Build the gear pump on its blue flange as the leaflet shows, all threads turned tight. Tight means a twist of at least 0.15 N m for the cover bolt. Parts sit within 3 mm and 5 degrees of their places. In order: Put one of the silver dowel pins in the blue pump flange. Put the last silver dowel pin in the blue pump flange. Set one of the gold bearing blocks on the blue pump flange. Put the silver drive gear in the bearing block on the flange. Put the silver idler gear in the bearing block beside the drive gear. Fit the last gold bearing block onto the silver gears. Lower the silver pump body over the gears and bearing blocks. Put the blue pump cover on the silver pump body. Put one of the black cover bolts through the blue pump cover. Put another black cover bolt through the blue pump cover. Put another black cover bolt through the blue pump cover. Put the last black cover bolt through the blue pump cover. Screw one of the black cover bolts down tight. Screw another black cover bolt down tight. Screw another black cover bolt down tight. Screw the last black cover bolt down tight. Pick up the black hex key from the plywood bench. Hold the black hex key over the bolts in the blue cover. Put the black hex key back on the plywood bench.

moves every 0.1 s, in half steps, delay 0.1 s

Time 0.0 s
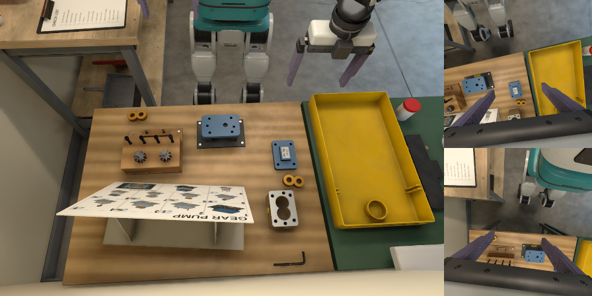C566 R465628410500600500600500498128e396574437 L563639361500600500600500498128e612585416

hold
B504500497
B516500490
B531500481
B543499473
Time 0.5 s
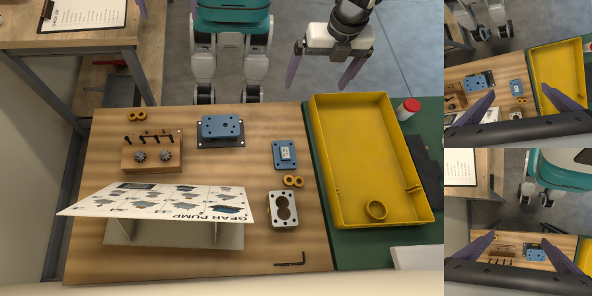C566 R464628408500600499600500496128e395574435 L560638356500600499600500496128e611585412

B552498468
L497500500 B556498466
B555498466
B548499470
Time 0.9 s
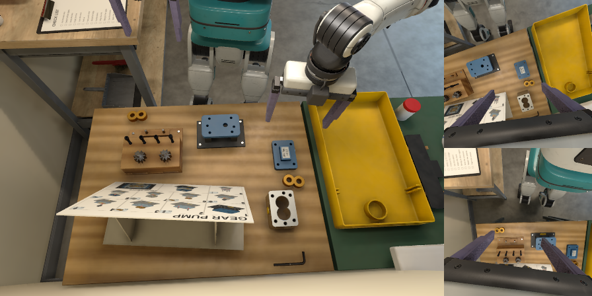C566 R454628389500600500599500486128e389574425 L544639328500600500599500486128e602585381

B538499476
B525499484
L503498503 B511500493
hold
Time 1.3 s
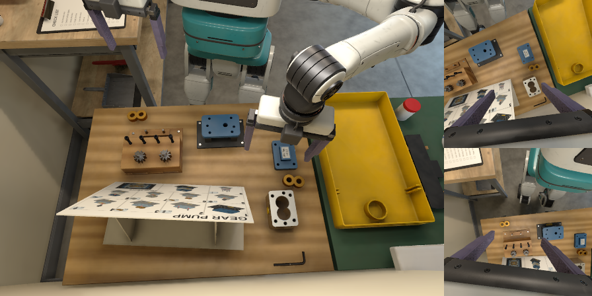C566 R446628377500600500598500479128e383574416 L533639311500600500598500480128e592585357

hold
hold
hold
hold
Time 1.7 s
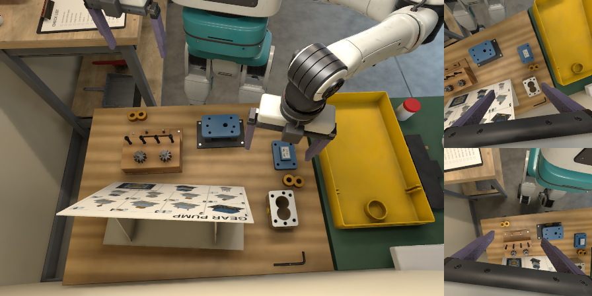C566 R446628378500600500598500480128e383574416 L533639311500600500598500480128e592585357

hold
R497518495500510500460
R492540485500524500460
R486564474500538500460
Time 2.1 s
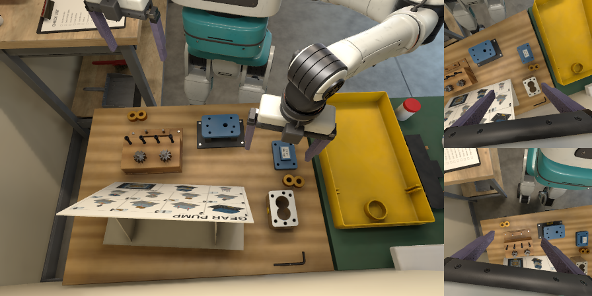C566 R446631377500600500597500474128e383575416 L533639311500600500598500480128e592585356

R482584469500550500500
R479600463500560500460e491532489
R478610459499566499460e495530488
R478612459497566500460
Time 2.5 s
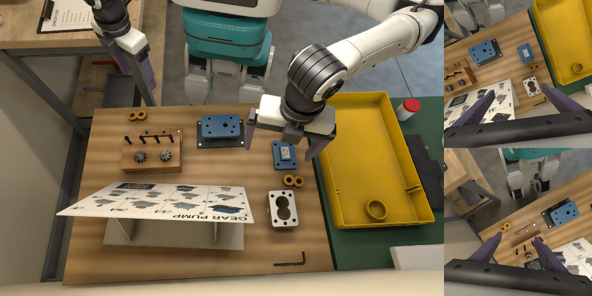C566 R442648371500600501582500443088e381581414 L533639311500600500598500480128e592585356

R478612459499566501460
R478612459499568501460
R479610460497566500476
R484600467497558500500e506538476
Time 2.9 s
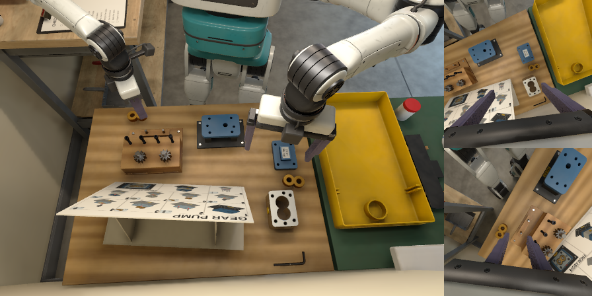C566 R437676360500600501537501407045e381590408 L533639311500600500598500480128e592585356

R487586475499550499500e509530478
R493564486499532499500
R498540496497514500500
R500518497
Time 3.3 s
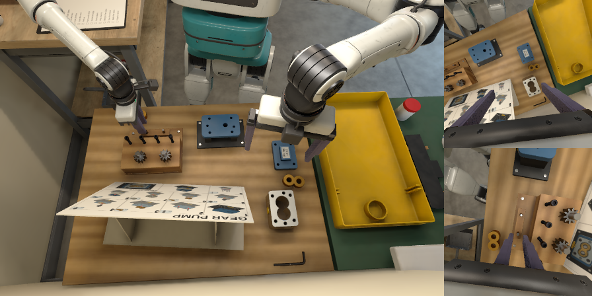C566 R435693356500600501507501400026e383598403 L533639311500600500598500480128e592585356

hold
R500498500500500500500
R500498500
R500502500
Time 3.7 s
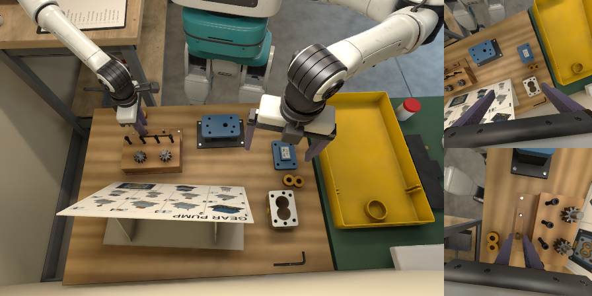C566 R435695356500600500505500400026e383599403 L533639311500600500598500480128e592585356

R503512503
R504524504
R504528504
R501524501501500499474
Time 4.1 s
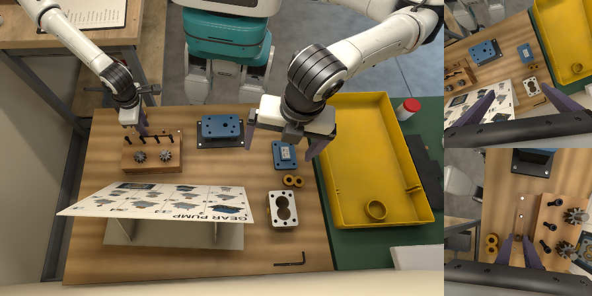C566 R435698357500600500505500400026e383600402 L533639311500600500598500480128e592585356

hold
R500504500500500500500
hold
hold
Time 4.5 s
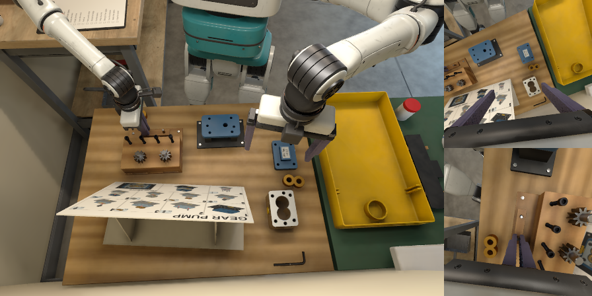C566 R435701356500600500505500400007e384602401 L533639311500600500598500480128e592585356

R500500500
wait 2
R500484500
R503468500
R516462500
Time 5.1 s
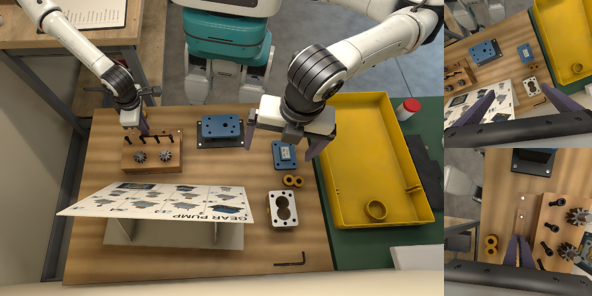C566 R435698356500600500505500400007e384601402 L533639311500600500598500480128e592585356

R531460501
R558460501
R584460499e545472455
R601462501
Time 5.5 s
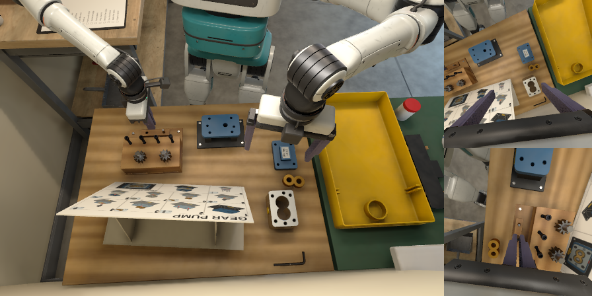C566 R443691357500600500505500400007e386597399 L533639311500600500598500480128e592585356

R608466502
R611470502
R610472499
R605478499e582484455
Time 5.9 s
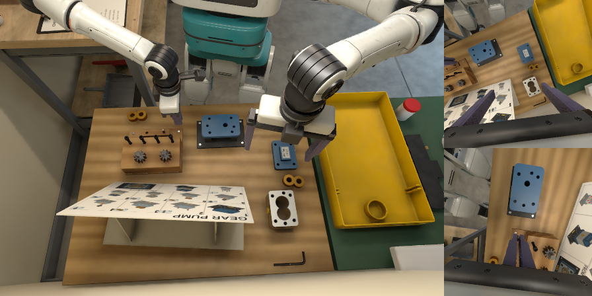C566 R469682357500600500505500400007e401592387 L533639311500600500598500480128e592585356

R595486501499500499500
R574498501
R550512501
R524522500
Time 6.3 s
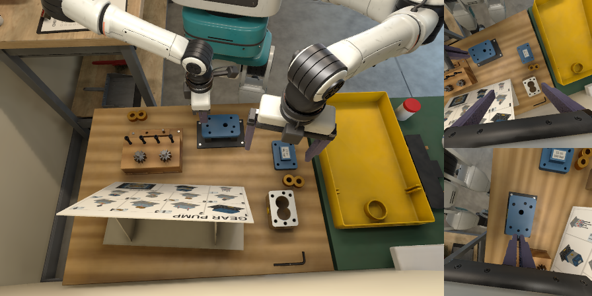C566 R488680357500600500505500400007e418590378 L533639311500600500598500480128e592585356

R506524500
R499516499
hold
hold
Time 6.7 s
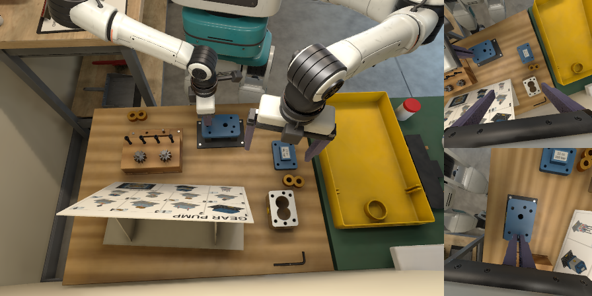C566 R490684357500600500505500400007e421593377 L533639311500600500598500480128e592585356

hold
R497504500
R494510500
R496514502
R499516501
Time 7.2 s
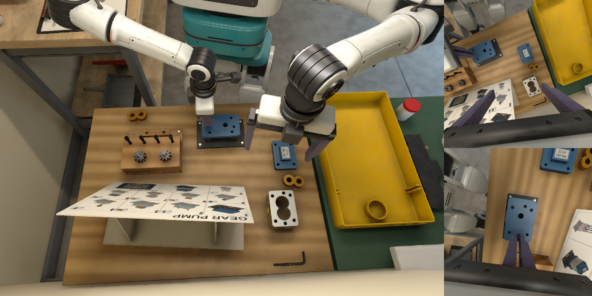C566 R489686357500600500505500400007e421594377 L533639311500600500598500480128e592585356

R500518500
R500520500501500501500
R500522500
R500522500
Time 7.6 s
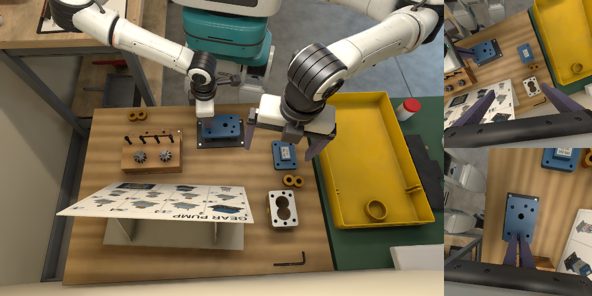C566 R489688357500600500505500400007e421595376 L533639311500600500598500480128e592585356

R500518500
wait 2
R500508500500500500510
R500502500
R500500500
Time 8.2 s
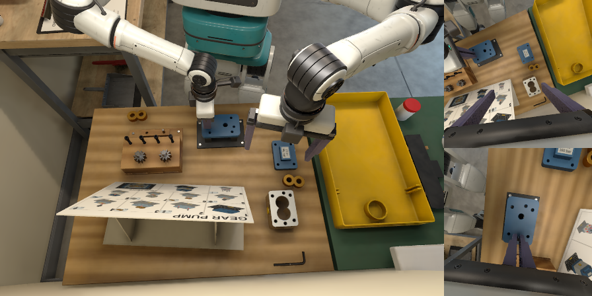C566 R489689357500600500505500400007e421596376 L533639311500600500598500480128e592585356

R500498500
R500490500
R500482500
R499482501
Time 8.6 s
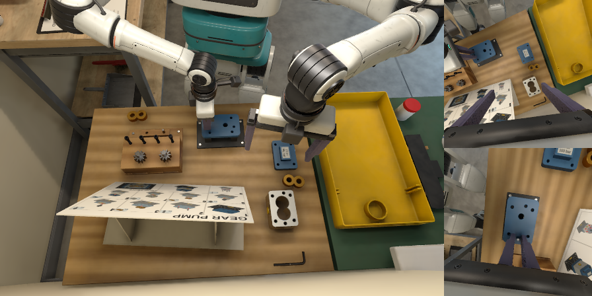C566 R489688357500600500505500400017e421596376 L533639311500600500598500480128e592585356

R499486501500500500483
R500492500
hold
hold
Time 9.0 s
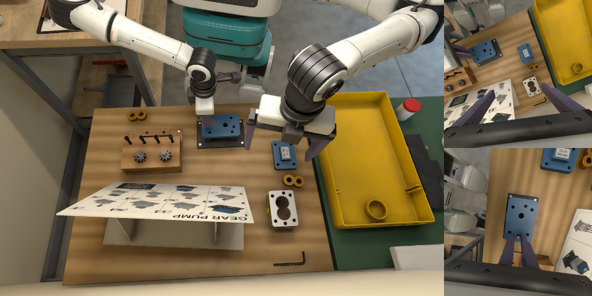C566 R489685357500600500505500400017e421594377 L533639311500600500598500480128e592585356

hold
hold
hold
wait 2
R500512500
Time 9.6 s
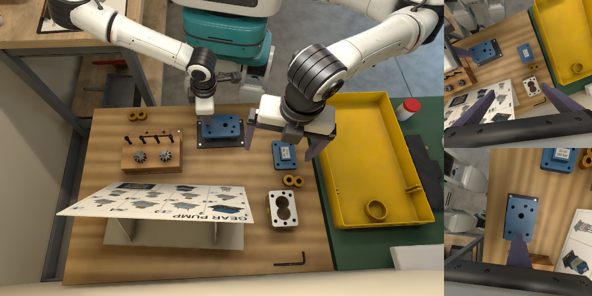C566 R489685357500600500505500400000e421594377 L533639311500600500598500480128e592585356

R500524500
R500526500
R500532500
R500536500
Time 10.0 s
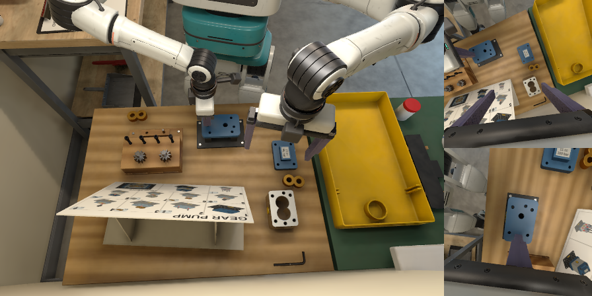C566 R489687357500600499505499400000e421595376 L533638312500600500598500480128e592585356

hold
hold
R500516500
R497498500
R487484499
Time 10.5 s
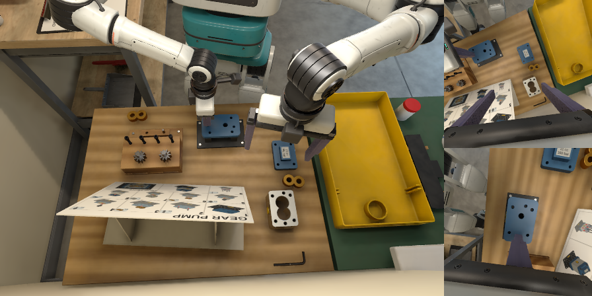C566 R489687357500600500505500400000e421595376 L533639311500600500598500480128e592585356

R473474500500500500526
R449484500e455484521
R421504499e435492531
R399520499e418504542
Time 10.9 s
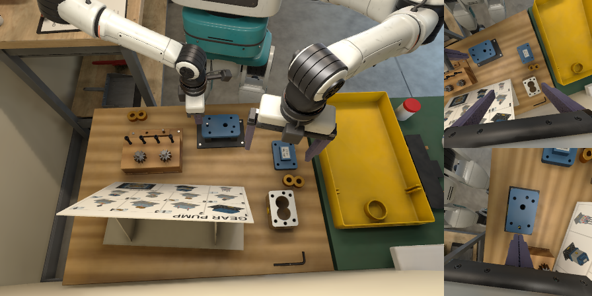C566 R480683357500600500505500400012e415592379 L534639311500600500598500480128e592585356

R390528501e414512549
R394536502500500500500e425520549
R406542500e440520543
R438546501
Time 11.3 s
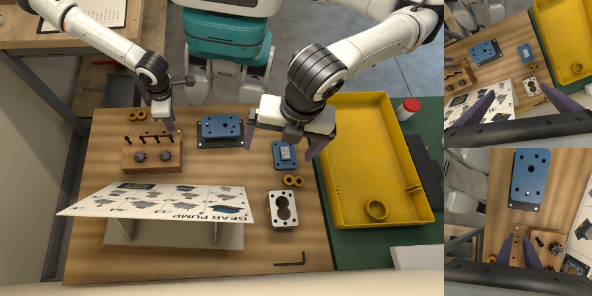C566 R457690357500600500505499400026e397595389 L533639311500600500598500480128e592585356

R467546501
R487538499
R497528500500500500474
R501516499
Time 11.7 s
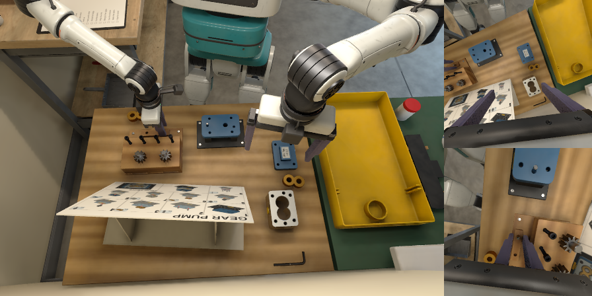C566 R450699357500600500505500400026e392600393 L533639311500600500598500480128e592585356

hold
R500500500
hold
hold
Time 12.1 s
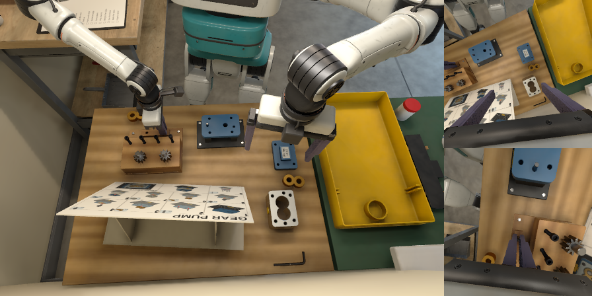C566 R450701357500600500505500400007e392601392 L533639311500600500598500480128e592585356

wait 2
R500484500 L515506508500484500500
R503464500 L532512515500466500500
R520446496 L550518522500448500500
R539436489 L560522529500436500500
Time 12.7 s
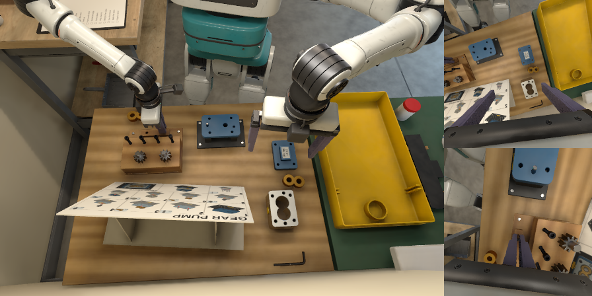C566 R450697357500600500505500400007e392599393 L537640313500600500600500492128e596585358

R564432482 L566526531500430500500
R588434479e567460458 L569526531500426500500
R604446482e582464452 L569526531501426501500
R613458487e586480454 L567526533501426501500
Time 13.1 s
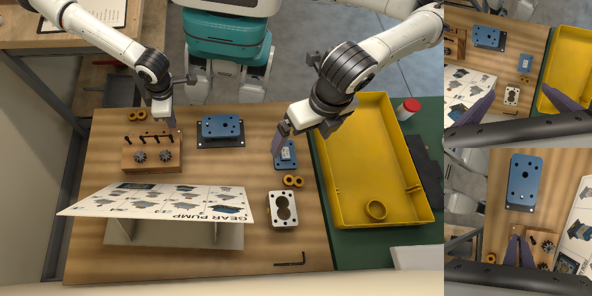C566 R464682354500600500505500400007e401591387 L551645320500600499590500544128e610589366

R618474500 L567524533501426499500
R621488508 L567524533501428499500
R620502512 L566526531500430500500e546518551
R613510514 L560524529500434500500
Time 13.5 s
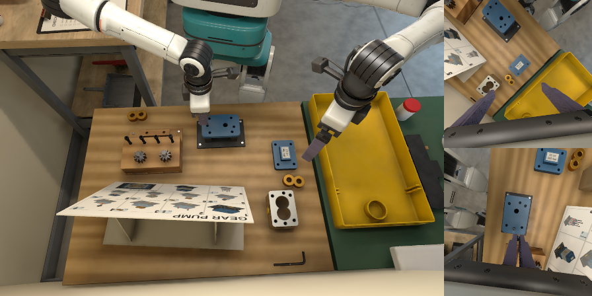C566 R490676353500600500505500400007e422589377 L566651327500600499552501585128e622594376

R590520513 L545516521503450500500
R563530507 L528510514503468500500
R533534502 L513506506500484500500
R510530501
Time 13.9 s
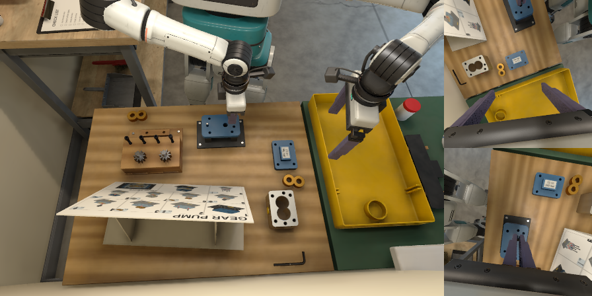C566 R509679356500600500505500400007e440592373 L576655332499600500517500598128e629597385

R500518500
hold
hold
hold
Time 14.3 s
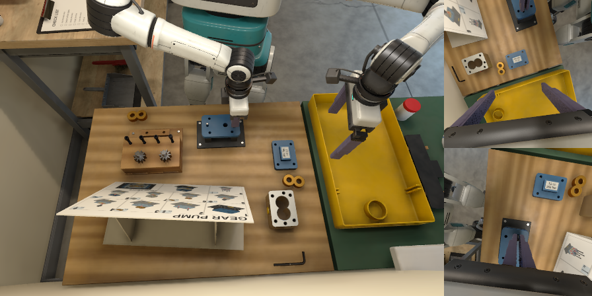C566 R512684356500600500505500400007e442595373 L577655332500600500513500599128e629598385

R497504500
R496510502
R499514501
R500516500
R500518500
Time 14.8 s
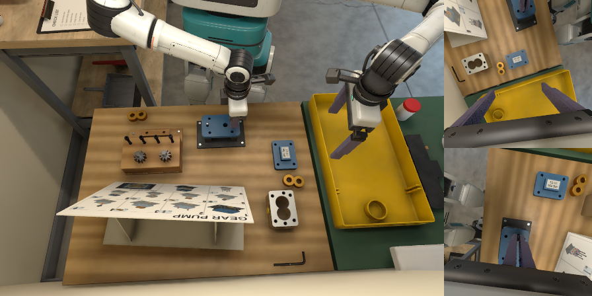C566 R511686356500600500505500400007e441596372 L577655332500600500513500599128e629598385

R499520499
R499522499
R497524500
R497522500
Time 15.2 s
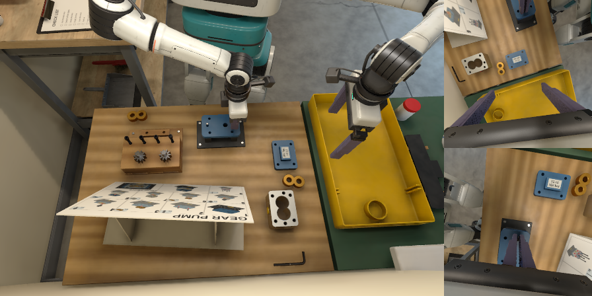C566 R512688356501600500505500400007e442597372 L577655332500600500513500599128e629598385

hold
hold
R497508500501500501514
R497502500
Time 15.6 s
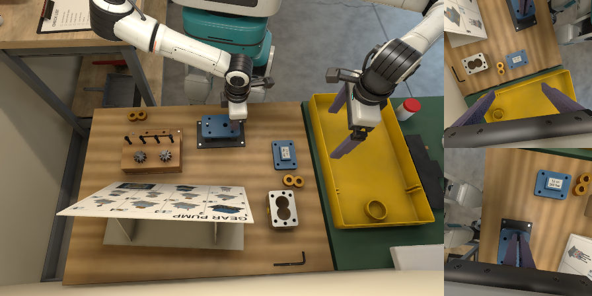C566 R512689356501600500505500400007e442598372 L577655332500600500513500599128e629598385

R497500500
R497498500
R497484500
R497468500499500501540
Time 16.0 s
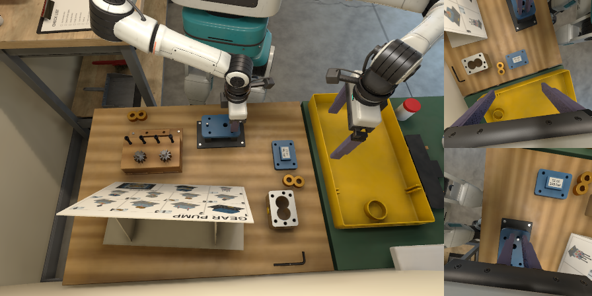C566 R511689356500600500505500400021e442598372 L577655332500600500513500599128e629598385

R482468505499500501540
R460476510500498500525
R430488513e433478513
R406498519e415478521
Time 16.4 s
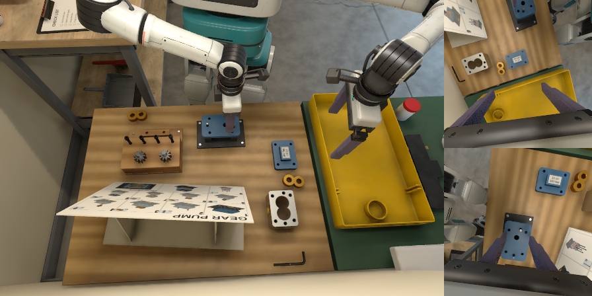C566 R505683358500600499506499400061e437593373 L577655332499600500513500599128e629598385

R392506525501498501500
R385510524501496501500
R382514524
R381516526500498500500
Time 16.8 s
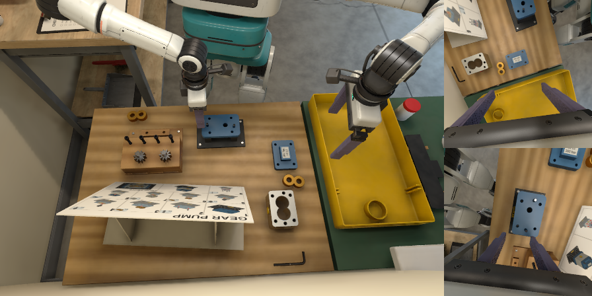C566 R480684363500600499508499400066e415590380 L577655332499600500513500599128e629598385

R381514526501498501500
R384514526501496501500e410502572
R384516526e414506582
R382518524501498501500e422512588
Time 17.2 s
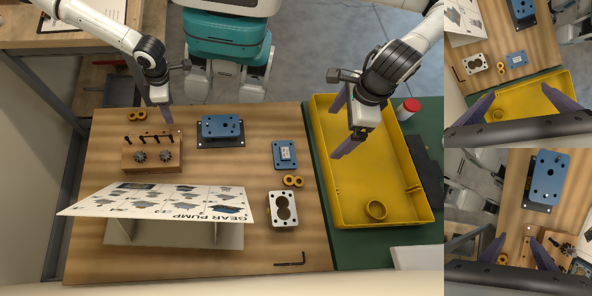C566 R457687368501600499510499400066e392591394 L577655332499600500513500599128e629598385

R385520524501498501500e435516589
R395524522e439532590
R416528517500498503500e456542571
R440534514
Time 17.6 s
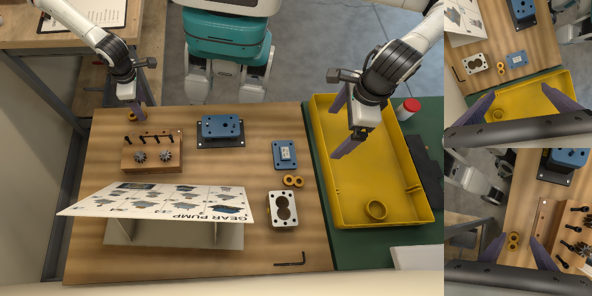C566 R430692374501600500511499401066e376596415 L577655332499600500513500599128e629597385

R469534505
R492528501
R500516500
R500506500500500500500
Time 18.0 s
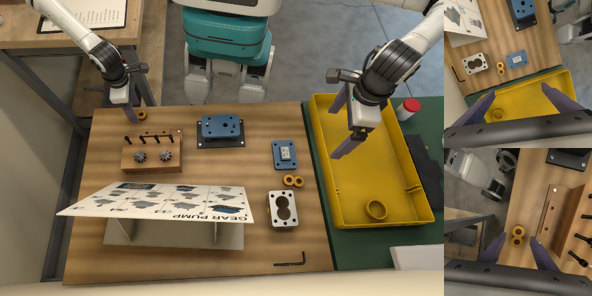C566 R424699375500600500512500401066e373601421 L577655332500600500513500599128e629597385

hold
hold
R499514501
R497528500
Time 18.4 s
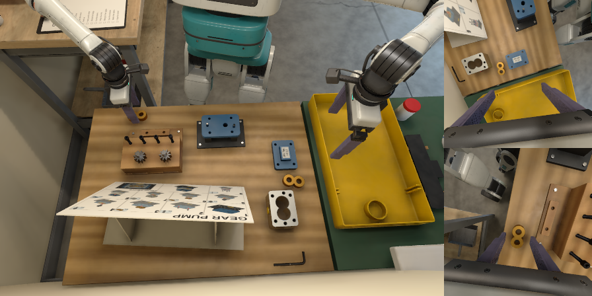C566 R424700375500600500512500401066e373602421 L577655332500600500513500599128e629597385

R497530500e501522496
R500524500500498500460e500522497
R500514500500500500460e499516501
R500504500500500500460e501504499
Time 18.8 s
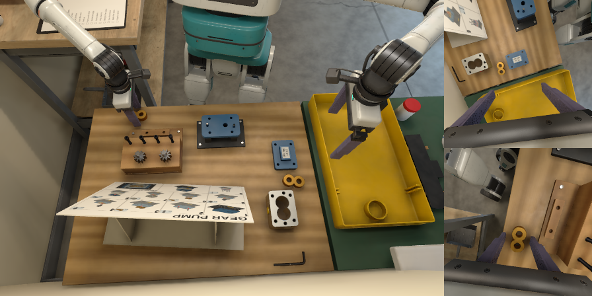C566 R424705375500600500513500401066e373606420 L577655332500600500513500599128e629597385

Re500500500
hold
R500500500500500500460
R500500500500500500490
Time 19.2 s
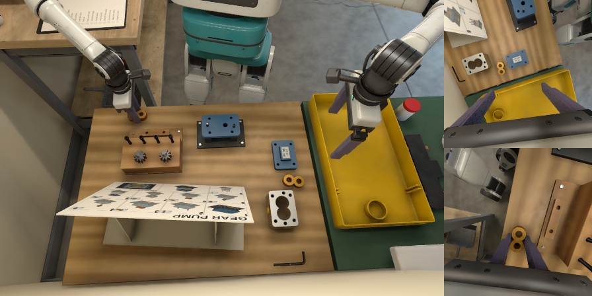C566 R424706375500600500513500401036e373606420 L577655332500600500513500599128e629598385

R500500500500500500490
R500500500500500500490
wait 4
R501486499
R504470498
R522458496
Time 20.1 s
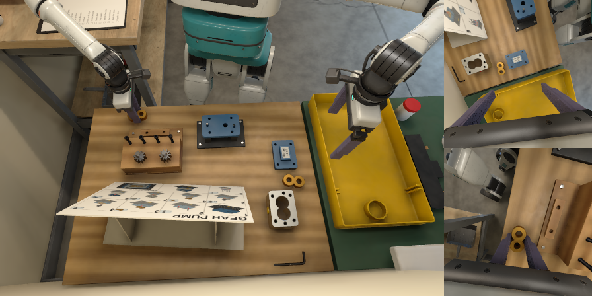C566 R424705375500600500513500401036e373606420 L577655332500600500513500599128e629598385

R543452493500502500500
R567450487
R587448483500502500500
R598450483500504500500e552468420
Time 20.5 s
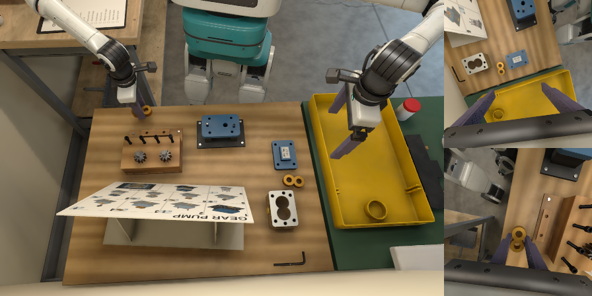C566 R433695373500600500512500401036e376602414 L577655332500600500513500599128e629598385

R602452481
R604454479499502499500
R605458481499504499500
R606464479
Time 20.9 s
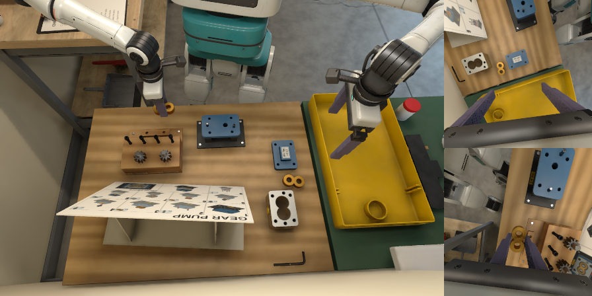C566 R453685370499600500510500400036e389596396 L577655332500600500513500599128e629598385

R606468476500502497500e588478439
R606476474
R606484471499502499500
R600500471
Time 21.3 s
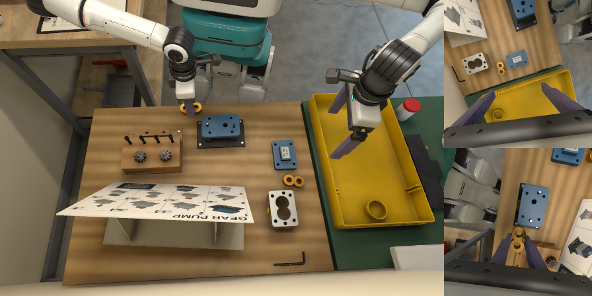C566 R479677364500600500507500400036e409592382 L577655332500600500513500599128e629598385

R588516473499502499500
R561530479
R536538486499502499500
R515536492
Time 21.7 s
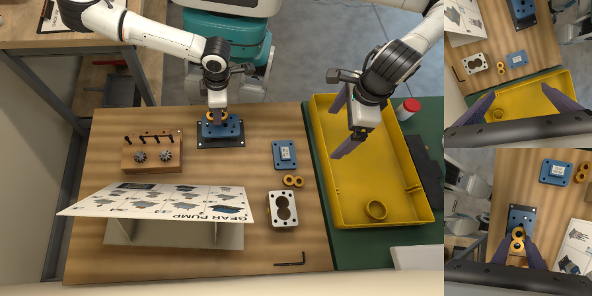C566 R498680359500600500506500400036e427595374 L577655332500600500513500599128e629598385

R503528497
R500516500
hold
hold
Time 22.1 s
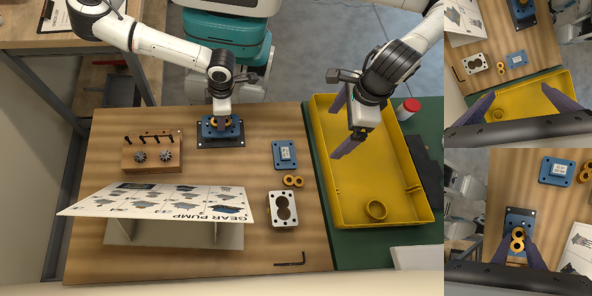C566 R501687358500600500505500400036e430599373 L577655332500600500513500599128e629598385

R497504500
R496508502
R497510500
R500510500
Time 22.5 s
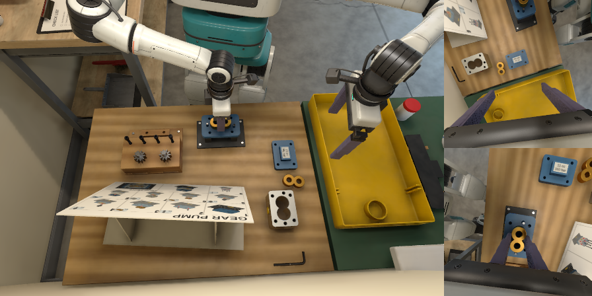C566 R500688358500600500505500400036e430599373 L577655332500600500513500599128e629598385

R500506500
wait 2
R500502500500500500514
hold
R500500500
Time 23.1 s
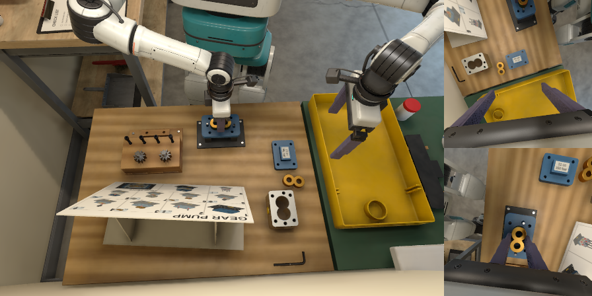C566 R500689358500600500505500400036e430600373 L577655332500600500513500599128e629598385

R500498500
R500482500
R497466500
R485460492
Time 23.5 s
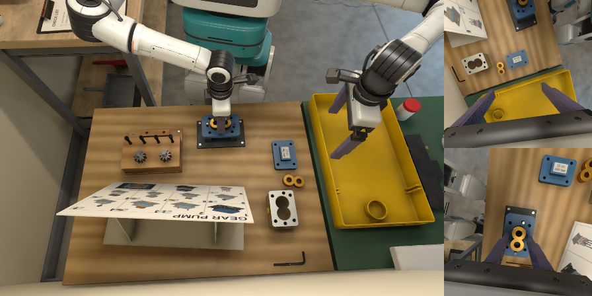C566 R500687358500600500505500400050e430599373 L577655332500600500513500599128e629598385

R470464479500500500490
R445472465
R425478449
R411484440
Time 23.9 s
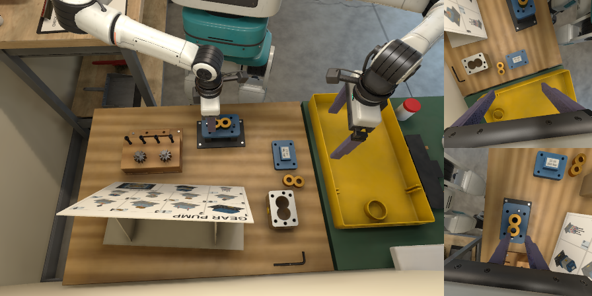C566 R491679352500600500505500400040e423596375 L577655332499600500513500599128e629598385

R401488437
R400494435e450498523
R404498437
R416506444
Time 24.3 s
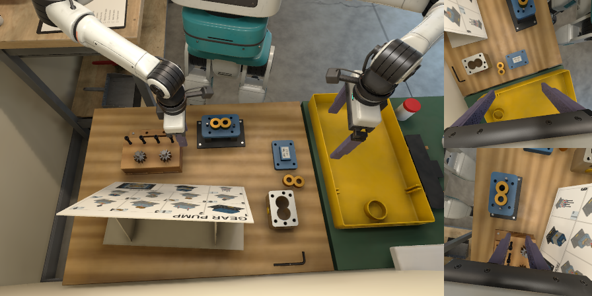C566 R469677338501600500505500400040e410596380 L577655332499600500513500599128e629598385

R434516457
R459526474
R484534488
R496534496
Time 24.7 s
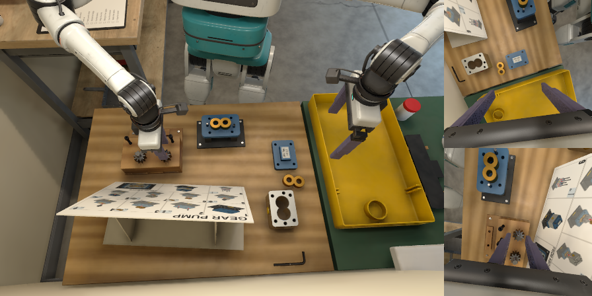C566 R457681330500600500505500400040e406599383 L577655332500600500513500599128e629598385

R499526499499500501460
R500516500
hold
hold
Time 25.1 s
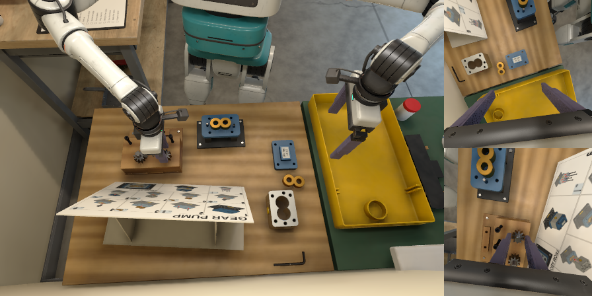C566 R457686329500600500505500400026e406602382 L577655332500600500513500599128e629598385

hold
hold
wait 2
R500482500
R500464500
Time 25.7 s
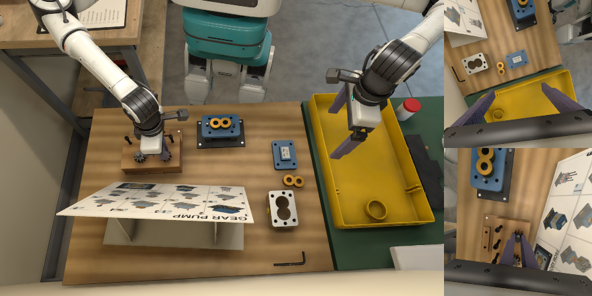C566 R457686329500600500505500400015e406602382 L577655332500600500513500599128e629598385

R500446500
R501436501
R509440505
R519454512
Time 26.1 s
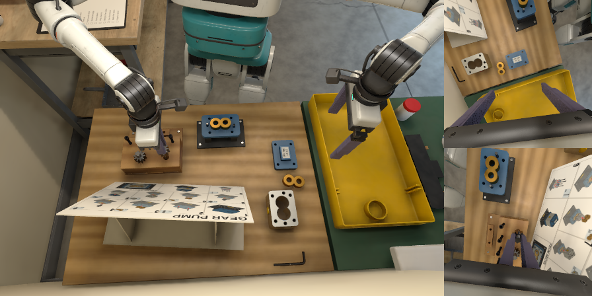C566 R457674329500600499505500400015e405597383 L577655332500600500513500599128e629598385

R543462524
R565466538
R584470550e533472489
R594474556e543470487
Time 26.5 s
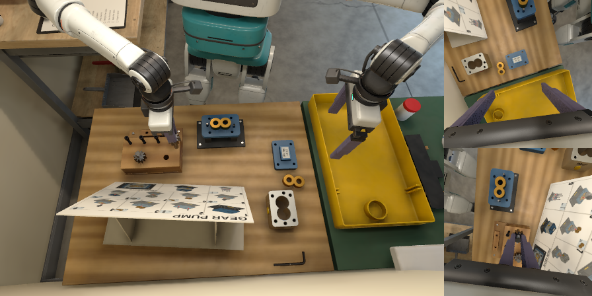C566 R468666336499600500505500400015e408592382 L577655332500600500513500599128e629598385

R600478559
R600480559
R594484556
R587492553
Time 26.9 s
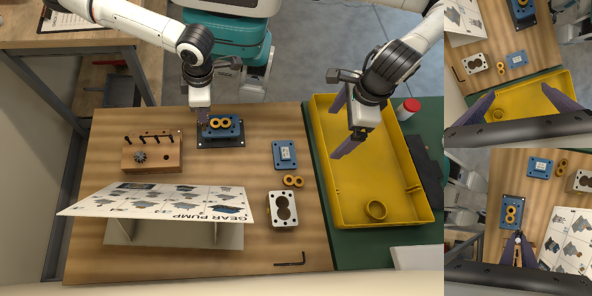C566 R490661349499600500505500400015e420586379 L577655332500600500513500599128e629598385

R569504542
R550512531
R526520515
R509524505
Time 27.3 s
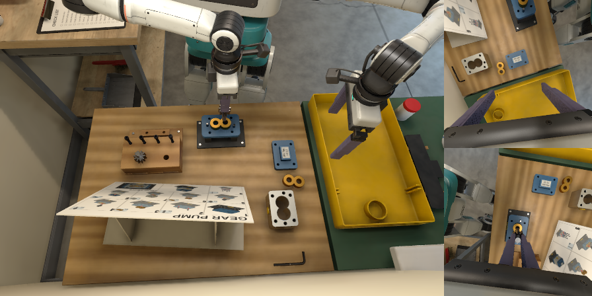C566 R504663358499600500505500400015e432585376 L577655332500600500513500599128e629598385

R500514500
hold
R500498500
hold
R500500500
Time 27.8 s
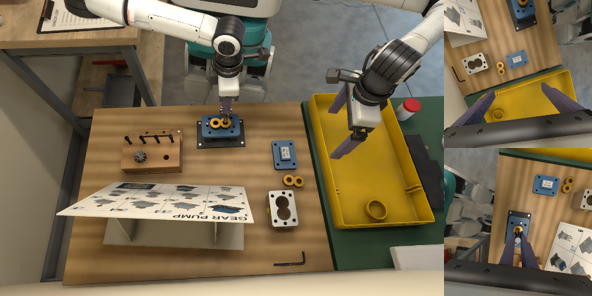C566 R504666358500600500505500400015e432587376 L577655332500600500513500599128e629598385

R500504500
R500508500501502499500
R500514500
R500520500
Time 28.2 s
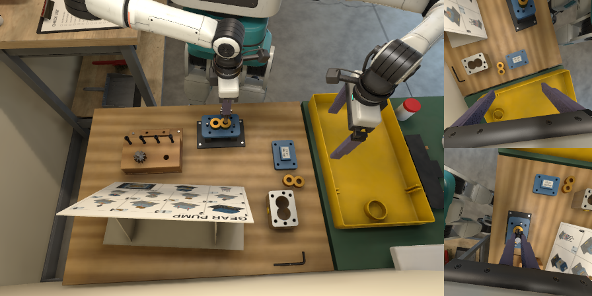C566 R504667358500600500504500400015e432587375 L577655332500600500513500599128e629598385

R500524500
R500522500
R500522500
R500522500
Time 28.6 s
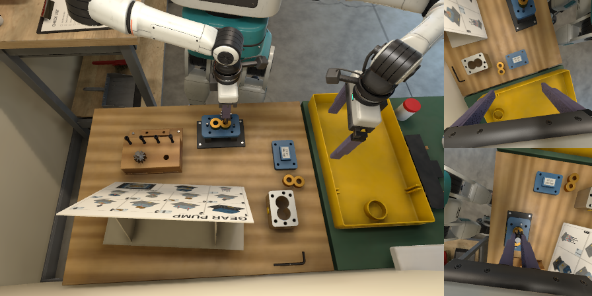C566 R504672358500600500504500400015e432590375 L577655332500600500513500599128e629598385

R500522500
R500522500
R500522500
R500518500e501504499
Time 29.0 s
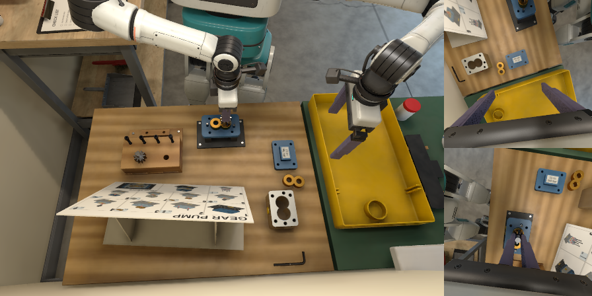C566 R504678358500600500504500400015e433593374 L577655332500600500513500599128e629598385

R500510500e503498500
hold
hold
hold
R500502500500500500513
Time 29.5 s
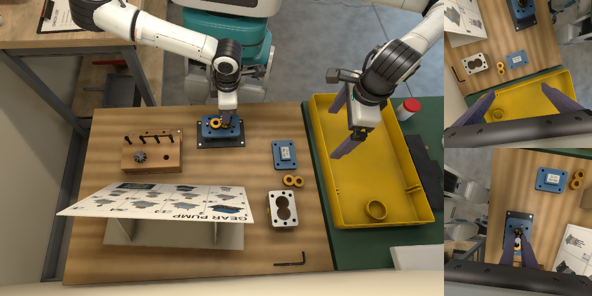C566 R504679358500600500504500400015e433593374 L577655332500600500513500599128e629598385

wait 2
R500498500
R500484500
R499468499
R488466495
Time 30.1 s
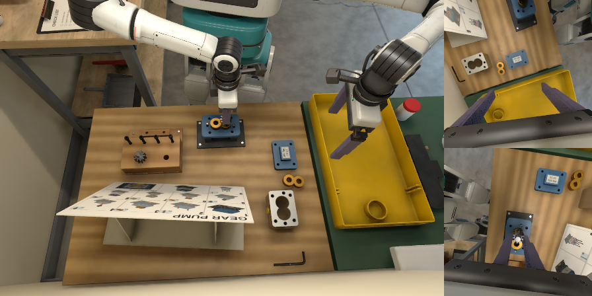C566 R504677358500600500504500400028e433592374 L577655332500600500513500599128e629598385

R472470489500500500512
R448480478
R424490468
R407498460
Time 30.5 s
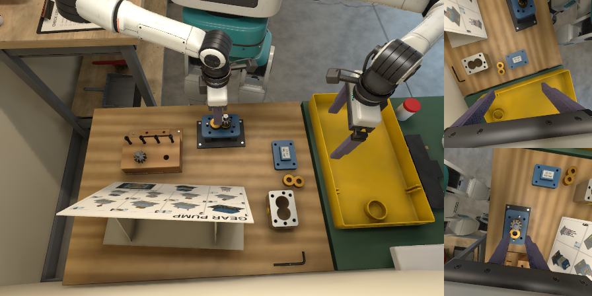C566 R496671354501600500504500400040e427589376 L577655332499600500513500599128e629598385

R398504455
R394508454
R394510454
R394510454e449506527
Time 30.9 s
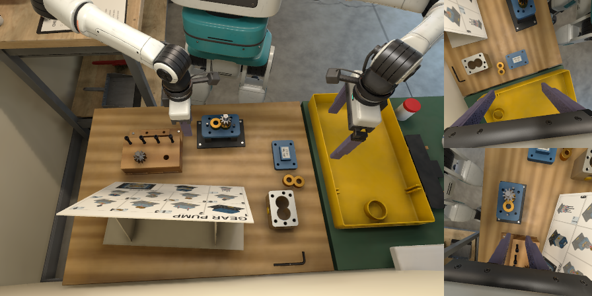C566 R473672344501600500504500400040e411592381 L577655332499600500513500599128e629598385

R394510454
R397512454499498501500
R400518457
R413524463
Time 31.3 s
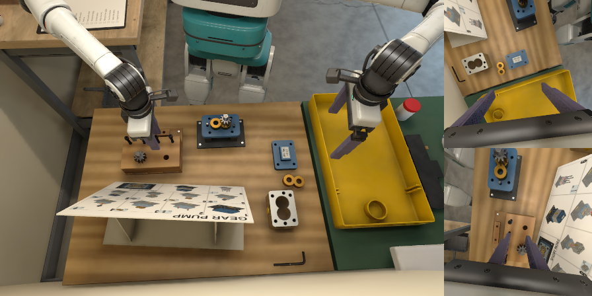C566 R450675334501600500505500400040e400594388 L577655332499600500513500599128e629598385

R433526470
R461532481
R484536491
R497532497
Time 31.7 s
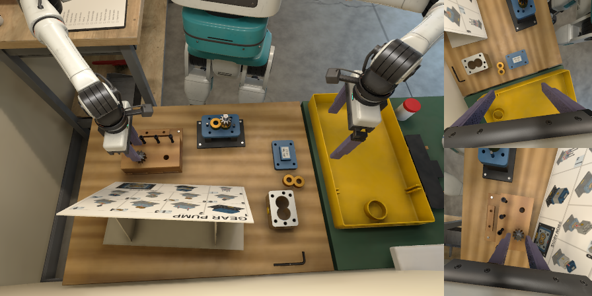C566 R437682328501600500505500400040e396599390 L577655332500600500513500599128e629598385

R500526500499500501460
R501514501
hold
R500500500
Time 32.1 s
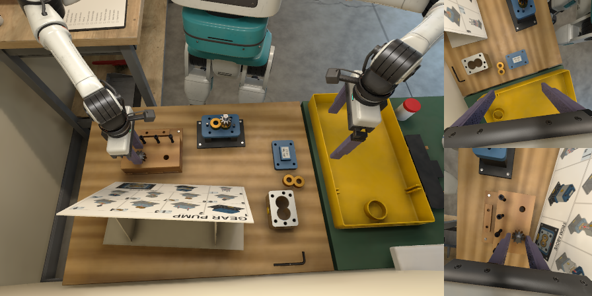C566 R437686328500600500505500400040e396601389 L577655332500600500513500599128e629598385

hold
hold
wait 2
R500484500
R500468500
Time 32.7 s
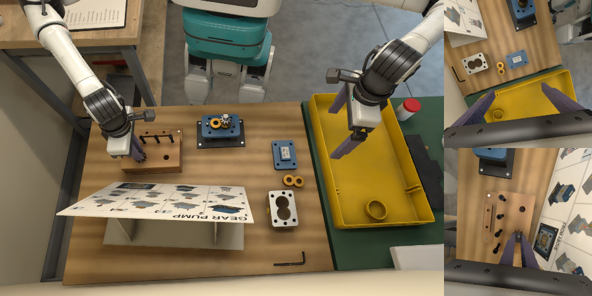C566 R437686328500600500505500400015e396601389 L577655332500600500513500599128e629598385

R506454502500502500500
R516450509500504500500
R538450523500508500500
R560452537500510500500e513462498
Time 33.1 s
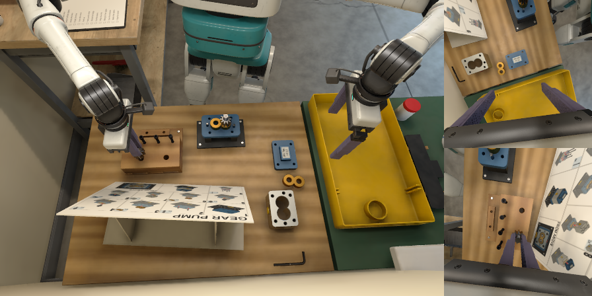C566 R438677329500600500504500400015e396598390 L577655332500600500513500599128e629598385

R580454549500512500500
R591458554501514499500
R596462555501514499500
R598468555501514499500
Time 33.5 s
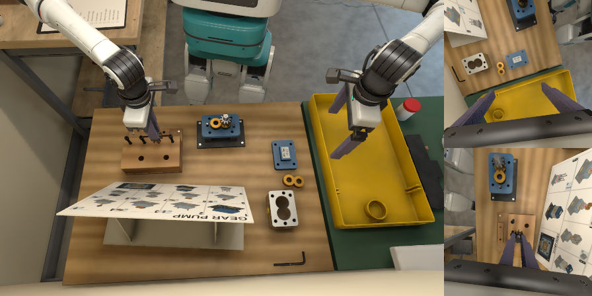C566 R452669338500600499496499400015e399590389 L577655332500600500513500599128e629598385

R601474555500514500500
R604484549500514500500
R605496542501514499500
R600510535501514499500e575490470
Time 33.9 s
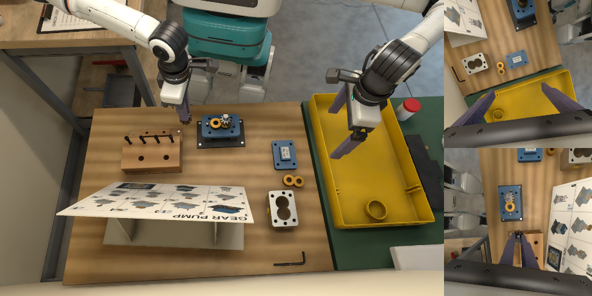C566 R477662351499600499484499401015e410584384 L577655332500600500513500599128e629598385

R579526525501512499500e564498476
R558536516499508499500
R530536508499504499500
R509530502
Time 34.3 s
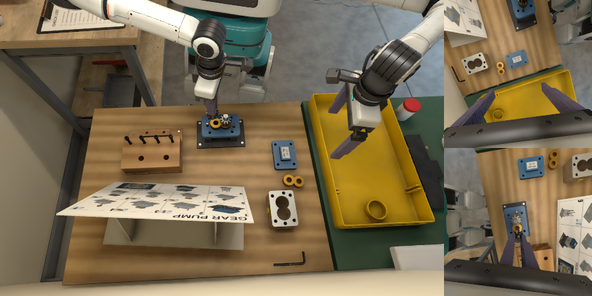C566 R495667357500600500475500403015e425584378 L577655332500600500513500599128e629598385

R500516500
hold
hold
hold
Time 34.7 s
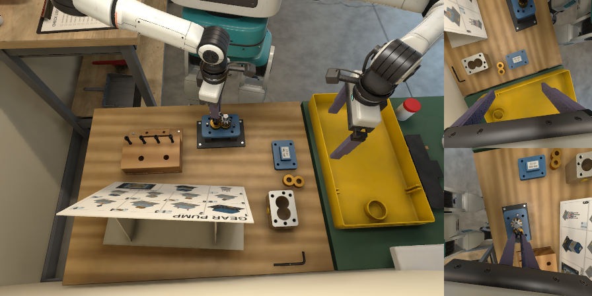C566 R497671358500600499475500403015e426586377 L577655332500600500513500599128e629598385

R499504499
R499508499503500500500
R500512500
R500514500
R500516500
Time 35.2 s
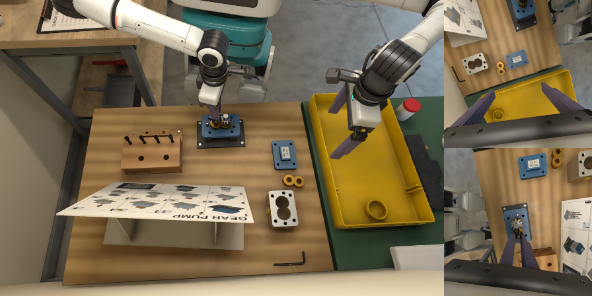C566 R496673357500600501475501403015e426587377 L577655332500600500513500599128e629598385

R500516500
R500514500
R500514500
R500514500
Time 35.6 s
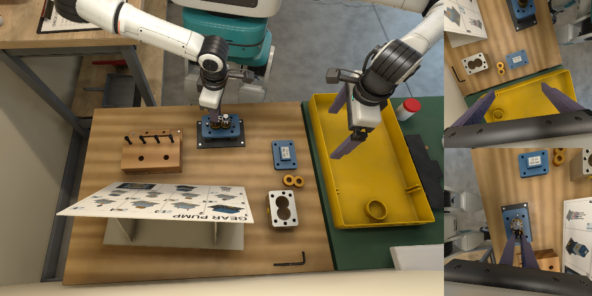C566 R496677357500600501475501403015e426589376 L577655332500600500513500599128e629598385

R500512500
R500506500
hold
hold
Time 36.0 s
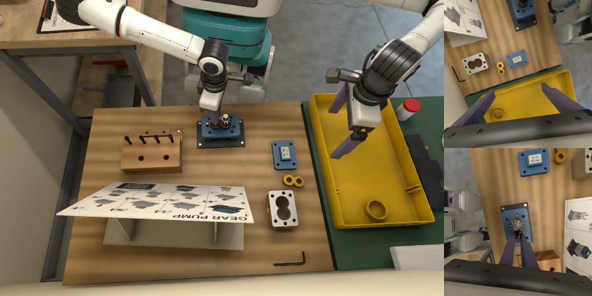C566 R496679357500600500475500403015e427590376 L577655332500600500513500599128e629598385

R500502500500500500513 L494514492500500500460
L488532484500500500460
R500500500 L478550473501500499460
R500498500 L469566465
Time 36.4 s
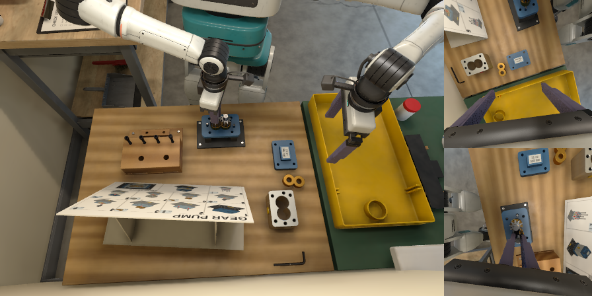C566 R496679357500600500474500403015e427590376 L575660330500600500513500599118e628598384

R500482500 L465580458500500500460
R499466501 L463590454499500501460e465506455
R485462505500504500500 L460594454497500500479e457510452
R468462509500508500500 L462592456
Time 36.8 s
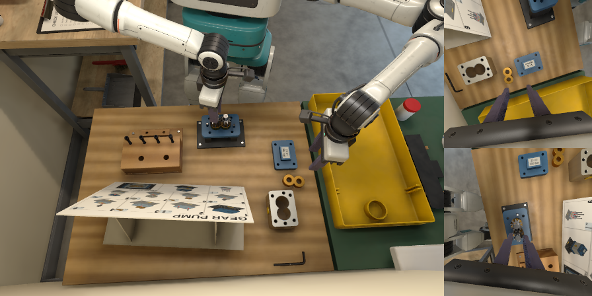C566 R496674358500600500474500403028e426589376 L567679320500600501513499599047e621599373

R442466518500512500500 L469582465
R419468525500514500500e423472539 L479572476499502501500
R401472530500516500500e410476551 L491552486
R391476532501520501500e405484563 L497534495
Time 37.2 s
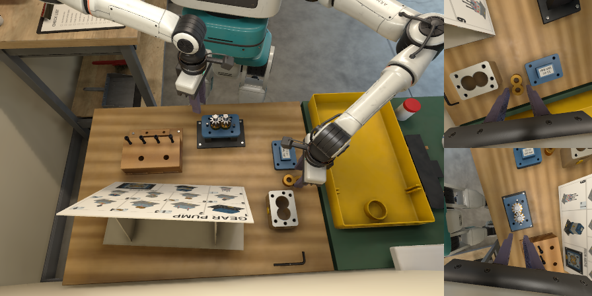C566 R481666362501600499465500406028e414583383 L561696313500600501514499599047e612604364

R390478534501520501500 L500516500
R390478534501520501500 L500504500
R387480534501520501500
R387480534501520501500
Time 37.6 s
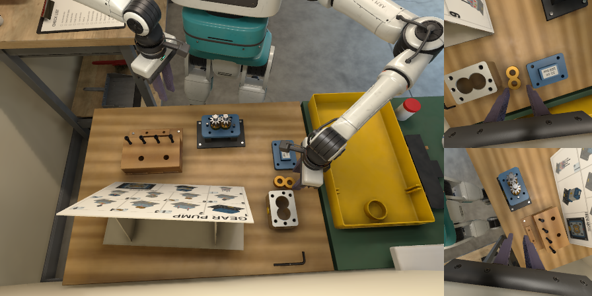C566 R460662368501600499452500412028e392582399 L561699313500600500514500599047e611606363

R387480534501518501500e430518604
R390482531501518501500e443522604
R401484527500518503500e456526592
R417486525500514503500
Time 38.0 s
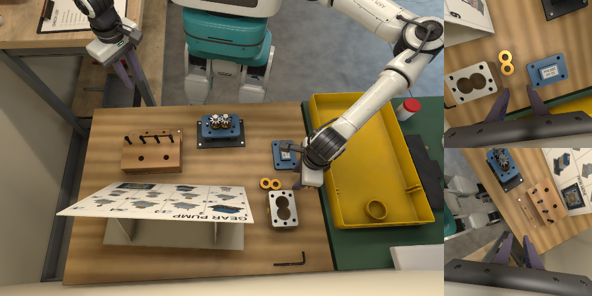C566 R433657376501600499439500421028e375587422 L561699313500600500514500599047e611606363

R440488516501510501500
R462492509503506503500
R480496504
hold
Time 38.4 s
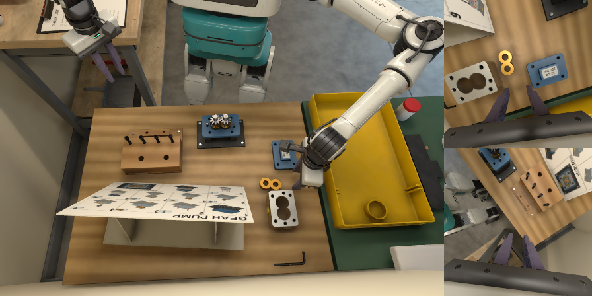C566 R421655380501600500434500425028e370592435 L561699313500600500514500599047e611606363

hold
hold
L500486500500484500540
L499470501500466500540
L496456502500450500540
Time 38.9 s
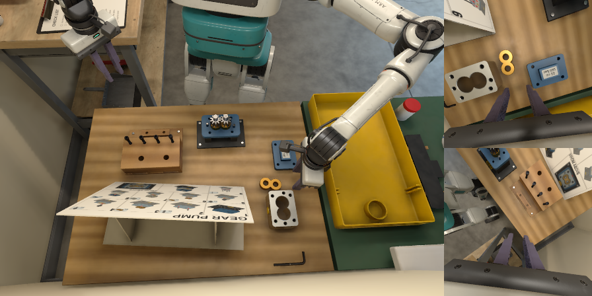C566 R421655380500600500434500425028e370592435 L561698313500600500509500600047e611605363

L489448504500436500531
L476452509500432500500
L464464511500434500500
L454490513500432500500
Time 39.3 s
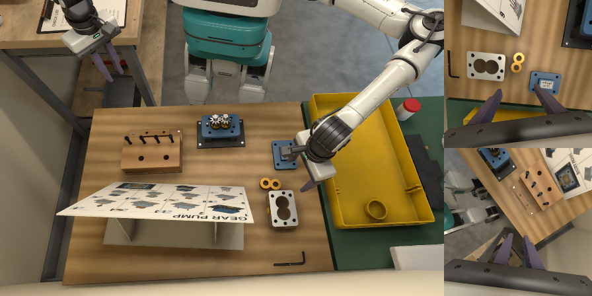C566 R421655380500600500434500425028e370592435 L558688314500600500465500594088e611602364

L450516512500430500500
L449532503500428500500
L453540493500428500500
L463544481500430500500e460514476
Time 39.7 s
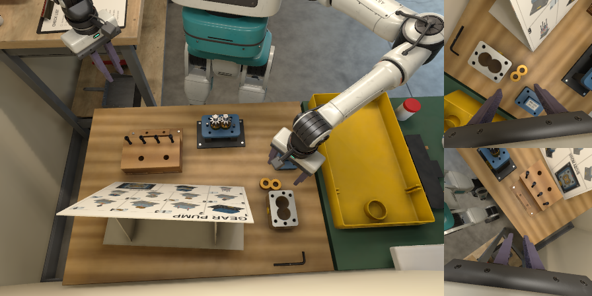C566 R421655380500600500434500425028e370592435 L547689316500600500422500562088e605602360

L474542475500434500500e465514480
L484530475499450501500e475514486
L493520483499468501500e485510492
L498512493500484500500e494506498
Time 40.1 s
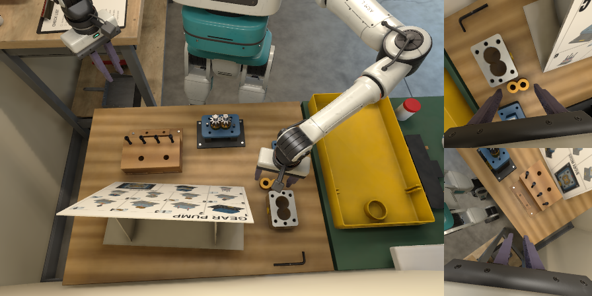C566 R421655380500600500434500425028e370591435 L541698311500600500402500519088e597605355

Le500502500
hold
hold
L500500500
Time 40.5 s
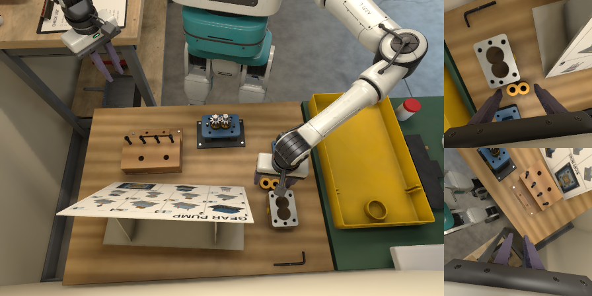C566 R421655380500600500434500425028e370591435 L541699310500600500401500512088e596606354

hold
L500508500
L501522501
L501530501
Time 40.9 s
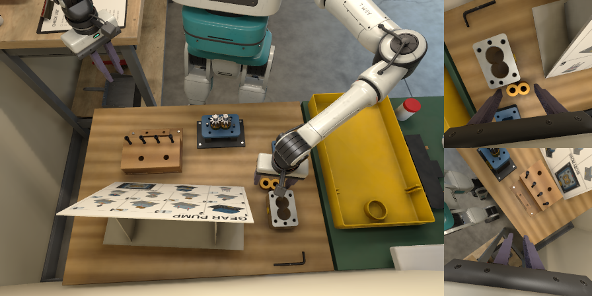C566 R421655380500600500434500425028e370591435 L541701310500600500401500512088e596607354

L500528500
L500518500500502500460
L500508500500500500460
L500502500500500500460
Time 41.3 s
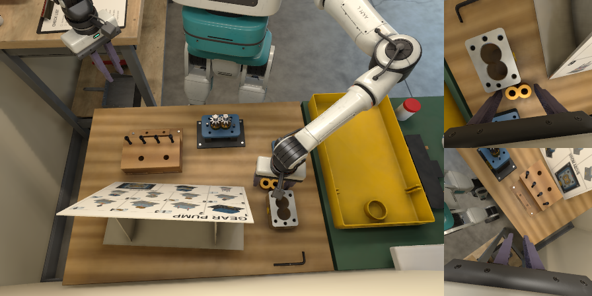C566 R421655380500600500434500425028e370591435 L541706311500600500401500513086e595610354

L500500500500500500460
L500500500500500500490
L500500500500500500490
L500500500500500500490
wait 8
L500482500
L496462504
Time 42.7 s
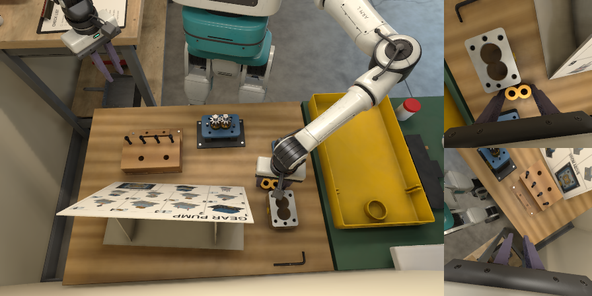C566 R421655380500600500434500425028e370591435 L541706311500600500401500513069e595610354

L484444524500496500500
L472434547500494500500e512458508
L459428568500492500500
R500500500 L447426584500492500500
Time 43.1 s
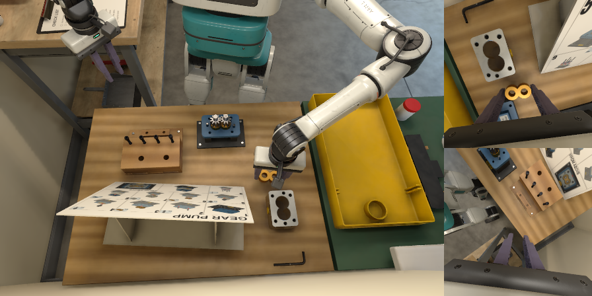C566 R421655380500600500434500425028e370592435 L538695316500600500401500510069e598604355

L442430590501492499500
L436434590503492500500
L429438587501492501500
L423444584501492501500e447460488
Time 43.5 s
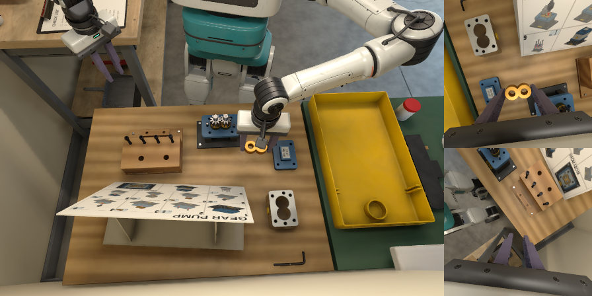C566 R421655380500600500434500425028e370592435 L525680335500600500400500504069e596595355

L417452579503492500500
L417462570500492500500
L428482557500494500500
L447502542501494501500
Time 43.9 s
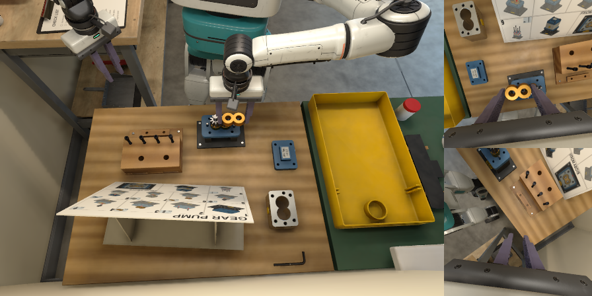C566 R421655380500600500434500425028e370592435 L508669352500600499400500498069e581587352

L473518522
L491524508
L499516501
hold
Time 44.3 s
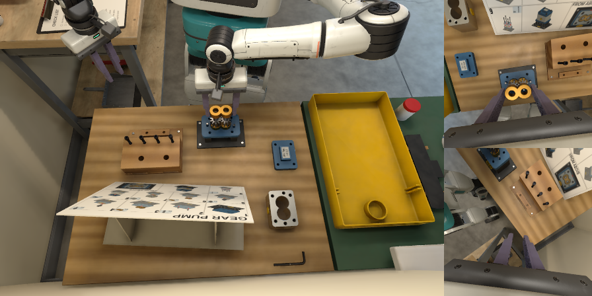C566 R421655380500600500434500425028e370592435 L500672358500600500400500495069e573588350

hold
L500504497
L500508497
L500512497
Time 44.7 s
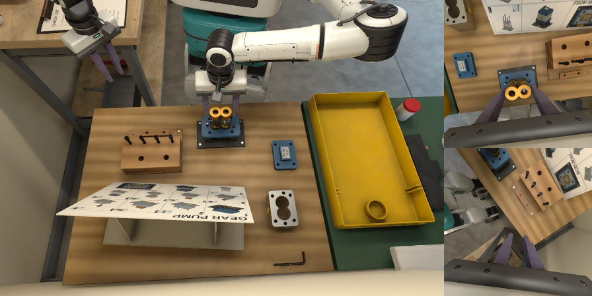C566 R421655380500600500434500425028e370592435 L500674358500600500400500495069e573589350

L500516500
L500516500
L500516500
L500516500
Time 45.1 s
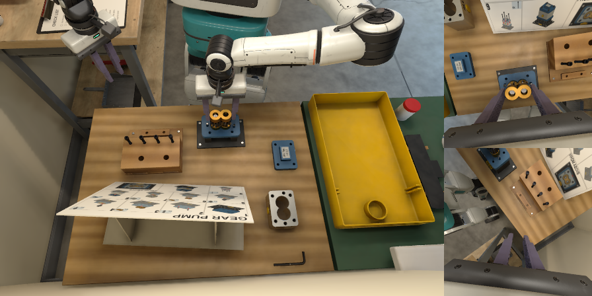C566 R421655380500600500434500425028e370592435 L500677357500600500400500495069e573590350

L500514500
L500508500
hold
hold
L500502500500500500513
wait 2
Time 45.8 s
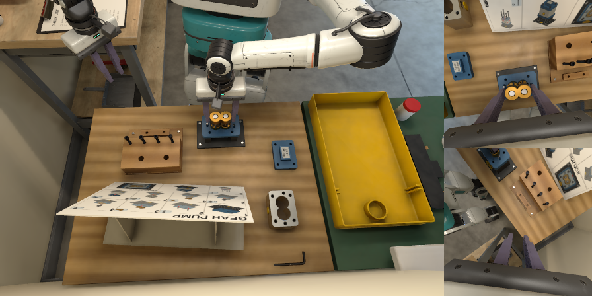C566 R421655380500600500434500425028e370592435 L500679357500600500400500495069e572592349

L500498500
L500482500
L501466499
L512466489
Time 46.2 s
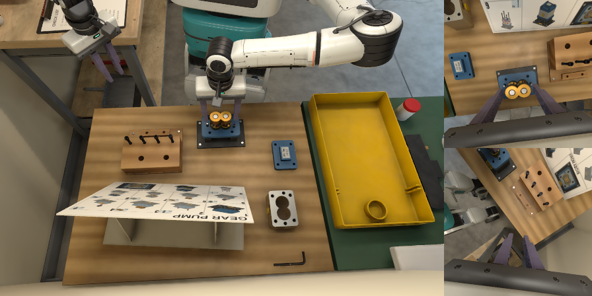C566 R421655380500600500434500425028e370592435 L500677357500600500400500495082e572591349

L527472478500500500522
L547482459e550490512
L566494441
L580502427
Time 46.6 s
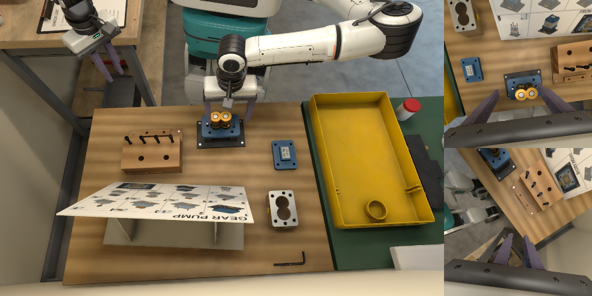C566 R421655380500600500434500425028e370592435 L508671350500600500400500495104e580588351

L589508421
L588510418
L585512415
L581514411
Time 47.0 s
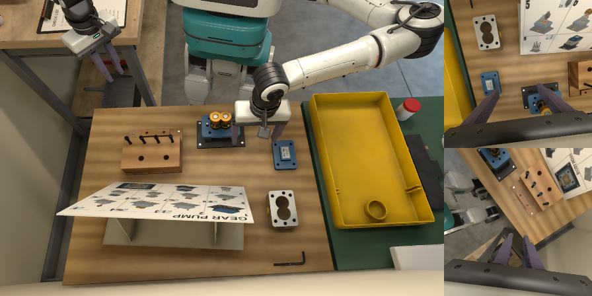C566 R421655380500600500434500425028e370592435 L527673333499600500400499495104e596592356

L572516406
L559516403e501512499
L548518401e479508487
L529522395
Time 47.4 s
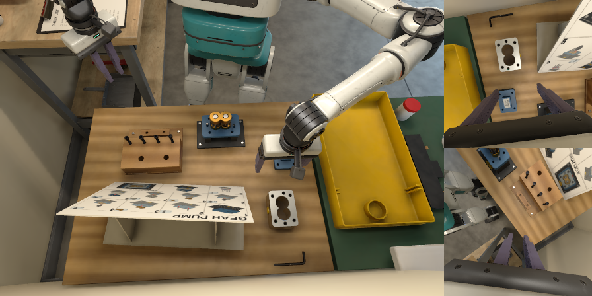C566 R421655380500600500434500425028e370592435 L541676315499600501400499495104e601596358

L515526396
L507534413
L503540436
L499538465
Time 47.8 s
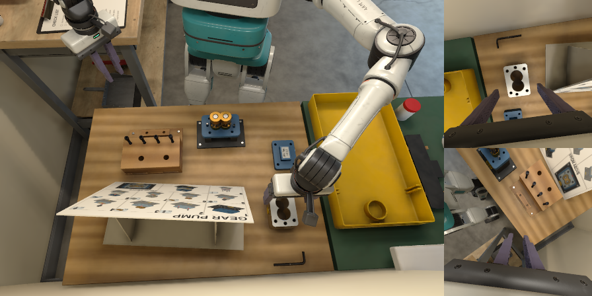C566 R421655380500600500434500425028e370592435 L547683291500600501400500495104e590601352

L495532488
L494518498
L497506500
hold
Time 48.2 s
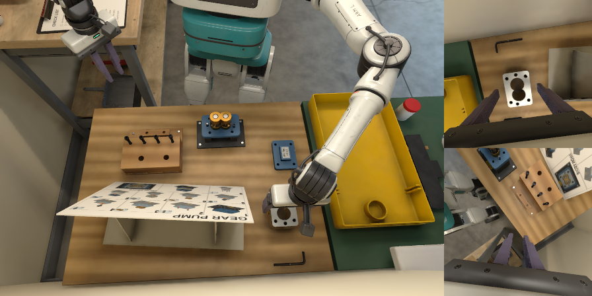C566 R421655380500600500434500425028e370592435 L547689288500600500400500495104e586606350

hold
L500516500
L501530501
L501534501
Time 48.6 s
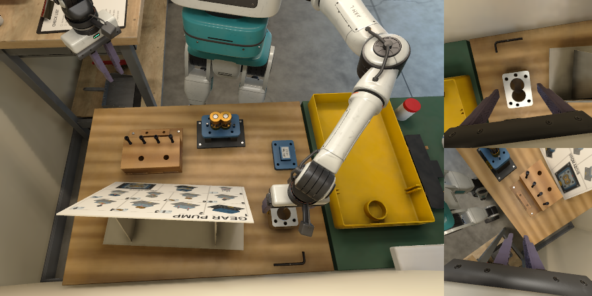C566 R421655380500600500434500425028e370592435 L547691289500600500400500495104e586606350

L501526501500500500460
L499514501500500500460
L500504500500500500460
L500500500
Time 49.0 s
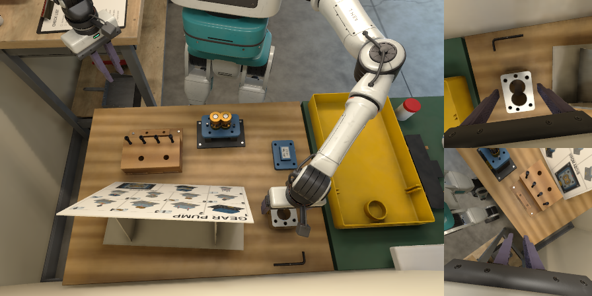C566 R421655380500600500434500425028e370592435 L547696289500600500400500495104e586609350

L500500500500500500460
L500500500500500500460
L500500500500500500490
L500500500500500500490
L500500500500500500490
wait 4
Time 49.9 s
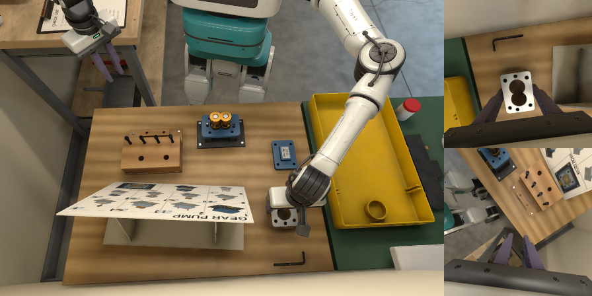C566 R421655380500600500434500425028e370592435 L547696289500600500400500495076e586609350

L500484500500502500500
L500466506500508500500
L496446523500520500500
L492432549500534500500
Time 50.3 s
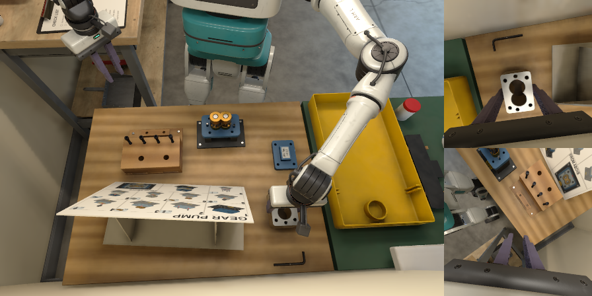C566 R421655380500600500434500425028e370592435 L547695289500600500400500497076e587608351

L489434576500544500500
L485440596500552500500
L474446602501556501500e546466527
L460446600501556501500e530468521
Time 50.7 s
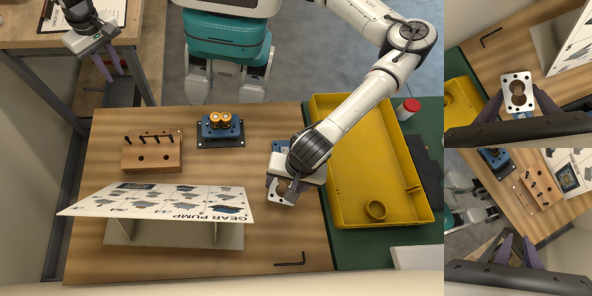C566 R421655380500600500434500425028e370592435 L545681305501600499405501530076e598600356

L447450597501556501500e508474509
L438450592501556501500e492476501
L430450588503556500500e475474492
L424452583500558500500e459472486
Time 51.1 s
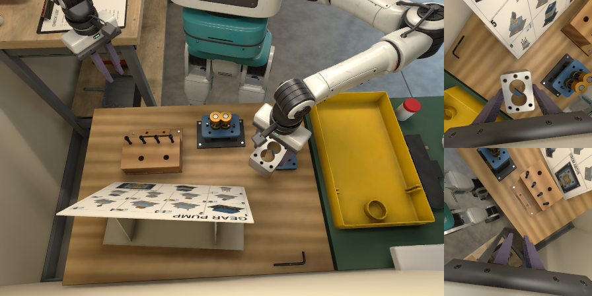C566 R421655380500600500434500425028e370592435 L534671326500600500426500568076e601594359

L420456582500558500500e451474483
L419456580501556501500e444474482
L423462576501552501500e438476483
L429470568500548500500e437480484
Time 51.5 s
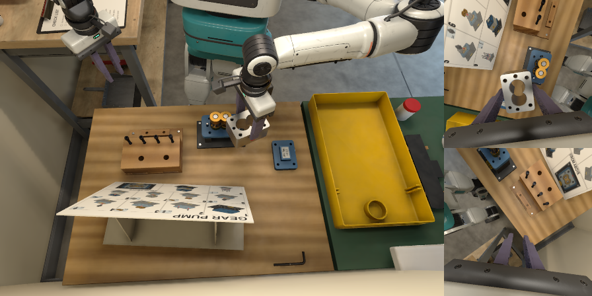C566 R421655380500600500434500425028e370592435 L517662345500600500463500593076e591588355

L444484555500540500500e444488488
L460498539501528501500e461494492
L479512521501514501500
L493518507500506500500
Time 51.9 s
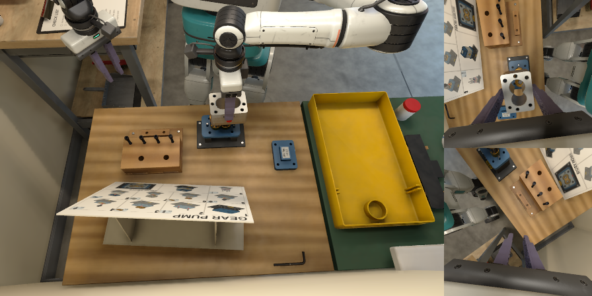C566 R421655380500600500434500425028e370592435 L504659357500600500492500600076e579585352

L500510500
hold
hold
hold
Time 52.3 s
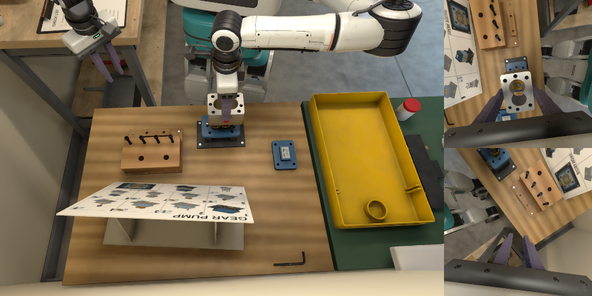C566 R421655380500600500434500425028e370592435 L503662358500600500495500600076e578587351

L492498501
L486500501
L483502501501498501500
L485504502
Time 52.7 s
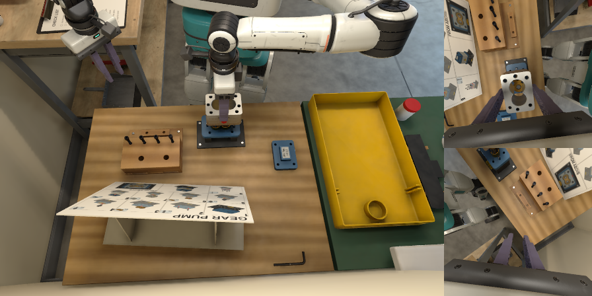C566 R421655380500600500434500425028e370592435 L501663358500600500495500600076e576587351

L492508501500500500500
L497512500
L500516500
L501518501
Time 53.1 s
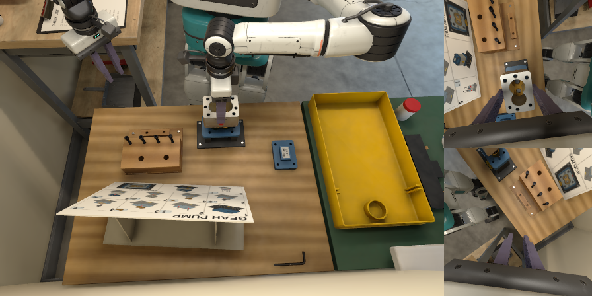C566 R421655380500600500434500425028e370592435 L500666358500600500495500600076e574588350

L500522503
L499524501
L500524500
L500522500
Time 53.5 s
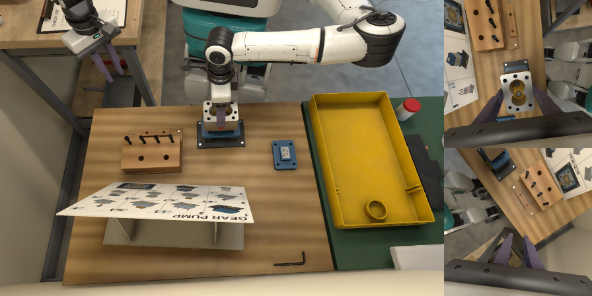C566 R421655380500600500434500425028e370592435 L500673358500600500495500600076e573591349

L500520500
L501518501
L501514501
L500512500
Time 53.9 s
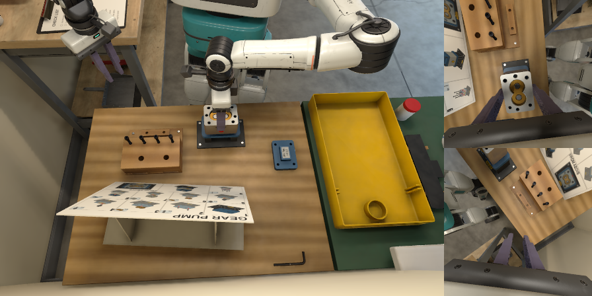C566 R421655380500600500434500425028e370592435 L500678358500600500495500600076e573595349

L500504500
L500498500
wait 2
L500502500500500500514
L500500500
hold
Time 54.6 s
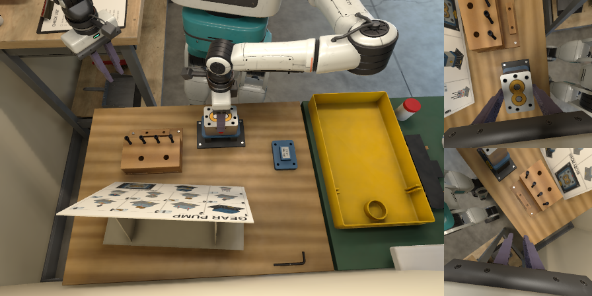C566 R421655380500600500434500425028e370592435 L500680358499600500495500600076e573596348

L500498500
L501480501
L503460500
L514456496e516470509
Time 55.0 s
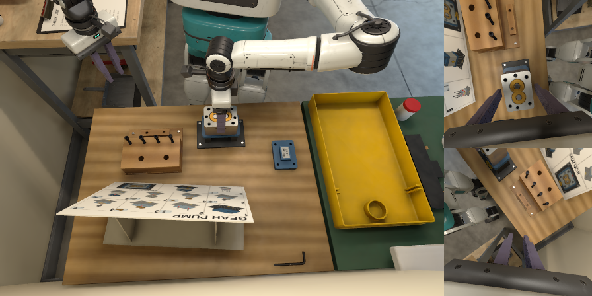C566 R421655380500600500434500425028e370592435 L500677358499600500495500600090e573595349

L531462490501500499494e533474511
L555480480
L577502470
L597522463
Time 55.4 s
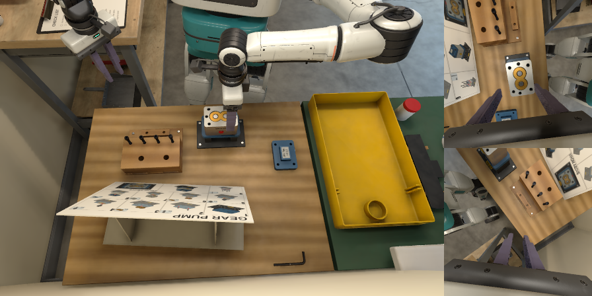C566 R421655380500600500434500425028e370592435 L509670354500600501495499600090e581590351

L608536459499502499500
L611544459
L608548459
L605550459e574524549
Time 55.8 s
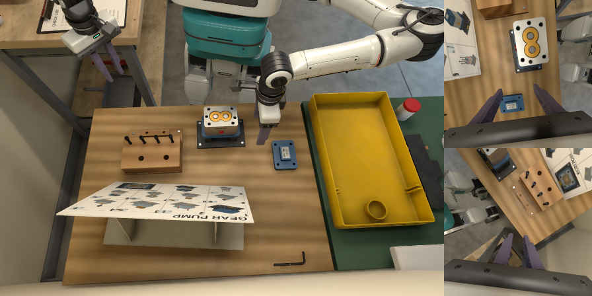C566 R421655380500600500434500425028e370592435 L533678345499600500496500600084e603597359

L601552461
L584552468
L562550478500502500500
L532544488
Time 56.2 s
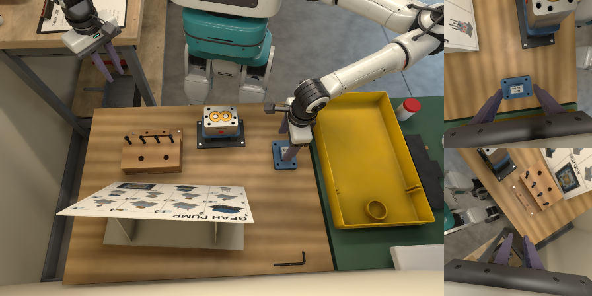C566 R421655380500600500434500425028e370592435 L553690338499600500496500600084e618603369

L510534495499500499500
L501518499
hold
hold
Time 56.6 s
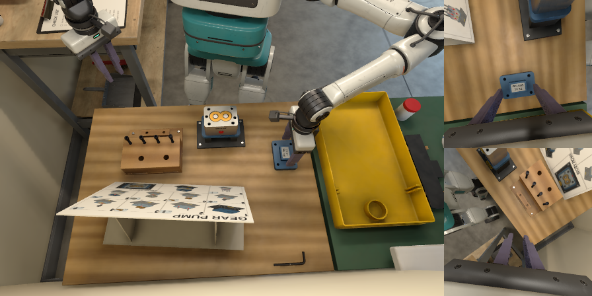C566 R421655380500600500434500425028e370592435 L556696337500600500496500600084e619606371

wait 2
L494512500
L493526499
L496528499
L497522500500500500460
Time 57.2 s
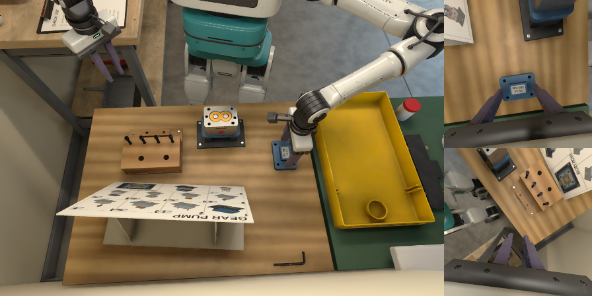C566 R421655380500600500434500425028e370592435 L555699337500600500496500600084e618607370

L499512501500500500460
L500504500500500500460
hold
hold
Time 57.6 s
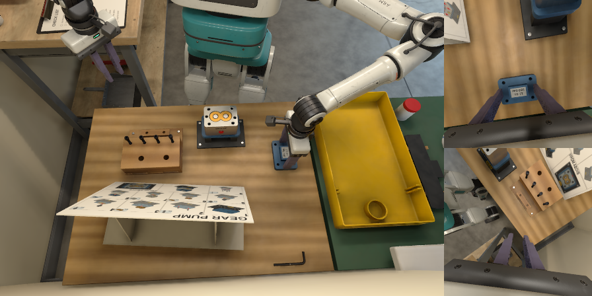C566 R421655380500600500434500425028e370592435 L555702337500600500496500600084e617608369

hold
L500500500500500500460
L500500500500500500460
L500498497500500500490
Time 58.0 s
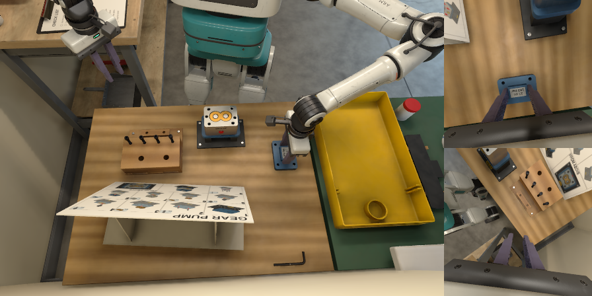C566 R421655380500600500434500425028e370592435 L555702337500600500496500600052e617608369

L500498497500500500490
L500498497500500500490
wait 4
L500484497500502500500
L499464499500506500500
L490438496499522501500e500472503
L483416498499540501500
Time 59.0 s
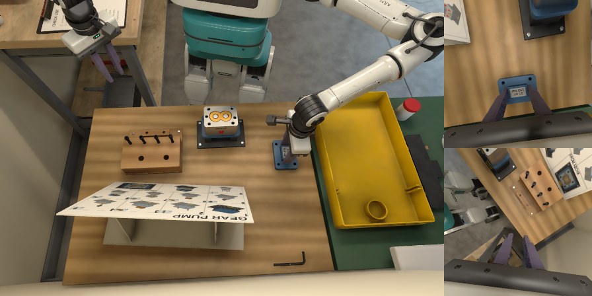C566 R421655380500600500434500425028e370592435 L555700337500600501498499600052e618607369

L472410499499548499500
L462414501499552499500
L441424509500556500500
L425432519500560500500
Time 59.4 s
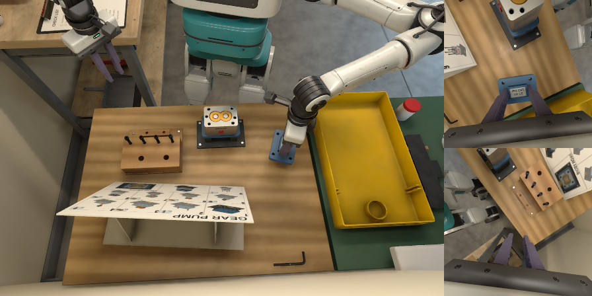C566 R421655380500600500434500425028e370592435 L549682337500600500533500594052e615600368

L410440527499564501500e441466461
L401448533499568501500e429466459
L397456538500570500500e415472457
L396462539500568500500e411478462
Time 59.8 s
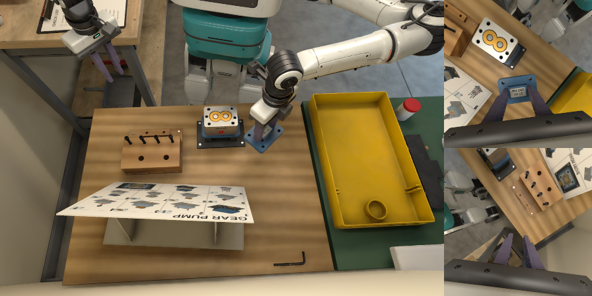C566 R421655380500600500434500425028e370592435 L530670342500600500574500567052e602593359

L399468539500564503500e413484469
R501498501499502499500 L407476536500558503500e419484477
R501500501 L428490527500548500500
R499500501500500500500 L450502520500534500500
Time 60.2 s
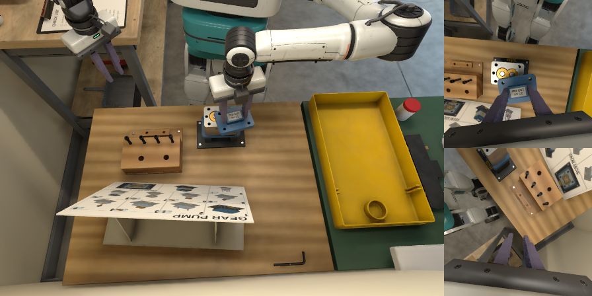C566 R421655380500600500433500426028e370592435 L508664351500600500597500523052e582590352

L475512510500518503500
L493516502500508503500
L500510500500502500500
hold
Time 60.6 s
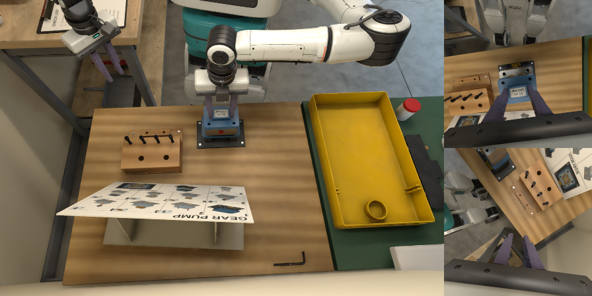C566 R421655380500600500433500426028e370592436 L501668353499600500600501505052e576591350

L500492500
hold
hold
hold
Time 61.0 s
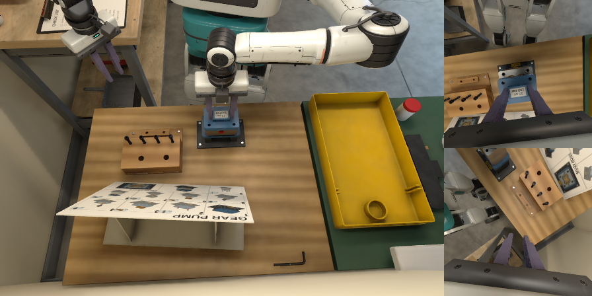C566 R421655380500600500433500426028e370592436 L501668353500600500600500505052e575592350

L499496510
L500500518
L499500523
L497500521
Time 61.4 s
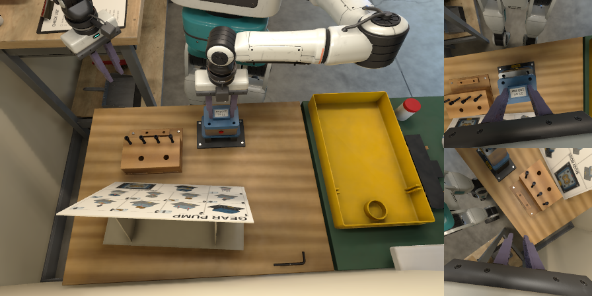C566 R421655380500600500433500426028e370592436 L501669355500600500600500505052e575592350

L498504514
L500508506
hold
hold
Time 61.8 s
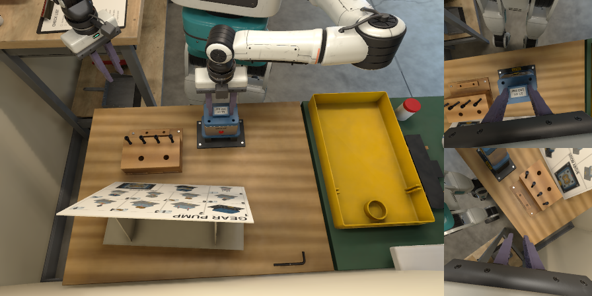C566 R421655380500600500433500426028e370592436 L500671358500600500600500505052e574593349

R513506488500500500503 L500502500500500500514
R529514473 L500500500
R547524456
R562530442e534474416 L500498500
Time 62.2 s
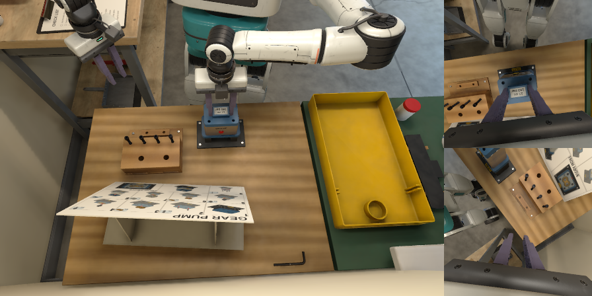C566 R424657377500600500433500425028e372590431 L500671358500600500600500505052e574593349

R574536432499500499503e548476403 L501482501500498500500
R580540427 L504466501500490500500
R583542424 L517466496500466500500
R583542424 L531472492500442500500e532474512
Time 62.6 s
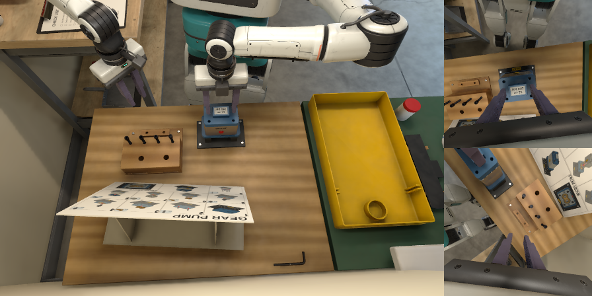C566 R439665363500600500433500426031e382586409 L501667358500600500600500509066e575591350

R579544428 L539478489500428500500e541476514
R570548436 L545484489500422500500e545484516
R549548453 L547490489500422500500e548488518
R529542470 L547490489500424500500e547488520
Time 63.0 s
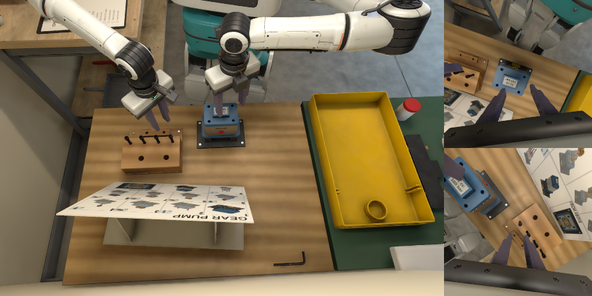C566 R457675347500600501433500426031e398589390 L509662356500600500582500557066e583586353

R513534485 L547490489500424500500
R502526494497500500469 L547492489500422500500
R499516499 L549494490501422499500
R500506500500500500500 L550494488501422499500
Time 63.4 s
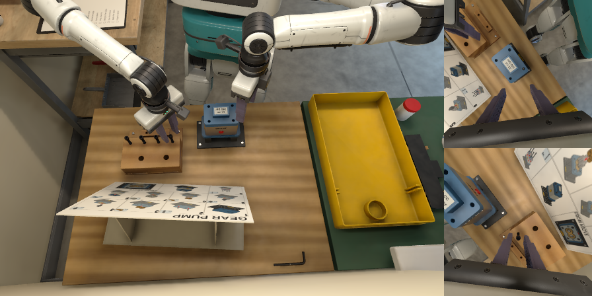C566 R461683343500600500433500426031e403594386 L519660353499600499536501593066e594585358

L549496487500424500500e543494527
L547496489500424500500e541494529
L547494489500422500500e541498529
L549494487500422500500
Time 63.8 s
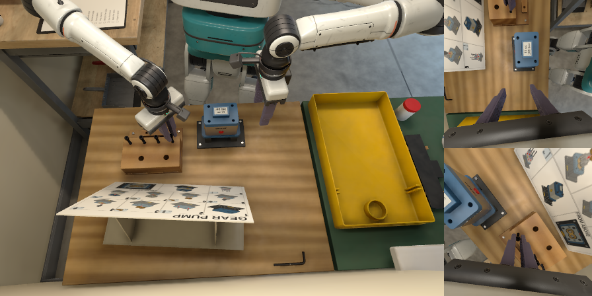C566 R461684343500600500433500426012e403594385 L529659351500600500484500599066e604584364

L549496487501424499500
L549496487500424497500
L547496489499422499500
L549496490500422500500e533504532
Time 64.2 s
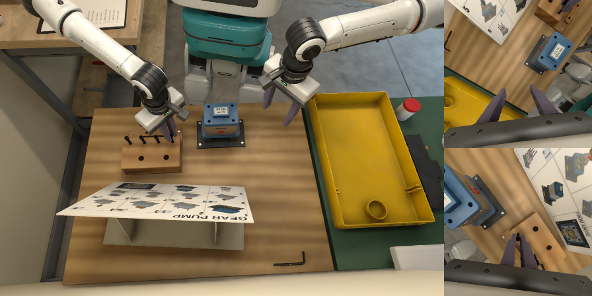C566 R461684343500600500433500426012e403594385 L541658348500600500426500567066e613585370

L550496488500424500500
L549494487500424500500
L547496489501422499500
L547496489501422499500
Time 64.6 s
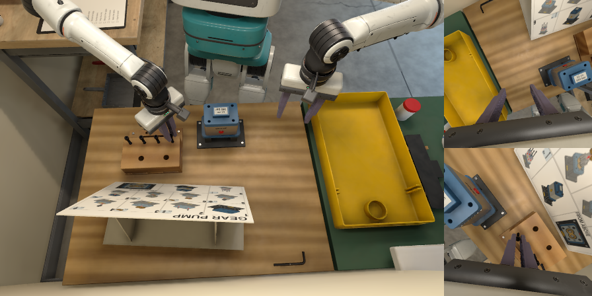C566 R461684343500600500433500426012e403594385 L552657345499600500401499514066e621588377

L549496487500424497500
L549496487499424499500e520506528
L547496489500426500500
L543494490500430500500
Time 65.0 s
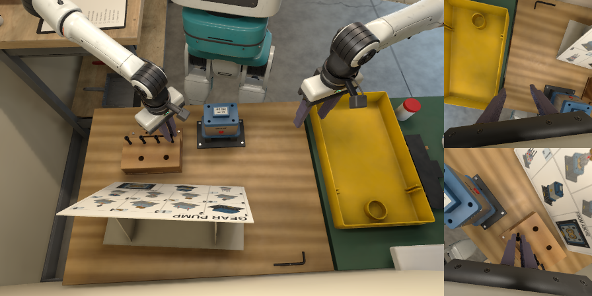C566 R461684343500600500433500426012e403594385 L563656343500600500411500455066e627590384

L534496492501446499500
L521498494500464497500
L510500498499482499500
L503500500500496500500
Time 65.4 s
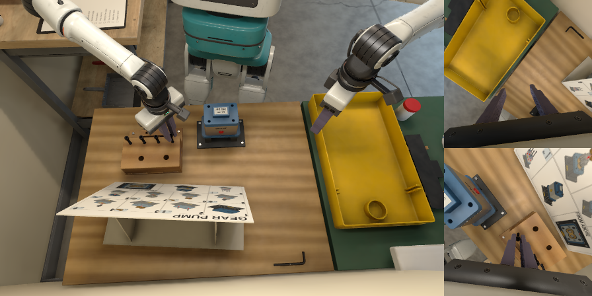C566 R461684343500600500433500426012e403594385 L571655341500600500437500423066e630593388

hold
hold
R500484500
R500466500
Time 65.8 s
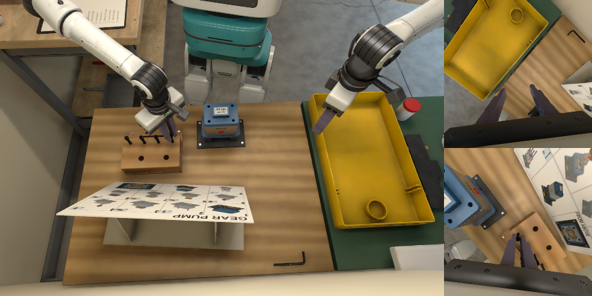C566 R461684343500600500433500426012e403594385 L571655341500600500438500421066e630593388

R500446500
R501432501
R506424505
R516422512
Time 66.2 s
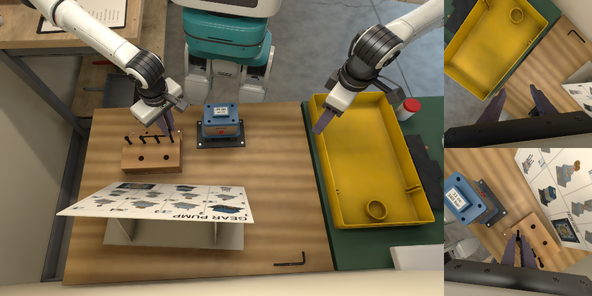C566 R461672343500600500433500426012e402589387 L571655341500600500438500421066e630593388

R537424525e519454506
R556430539
R572436548
R578444553
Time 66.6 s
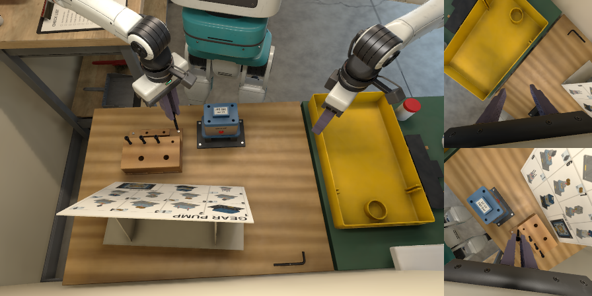C566 R469656349500600499433500426012e405580389 L571655341500600500438500421066e630593388

R577454552
R572466548
R555484538
R538502526
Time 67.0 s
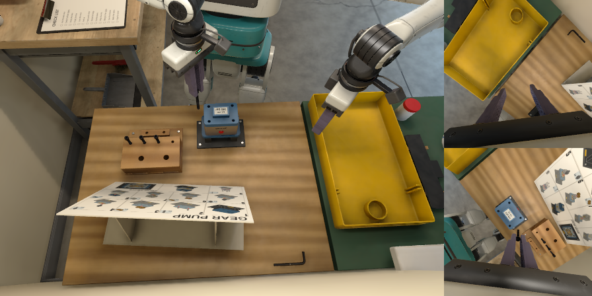C566 R486645360500600499433499426012e416572387 L571655341500600500438500421066e630593388

R521516513
R506522502
R500516500
hold
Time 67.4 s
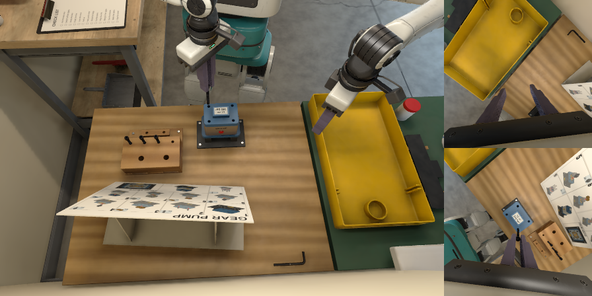C566 R491648364500600500433500426012e419572385 L571655341500600500438500421066e630593388

hold
hold
R499504499
R500510500501500499500
R500516500
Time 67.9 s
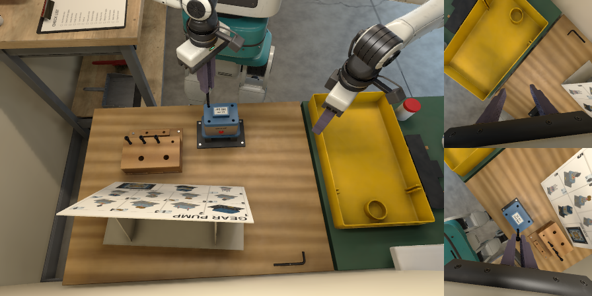C566 R491649364500600500433500426012e419572385 L571655341500600500438500421066e630593388

R500520500
R500526500
R500534500e502508494
R500544500e505512491
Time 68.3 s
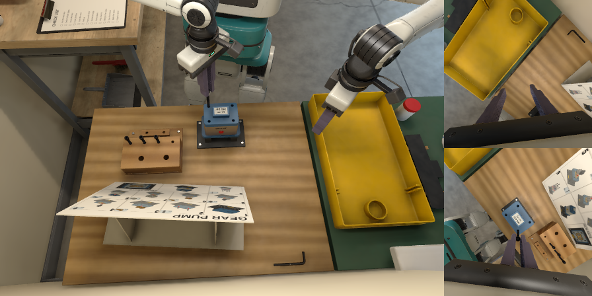C566 R491653364501600500433501426012e419575384 L571655341500600500438500421066e630593388

R500552500
R500554500
R500548500
R500534500
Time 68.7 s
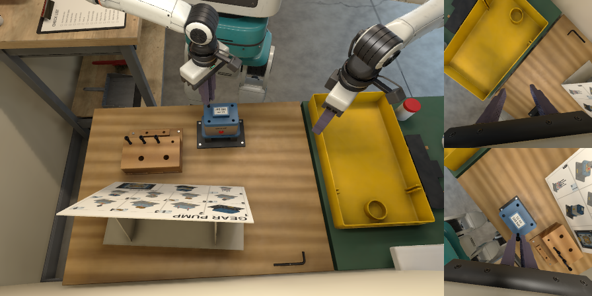C566 R491664364501600501433501426012e420579382 L571655341500600500438500421066e630593388

R500522500
R500510500
R499504499
hold
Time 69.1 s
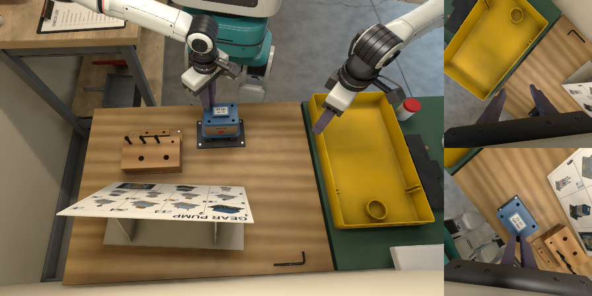C566 R491669364501600500433501425012e420581381 L571655341500600500438500421066e630593388

hold
R499502499500502500510
R499500499
hold
R499498499
R499484499
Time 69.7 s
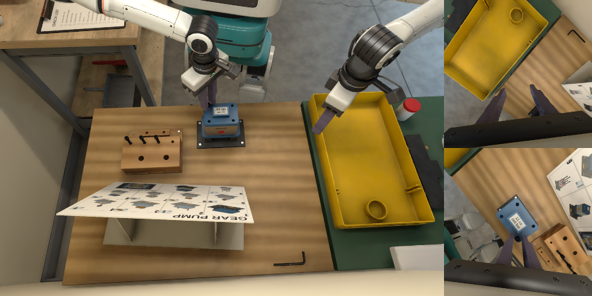C566 R491670364501600500433501426022e420581381 L571655341500600500438500421066e630593388

R494470498500500500508
R478476489
R456488477
R431504466
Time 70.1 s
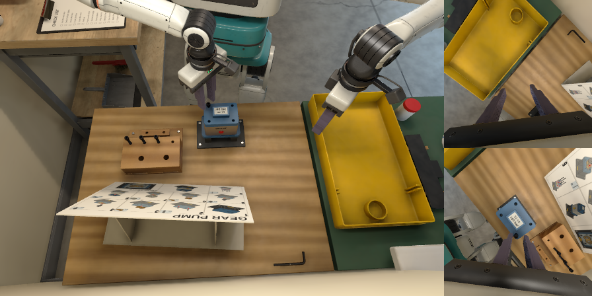C566 R488665363501600500433501426030e418580382 L571655341500600500438500421066e630593388

R412518457
R402526451e439522526
R398532450e448522526
R402538451499500501500
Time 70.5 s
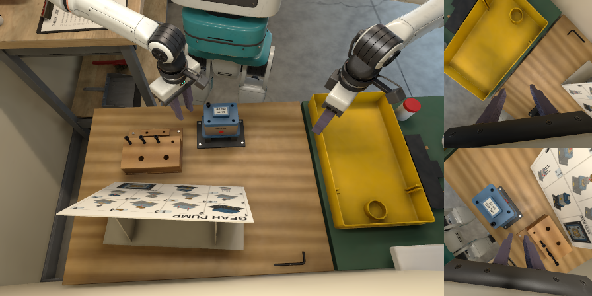C566 R470668353501600500433501426030e405584387 L571655341500600500438500421066e630593388

R412542454
R436544467
R461544481
R484536491
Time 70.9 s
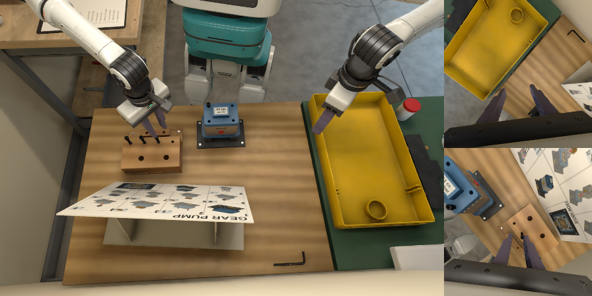C566 R451677344501600500433501426030e396590391 L571655341500600500438500421066e630593388

R497528497499500501470
R501514499
hold
R500500500
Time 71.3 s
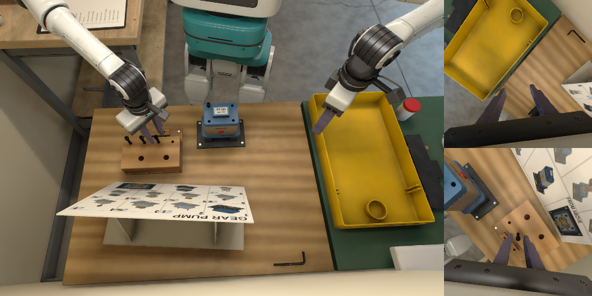C566 R449683343500600500433500426030e396593391 L571655341500600500438500421066e630593388

hold
hold
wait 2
R500482500
R500462500
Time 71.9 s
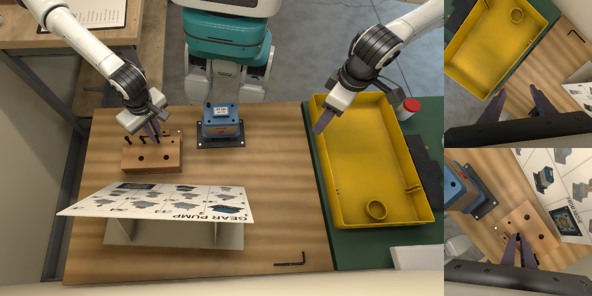C566 R449683343500600500433500426012e396593391 L571655341500600500438500421066e630593388

R500440500
R503426503
R516424506e509458508
R535428512
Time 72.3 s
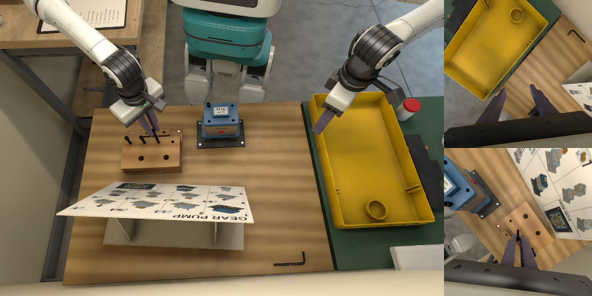C566 R449671343500600499433500426012e395588393 L571655341500600500438500421066e630593388

R561426519
R582424525
R599430526
R608440523
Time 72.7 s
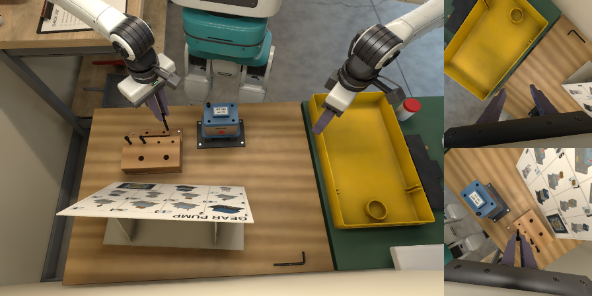C566 R462654347500600499433500426012e402579392 L571655341500600500438500421066e630593388

R613454517
R618466511e595472471
R621480505
R616490501
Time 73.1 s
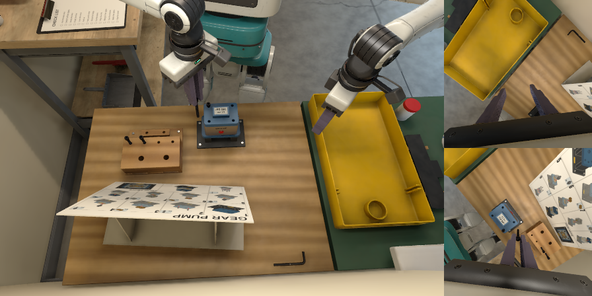C566 R487644351500600500433500426012e421571385 L571655341500600500438500421066e630593388

R596504500
R569518500
R537526501
R511528499
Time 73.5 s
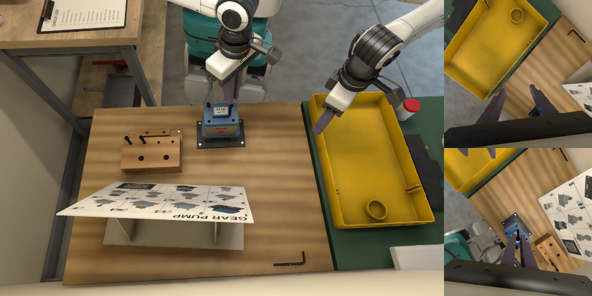C566 R509644351500600500433500426012e440572381 L571655341500600500438500421066e630593388

R501518499
hold
hold
R499506501
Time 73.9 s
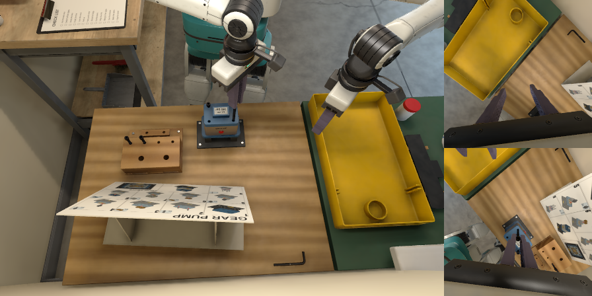C566 R510648351500600500433500426012e441573380 L571655341500600500438500421066e630593388

R496512502501500501500
R497516500
R500520500
R501528501
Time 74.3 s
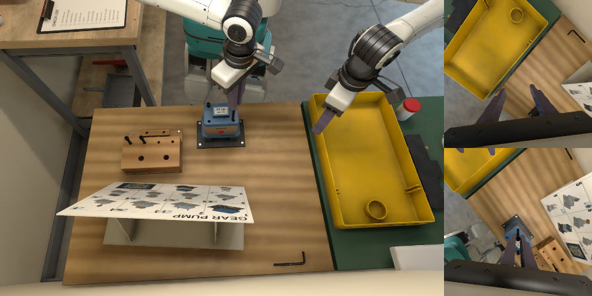C566 R510651351500600500433500426012e441574379 L571655341500600500438500421066e630593388

R500534500
R499544499
R500552500
R500554500
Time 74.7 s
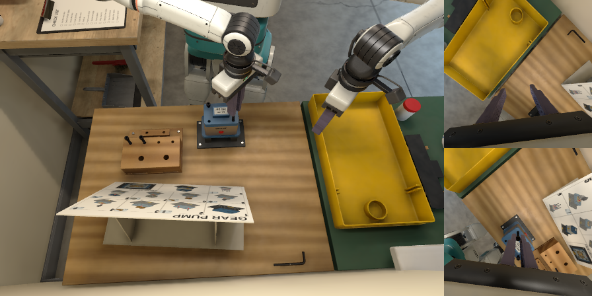C566 R510660352500600501433500426012e441578378 L571655341500600500438500421066e630593388

R500548500
R500536500
R500522500
R500510500
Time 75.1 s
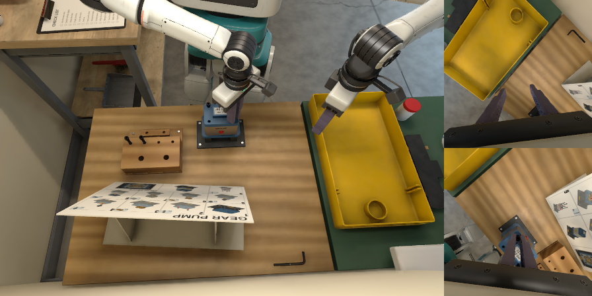C566 R510669352500600501433500426012e442583376 L571655341500600500438500421066e630593388

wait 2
R500504500500500500510
R500502500500500500509
hold
R500498500500498500500
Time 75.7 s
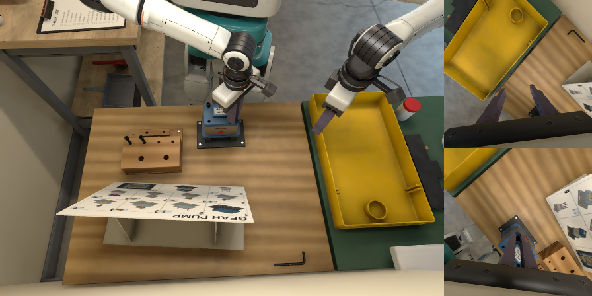C566 R510669352500600500433500426012e442583376 L571655341500600500438500421066e630593388

R499480499500496500500
R494464498500490500509e493480507
R475460489500478500500e478478510
R453466480500464500500
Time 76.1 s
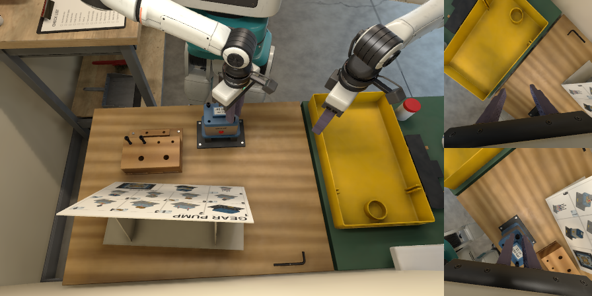C566 R509666351500600500436500423021e441581376 L571655341500600500438500421066e630593388

R428484476500452500500
R405504478500444500500
R391518484501438499500
R385524489500432500500
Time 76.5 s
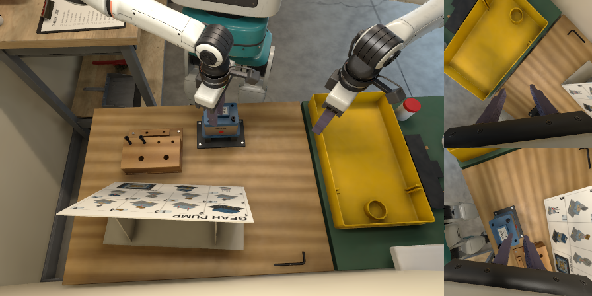C566 R494662346500600500466500406030e427581378 L571655341500600500438500421066e630593388

R382526489500430500500
R382528492501432501500
R383532493500432503500e422526540
R383532493499430501500e428522546
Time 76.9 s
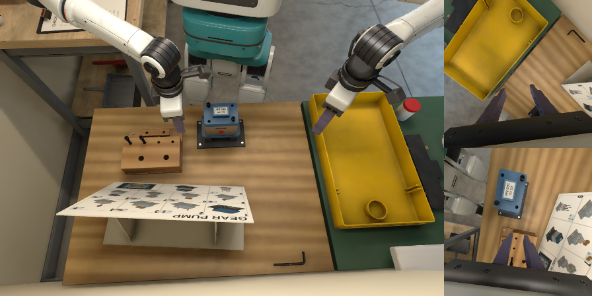C566 R468667344501600500517500402030e406588385 L571655341500600500438500421066e630593388

R391534494500434500500
R403538495501440501500
R429540493499452501500
R456540496499466501500
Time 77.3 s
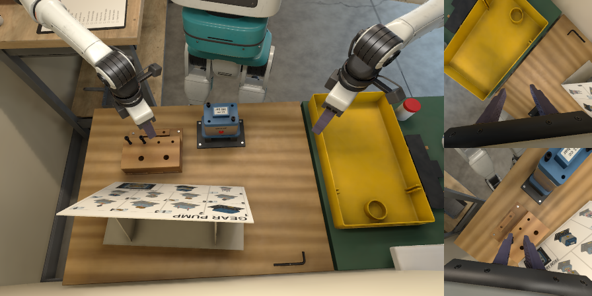C566 R444675343501600500562500422030e391594395 L571655341500600500438500421066e630593388

R480534498500482503500
R494526500500494503470
R500516500500500500500
hold
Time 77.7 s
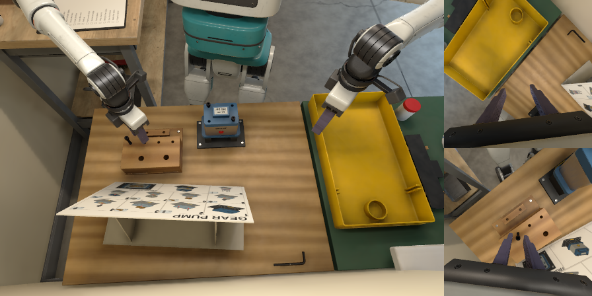C566 R438683342500600500574500433030e389599396 L571655341500600500438500421066e630593388

hold
hold
hold
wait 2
R500482500
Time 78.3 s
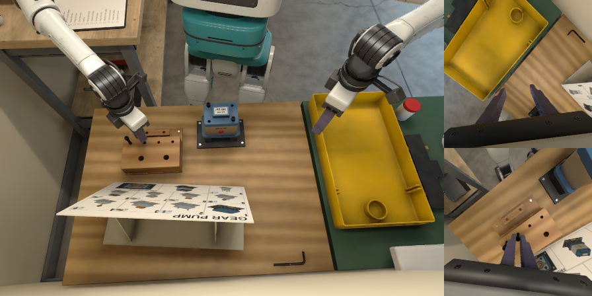C566 R438684342500600500574500433012e388599396 L571655341500600500438500421066e630593388

R500462500
R501442501
R503430503e502464507
R514432505
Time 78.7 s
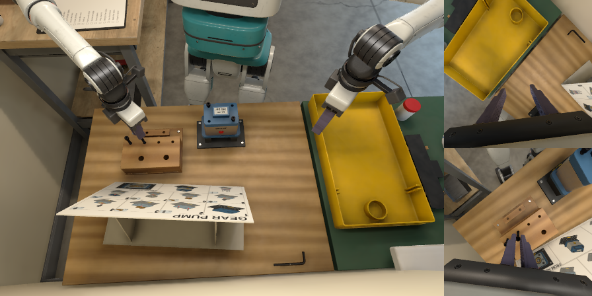C566 R438676342500600499574499433012e388596398 L571655341500600500438500421066e630593388

R533438508
R560440513
R586438520
R601440525
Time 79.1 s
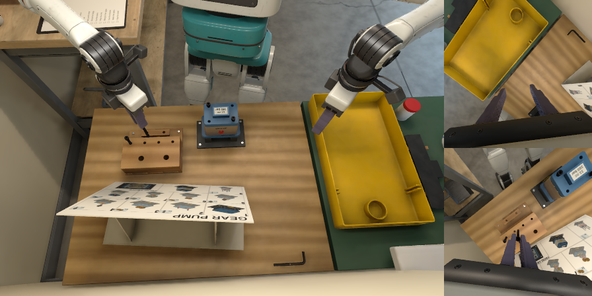C566 R445661344500600499574499433012e391588396 L571655341500600500438500421066e630593388

R607444527e560458468
R610452530e567458469
R613458533e572464470
R614466537e576470471
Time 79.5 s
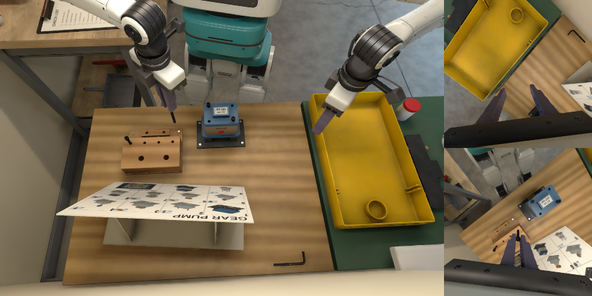C566 R469649350500600500574500433012e405579389 L571655341500600500438500421066e630593388

R614474540e581472475
R613484541
R609492540
R590506534
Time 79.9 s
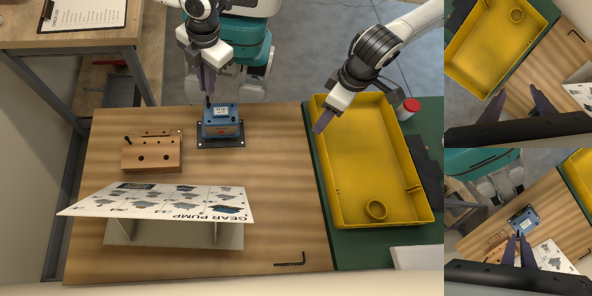C566 R494643359499600500574500433012e423573383 L571655341500600500438500421066e630593388

R565518526
R533526513
R510528504
R501518501
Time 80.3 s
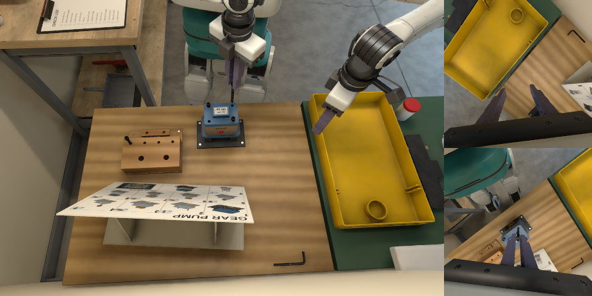C566 R509646365500600500574500433012e436573380 L571655341500600500438500421066e630593388

hold
hold
hold
R499504499
R497510497501500501500
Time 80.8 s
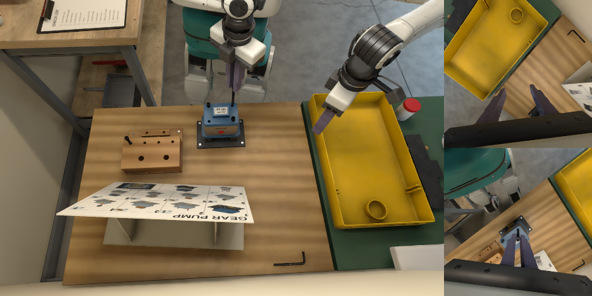C566 R509648365500600500574500433012e436574380 L571655341500600500438500421066e630593388

R499516499
R500520500
R500528500
R500534500
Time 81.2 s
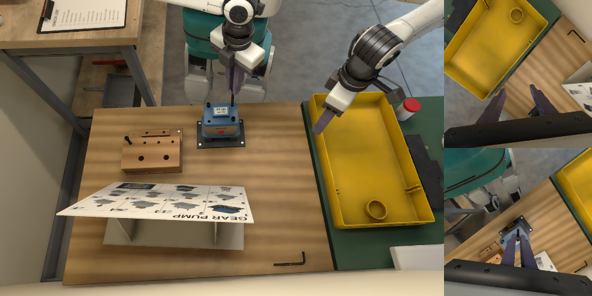C566 R509652365500600500574501433012e436576379 L571655341500600500438500421066e630593388

R500544500e505512494
R500552500
R500552500
R500548500
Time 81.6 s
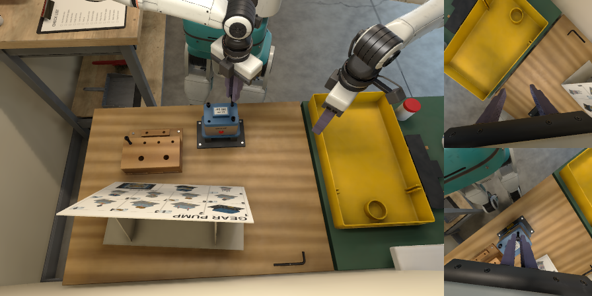C566 R509661365500600501574501433012e437579377 L571655341500600500438500421066e630593388

R500536500
R500522500
R500510500
hold
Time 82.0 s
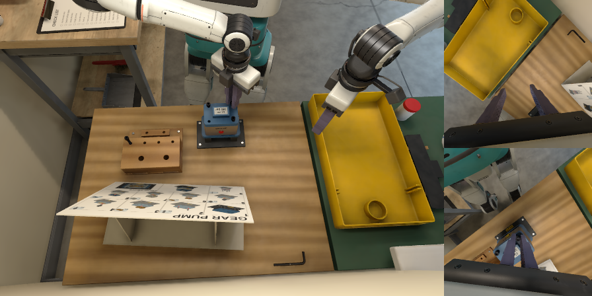C566 R509669365500600501574501433013e438583376 L571655341500600500438500421066e630593388

hold
R500502497500500500510
R500500497500500500509
hold
R500498497
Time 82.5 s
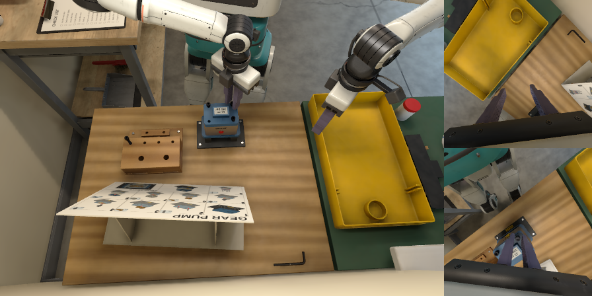C566 R509670365499600501574501433022e438583376 L571655341500600500438500421066e630593388

R499480499
R496462499500500500508
R481460491
R459466483
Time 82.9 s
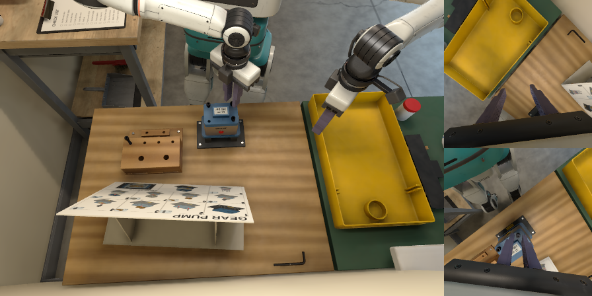C566 R508664364500600501574501433021e437581377 L571655341500600500438500421066e630593388

R432484475
R412504473
R395516471e415508524
R386520469
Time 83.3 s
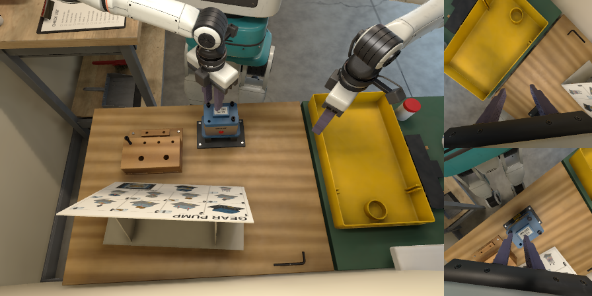C566 R492662359500600501574501433030e424581379 L571655341500600500438500421066e630593388

R385520470
R385522470
R385524470499500501500
R385524470e431520545
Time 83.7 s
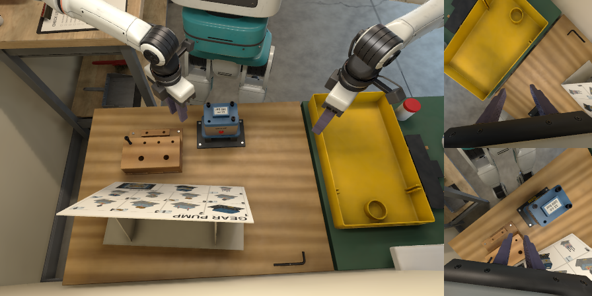C566 R466667352500600501574500433030e404585387 L571655341500600500438500421066e630593388

R382524471e439520545
R385526470500500500500e450518541
R393530473e457524537
R404532476499500501500e466526529
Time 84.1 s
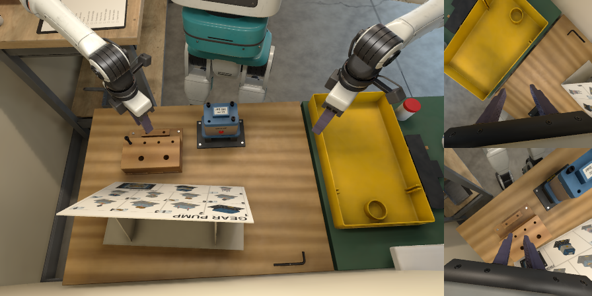C566 R440673345501600500574500433030e390590397 L571655341500600500438500421066e630593388

R428536482e478522518
R457538489e491518508
R480532493
R494526498499500501470
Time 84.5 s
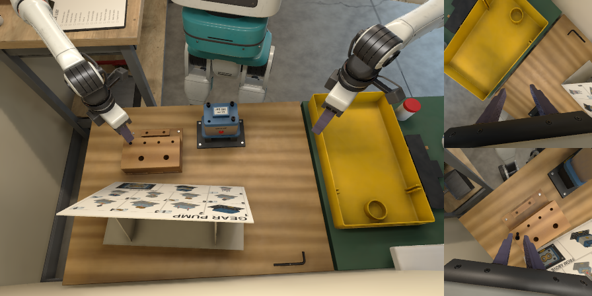C566 R426681342500600500574500433030e385595402 L571655341500600500438500421066e630593388

R500516500
R503504500500500500500
hold
hold
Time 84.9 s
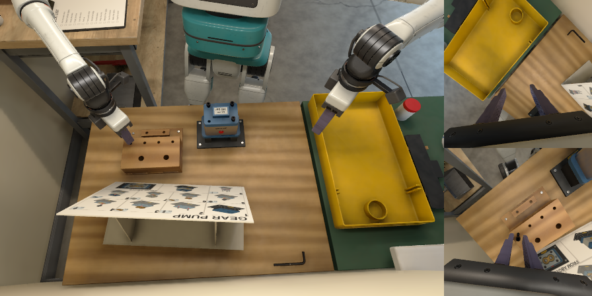C566 R426684341500600500574500433014e385597401 L571655341500600500438500421066e630593388

R500500500
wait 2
R500484500
R500466500
R500446500
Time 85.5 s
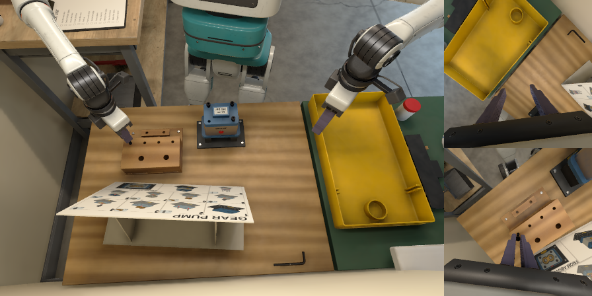C566 R426682341500600500574500433012e385596401 L571655341500600500438500421066e630593388

R501436501
R509438502
R521448503
R549454505e520470486
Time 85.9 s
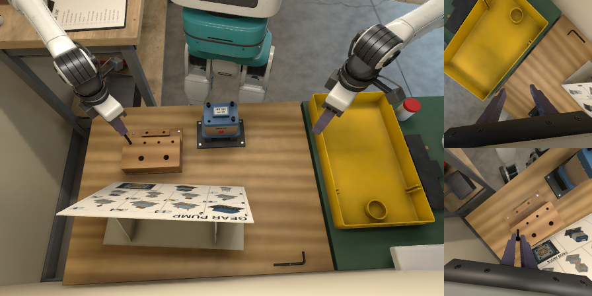C566 R427669342500600499574500433012e385591403 L571655341500600500438500421066e630593388

R574454510e531466477
R593454513e541466469
R604456515
R610458514
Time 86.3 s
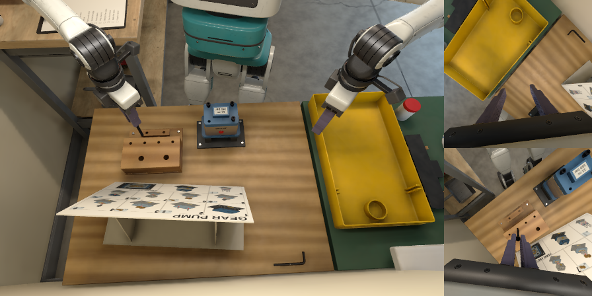C566 R442659344500600500574500433012e391584398 L571655341500600500438500421066e630593388

R611460513
R611460513
R610462514e573468469
R604468515e575470473
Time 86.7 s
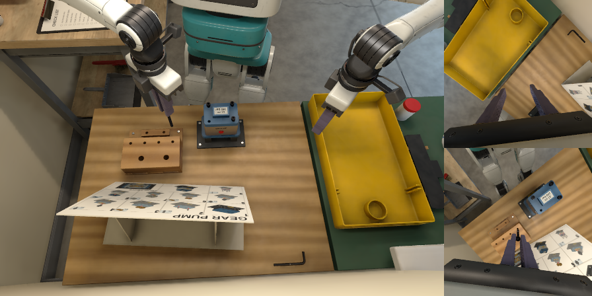C566 R467650347499600500574500433012e405578389 L571655341500600500438500421066e630593388

R597476511e571478477
R577490509
R554504508
R527516503
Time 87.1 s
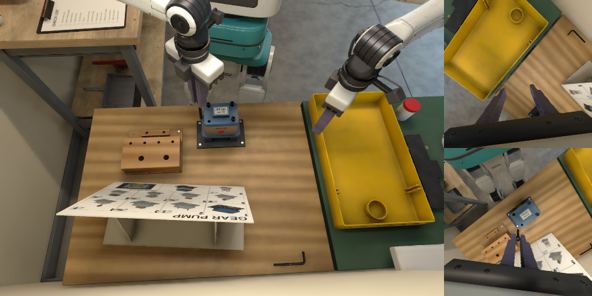C566 R488645350499600500574501433012e421573384 L571655341500600500438500421066e630593388

R508522499
hold
R500504500
hold
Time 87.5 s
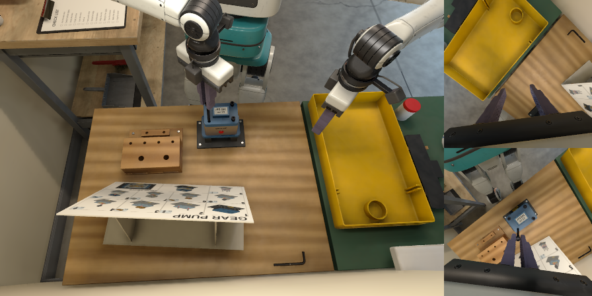C566 R491648350500600500574500433012e424574382 L571655341500600500438500421066e630593388

hold
R499506501
R500512503
R500516500
R500520500
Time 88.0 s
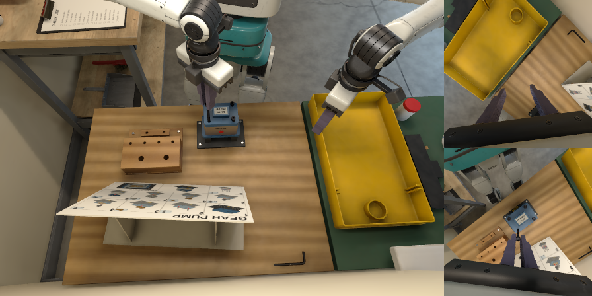C566 R492649350500600500574500433012e424575382 L571655341500600500438500421066e630593388

R500528500
R500534500
R500544500
R500552500
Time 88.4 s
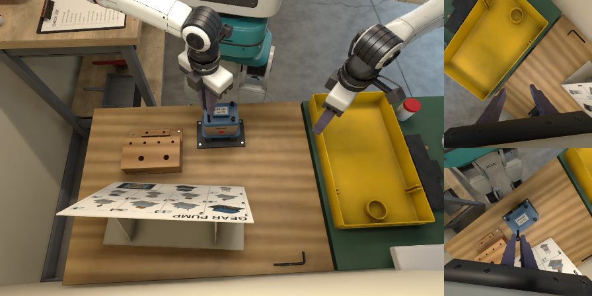C566 R492656350500600500574500433012e424578381 L571655341500600500438500421066e630593388

R500554500
R500548500
R500536500
R500522500e503506497
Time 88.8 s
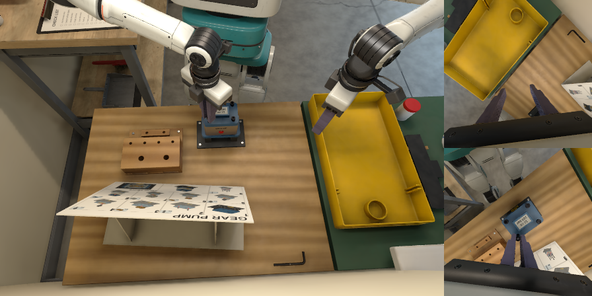C566 R491667350500600500574500433012e424583379 L571655341500600500438500421066e630593388

R500510500e504500498
Re496498502
hold
hold
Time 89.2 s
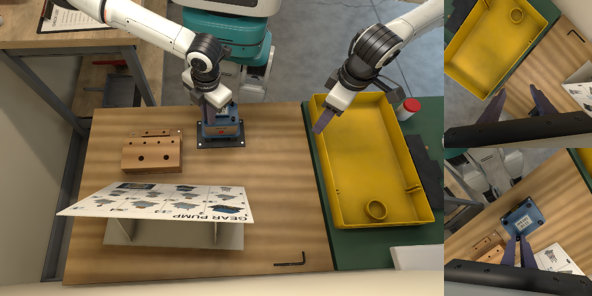C566 R491669351500600500574500433012e424584378 L571655341500600500438500421066e630593388

R501504499501500499510
R501502499
hold
R501498499
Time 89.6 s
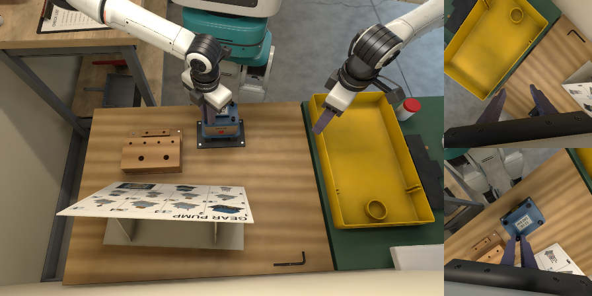C566 R492670351500600501574501433022e424584378 L571655341500600500438500421066e630593388

R500482500500506500500
R499466504500514500478
R499466526500530500500
R500472551497550500500
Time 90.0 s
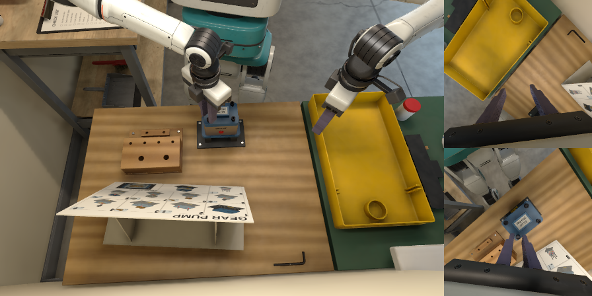C566 R491665352500600501568501427022e424582379 L571655341500600500438500421066e630593388

R502486571497564500500e490456523
R501502581500572500500e496458523
R499520568503568500500e501472514
R499534550503556500500
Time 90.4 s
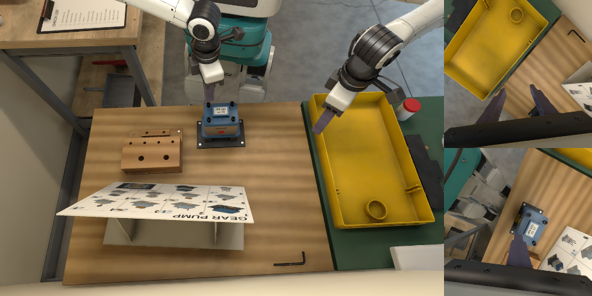C566 R492663365500600499532499405000e422573384 L571655341500600500438500421066e630593388

R500538527501534499500
R497532503
R480518477
R472506462
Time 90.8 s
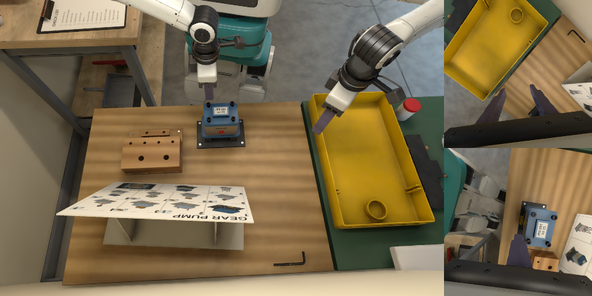C566 R491671371501600500505500400000e423572384 L571655341500600500438500421066e630593388

R514500472
R556500491499500501500
R539500508
R490500520
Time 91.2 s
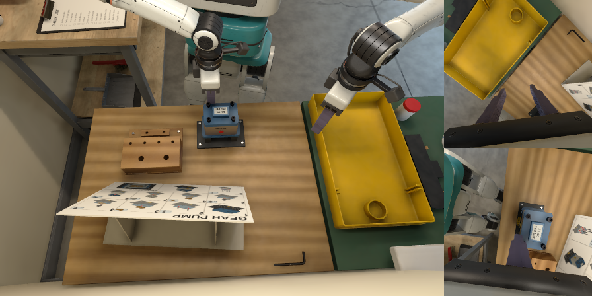C566 R495671368500600501505501400000e426575382 L571655341500600500438500421066e630593388

R456500504e464490516
R461498471
R515498474
R558500492
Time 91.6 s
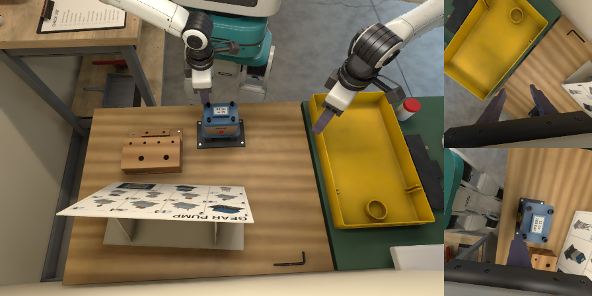C566 R488671368500600501505501400000e421574384 L571655341500600500438500421066e630593388

R542500507
R490500520 L503502497
R456500504
R461500471
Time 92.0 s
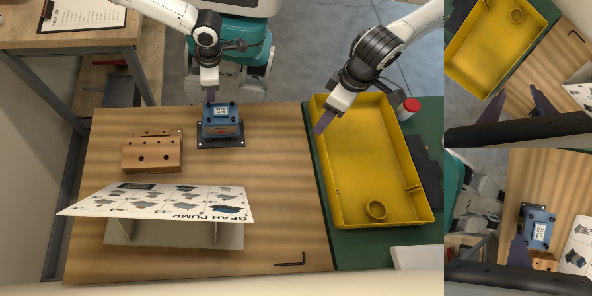C566 R491671371500600500505500400000e425573383 L571655341500600500438500421066e630593388

R515500474
R559500491
R543502509
R490500520e488484513
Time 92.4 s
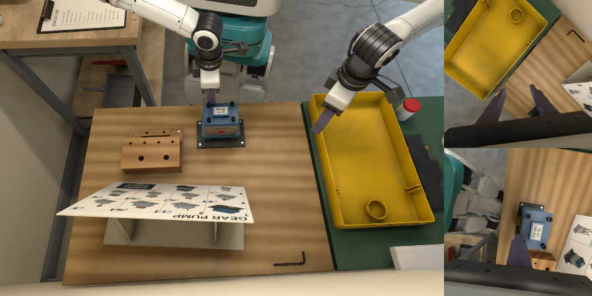C566 R494671368500600501505501400000e425575382 L571655341500600500438500421066e630593388

R456500504
R463498473
R515500474
R558502492
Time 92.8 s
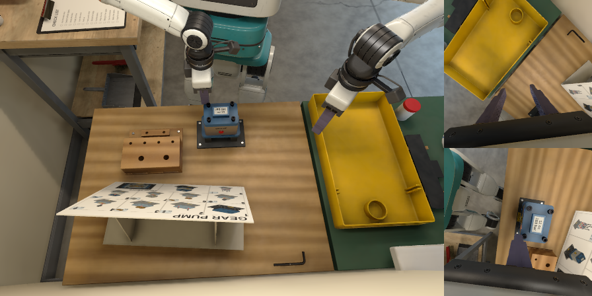C566 R488671368500600501505501400000e420574384 L571655341500600500438500421066e630593388

R542502507
R490500520
R458500503
R463500473
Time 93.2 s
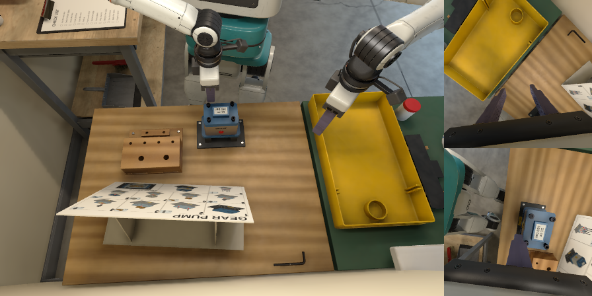C566 R491671370500600500505500400000e424574383 L571655341500600500438500421066e630593388

R515500474
R558500492e558498482
R543502509e537488495
R490500520
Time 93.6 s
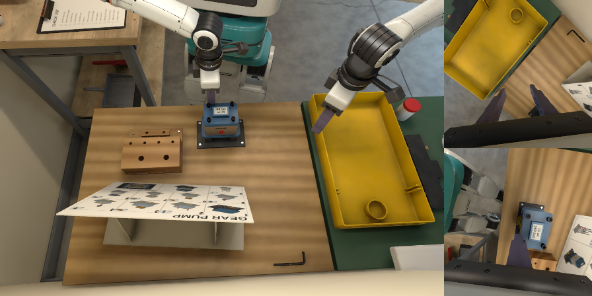C566 R494671368500600501505501400000e426575382 L571655341500600500438500421066e630593388

R458500503
R461498471
R514500475
R558500492
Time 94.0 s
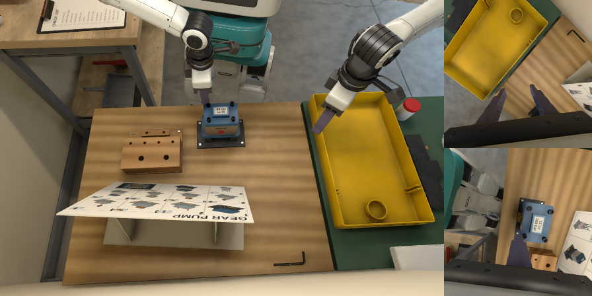C566 R488671368500600501506501400000e421574384 L571655341500600500438500421066e630593388

R542502507
R491500519
R459500504
R463498473
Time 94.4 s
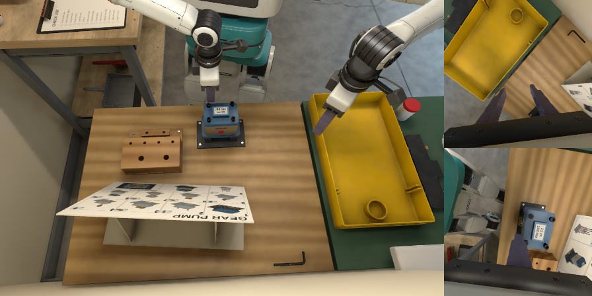C566 R491671370500600500505500400000e424574383 L571655341500600500438500421066e630593388

R514500475
R558502492e558498482
R543502509
R490500520
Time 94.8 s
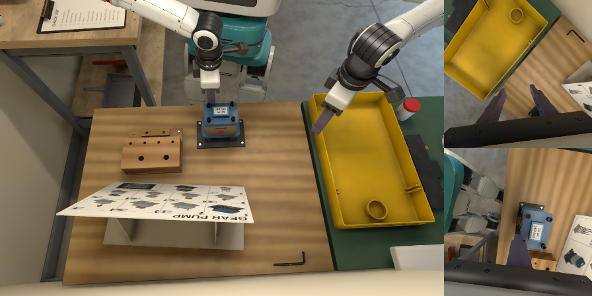C566 R494671368500600501505501400000e426574382 L571655341500600500438500421066e630593388

R460500502
R469500472
R517500475
R553500491
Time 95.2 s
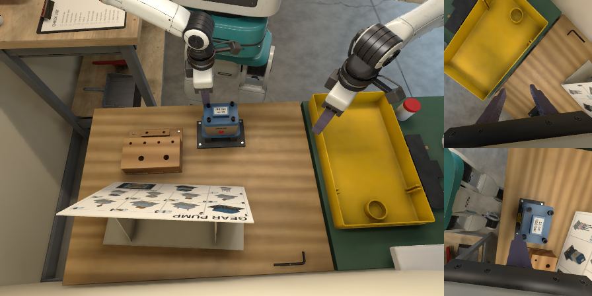C566 R489671368500600501506501400000e421574383 L571655341500600500438500421066e630593388

R539500508
R499502523
R480502525
R491498510
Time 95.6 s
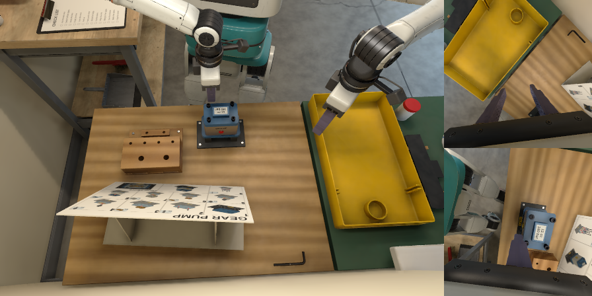C566 R492671371500600500505500400000e425574382 L571655341500600500438500421066e630593388

hold
hold
hold
hold
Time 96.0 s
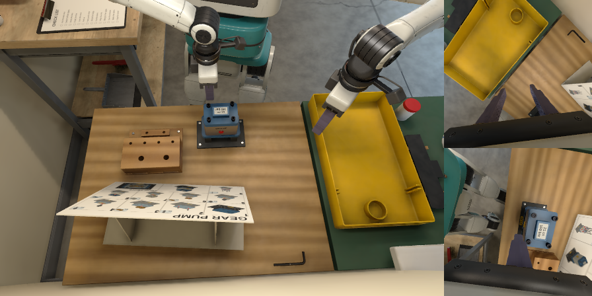C566 R492671372500600500505500400000e423573383 L571655341500600500438500421066e630593388

hold
R500502503
hold
hold
hold
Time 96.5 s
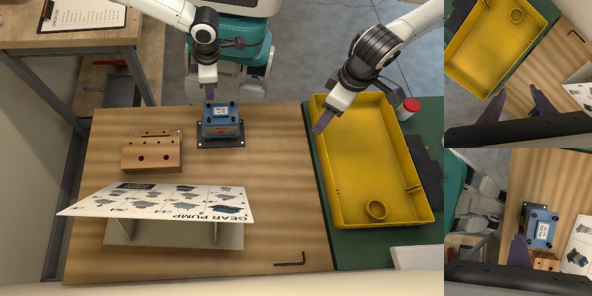C566 R492671372500600500505500400000e423573383 L571655341500600500438500421066e630593388

R518500500
R538500502e539494492
R557500502
R567498503
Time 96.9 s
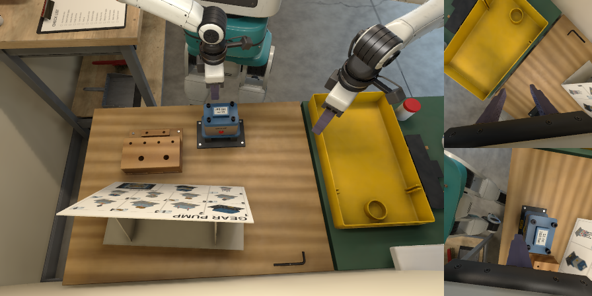C566 R497671372500600500505500400000e428573382 L571655341500600500438500421066e630593388

R557500502
R537500498
R506500478
R488500463
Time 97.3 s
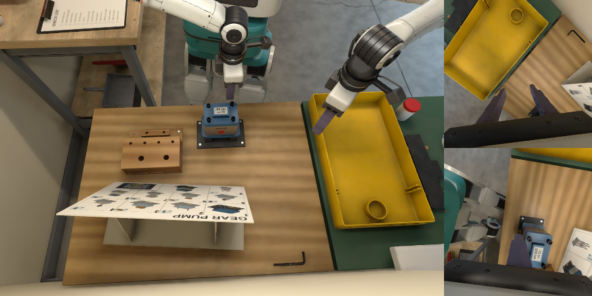C566 R508671372500600500506500400000e439574380 L571655341500600500438500421066e630593388

R521500473
R559500493
R540500509
R490500520
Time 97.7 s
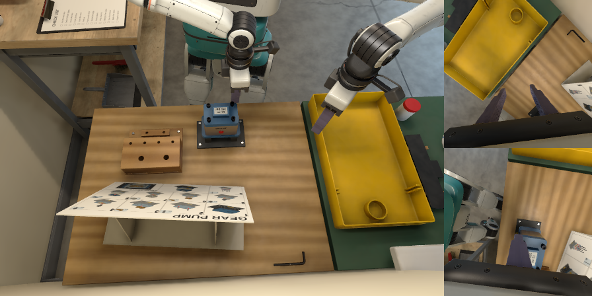C566 R511671369500600501505501400000e443576378 L571655341500600500438500421066e630593388

R456500501
R460498473
R514500475
R558502492e558502495
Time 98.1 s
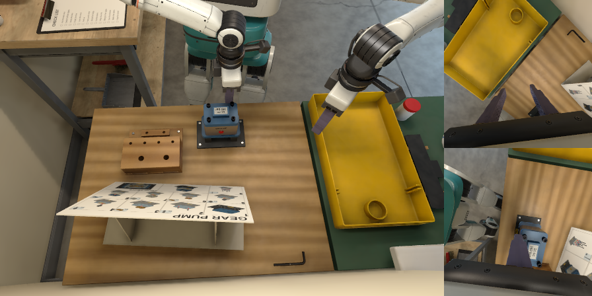C566 R507671369500600501506501400000e437575379 L571655341500600500438500421066e630593388

R540502509e536492502
R488500519
R455500503
R463500473
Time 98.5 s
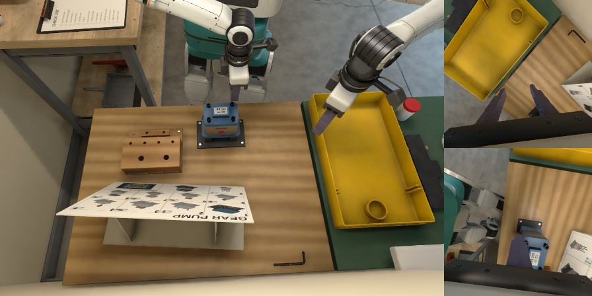C566 R510671371500600500505500400000e442575379 L571655341500600500438500421066e630593388

R516500476
R558500492
R543500509
R490500520
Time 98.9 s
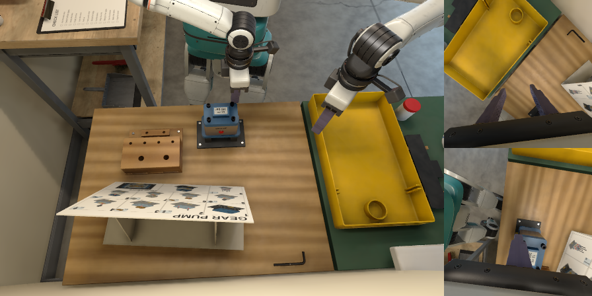C566 R513671369500600501505501400000e443576378 L571655341500600500438500421066e630593388

R458500503
R463500473
R514500475
R558500492
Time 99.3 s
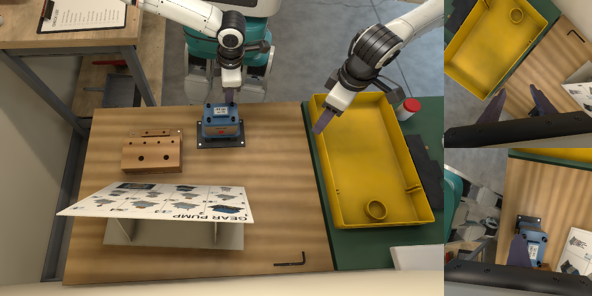C566 R507671369501600501506501400000e437575379 L571655341500600500438500421066e630593388

R540500509
R490500520e489480509
R458500503
R463500473
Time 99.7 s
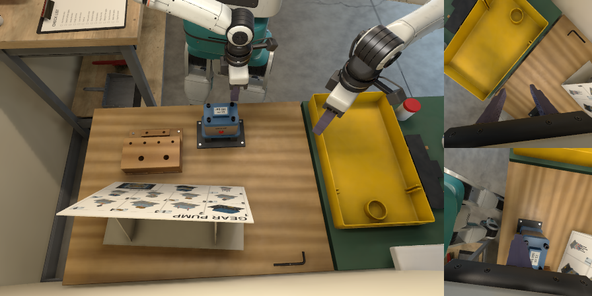C566 R510671371500600500505500400000e442575379 L571655341500600500438500421066e630593388

R516502476
R558500492
R540500509
R490500520
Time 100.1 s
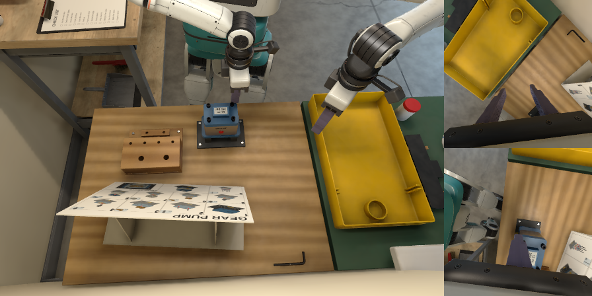C566 R513671369500600501505501400000e443576378 L571655341500600500438500421066e630593388

R458500503
R463500473
R516502476
R558500492
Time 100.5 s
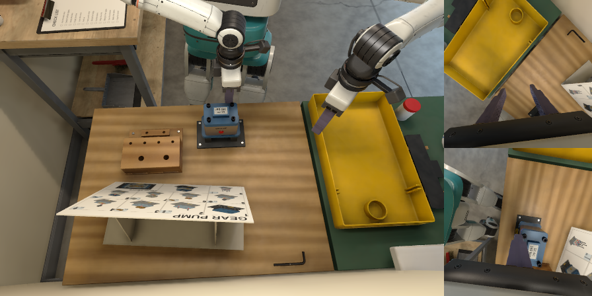C566 R507671369500600501505501400000e437575379 L571655341500600500438500421066e630593388

R540500509
R490500520
R458500503e465486509
R463500473
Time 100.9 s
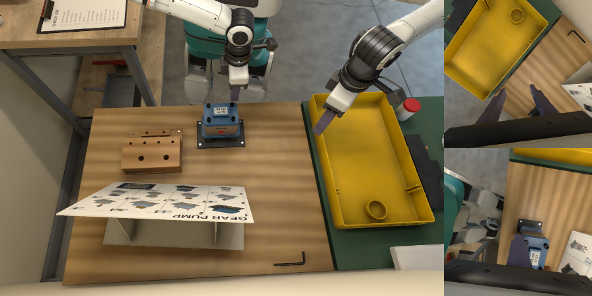C566 R510671371500600500505500400000e441575379 L571655341500600500438500421066e630593388

R517500475
R558500492
R543500509
R490500520
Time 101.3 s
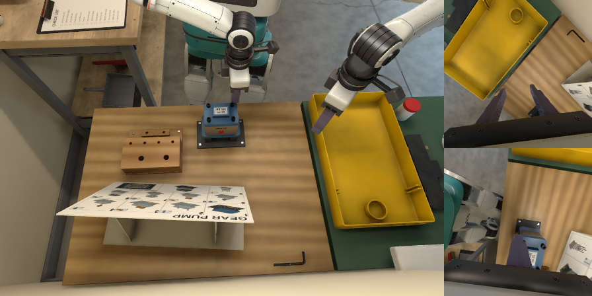C566 R513671369500600501505501400000e443576378 L571655341500600500438500421066e630593388

R460500502
R469500472
R517502475
R552502493
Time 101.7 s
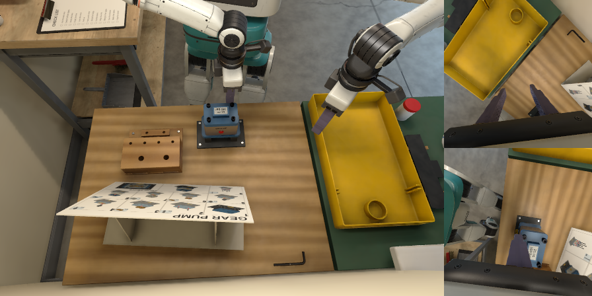C566 R507671369500600501505501400000e438575379 L571655341500600500438500421066e630593388

R542502510
R510504525
R482500524
R488498511
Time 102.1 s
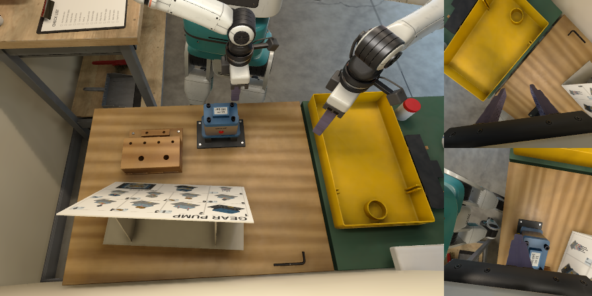C566 R511671372500600500505500400000e442575379 L571656341500600500438500421066e630593388

hold
hold
R501500501
hold
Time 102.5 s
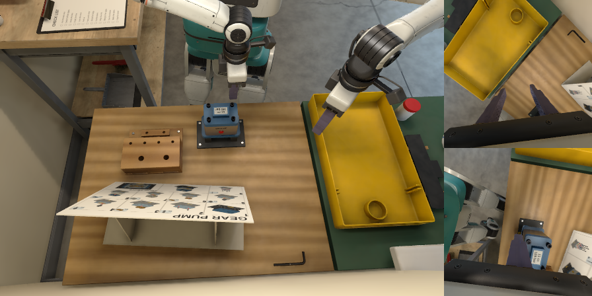C566 R510671373500600500505500400000e441574379 L571655341500600500438500421066e630593388

R511500496
R528500490
R535500472
R531500447
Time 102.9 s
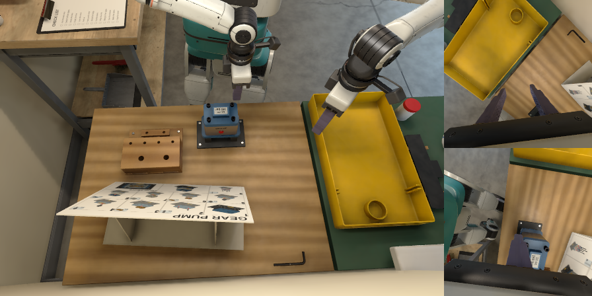C566 R514671371500600500505500400000e443575379 L571655341500600500438500421066e630593388

R522500424
R513500407e524524491
R497500409
R480500423
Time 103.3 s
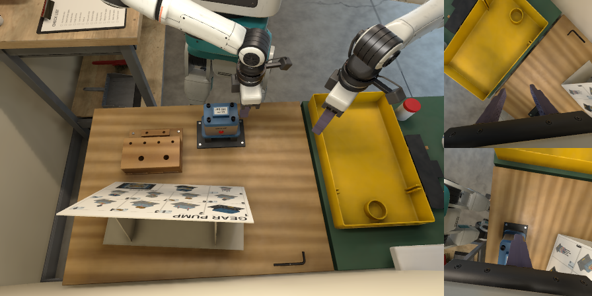C566 R518671354500600500505500400000e449581377 L571655341500600500438500421066e630593388

R468500448
R466500472
R482500500
R510500531
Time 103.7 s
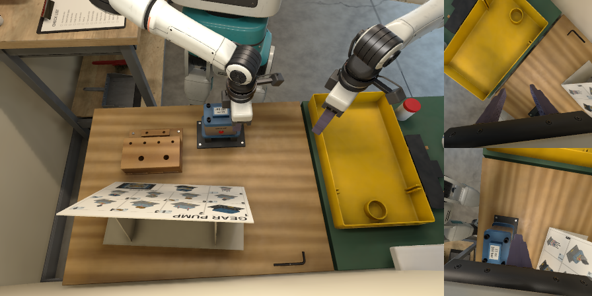C566 R512671344500600500505500400000e447584375 L571655341500600500438500421066e630593388

R498500536
R451500516
R440500498
R483500480
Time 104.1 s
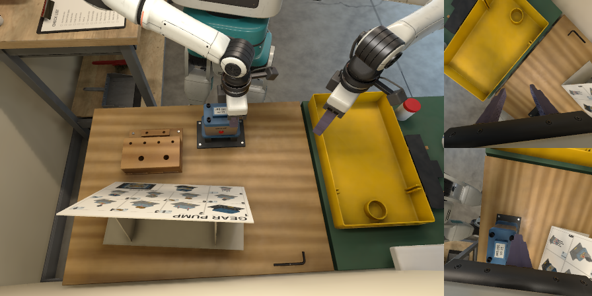C566 R508671347501600498505498400000e442581376 L571656341499600500438500421066e630593388

R533498484
R549502517
R515500532
R454498516
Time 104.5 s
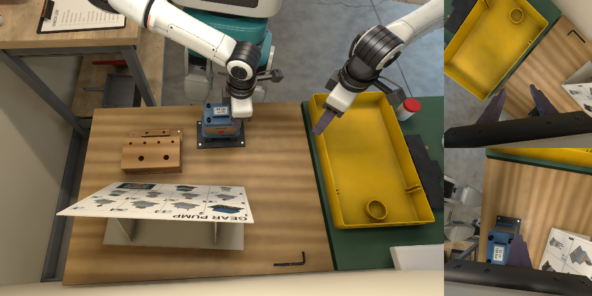C566 R513671348500600500506500400000e445583376 L571655341500600500438500421066e630593388

R443498498
R483498483
R533498484
R548502515e545496500
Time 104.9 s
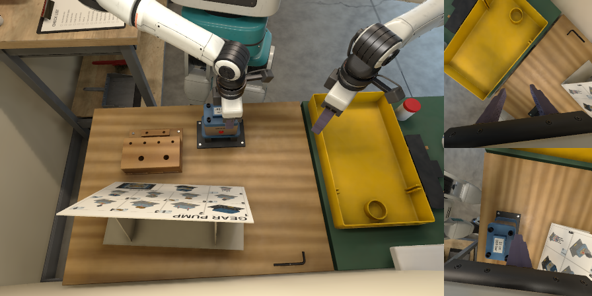C566 R508671345501600500505499400000e441583376 L571655341500600500438500421066e630593388

R513500530e509484505
R454498516
R442500499
R483498480
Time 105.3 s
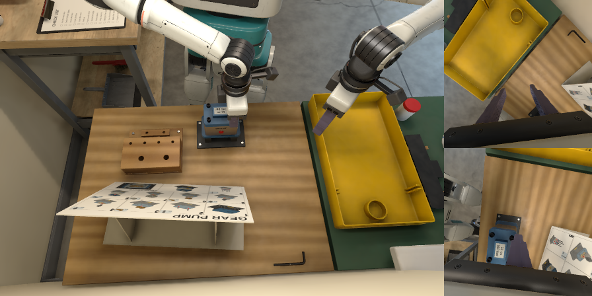C566 R508671347501600499505498400000e442581376 L571656341500600500438500421066e630593388

R530498484
R546502517
R513500530
R454498516
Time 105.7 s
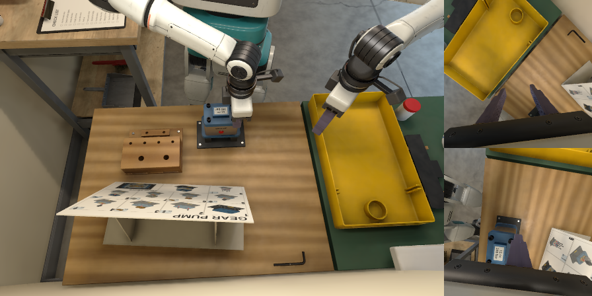C566 R513671348500600499506499400000e446583376 L571655341500600500438500421066e630593388

R445500499
R485498481
R531498482
R548502515
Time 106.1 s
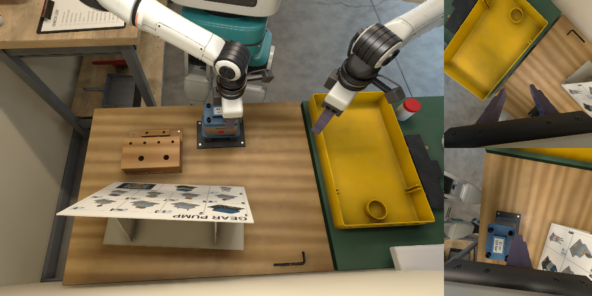C566 R508671345501600500505500400000e441582376 L571655341500600500438500421066e630593388

R513500530
R454498516
R442498499
R485498481
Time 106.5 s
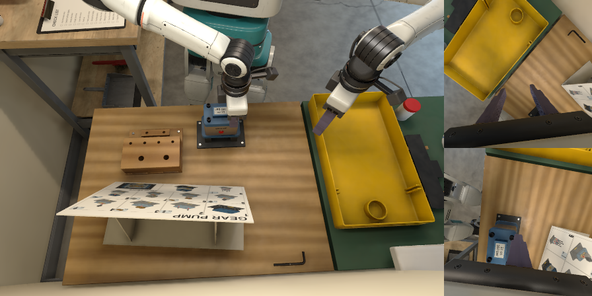C566 R508671347501600498505498400000e442582376 L571656341500600500438500421066e630593388

R533498484
R546502517e543496500
R513500530
R453498514
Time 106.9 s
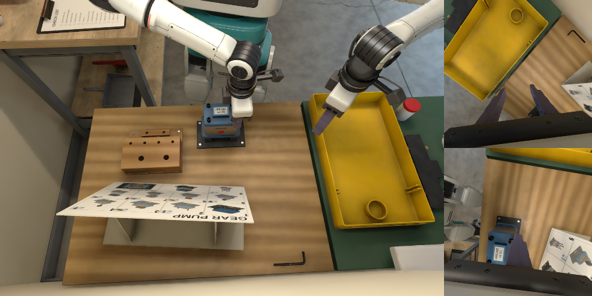C566 R513671348500600499506499400000e446583376 L571655341500600500438500421066e630593388

R443500498
R482500481
R530498484
R548500515
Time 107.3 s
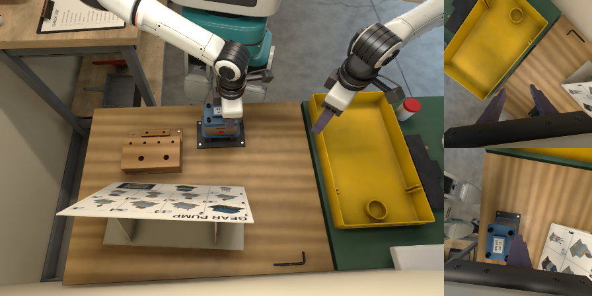C566 R508671345501600499505499400000e441582376 L571655341500600500438500421066e630593388

R513500530
R454500516
R443500498
R482500481
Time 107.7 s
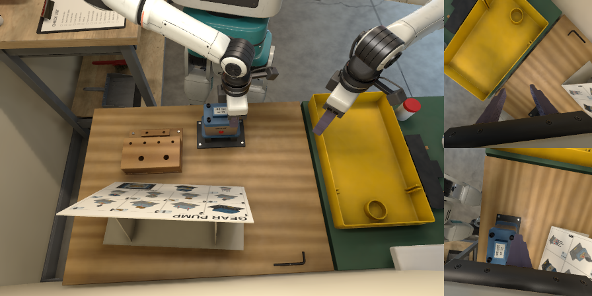C566 R508671347501600498505498400000e442582376 L571656341500600500438500421066e630593388

R529498483
R541500514
R509500529
R457500515
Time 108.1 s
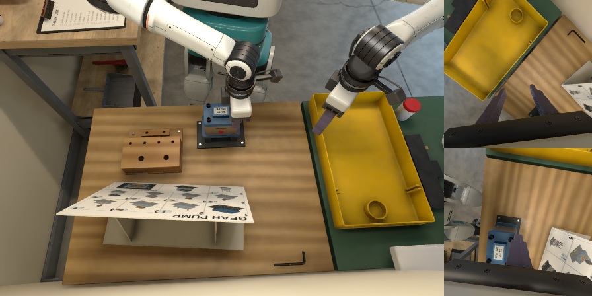C566 R512671348500600500506500400000e445583376 L571655341500600500438500421066e630593388

R448500499
R485500481e510504498
R519500472
R517502483
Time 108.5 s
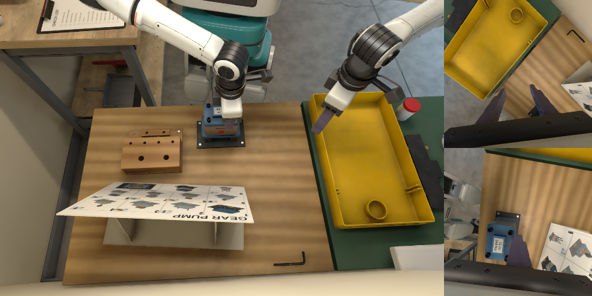C566 R508671345501600499505499400000e441582376 L571655341500600500438500421066e630593388

hold
R497498500
hold
R490500499
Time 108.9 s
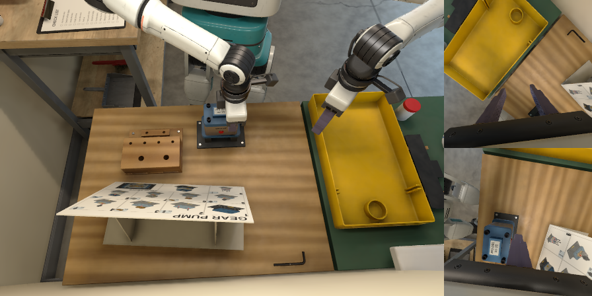C566 R509671344500600500505500400000e444583376 L571655341500600500438500421066e630593388

R473500497
R452500497
R436500497
R437500495
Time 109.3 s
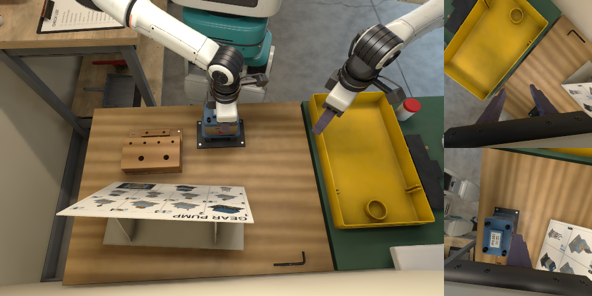C566 R501671343501600500505500400000e439582376 L571655341500600500438500421066e630593388

R452500497
R479500511
R509500532
R498500536
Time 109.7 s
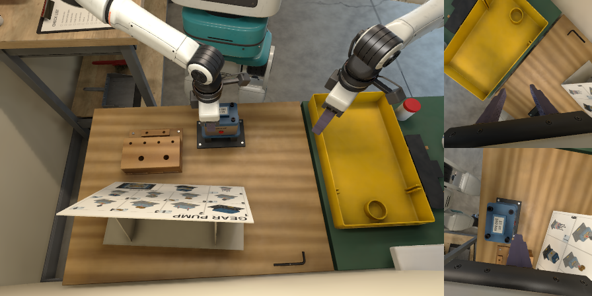C566 R494671345501600500505500400000e429581378 L571655341500600500438500421066e630593388

R451500516
R442500499
R485500481
R534498482
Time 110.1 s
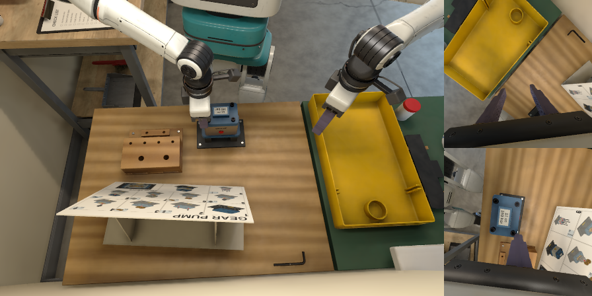C566 R487671346501600499505499400000e423580380 L571655341500600500438500421066e630593388

R549502514e541492493
R513502530
R453498517
R443498498
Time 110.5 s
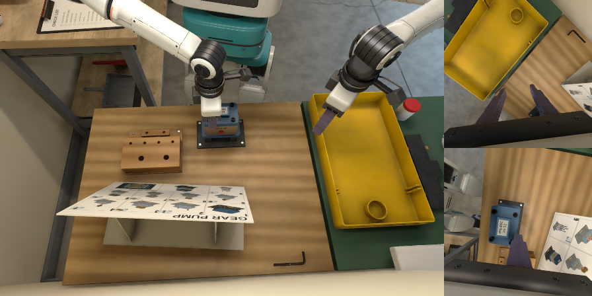C566 R494671347502600498506498400000e429580378 L571656341500600500438500421066e630593388

R485498481
R533498484
R548502515
R513500530
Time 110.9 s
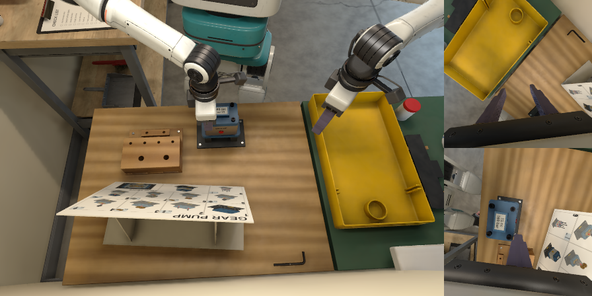C566 R493671345500600500505500400000e428581378 L571655341500600500438500421066e630593388

R454498516
R440500498
R482498481
R531498482
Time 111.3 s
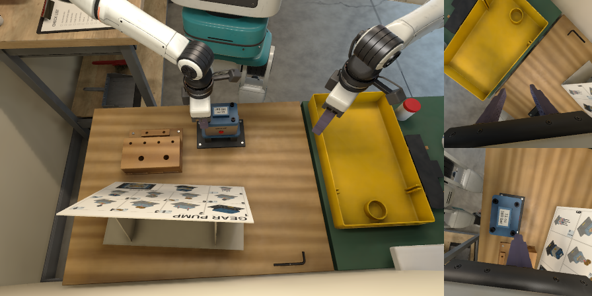C566 R488671346501600499505499400000e424580380 L571655341500600500438500421066e630593388

R548502515
R513502530
R454498516e461486517
R443498498
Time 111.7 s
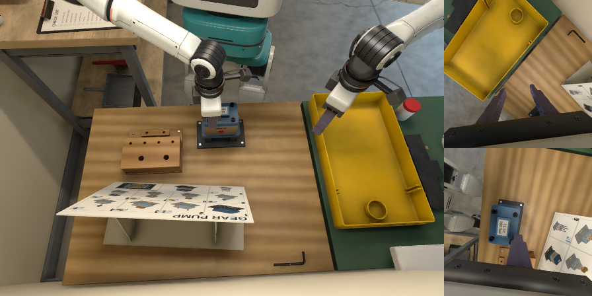C566 R493671347501600498506498400000e429581378 L571656341500600500438500421066e630593388

R485498481
R531498482
R548502515
R513500530
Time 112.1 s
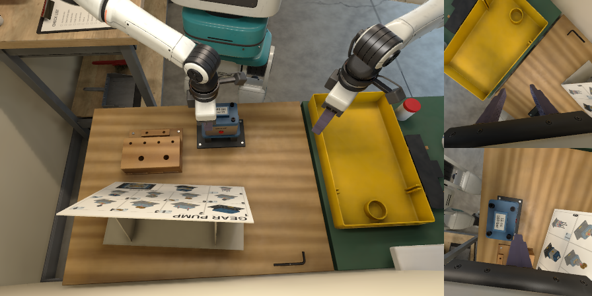C566 R493671345500600500505500400000e428581378 L571655341500600500438500421066e630593388

R454498516
R440498498
R482498481
R531498482
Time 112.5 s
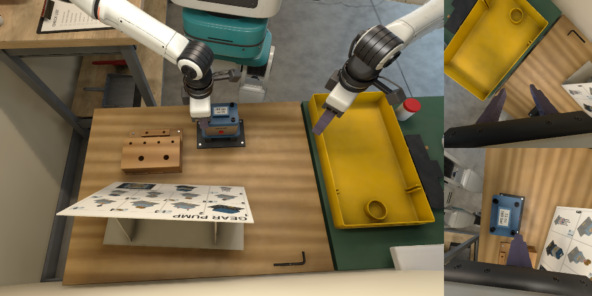C566 R488671346501600499505499400000e424580380 L571655341500600500438500421066e630593388

R548502515
R513502530
R454498516e463484515
R443498498
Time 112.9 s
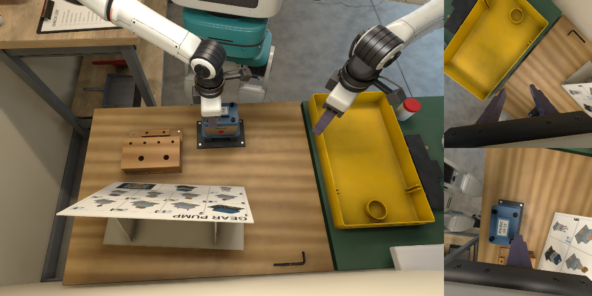C566 R494671347502600498506498400000e429581378 L571655341500600500438500421066e630593388

R482498481
R531498482
R548502515
R513500530
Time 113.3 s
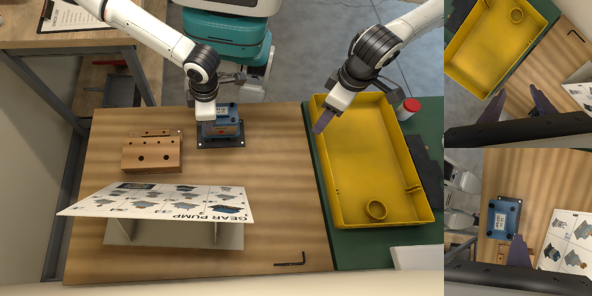C566 R493671345500600500505500400000e428581378 L571655341500600500438500421066e630593388

R454498516
R443500498
R482500481
R529498483
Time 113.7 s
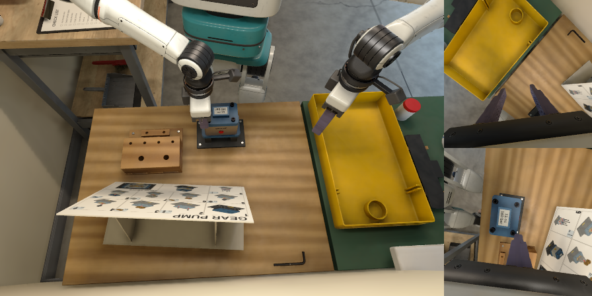C566 R488671346501600499505499400000e424580380 L571655341500600500438500421066e630593388

R541500514
R509500529
R457500515
R449500498
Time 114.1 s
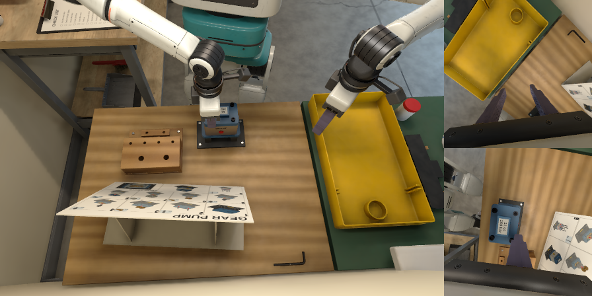C566 R493671347502600498505498400000e428580378 L571656341500600500438500421066e630593388

R485500481
R517500472
R517500483e527498494
R504500496e511494499
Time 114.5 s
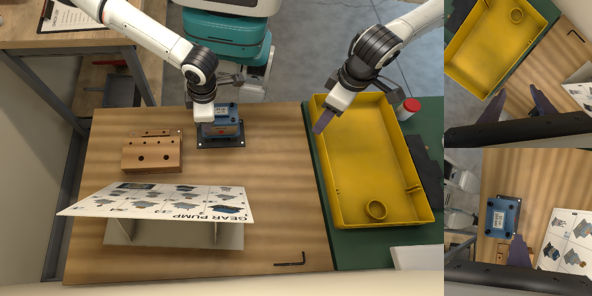C566 R491671343501600500505500400000e427582378 L571655341500600500438500421066e630593388

hold
hold
R516500522
R524500540
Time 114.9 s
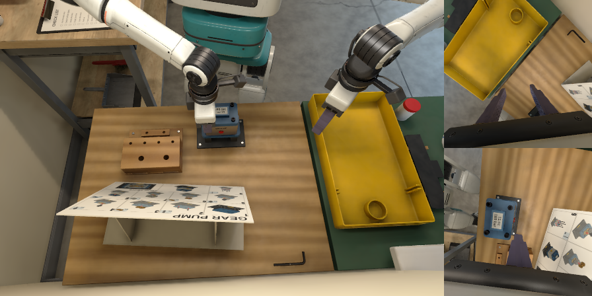C566 R491671343500600500505500400000e428581378 L571655341500600500438500421066e630593388

R486500528
R448500507
R463500491
R509500478
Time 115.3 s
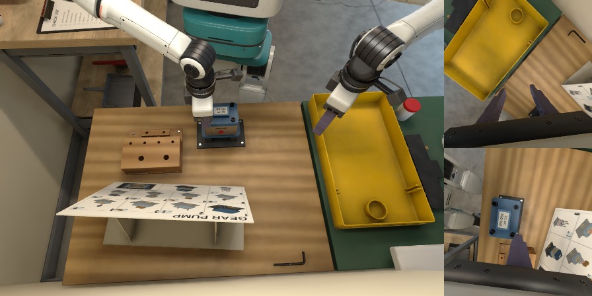C566 R488671346501600499505499400000e424579380 L571655341500600500438500421066e630593388

R538500496
R531502528
R485500526
R448498507
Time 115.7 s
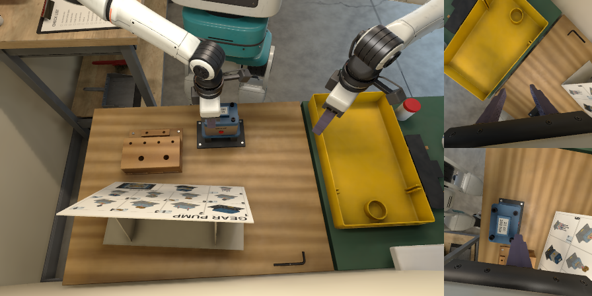C566 R493671347501600499505498400000e429580378 L571655341500600500438500421066e630593388

R463500491
R506502478
R537500495e536498492
R531500528
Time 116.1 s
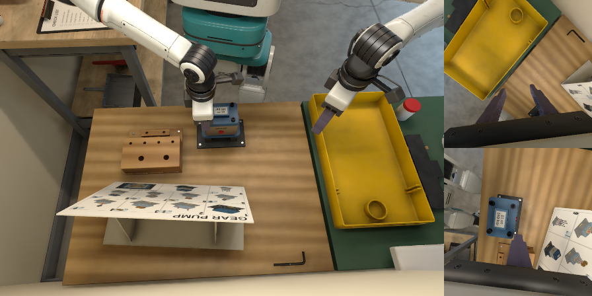C566 R491671344501600500505500400000e426581379 L571655341500600500438500421066e630593388

R485498526
R448498507
R463500491
R504502474
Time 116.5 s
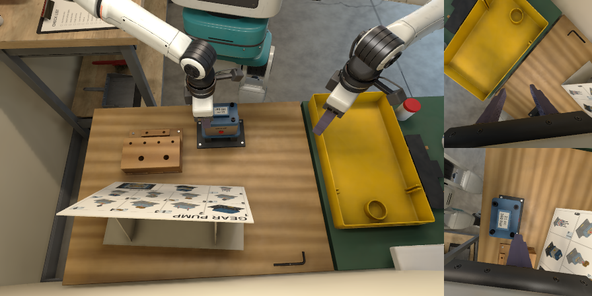C566 R488671346500600499505499400000e425579380 L571655341500600500438500421066e630593388

R521500473
R512500489
hold
hold
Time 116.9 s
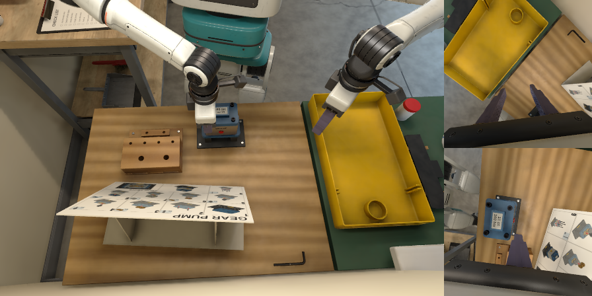C566 R491671343500600500505500400000e428582378 L571655341500600500438500421066e630593388

R500484500 L499508483497504500460
R497468500 L496518462494510500460
R483464507 L493530438491518498460
R469468518 L489538418487524497460
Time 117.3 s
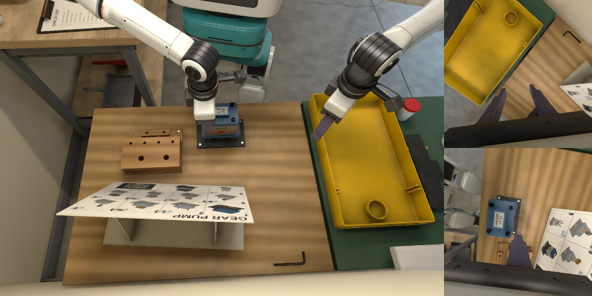C566 R490666343500600500505500400000e427580379 L570658335500600497434498425052e629593386

R445472529 L488546402484528497477e469488459
R423476542 L489550392483530498500
R408484550e414478552 L487550387481532497500
R400488553 L487550387481532494500
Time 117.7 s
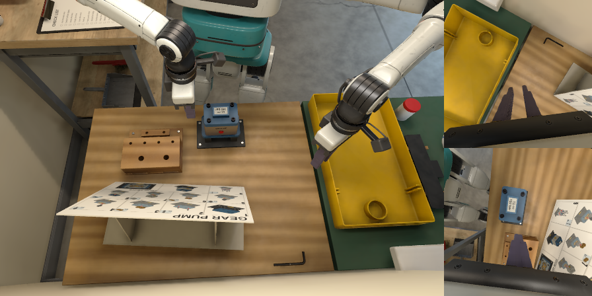C566 R476660350501600499505499400000e415575385 L568669313500599487419492442018e621591376

R396488555 L487550387480532493500
R396490555 L487552387480532493500
R397492556e419508583 L487552387481530491500
R397492556e425514591 L487552387481530491500
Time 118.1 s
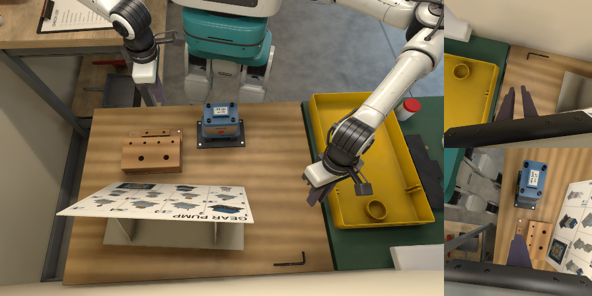C566 R454658362501600499505499400000e394574401 L565680288501597474407491464018e611595365

R397492556e428526597 L486552389481530488500
R400492553e435536598 L486554395481530488500
R409492548e450538590 L489552410482526490500
R425494540e464536577 L494550431485520490500
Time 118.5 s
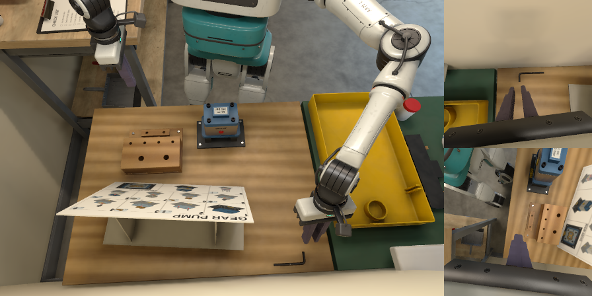C566 R432656374501600499505499400000e377580423 L563692265502593462401496487018e596604354

R445496529 L496542459490514494500
R463498518 L497532482
R482498508 L500516494497502500500
L499504499
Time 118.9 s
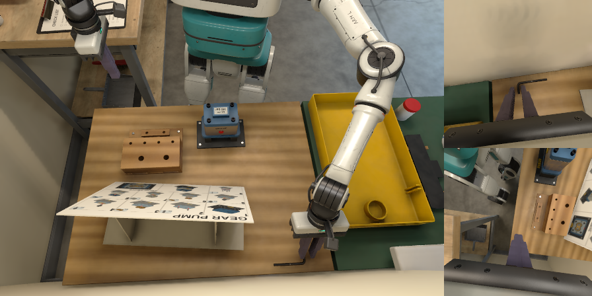C566 R421655380501600499505499400000e371587437 L562701258502590457400500495018e588612351

hold
hold
L501512496499500499500
L502524491
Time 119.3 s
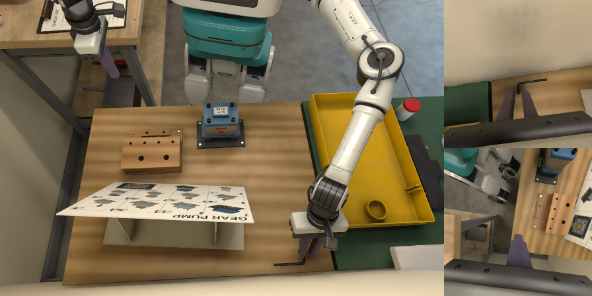C566 R421655380500600500505500400000e371587437 L562701257502590456400500495018e588612351

L502526491
L499518492500500500482
L500510494
hold
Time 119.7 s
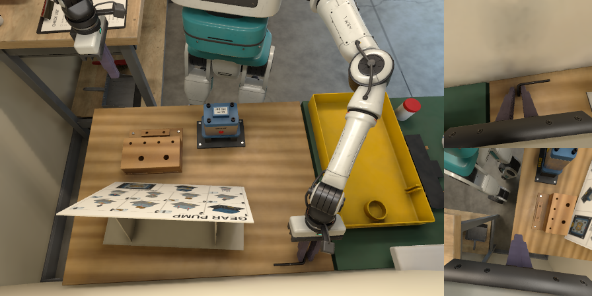C566 R421655380500600500505500400000e371587437 L562705256502590456400500495018e585616350

hold
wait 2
R500500500
hold
hold
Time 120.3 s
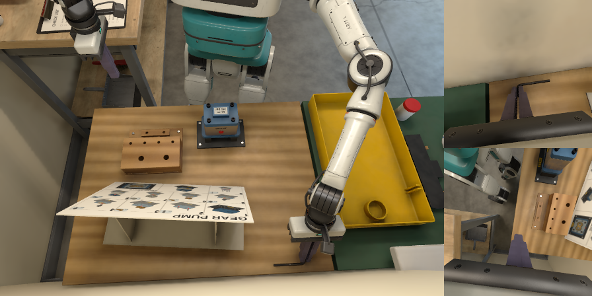C566 R421655380500600500505500400000e371587437 L562705255502590456400500495006e584616350

L504502520500510500500
L504502541503522500500
L504500562504530501500
L502502574504536501500
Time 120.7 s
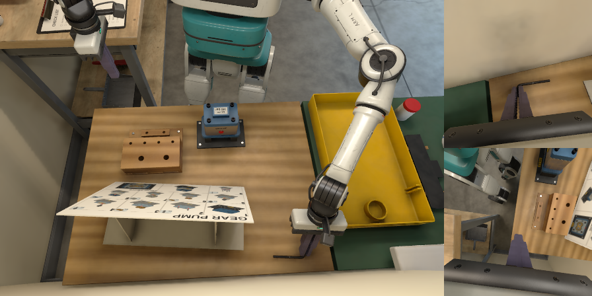C566 R421655380500600500505500400000e371587437 L562705259499590456400500503006e590614352

L501500578503540500500e573478538
L499500579503540500500e566480540
L499500577501538501500e561490540
L500500572499538501500e558496543
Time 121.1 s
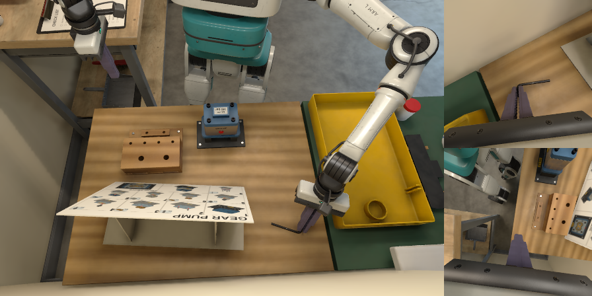C566 R421655380500600500505500400000e371587437 L563705278485590460406500535006e607610360

L502502558499530501500e543498536
L500504540500520503500
L498504520501510501500
hold
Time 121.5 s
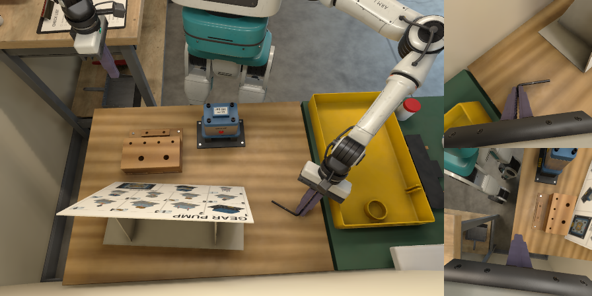C566 R421655380500600500505500400000e371587437 L563705289476590462415500553006e616609368

L501504501
L501504501
L501504501500500500513
L501502501
hold
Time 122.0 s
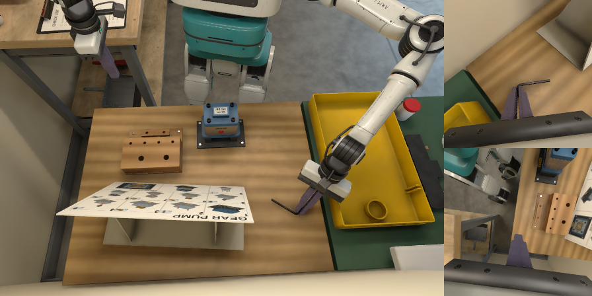C566 R421655380500600500505500400000e371587437 L562705290476590463416500554006e617609369

hold
L501498499
L500484500503496500500
L497468500506488502510
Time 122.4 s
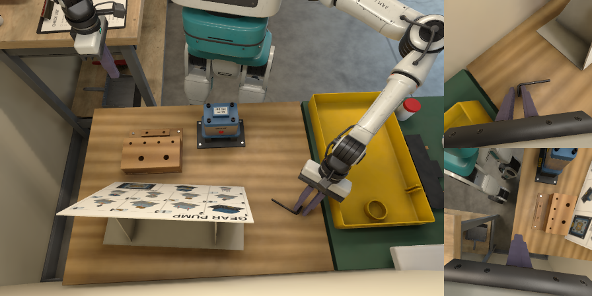C566 R421655380500600500505500400000e371587437 L563705290476590463416500554019e617609369

L489470504517466507500
L481482507528444511500
L473492506530432511500
L472498507530430508500e452488460
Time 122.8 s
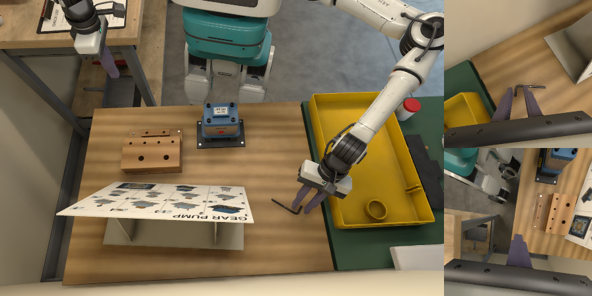C566 R421655380500600500505500400000e371587437 L561700291480593469405490530029e615606367

L471504509530428505500e448488462
L471506509529426504500e445496462
L469506510526426501500e446496468
L471506509523426499500
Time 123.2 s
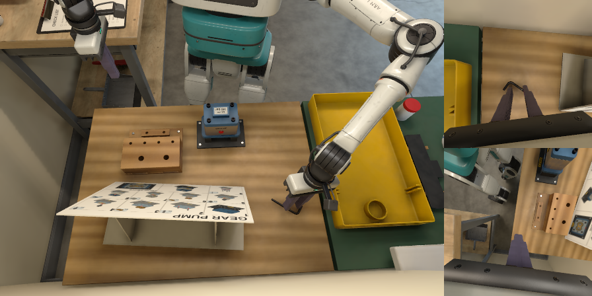C566 R421655380500600500505500400000e371587437 L554700293489598483405485473029e604605359

L474506509522428496500
L474506509520432496500
L479508508514448493500
L488504505510466495500
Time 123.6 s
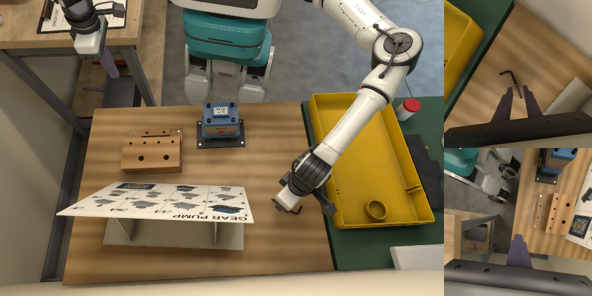C566 R421655380500600500505500400000e371588437 L548702295497600496434495425029e592605352

L493502502504482498500
hold
hold
hold
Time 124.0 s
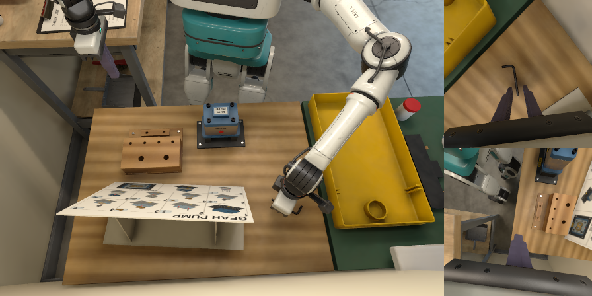C566 R421655380500600500505500400000e371588437 L546702295500600500447500415029e587606351

L503510503500502500500
L504520504
L503524503
L501518501500502500471
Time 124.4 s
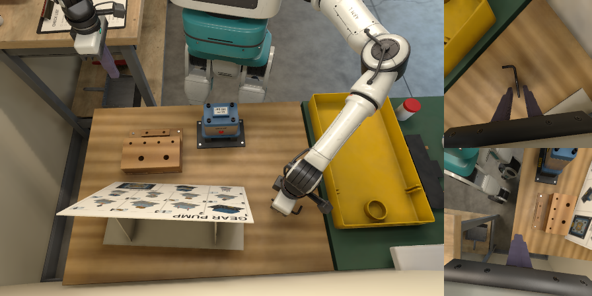C566 R421655380500600500505500400000e371588437 L547705296500600500447500416029e588607351

L500510500
hold
hold
hold
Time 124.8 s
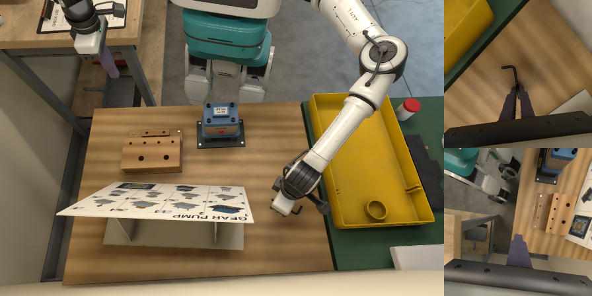C566 R421655380500600500505500400000e371588437 L547707296500600500446500416010e587608351

hold
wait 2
L499486501
L496470504500504503500
L484454518501514508500
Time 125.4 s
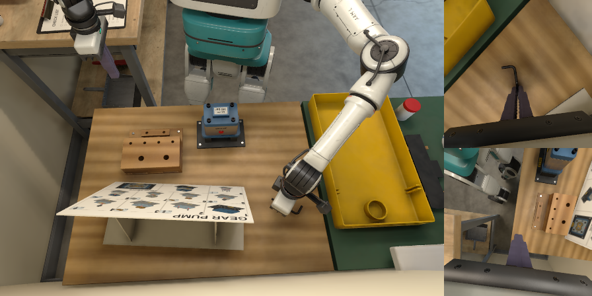C566 R421655380500600500505500400000e371588437 L546705296499600500445500416006e588607351

R503500500500502500526 L468446536502524515500
R519498490500516494500 L450440557503532521500
R538494481499532486500 L438434570503536524500
R559490469499550477500 L433434576500538527500
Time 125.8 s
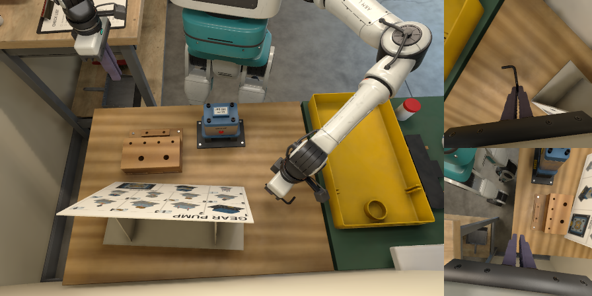C566 R424655378504600499497500400018e372587436 L538692306487599502430492429006e595602354

R574488461501562472500 L429436581499540528500
R582488458505568470500e512482471 L429438584496540529500
R585488458508570467500e515482471 L427438582495540530500
R587486456512570465500e512488471 L427436582492538530500
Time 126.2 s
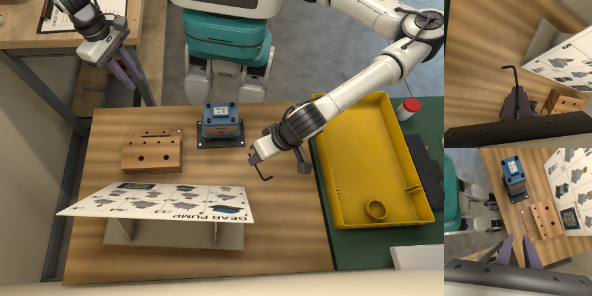C566 R440652370523597496451508413026e374584430 L522678324468594506415474453006e604599360

R585484458516568464500e514492469 L430436582492536530500
R584484457519566463500e514494469 L430436582489536530500
R584484457523564462500e515496468 L429436581486536531500
R584484457529562461500 L430436579485534532500
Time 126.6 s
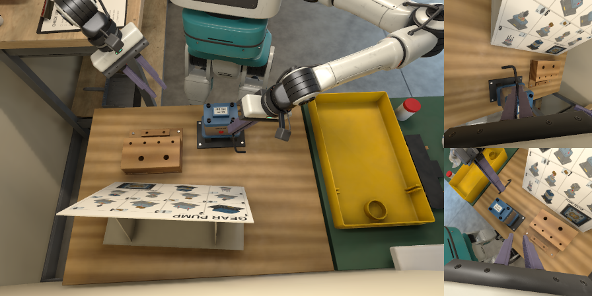C566 R460649360545589491421535450026e378581422 L506664342449586510414452481006e609598363

R582484458530560463500 L431438578484532531500
R577484461529552464500 L442446569485528526500e500496500
R564486466528544469500 L453456557489522522500e494492498
R548490473522534475500 L464468540493516517500
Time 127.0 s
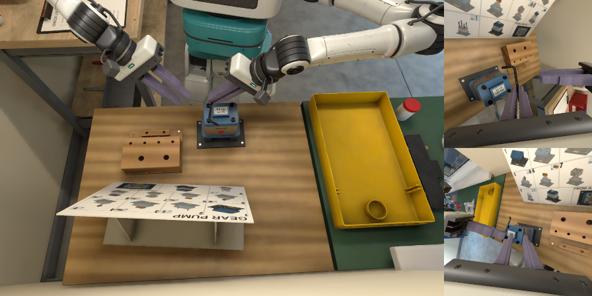C566 R477645352563576487423563497026e382581414 L492651358435575513425434507006e610598364

R533492481516522482500 L478480525495510512500
R517496493508510491500 L489490512498504506500
R504498498
hold
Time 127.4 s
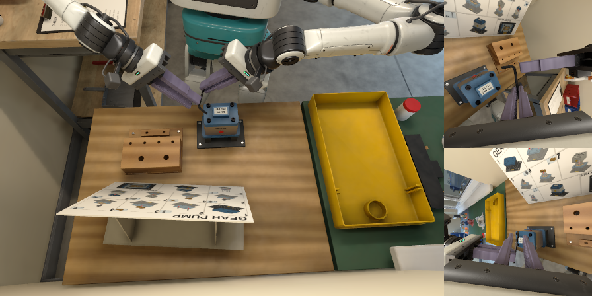C566 R483644348569571486431571515026e384582410 L488647363431571515431429514006e609597363

R500500500
R503502500
R513510501
R523518499
R524520497
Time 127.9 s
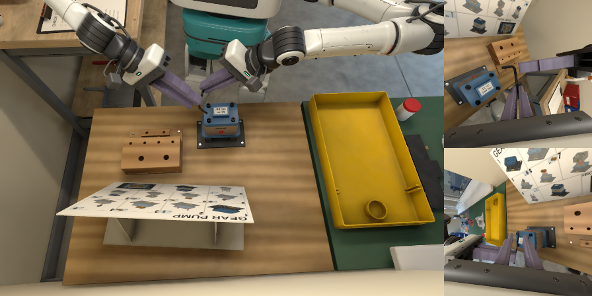C566 R484645348569571485431571514026e385582409 L488647363431571515431429514006e609597363

R518518497500500500474
R508510499
hold
hold
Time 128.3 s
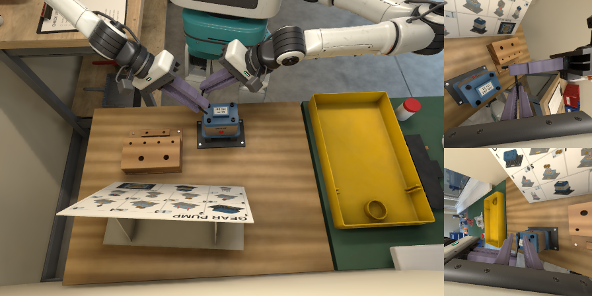C566 R488648348569571486431571514026e387582405 L488647363431571515431429514006e609597363

R500500500
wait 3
L500500500500500500520
hold
hold
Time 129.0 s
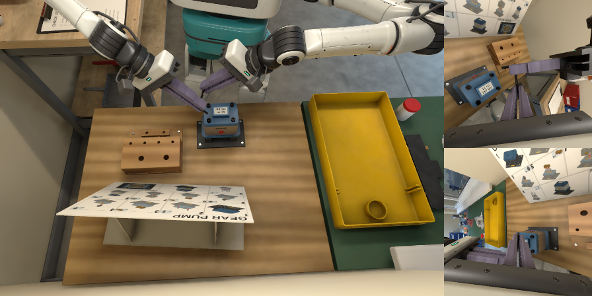C566 R488649348569571486431571514005e387582405 L488647363431571514431429514006e610597363

hold
hold
hold
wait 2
L507494498
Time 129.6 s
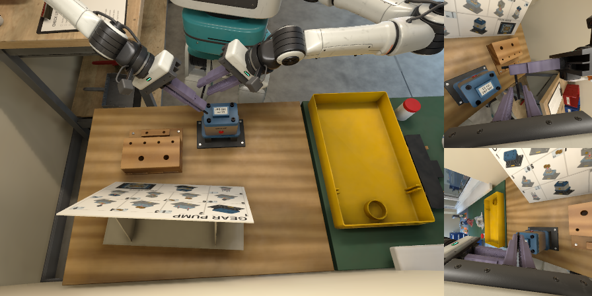C566 R488648348569571486431571514005e387582405 L488647363431571514431429514026e609597363

L520480496499500499500
R502502504498494506500 L542472492495502493500
R502506510488484516500 L567472484492506485500
R503508518481472528500 L589482477489508477500
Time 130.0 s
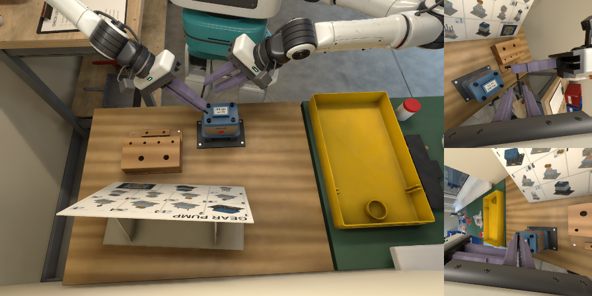C566 R488649349567573487428569510005e387581405 L495643362434574513428432517026e613596366

R505512528477460538500e544448486 L607498472488510471500
R503516532474450544500e557444481 L620512467487510467500
R503516532476444545500 L627524465487512467500
R503516532480442544500 L627530465488512465500
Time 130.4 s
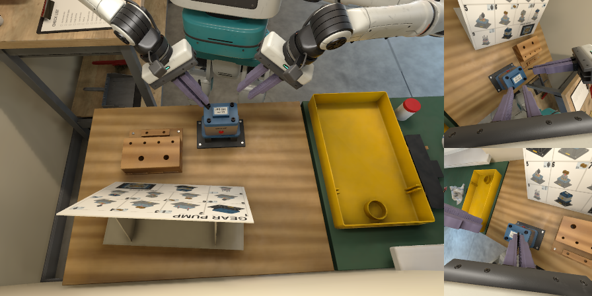C566 R489652355547588491414543472005e397571402 L519643355452587510417451528026e620595374

R503518532486440543500 L627532465486512464500e522500530
R502520531490438542500 L627532462488514463500
R500520530494438540500 L627532462489514464500
R499522523498444536500 L620532467491512465500
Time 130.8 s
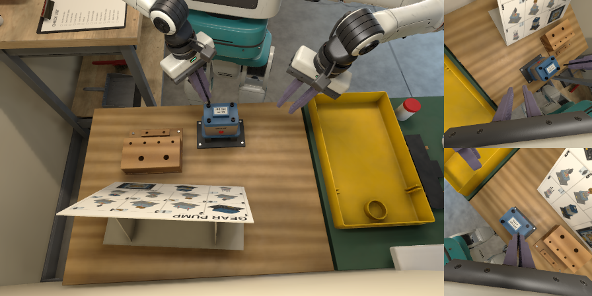C566 R490656362519598496429511431005e412564395 L547649347477597505411477540026e626596381

R498522514502456528500 L607526469492510469500
R496522507503472518500 L583520475494508476500
R499522501e519502490 L557514484495506482500
R499516501 L532508491498504487500
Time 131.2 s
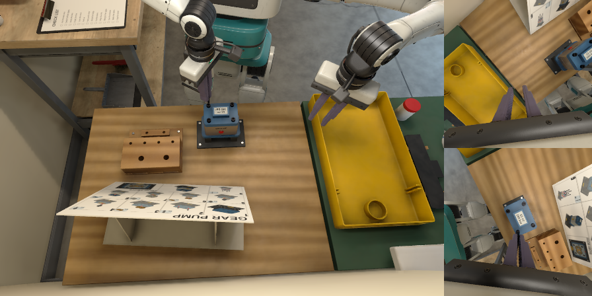C566 R489661365500600500451500413005e424564390 L568654342496600501412496547026e630600386

L513504498
L503502500
hold
hold
R499504501
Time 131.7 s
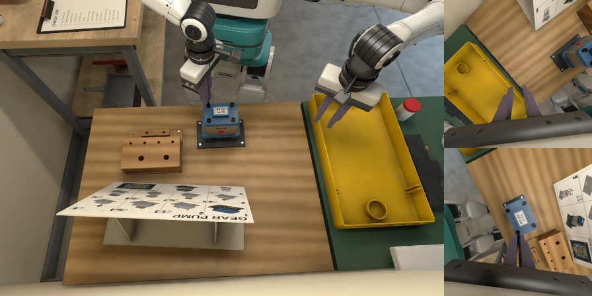C566 R489663365501600499450500413005e424564389 L571655341500600500412500548026e630600386

R497510503501498501500
R499514501
R500512500500500500500
R500512500
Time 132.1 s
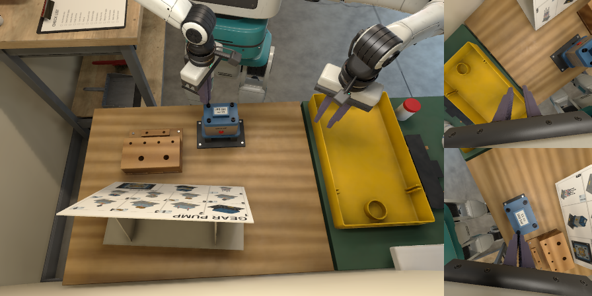C566 R489665365500600500451500413005e425565388 L571655341500600500412500548026e630600386

R500512500500502500500
R500508500500514500500
R501504501500526500500
R501504501500532500500
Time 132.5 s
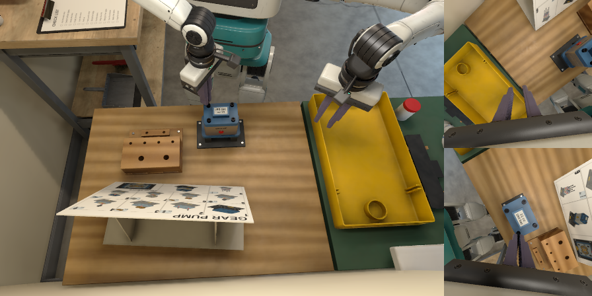C566 R489666365500600500447500415005e425565388 L571655341500600500412500548026e630600386

R501504501500530500500
R501506501500520500500
hold
hold
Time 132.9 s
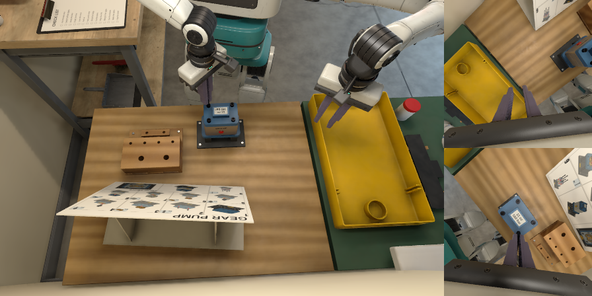C566 R489666366500600500432500427005e427564389 L571655341500600500412500548026e630600386

R500504500500494500500
R499498499500486500500
R501482499500488500500
R505466497500492500500
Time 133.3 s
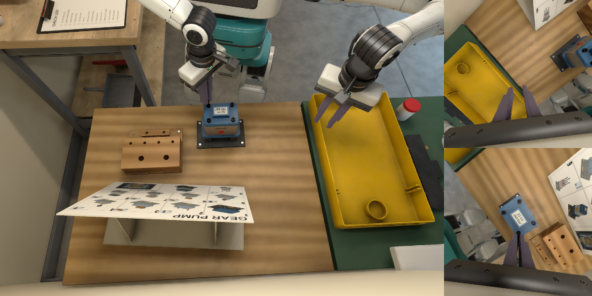C566 R489665365500600500437500422005e426564389 L571655341500600500412500548026e630600386

R523464483500490500500
R543474469500486500500
R562486456500480500500e557514475
R572496449499478499500e568522472
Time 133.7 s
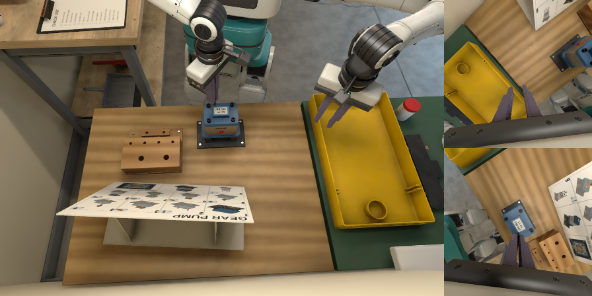C566 R496659361500600500444500417005e429564388 L571655341500600500412500548026e630600386

R561506458499482499500
R542514470499486499500
R522518484
R507518495
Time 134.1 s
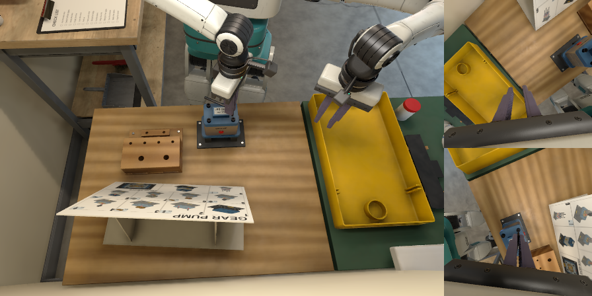C566 R508660352500600500456500410005e442570382 L571655341500600500412500548026e630600386

R499512499
hold
R500500500
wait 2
R500504503
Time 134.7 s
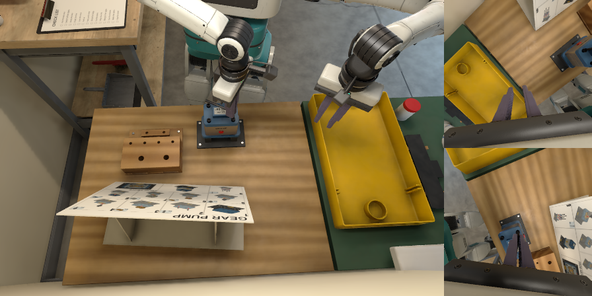C566 R508663352501600500456500410005e442571381 L571655341500600500412500548026e630600386

R500508503501498501500
R499512501
R500512500500500500500
R501512501
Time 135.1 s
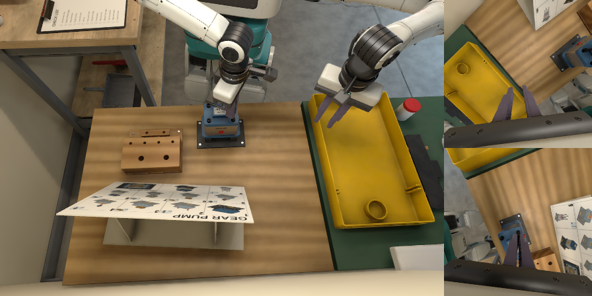C566 R508664352500600500456500410005e443572381 L571655341500600500412500548026e630600386

R500512500500502500500
R500508500500510500500
R500504500500522500500
R501504501500526500500
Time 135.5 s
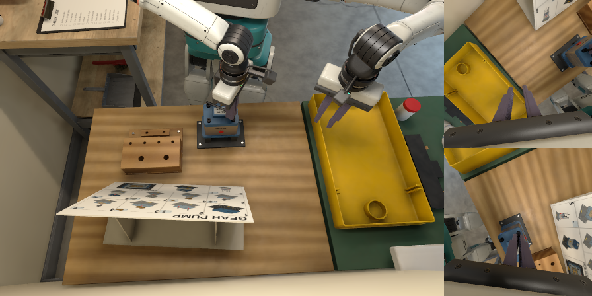C566 R508666353501600500451500413005e443573381 L571655341500600500412500548026e630600386

R501504501500526500500
R501504501500528500500
R501504501500528500500
R500504500500518500500
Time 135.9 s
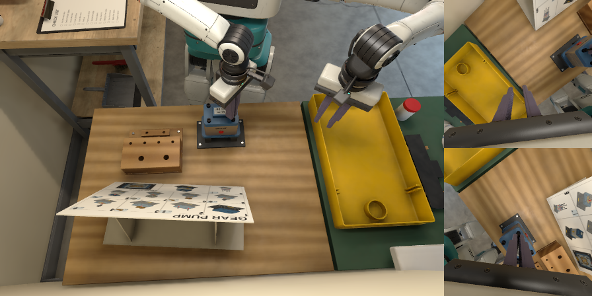C566 R508666353500600500435500424005e444571381 L571655341500600500412500548026e630600386

hold
hold
R500502500500494500500
R499496499500486500500
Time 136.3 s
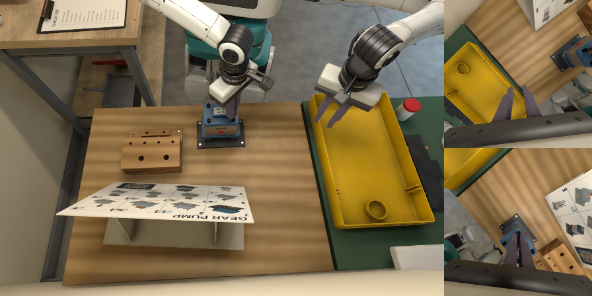C566 R508666353500600500433500426005e444571382 L571655341500600500412500548026e630600386

R499482501500488500500
R499466507500490500500
R499464528500484500500
R496474550500478500500e486470519
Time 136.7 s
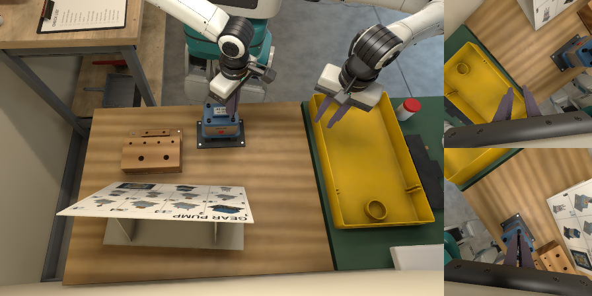C566 R508661354501600500440500420005e443570382 L571655341500600500412500548026e630600386

R495492554500478500500
R497508548500482500500 L500500500
R499518528500488500500
R499518510
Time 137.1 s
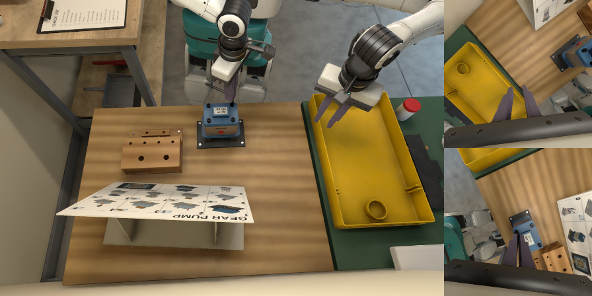C566 R507660364501600499452500412005e440565386 L571655341500600500412500548026e630600386

R500512500
hold
R500500500
hold
hold
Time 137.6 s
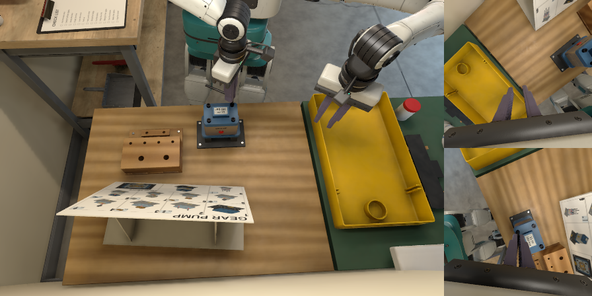C566 R507662366501600499454500411005e440566385 L571655341500600500412500548026e630600386

R499504501
R500510503
R500514503
R500514500
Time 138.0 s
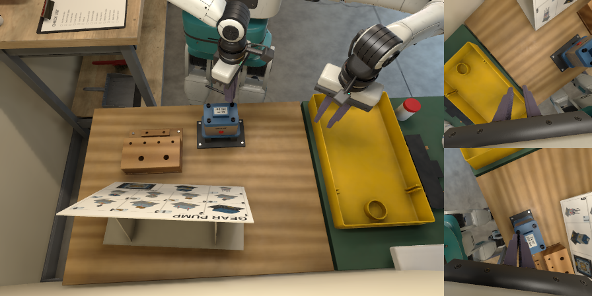C566 R507664366501600500454500411005e441566385 L571655341500600500412500548026e630600386

R500512500
R500510500501502501500
R500506500501516501500
R501504501500530500500
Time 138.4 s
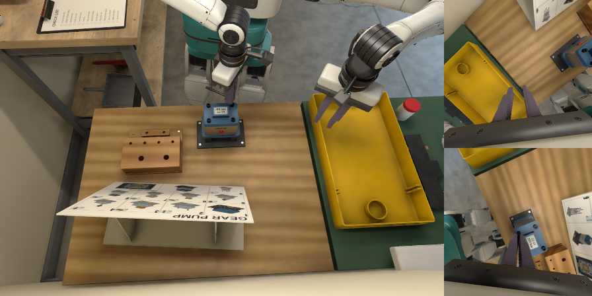C566 R507666366500600500452500412005e441567384 L571655341500600500412500548026e630600386

R501504501500536500500
R501504501500536500500
R501504501500524500500
hold
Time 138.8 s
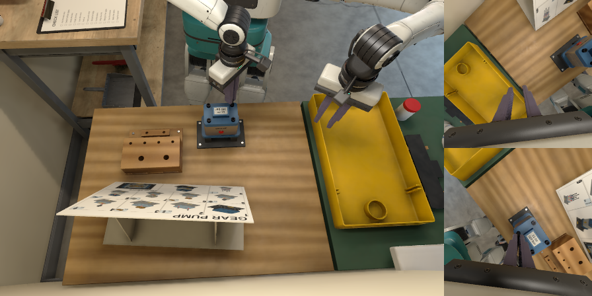C566 R508666366500600500433500426005e443565385 L571655341500600500412500548026e630600386

hold
R500502500499496499500
R499498499499488499500
R499482499500486500500
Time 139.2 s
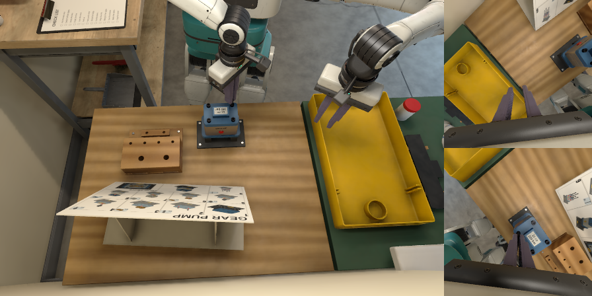C566 R508666366501600500434500425005e443565385 L571655341500600500412500548026e630600386

R494466495500488500500
R478464480500484500500
R458472466500476500500
R440486450500468500500
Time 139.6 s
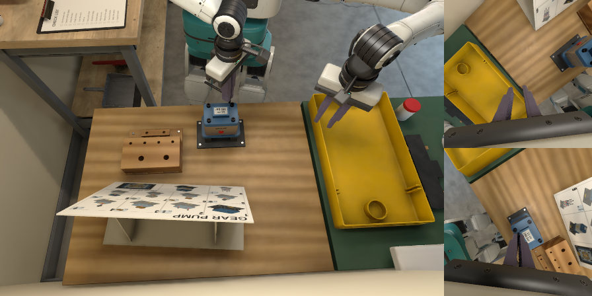C566 R504659363501600500444500417005e439565386 L571655341500600500412500548026e630600386

R431498442500466500500
R442506451500470500500e460520497
R461514466499478501500
R481518483499488501500
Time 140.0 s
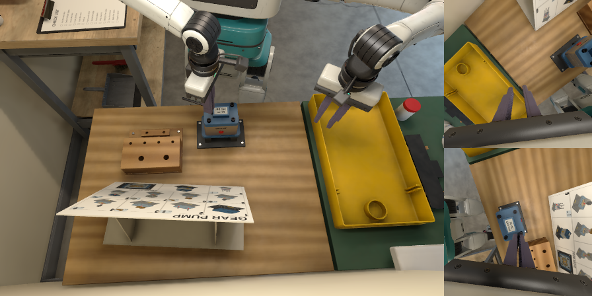C566 R492659353502600500463501407005e427569385 L571655341500600500412500548026e630600386

R494518495
R499510499
hold
hold
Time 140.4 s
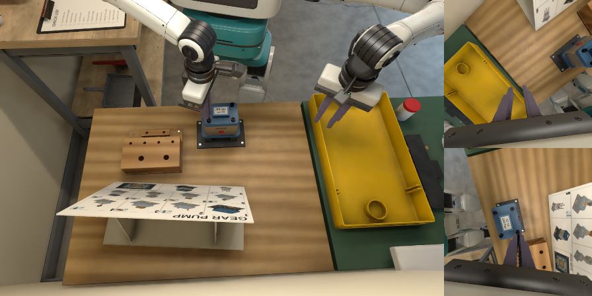C566 R489662351501600500468500405005e426571384 L571655341500600500412500548026e630600386

R500506503
R500510503501500501500
R500512503
R501514501
R500514500
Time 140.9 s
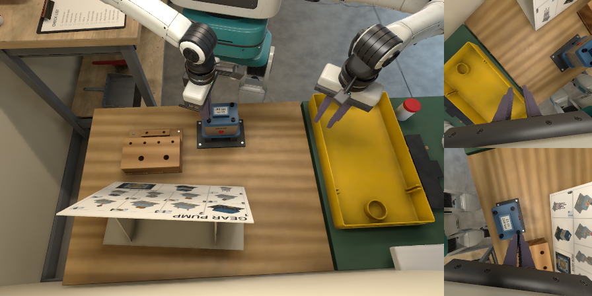C566 R489664351500600500468500405005e426572384 L571655341500600500412500548026e630600386

R500512500500502500500
R500506500500514500500
R500504503500528500500
R500504503500534500500
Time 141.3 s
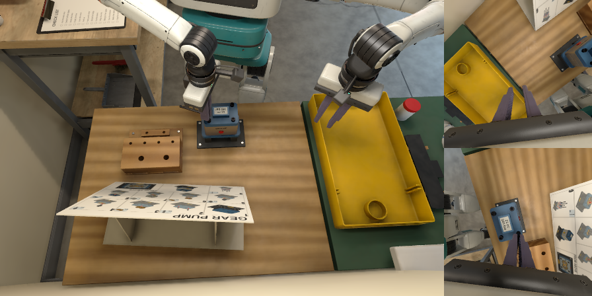C566 R489666351501600500464500407005e426573383 L571655341500600500412500548026e630600386

R500504503500534500500
R501504501500522500500
hold
R500504500500504500500
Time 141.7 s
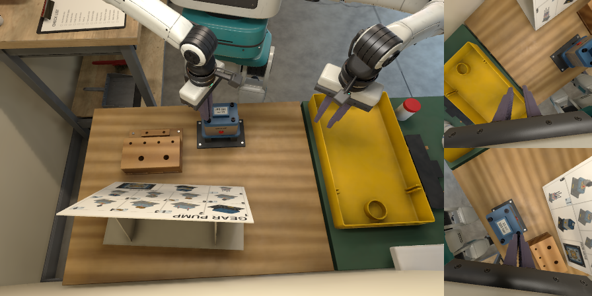C566 R490666352501600500446500416005e427571384 L571655341500600500412500548026e630600386

hold
R500504500500502500500
R500504500500494500500
R500500500500488500500 L497500500499500501504
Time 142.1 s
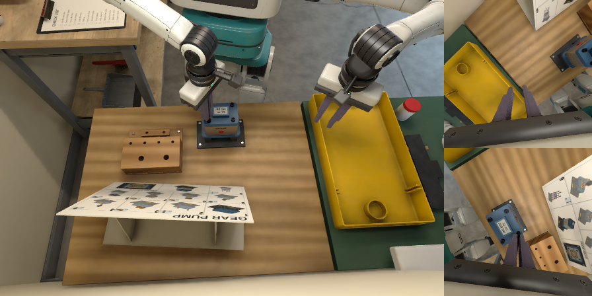C566 R490666352500600500446500416005e427571384 L571655341500600500412500548026e630600386

R500488500500494497500 L480498504500498506500
R500478500498506493500 L461494511504496511500
R500474497497528482500 L433492518505494518500
R500478494500546470500e444490528 L412490524506490524500e489488485
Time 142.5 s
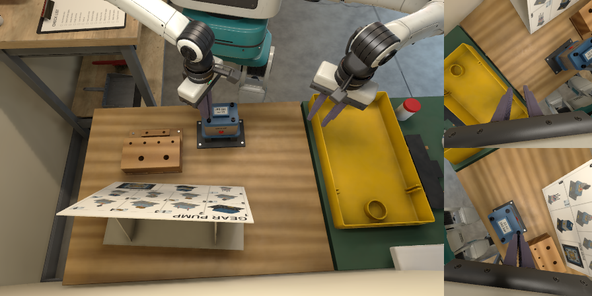C566 R490663352505600499445502416005e425570385 L565654343494600501411494546030e629600385

R498478493502556464500e431496533 L393486528507488528500e486486482
R498476493505560461500e426506536 L382482531509488532500e484490478
R498478493509558460500e424512537 L380482533512488535500e483494477
R497478495513556458500 L380482533512488535500
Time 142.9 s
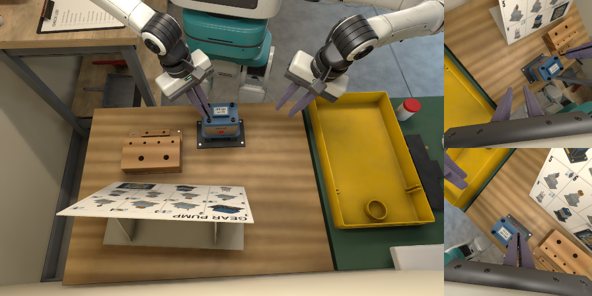C566 R489658350531595493418523447005e411570392 L541651349472596506412472537030e626597381

R495476493519554458500 L377482533512488535500
R495476493521552458500 L377482533512488535500
R495476493523548459500 L383480530513488533500
R497478495524542460500 L390480531513490533500e474500472
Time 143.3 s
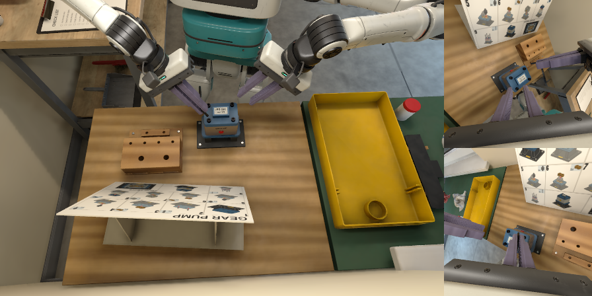C566 R488652349556582488417555488005e395575400 L514647356448585511419447525030e621597374

R497482495519532469500 L408484526510492528500
R497488497514520481500 L429488517508494521500
R500494500508510491500 L451490513508496515500
L466494508505496510500
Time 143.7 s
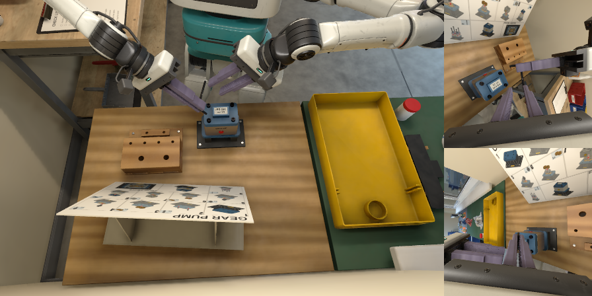C566 R488649348569571485431571514005e387582406 L495644361434573514428432516030e614597367

L482496505502498507500
L496500502500500503500
L501500499
hold
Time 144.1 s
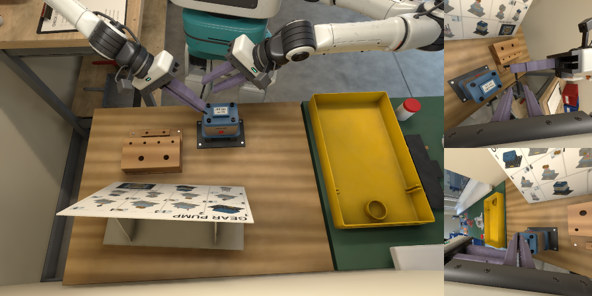C566 R488649348569571485431571514005e386582406 L492643362431571514431429514030e613597366

L499502501
L490510502
L485520502
L482520503
L485516502500500500470
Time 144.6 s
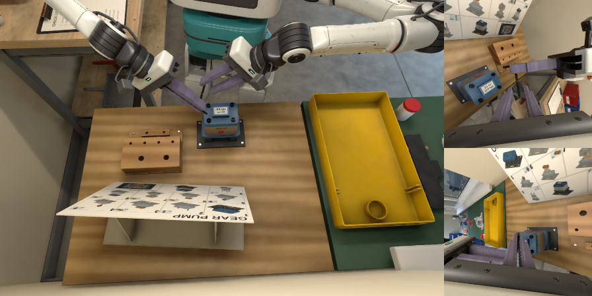C566 R488649348569571485431571514005e386582406 L490645363431571514431429514030e611598365

L490508502
hold
hold
hold
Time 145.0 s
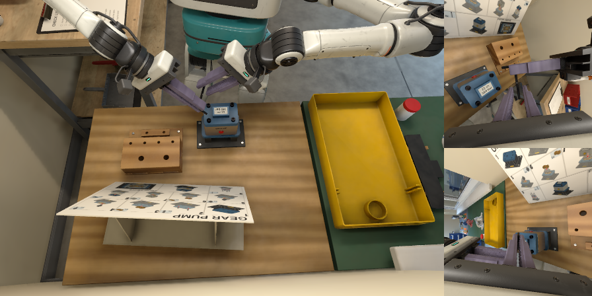C566 R488649348569571485431571514005e386582406 L488648363431571515431429514014e609598363

hold
hold
hold
R500500500500500500521
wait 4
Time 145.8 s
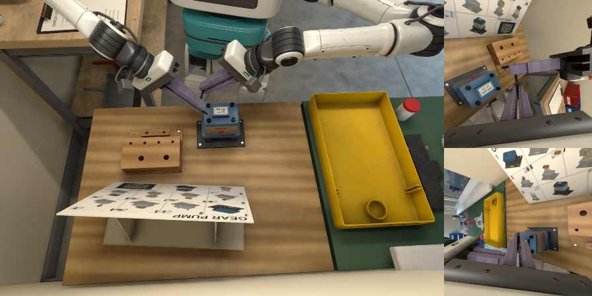C566 R488649348569571485431571514017e386582406 L488648363431571515431429514006e609598363

hold
L500500500
hold
R492492501
R478478504
R457472513498496509500 L507506493501498499500
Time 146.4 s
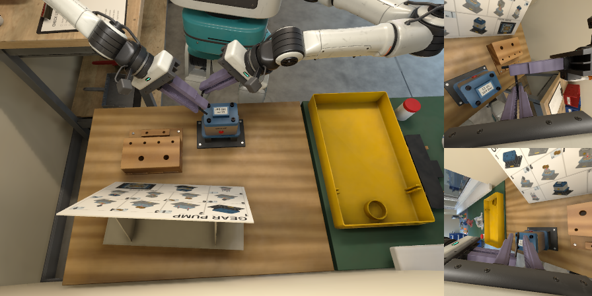C566 R487648348569571485431571514026e386582406 L488648363431571515431429514006e609598363

R435474525500492521500 L519516479505494491500
R414486537501492533500 L534532461510486485500
R394502548501490538500e485470559 L549546442514478478500
R383516557501486541500 L561556428517470472500e503496503
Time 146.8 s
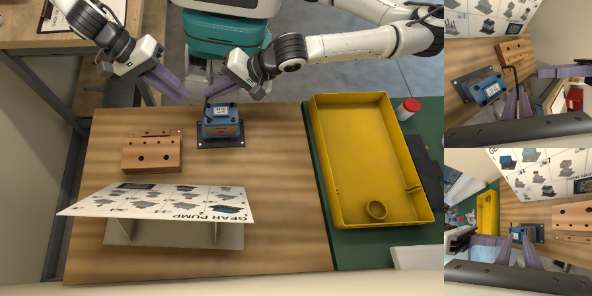C566 R473643353559580487421560510026e382578415 L492651358434574514426433507006e610599364

R379526561503486545500 L569562419518466468500e494490498
R378532563506484545500e476516545 L574566413516464466500
R379534564506484545500e471534541 L575566412513462467500
R385534561505486542500e475536537 L574566413512462468500
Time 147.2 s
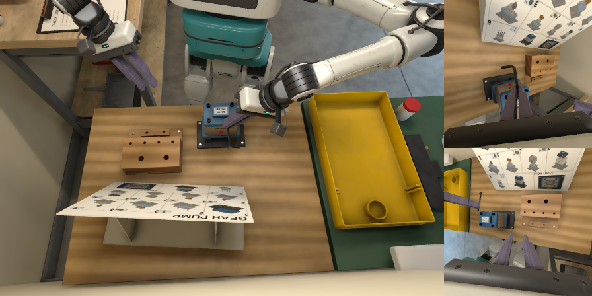C566 R450647364536593492407536503026e377578428 L505663343447584511415449483006e609598363

R396528555507486538500 L575566415511460467500
R418522542508488531500 L574566413508460467500
R445516529506492521500e492520512 L575564412505458470500
R469510518504496514500e493518505 L575566412502458470500
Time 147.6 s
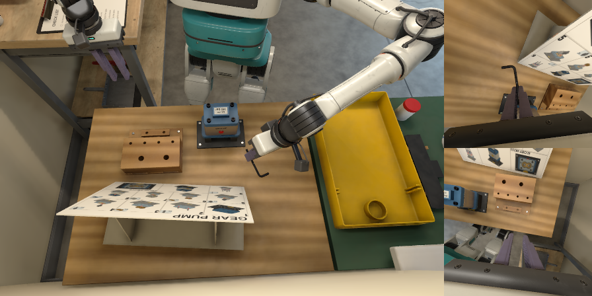C566 R425654378506600498400506493026e372584436 L524680322469595507417477450006e604599359

L574568416501458469500
L567566421498460472500
R500500500 L559566430496462475500
L542558449496470480500
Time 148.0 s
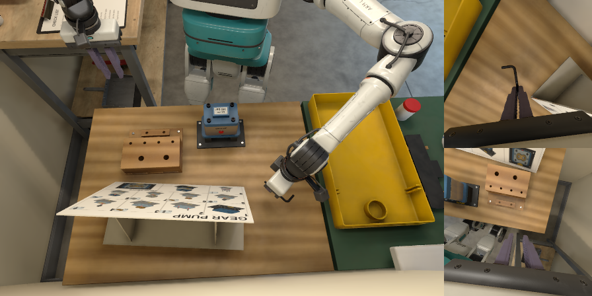C566 R421655380500600499400500491026e372587437 L540695303489599503434495425006e595603354

L521548473495484488500
L506534490497492495500
L503522497
L500514500
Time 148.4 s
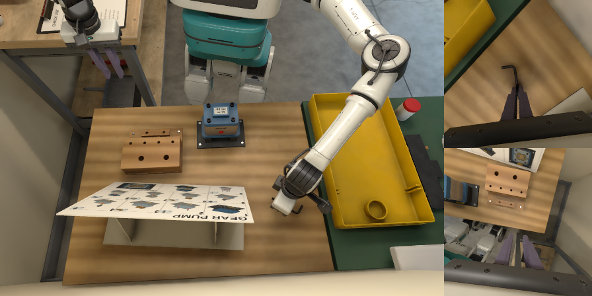C566 R421655380500600500400500491026e372587437 L546705296500600500446500416006e588608351

hold
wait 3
L499504501500500500522
hold
hold
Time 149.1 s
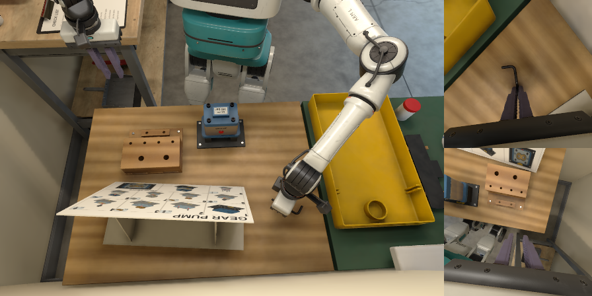C566 R421655380500600500400500491026e372587437 L547707296500600500447500415006e588608351

hold
hold
R500500500
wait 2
L500500503500502500500
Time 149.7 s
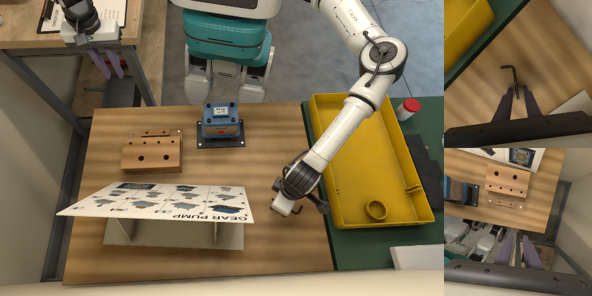C566 R421655380500600500400500491026e372587437 L546707295500600499447499415027e588608351

L501486501500506500500
L503468500497514503490
L508462497490540505500
L518466495483564507500e551472524
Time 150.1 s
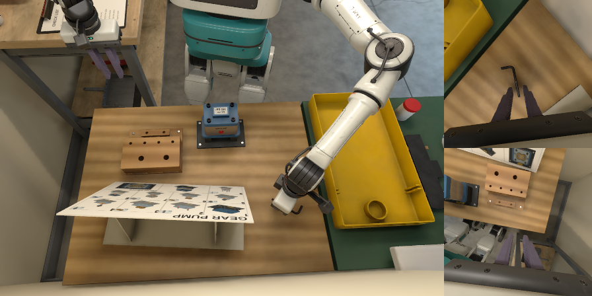C566 R421655380500600500400500491026e372587437 L547702296498600498439497421028e590607352

L527474494479574506500e561480530
L532480494476576503500
L536486492475576502500
L536490492473576497500
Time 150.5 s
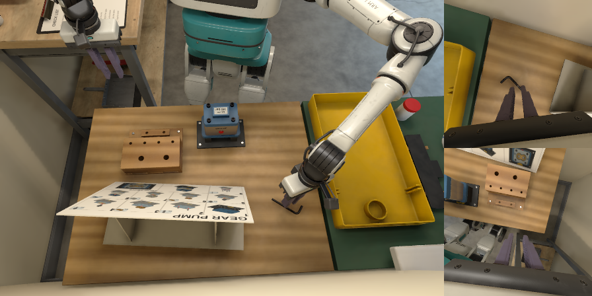C566 R421655380500600500400500491026e372586437 L553697294490598484406485468018e603603358

L536494492471574496500
L536498492471572493500
L535508494468570491500
L527518494470564489500
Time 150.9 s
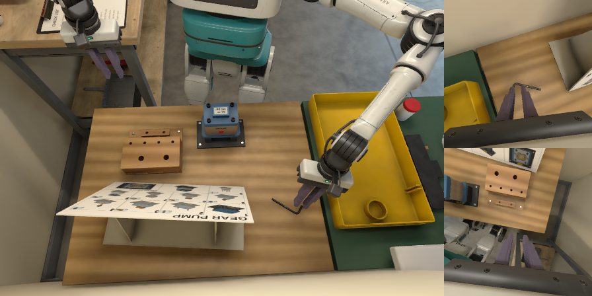C566 R421655380500600500400500491026e372587437 L561696292481593470404489526018e615605367

L515524498478544491500e517508517
L504524498488524495500
L501512499
L500504500499502499500
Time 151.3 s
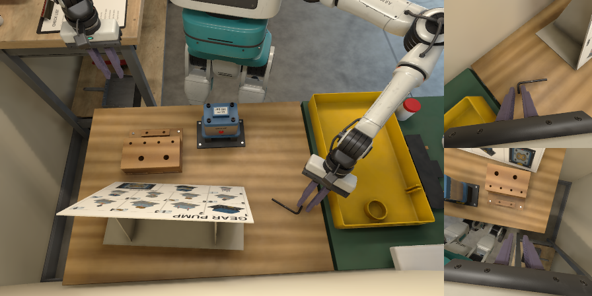C566 R421655380500600500400500491026e372587437 L564701292476590463416500554018e620607372

L500500500
hold
L500502500
L497512495
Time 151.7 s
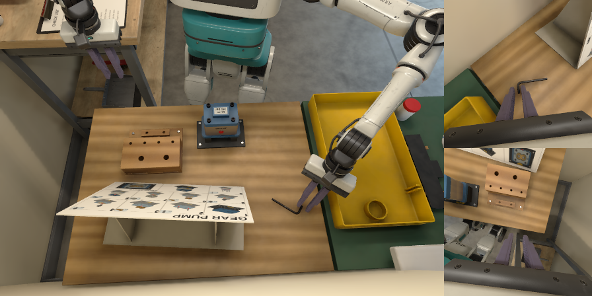C566 R421655380500600500400500491026e372587437 L564701292476590463416500554018e620608372

L495522490
L496524489503500500500
L497518492501500501482
L497510495
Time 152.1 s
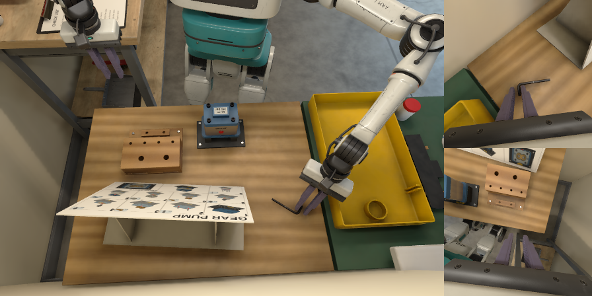C566 R421655380500600500400500491026e372587437 L564705290476590464416499554018e618609369

L499504499
hold
L499504501501500499500
hold
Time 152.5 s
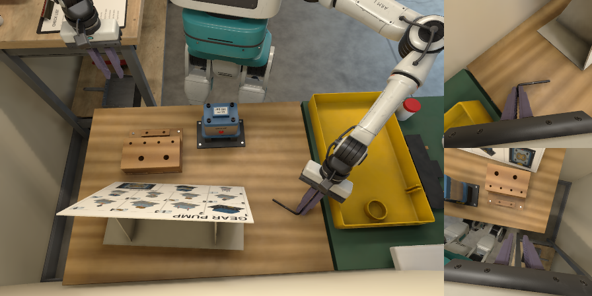C566 R421655380500600500400500491026e372587437 L563705289476590463416499554006e617610369

hold
hold
L499502483500490500500
L499500462503478500500
L498500442503470500500
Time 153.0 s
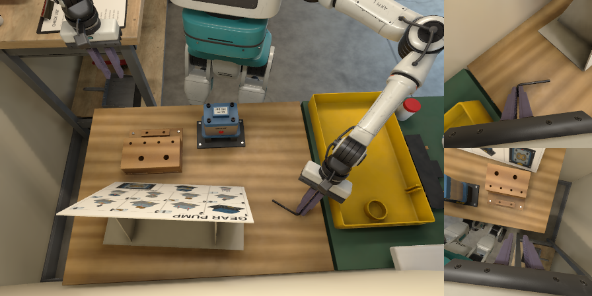C566 R421655380500600500400500491026e372587437 L563705288478590463414500551006e616610368

L499500432501464499500
L498500429500460497500
L497500428499460499500
L498500426497462500500
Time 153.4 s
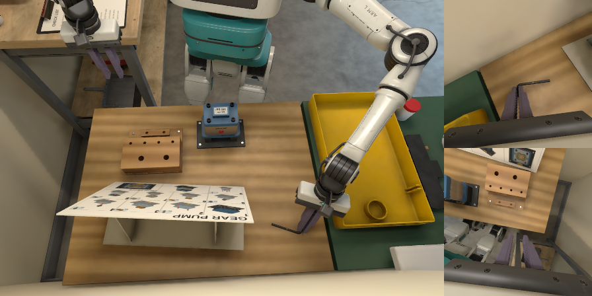C566 R421655380500600500400500491026e372587437 L563705274489591460404499527006e605611359

L500500431496464499500
L499500446496470499500
L498502463496480499500
L499502480497490500500
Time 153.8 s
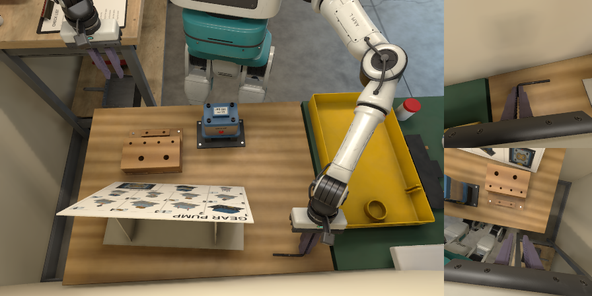C566 R421655380500600500400500491026e372587437 L562705260500591458400500500006e590615352

hold
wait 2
L500502500500500500515
hold
L501500499
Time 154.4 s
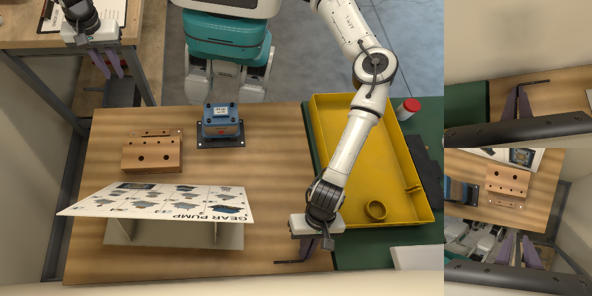C566 R421655380500600500400500491026e372587437 L562705257502590456400500495006e587616351

L501498499
L500482500
L500464506503500500540
L503450521510500501500
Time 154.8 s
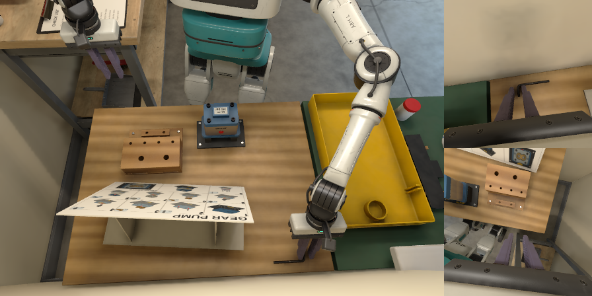C566 R421655380500600500400500491026e372587437 L562703257502590457400500495031e588615351

Re499500501 L504440538517500502500e520454507
L507430562524500500500
L508424582531500501500
L508420590533500502500
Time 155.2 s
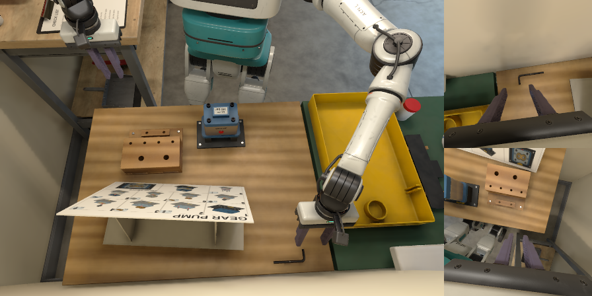C566 R421655380500600500400500491026e372587437 L563689268501595470400500495061e593605353

L507422592533500502500
L508432585531500501500
L506444572527500500500
L505460552518500500500
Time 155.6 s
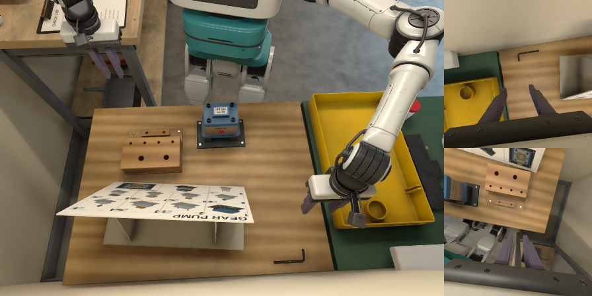C566 R421655380500600500400500491026e372587437 L565673287500600492400500495061e600596357

L503474532513500501500
L502488515
L499496504
hold
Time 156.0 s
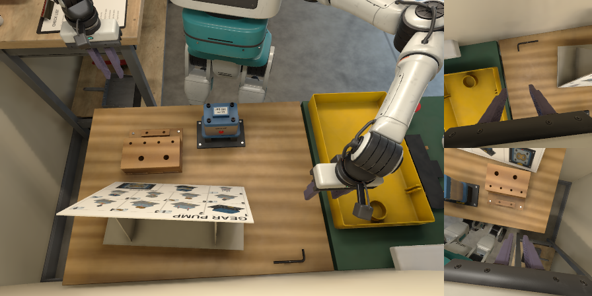C566 R421655380500600500400500491026e372587437 L566668293500600499400500495061e602593359

L500500500
hold
hold
hold
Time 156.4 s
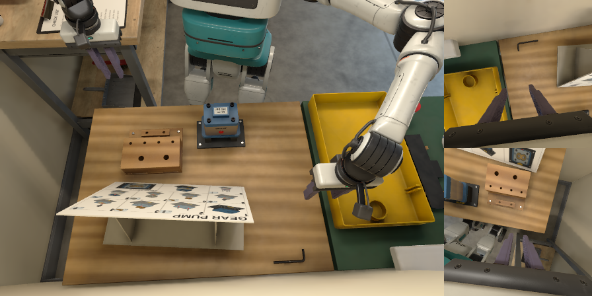C566 R421655380500600500400500491026e372587437 L566668293500600500400500495061e601593359

hold
hold
hold
hold
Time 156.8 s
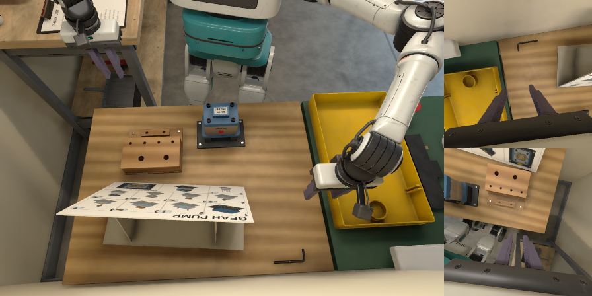C566 R421655380500600500400500491026e372587437 L566668293500600500400500495061e601593359

done
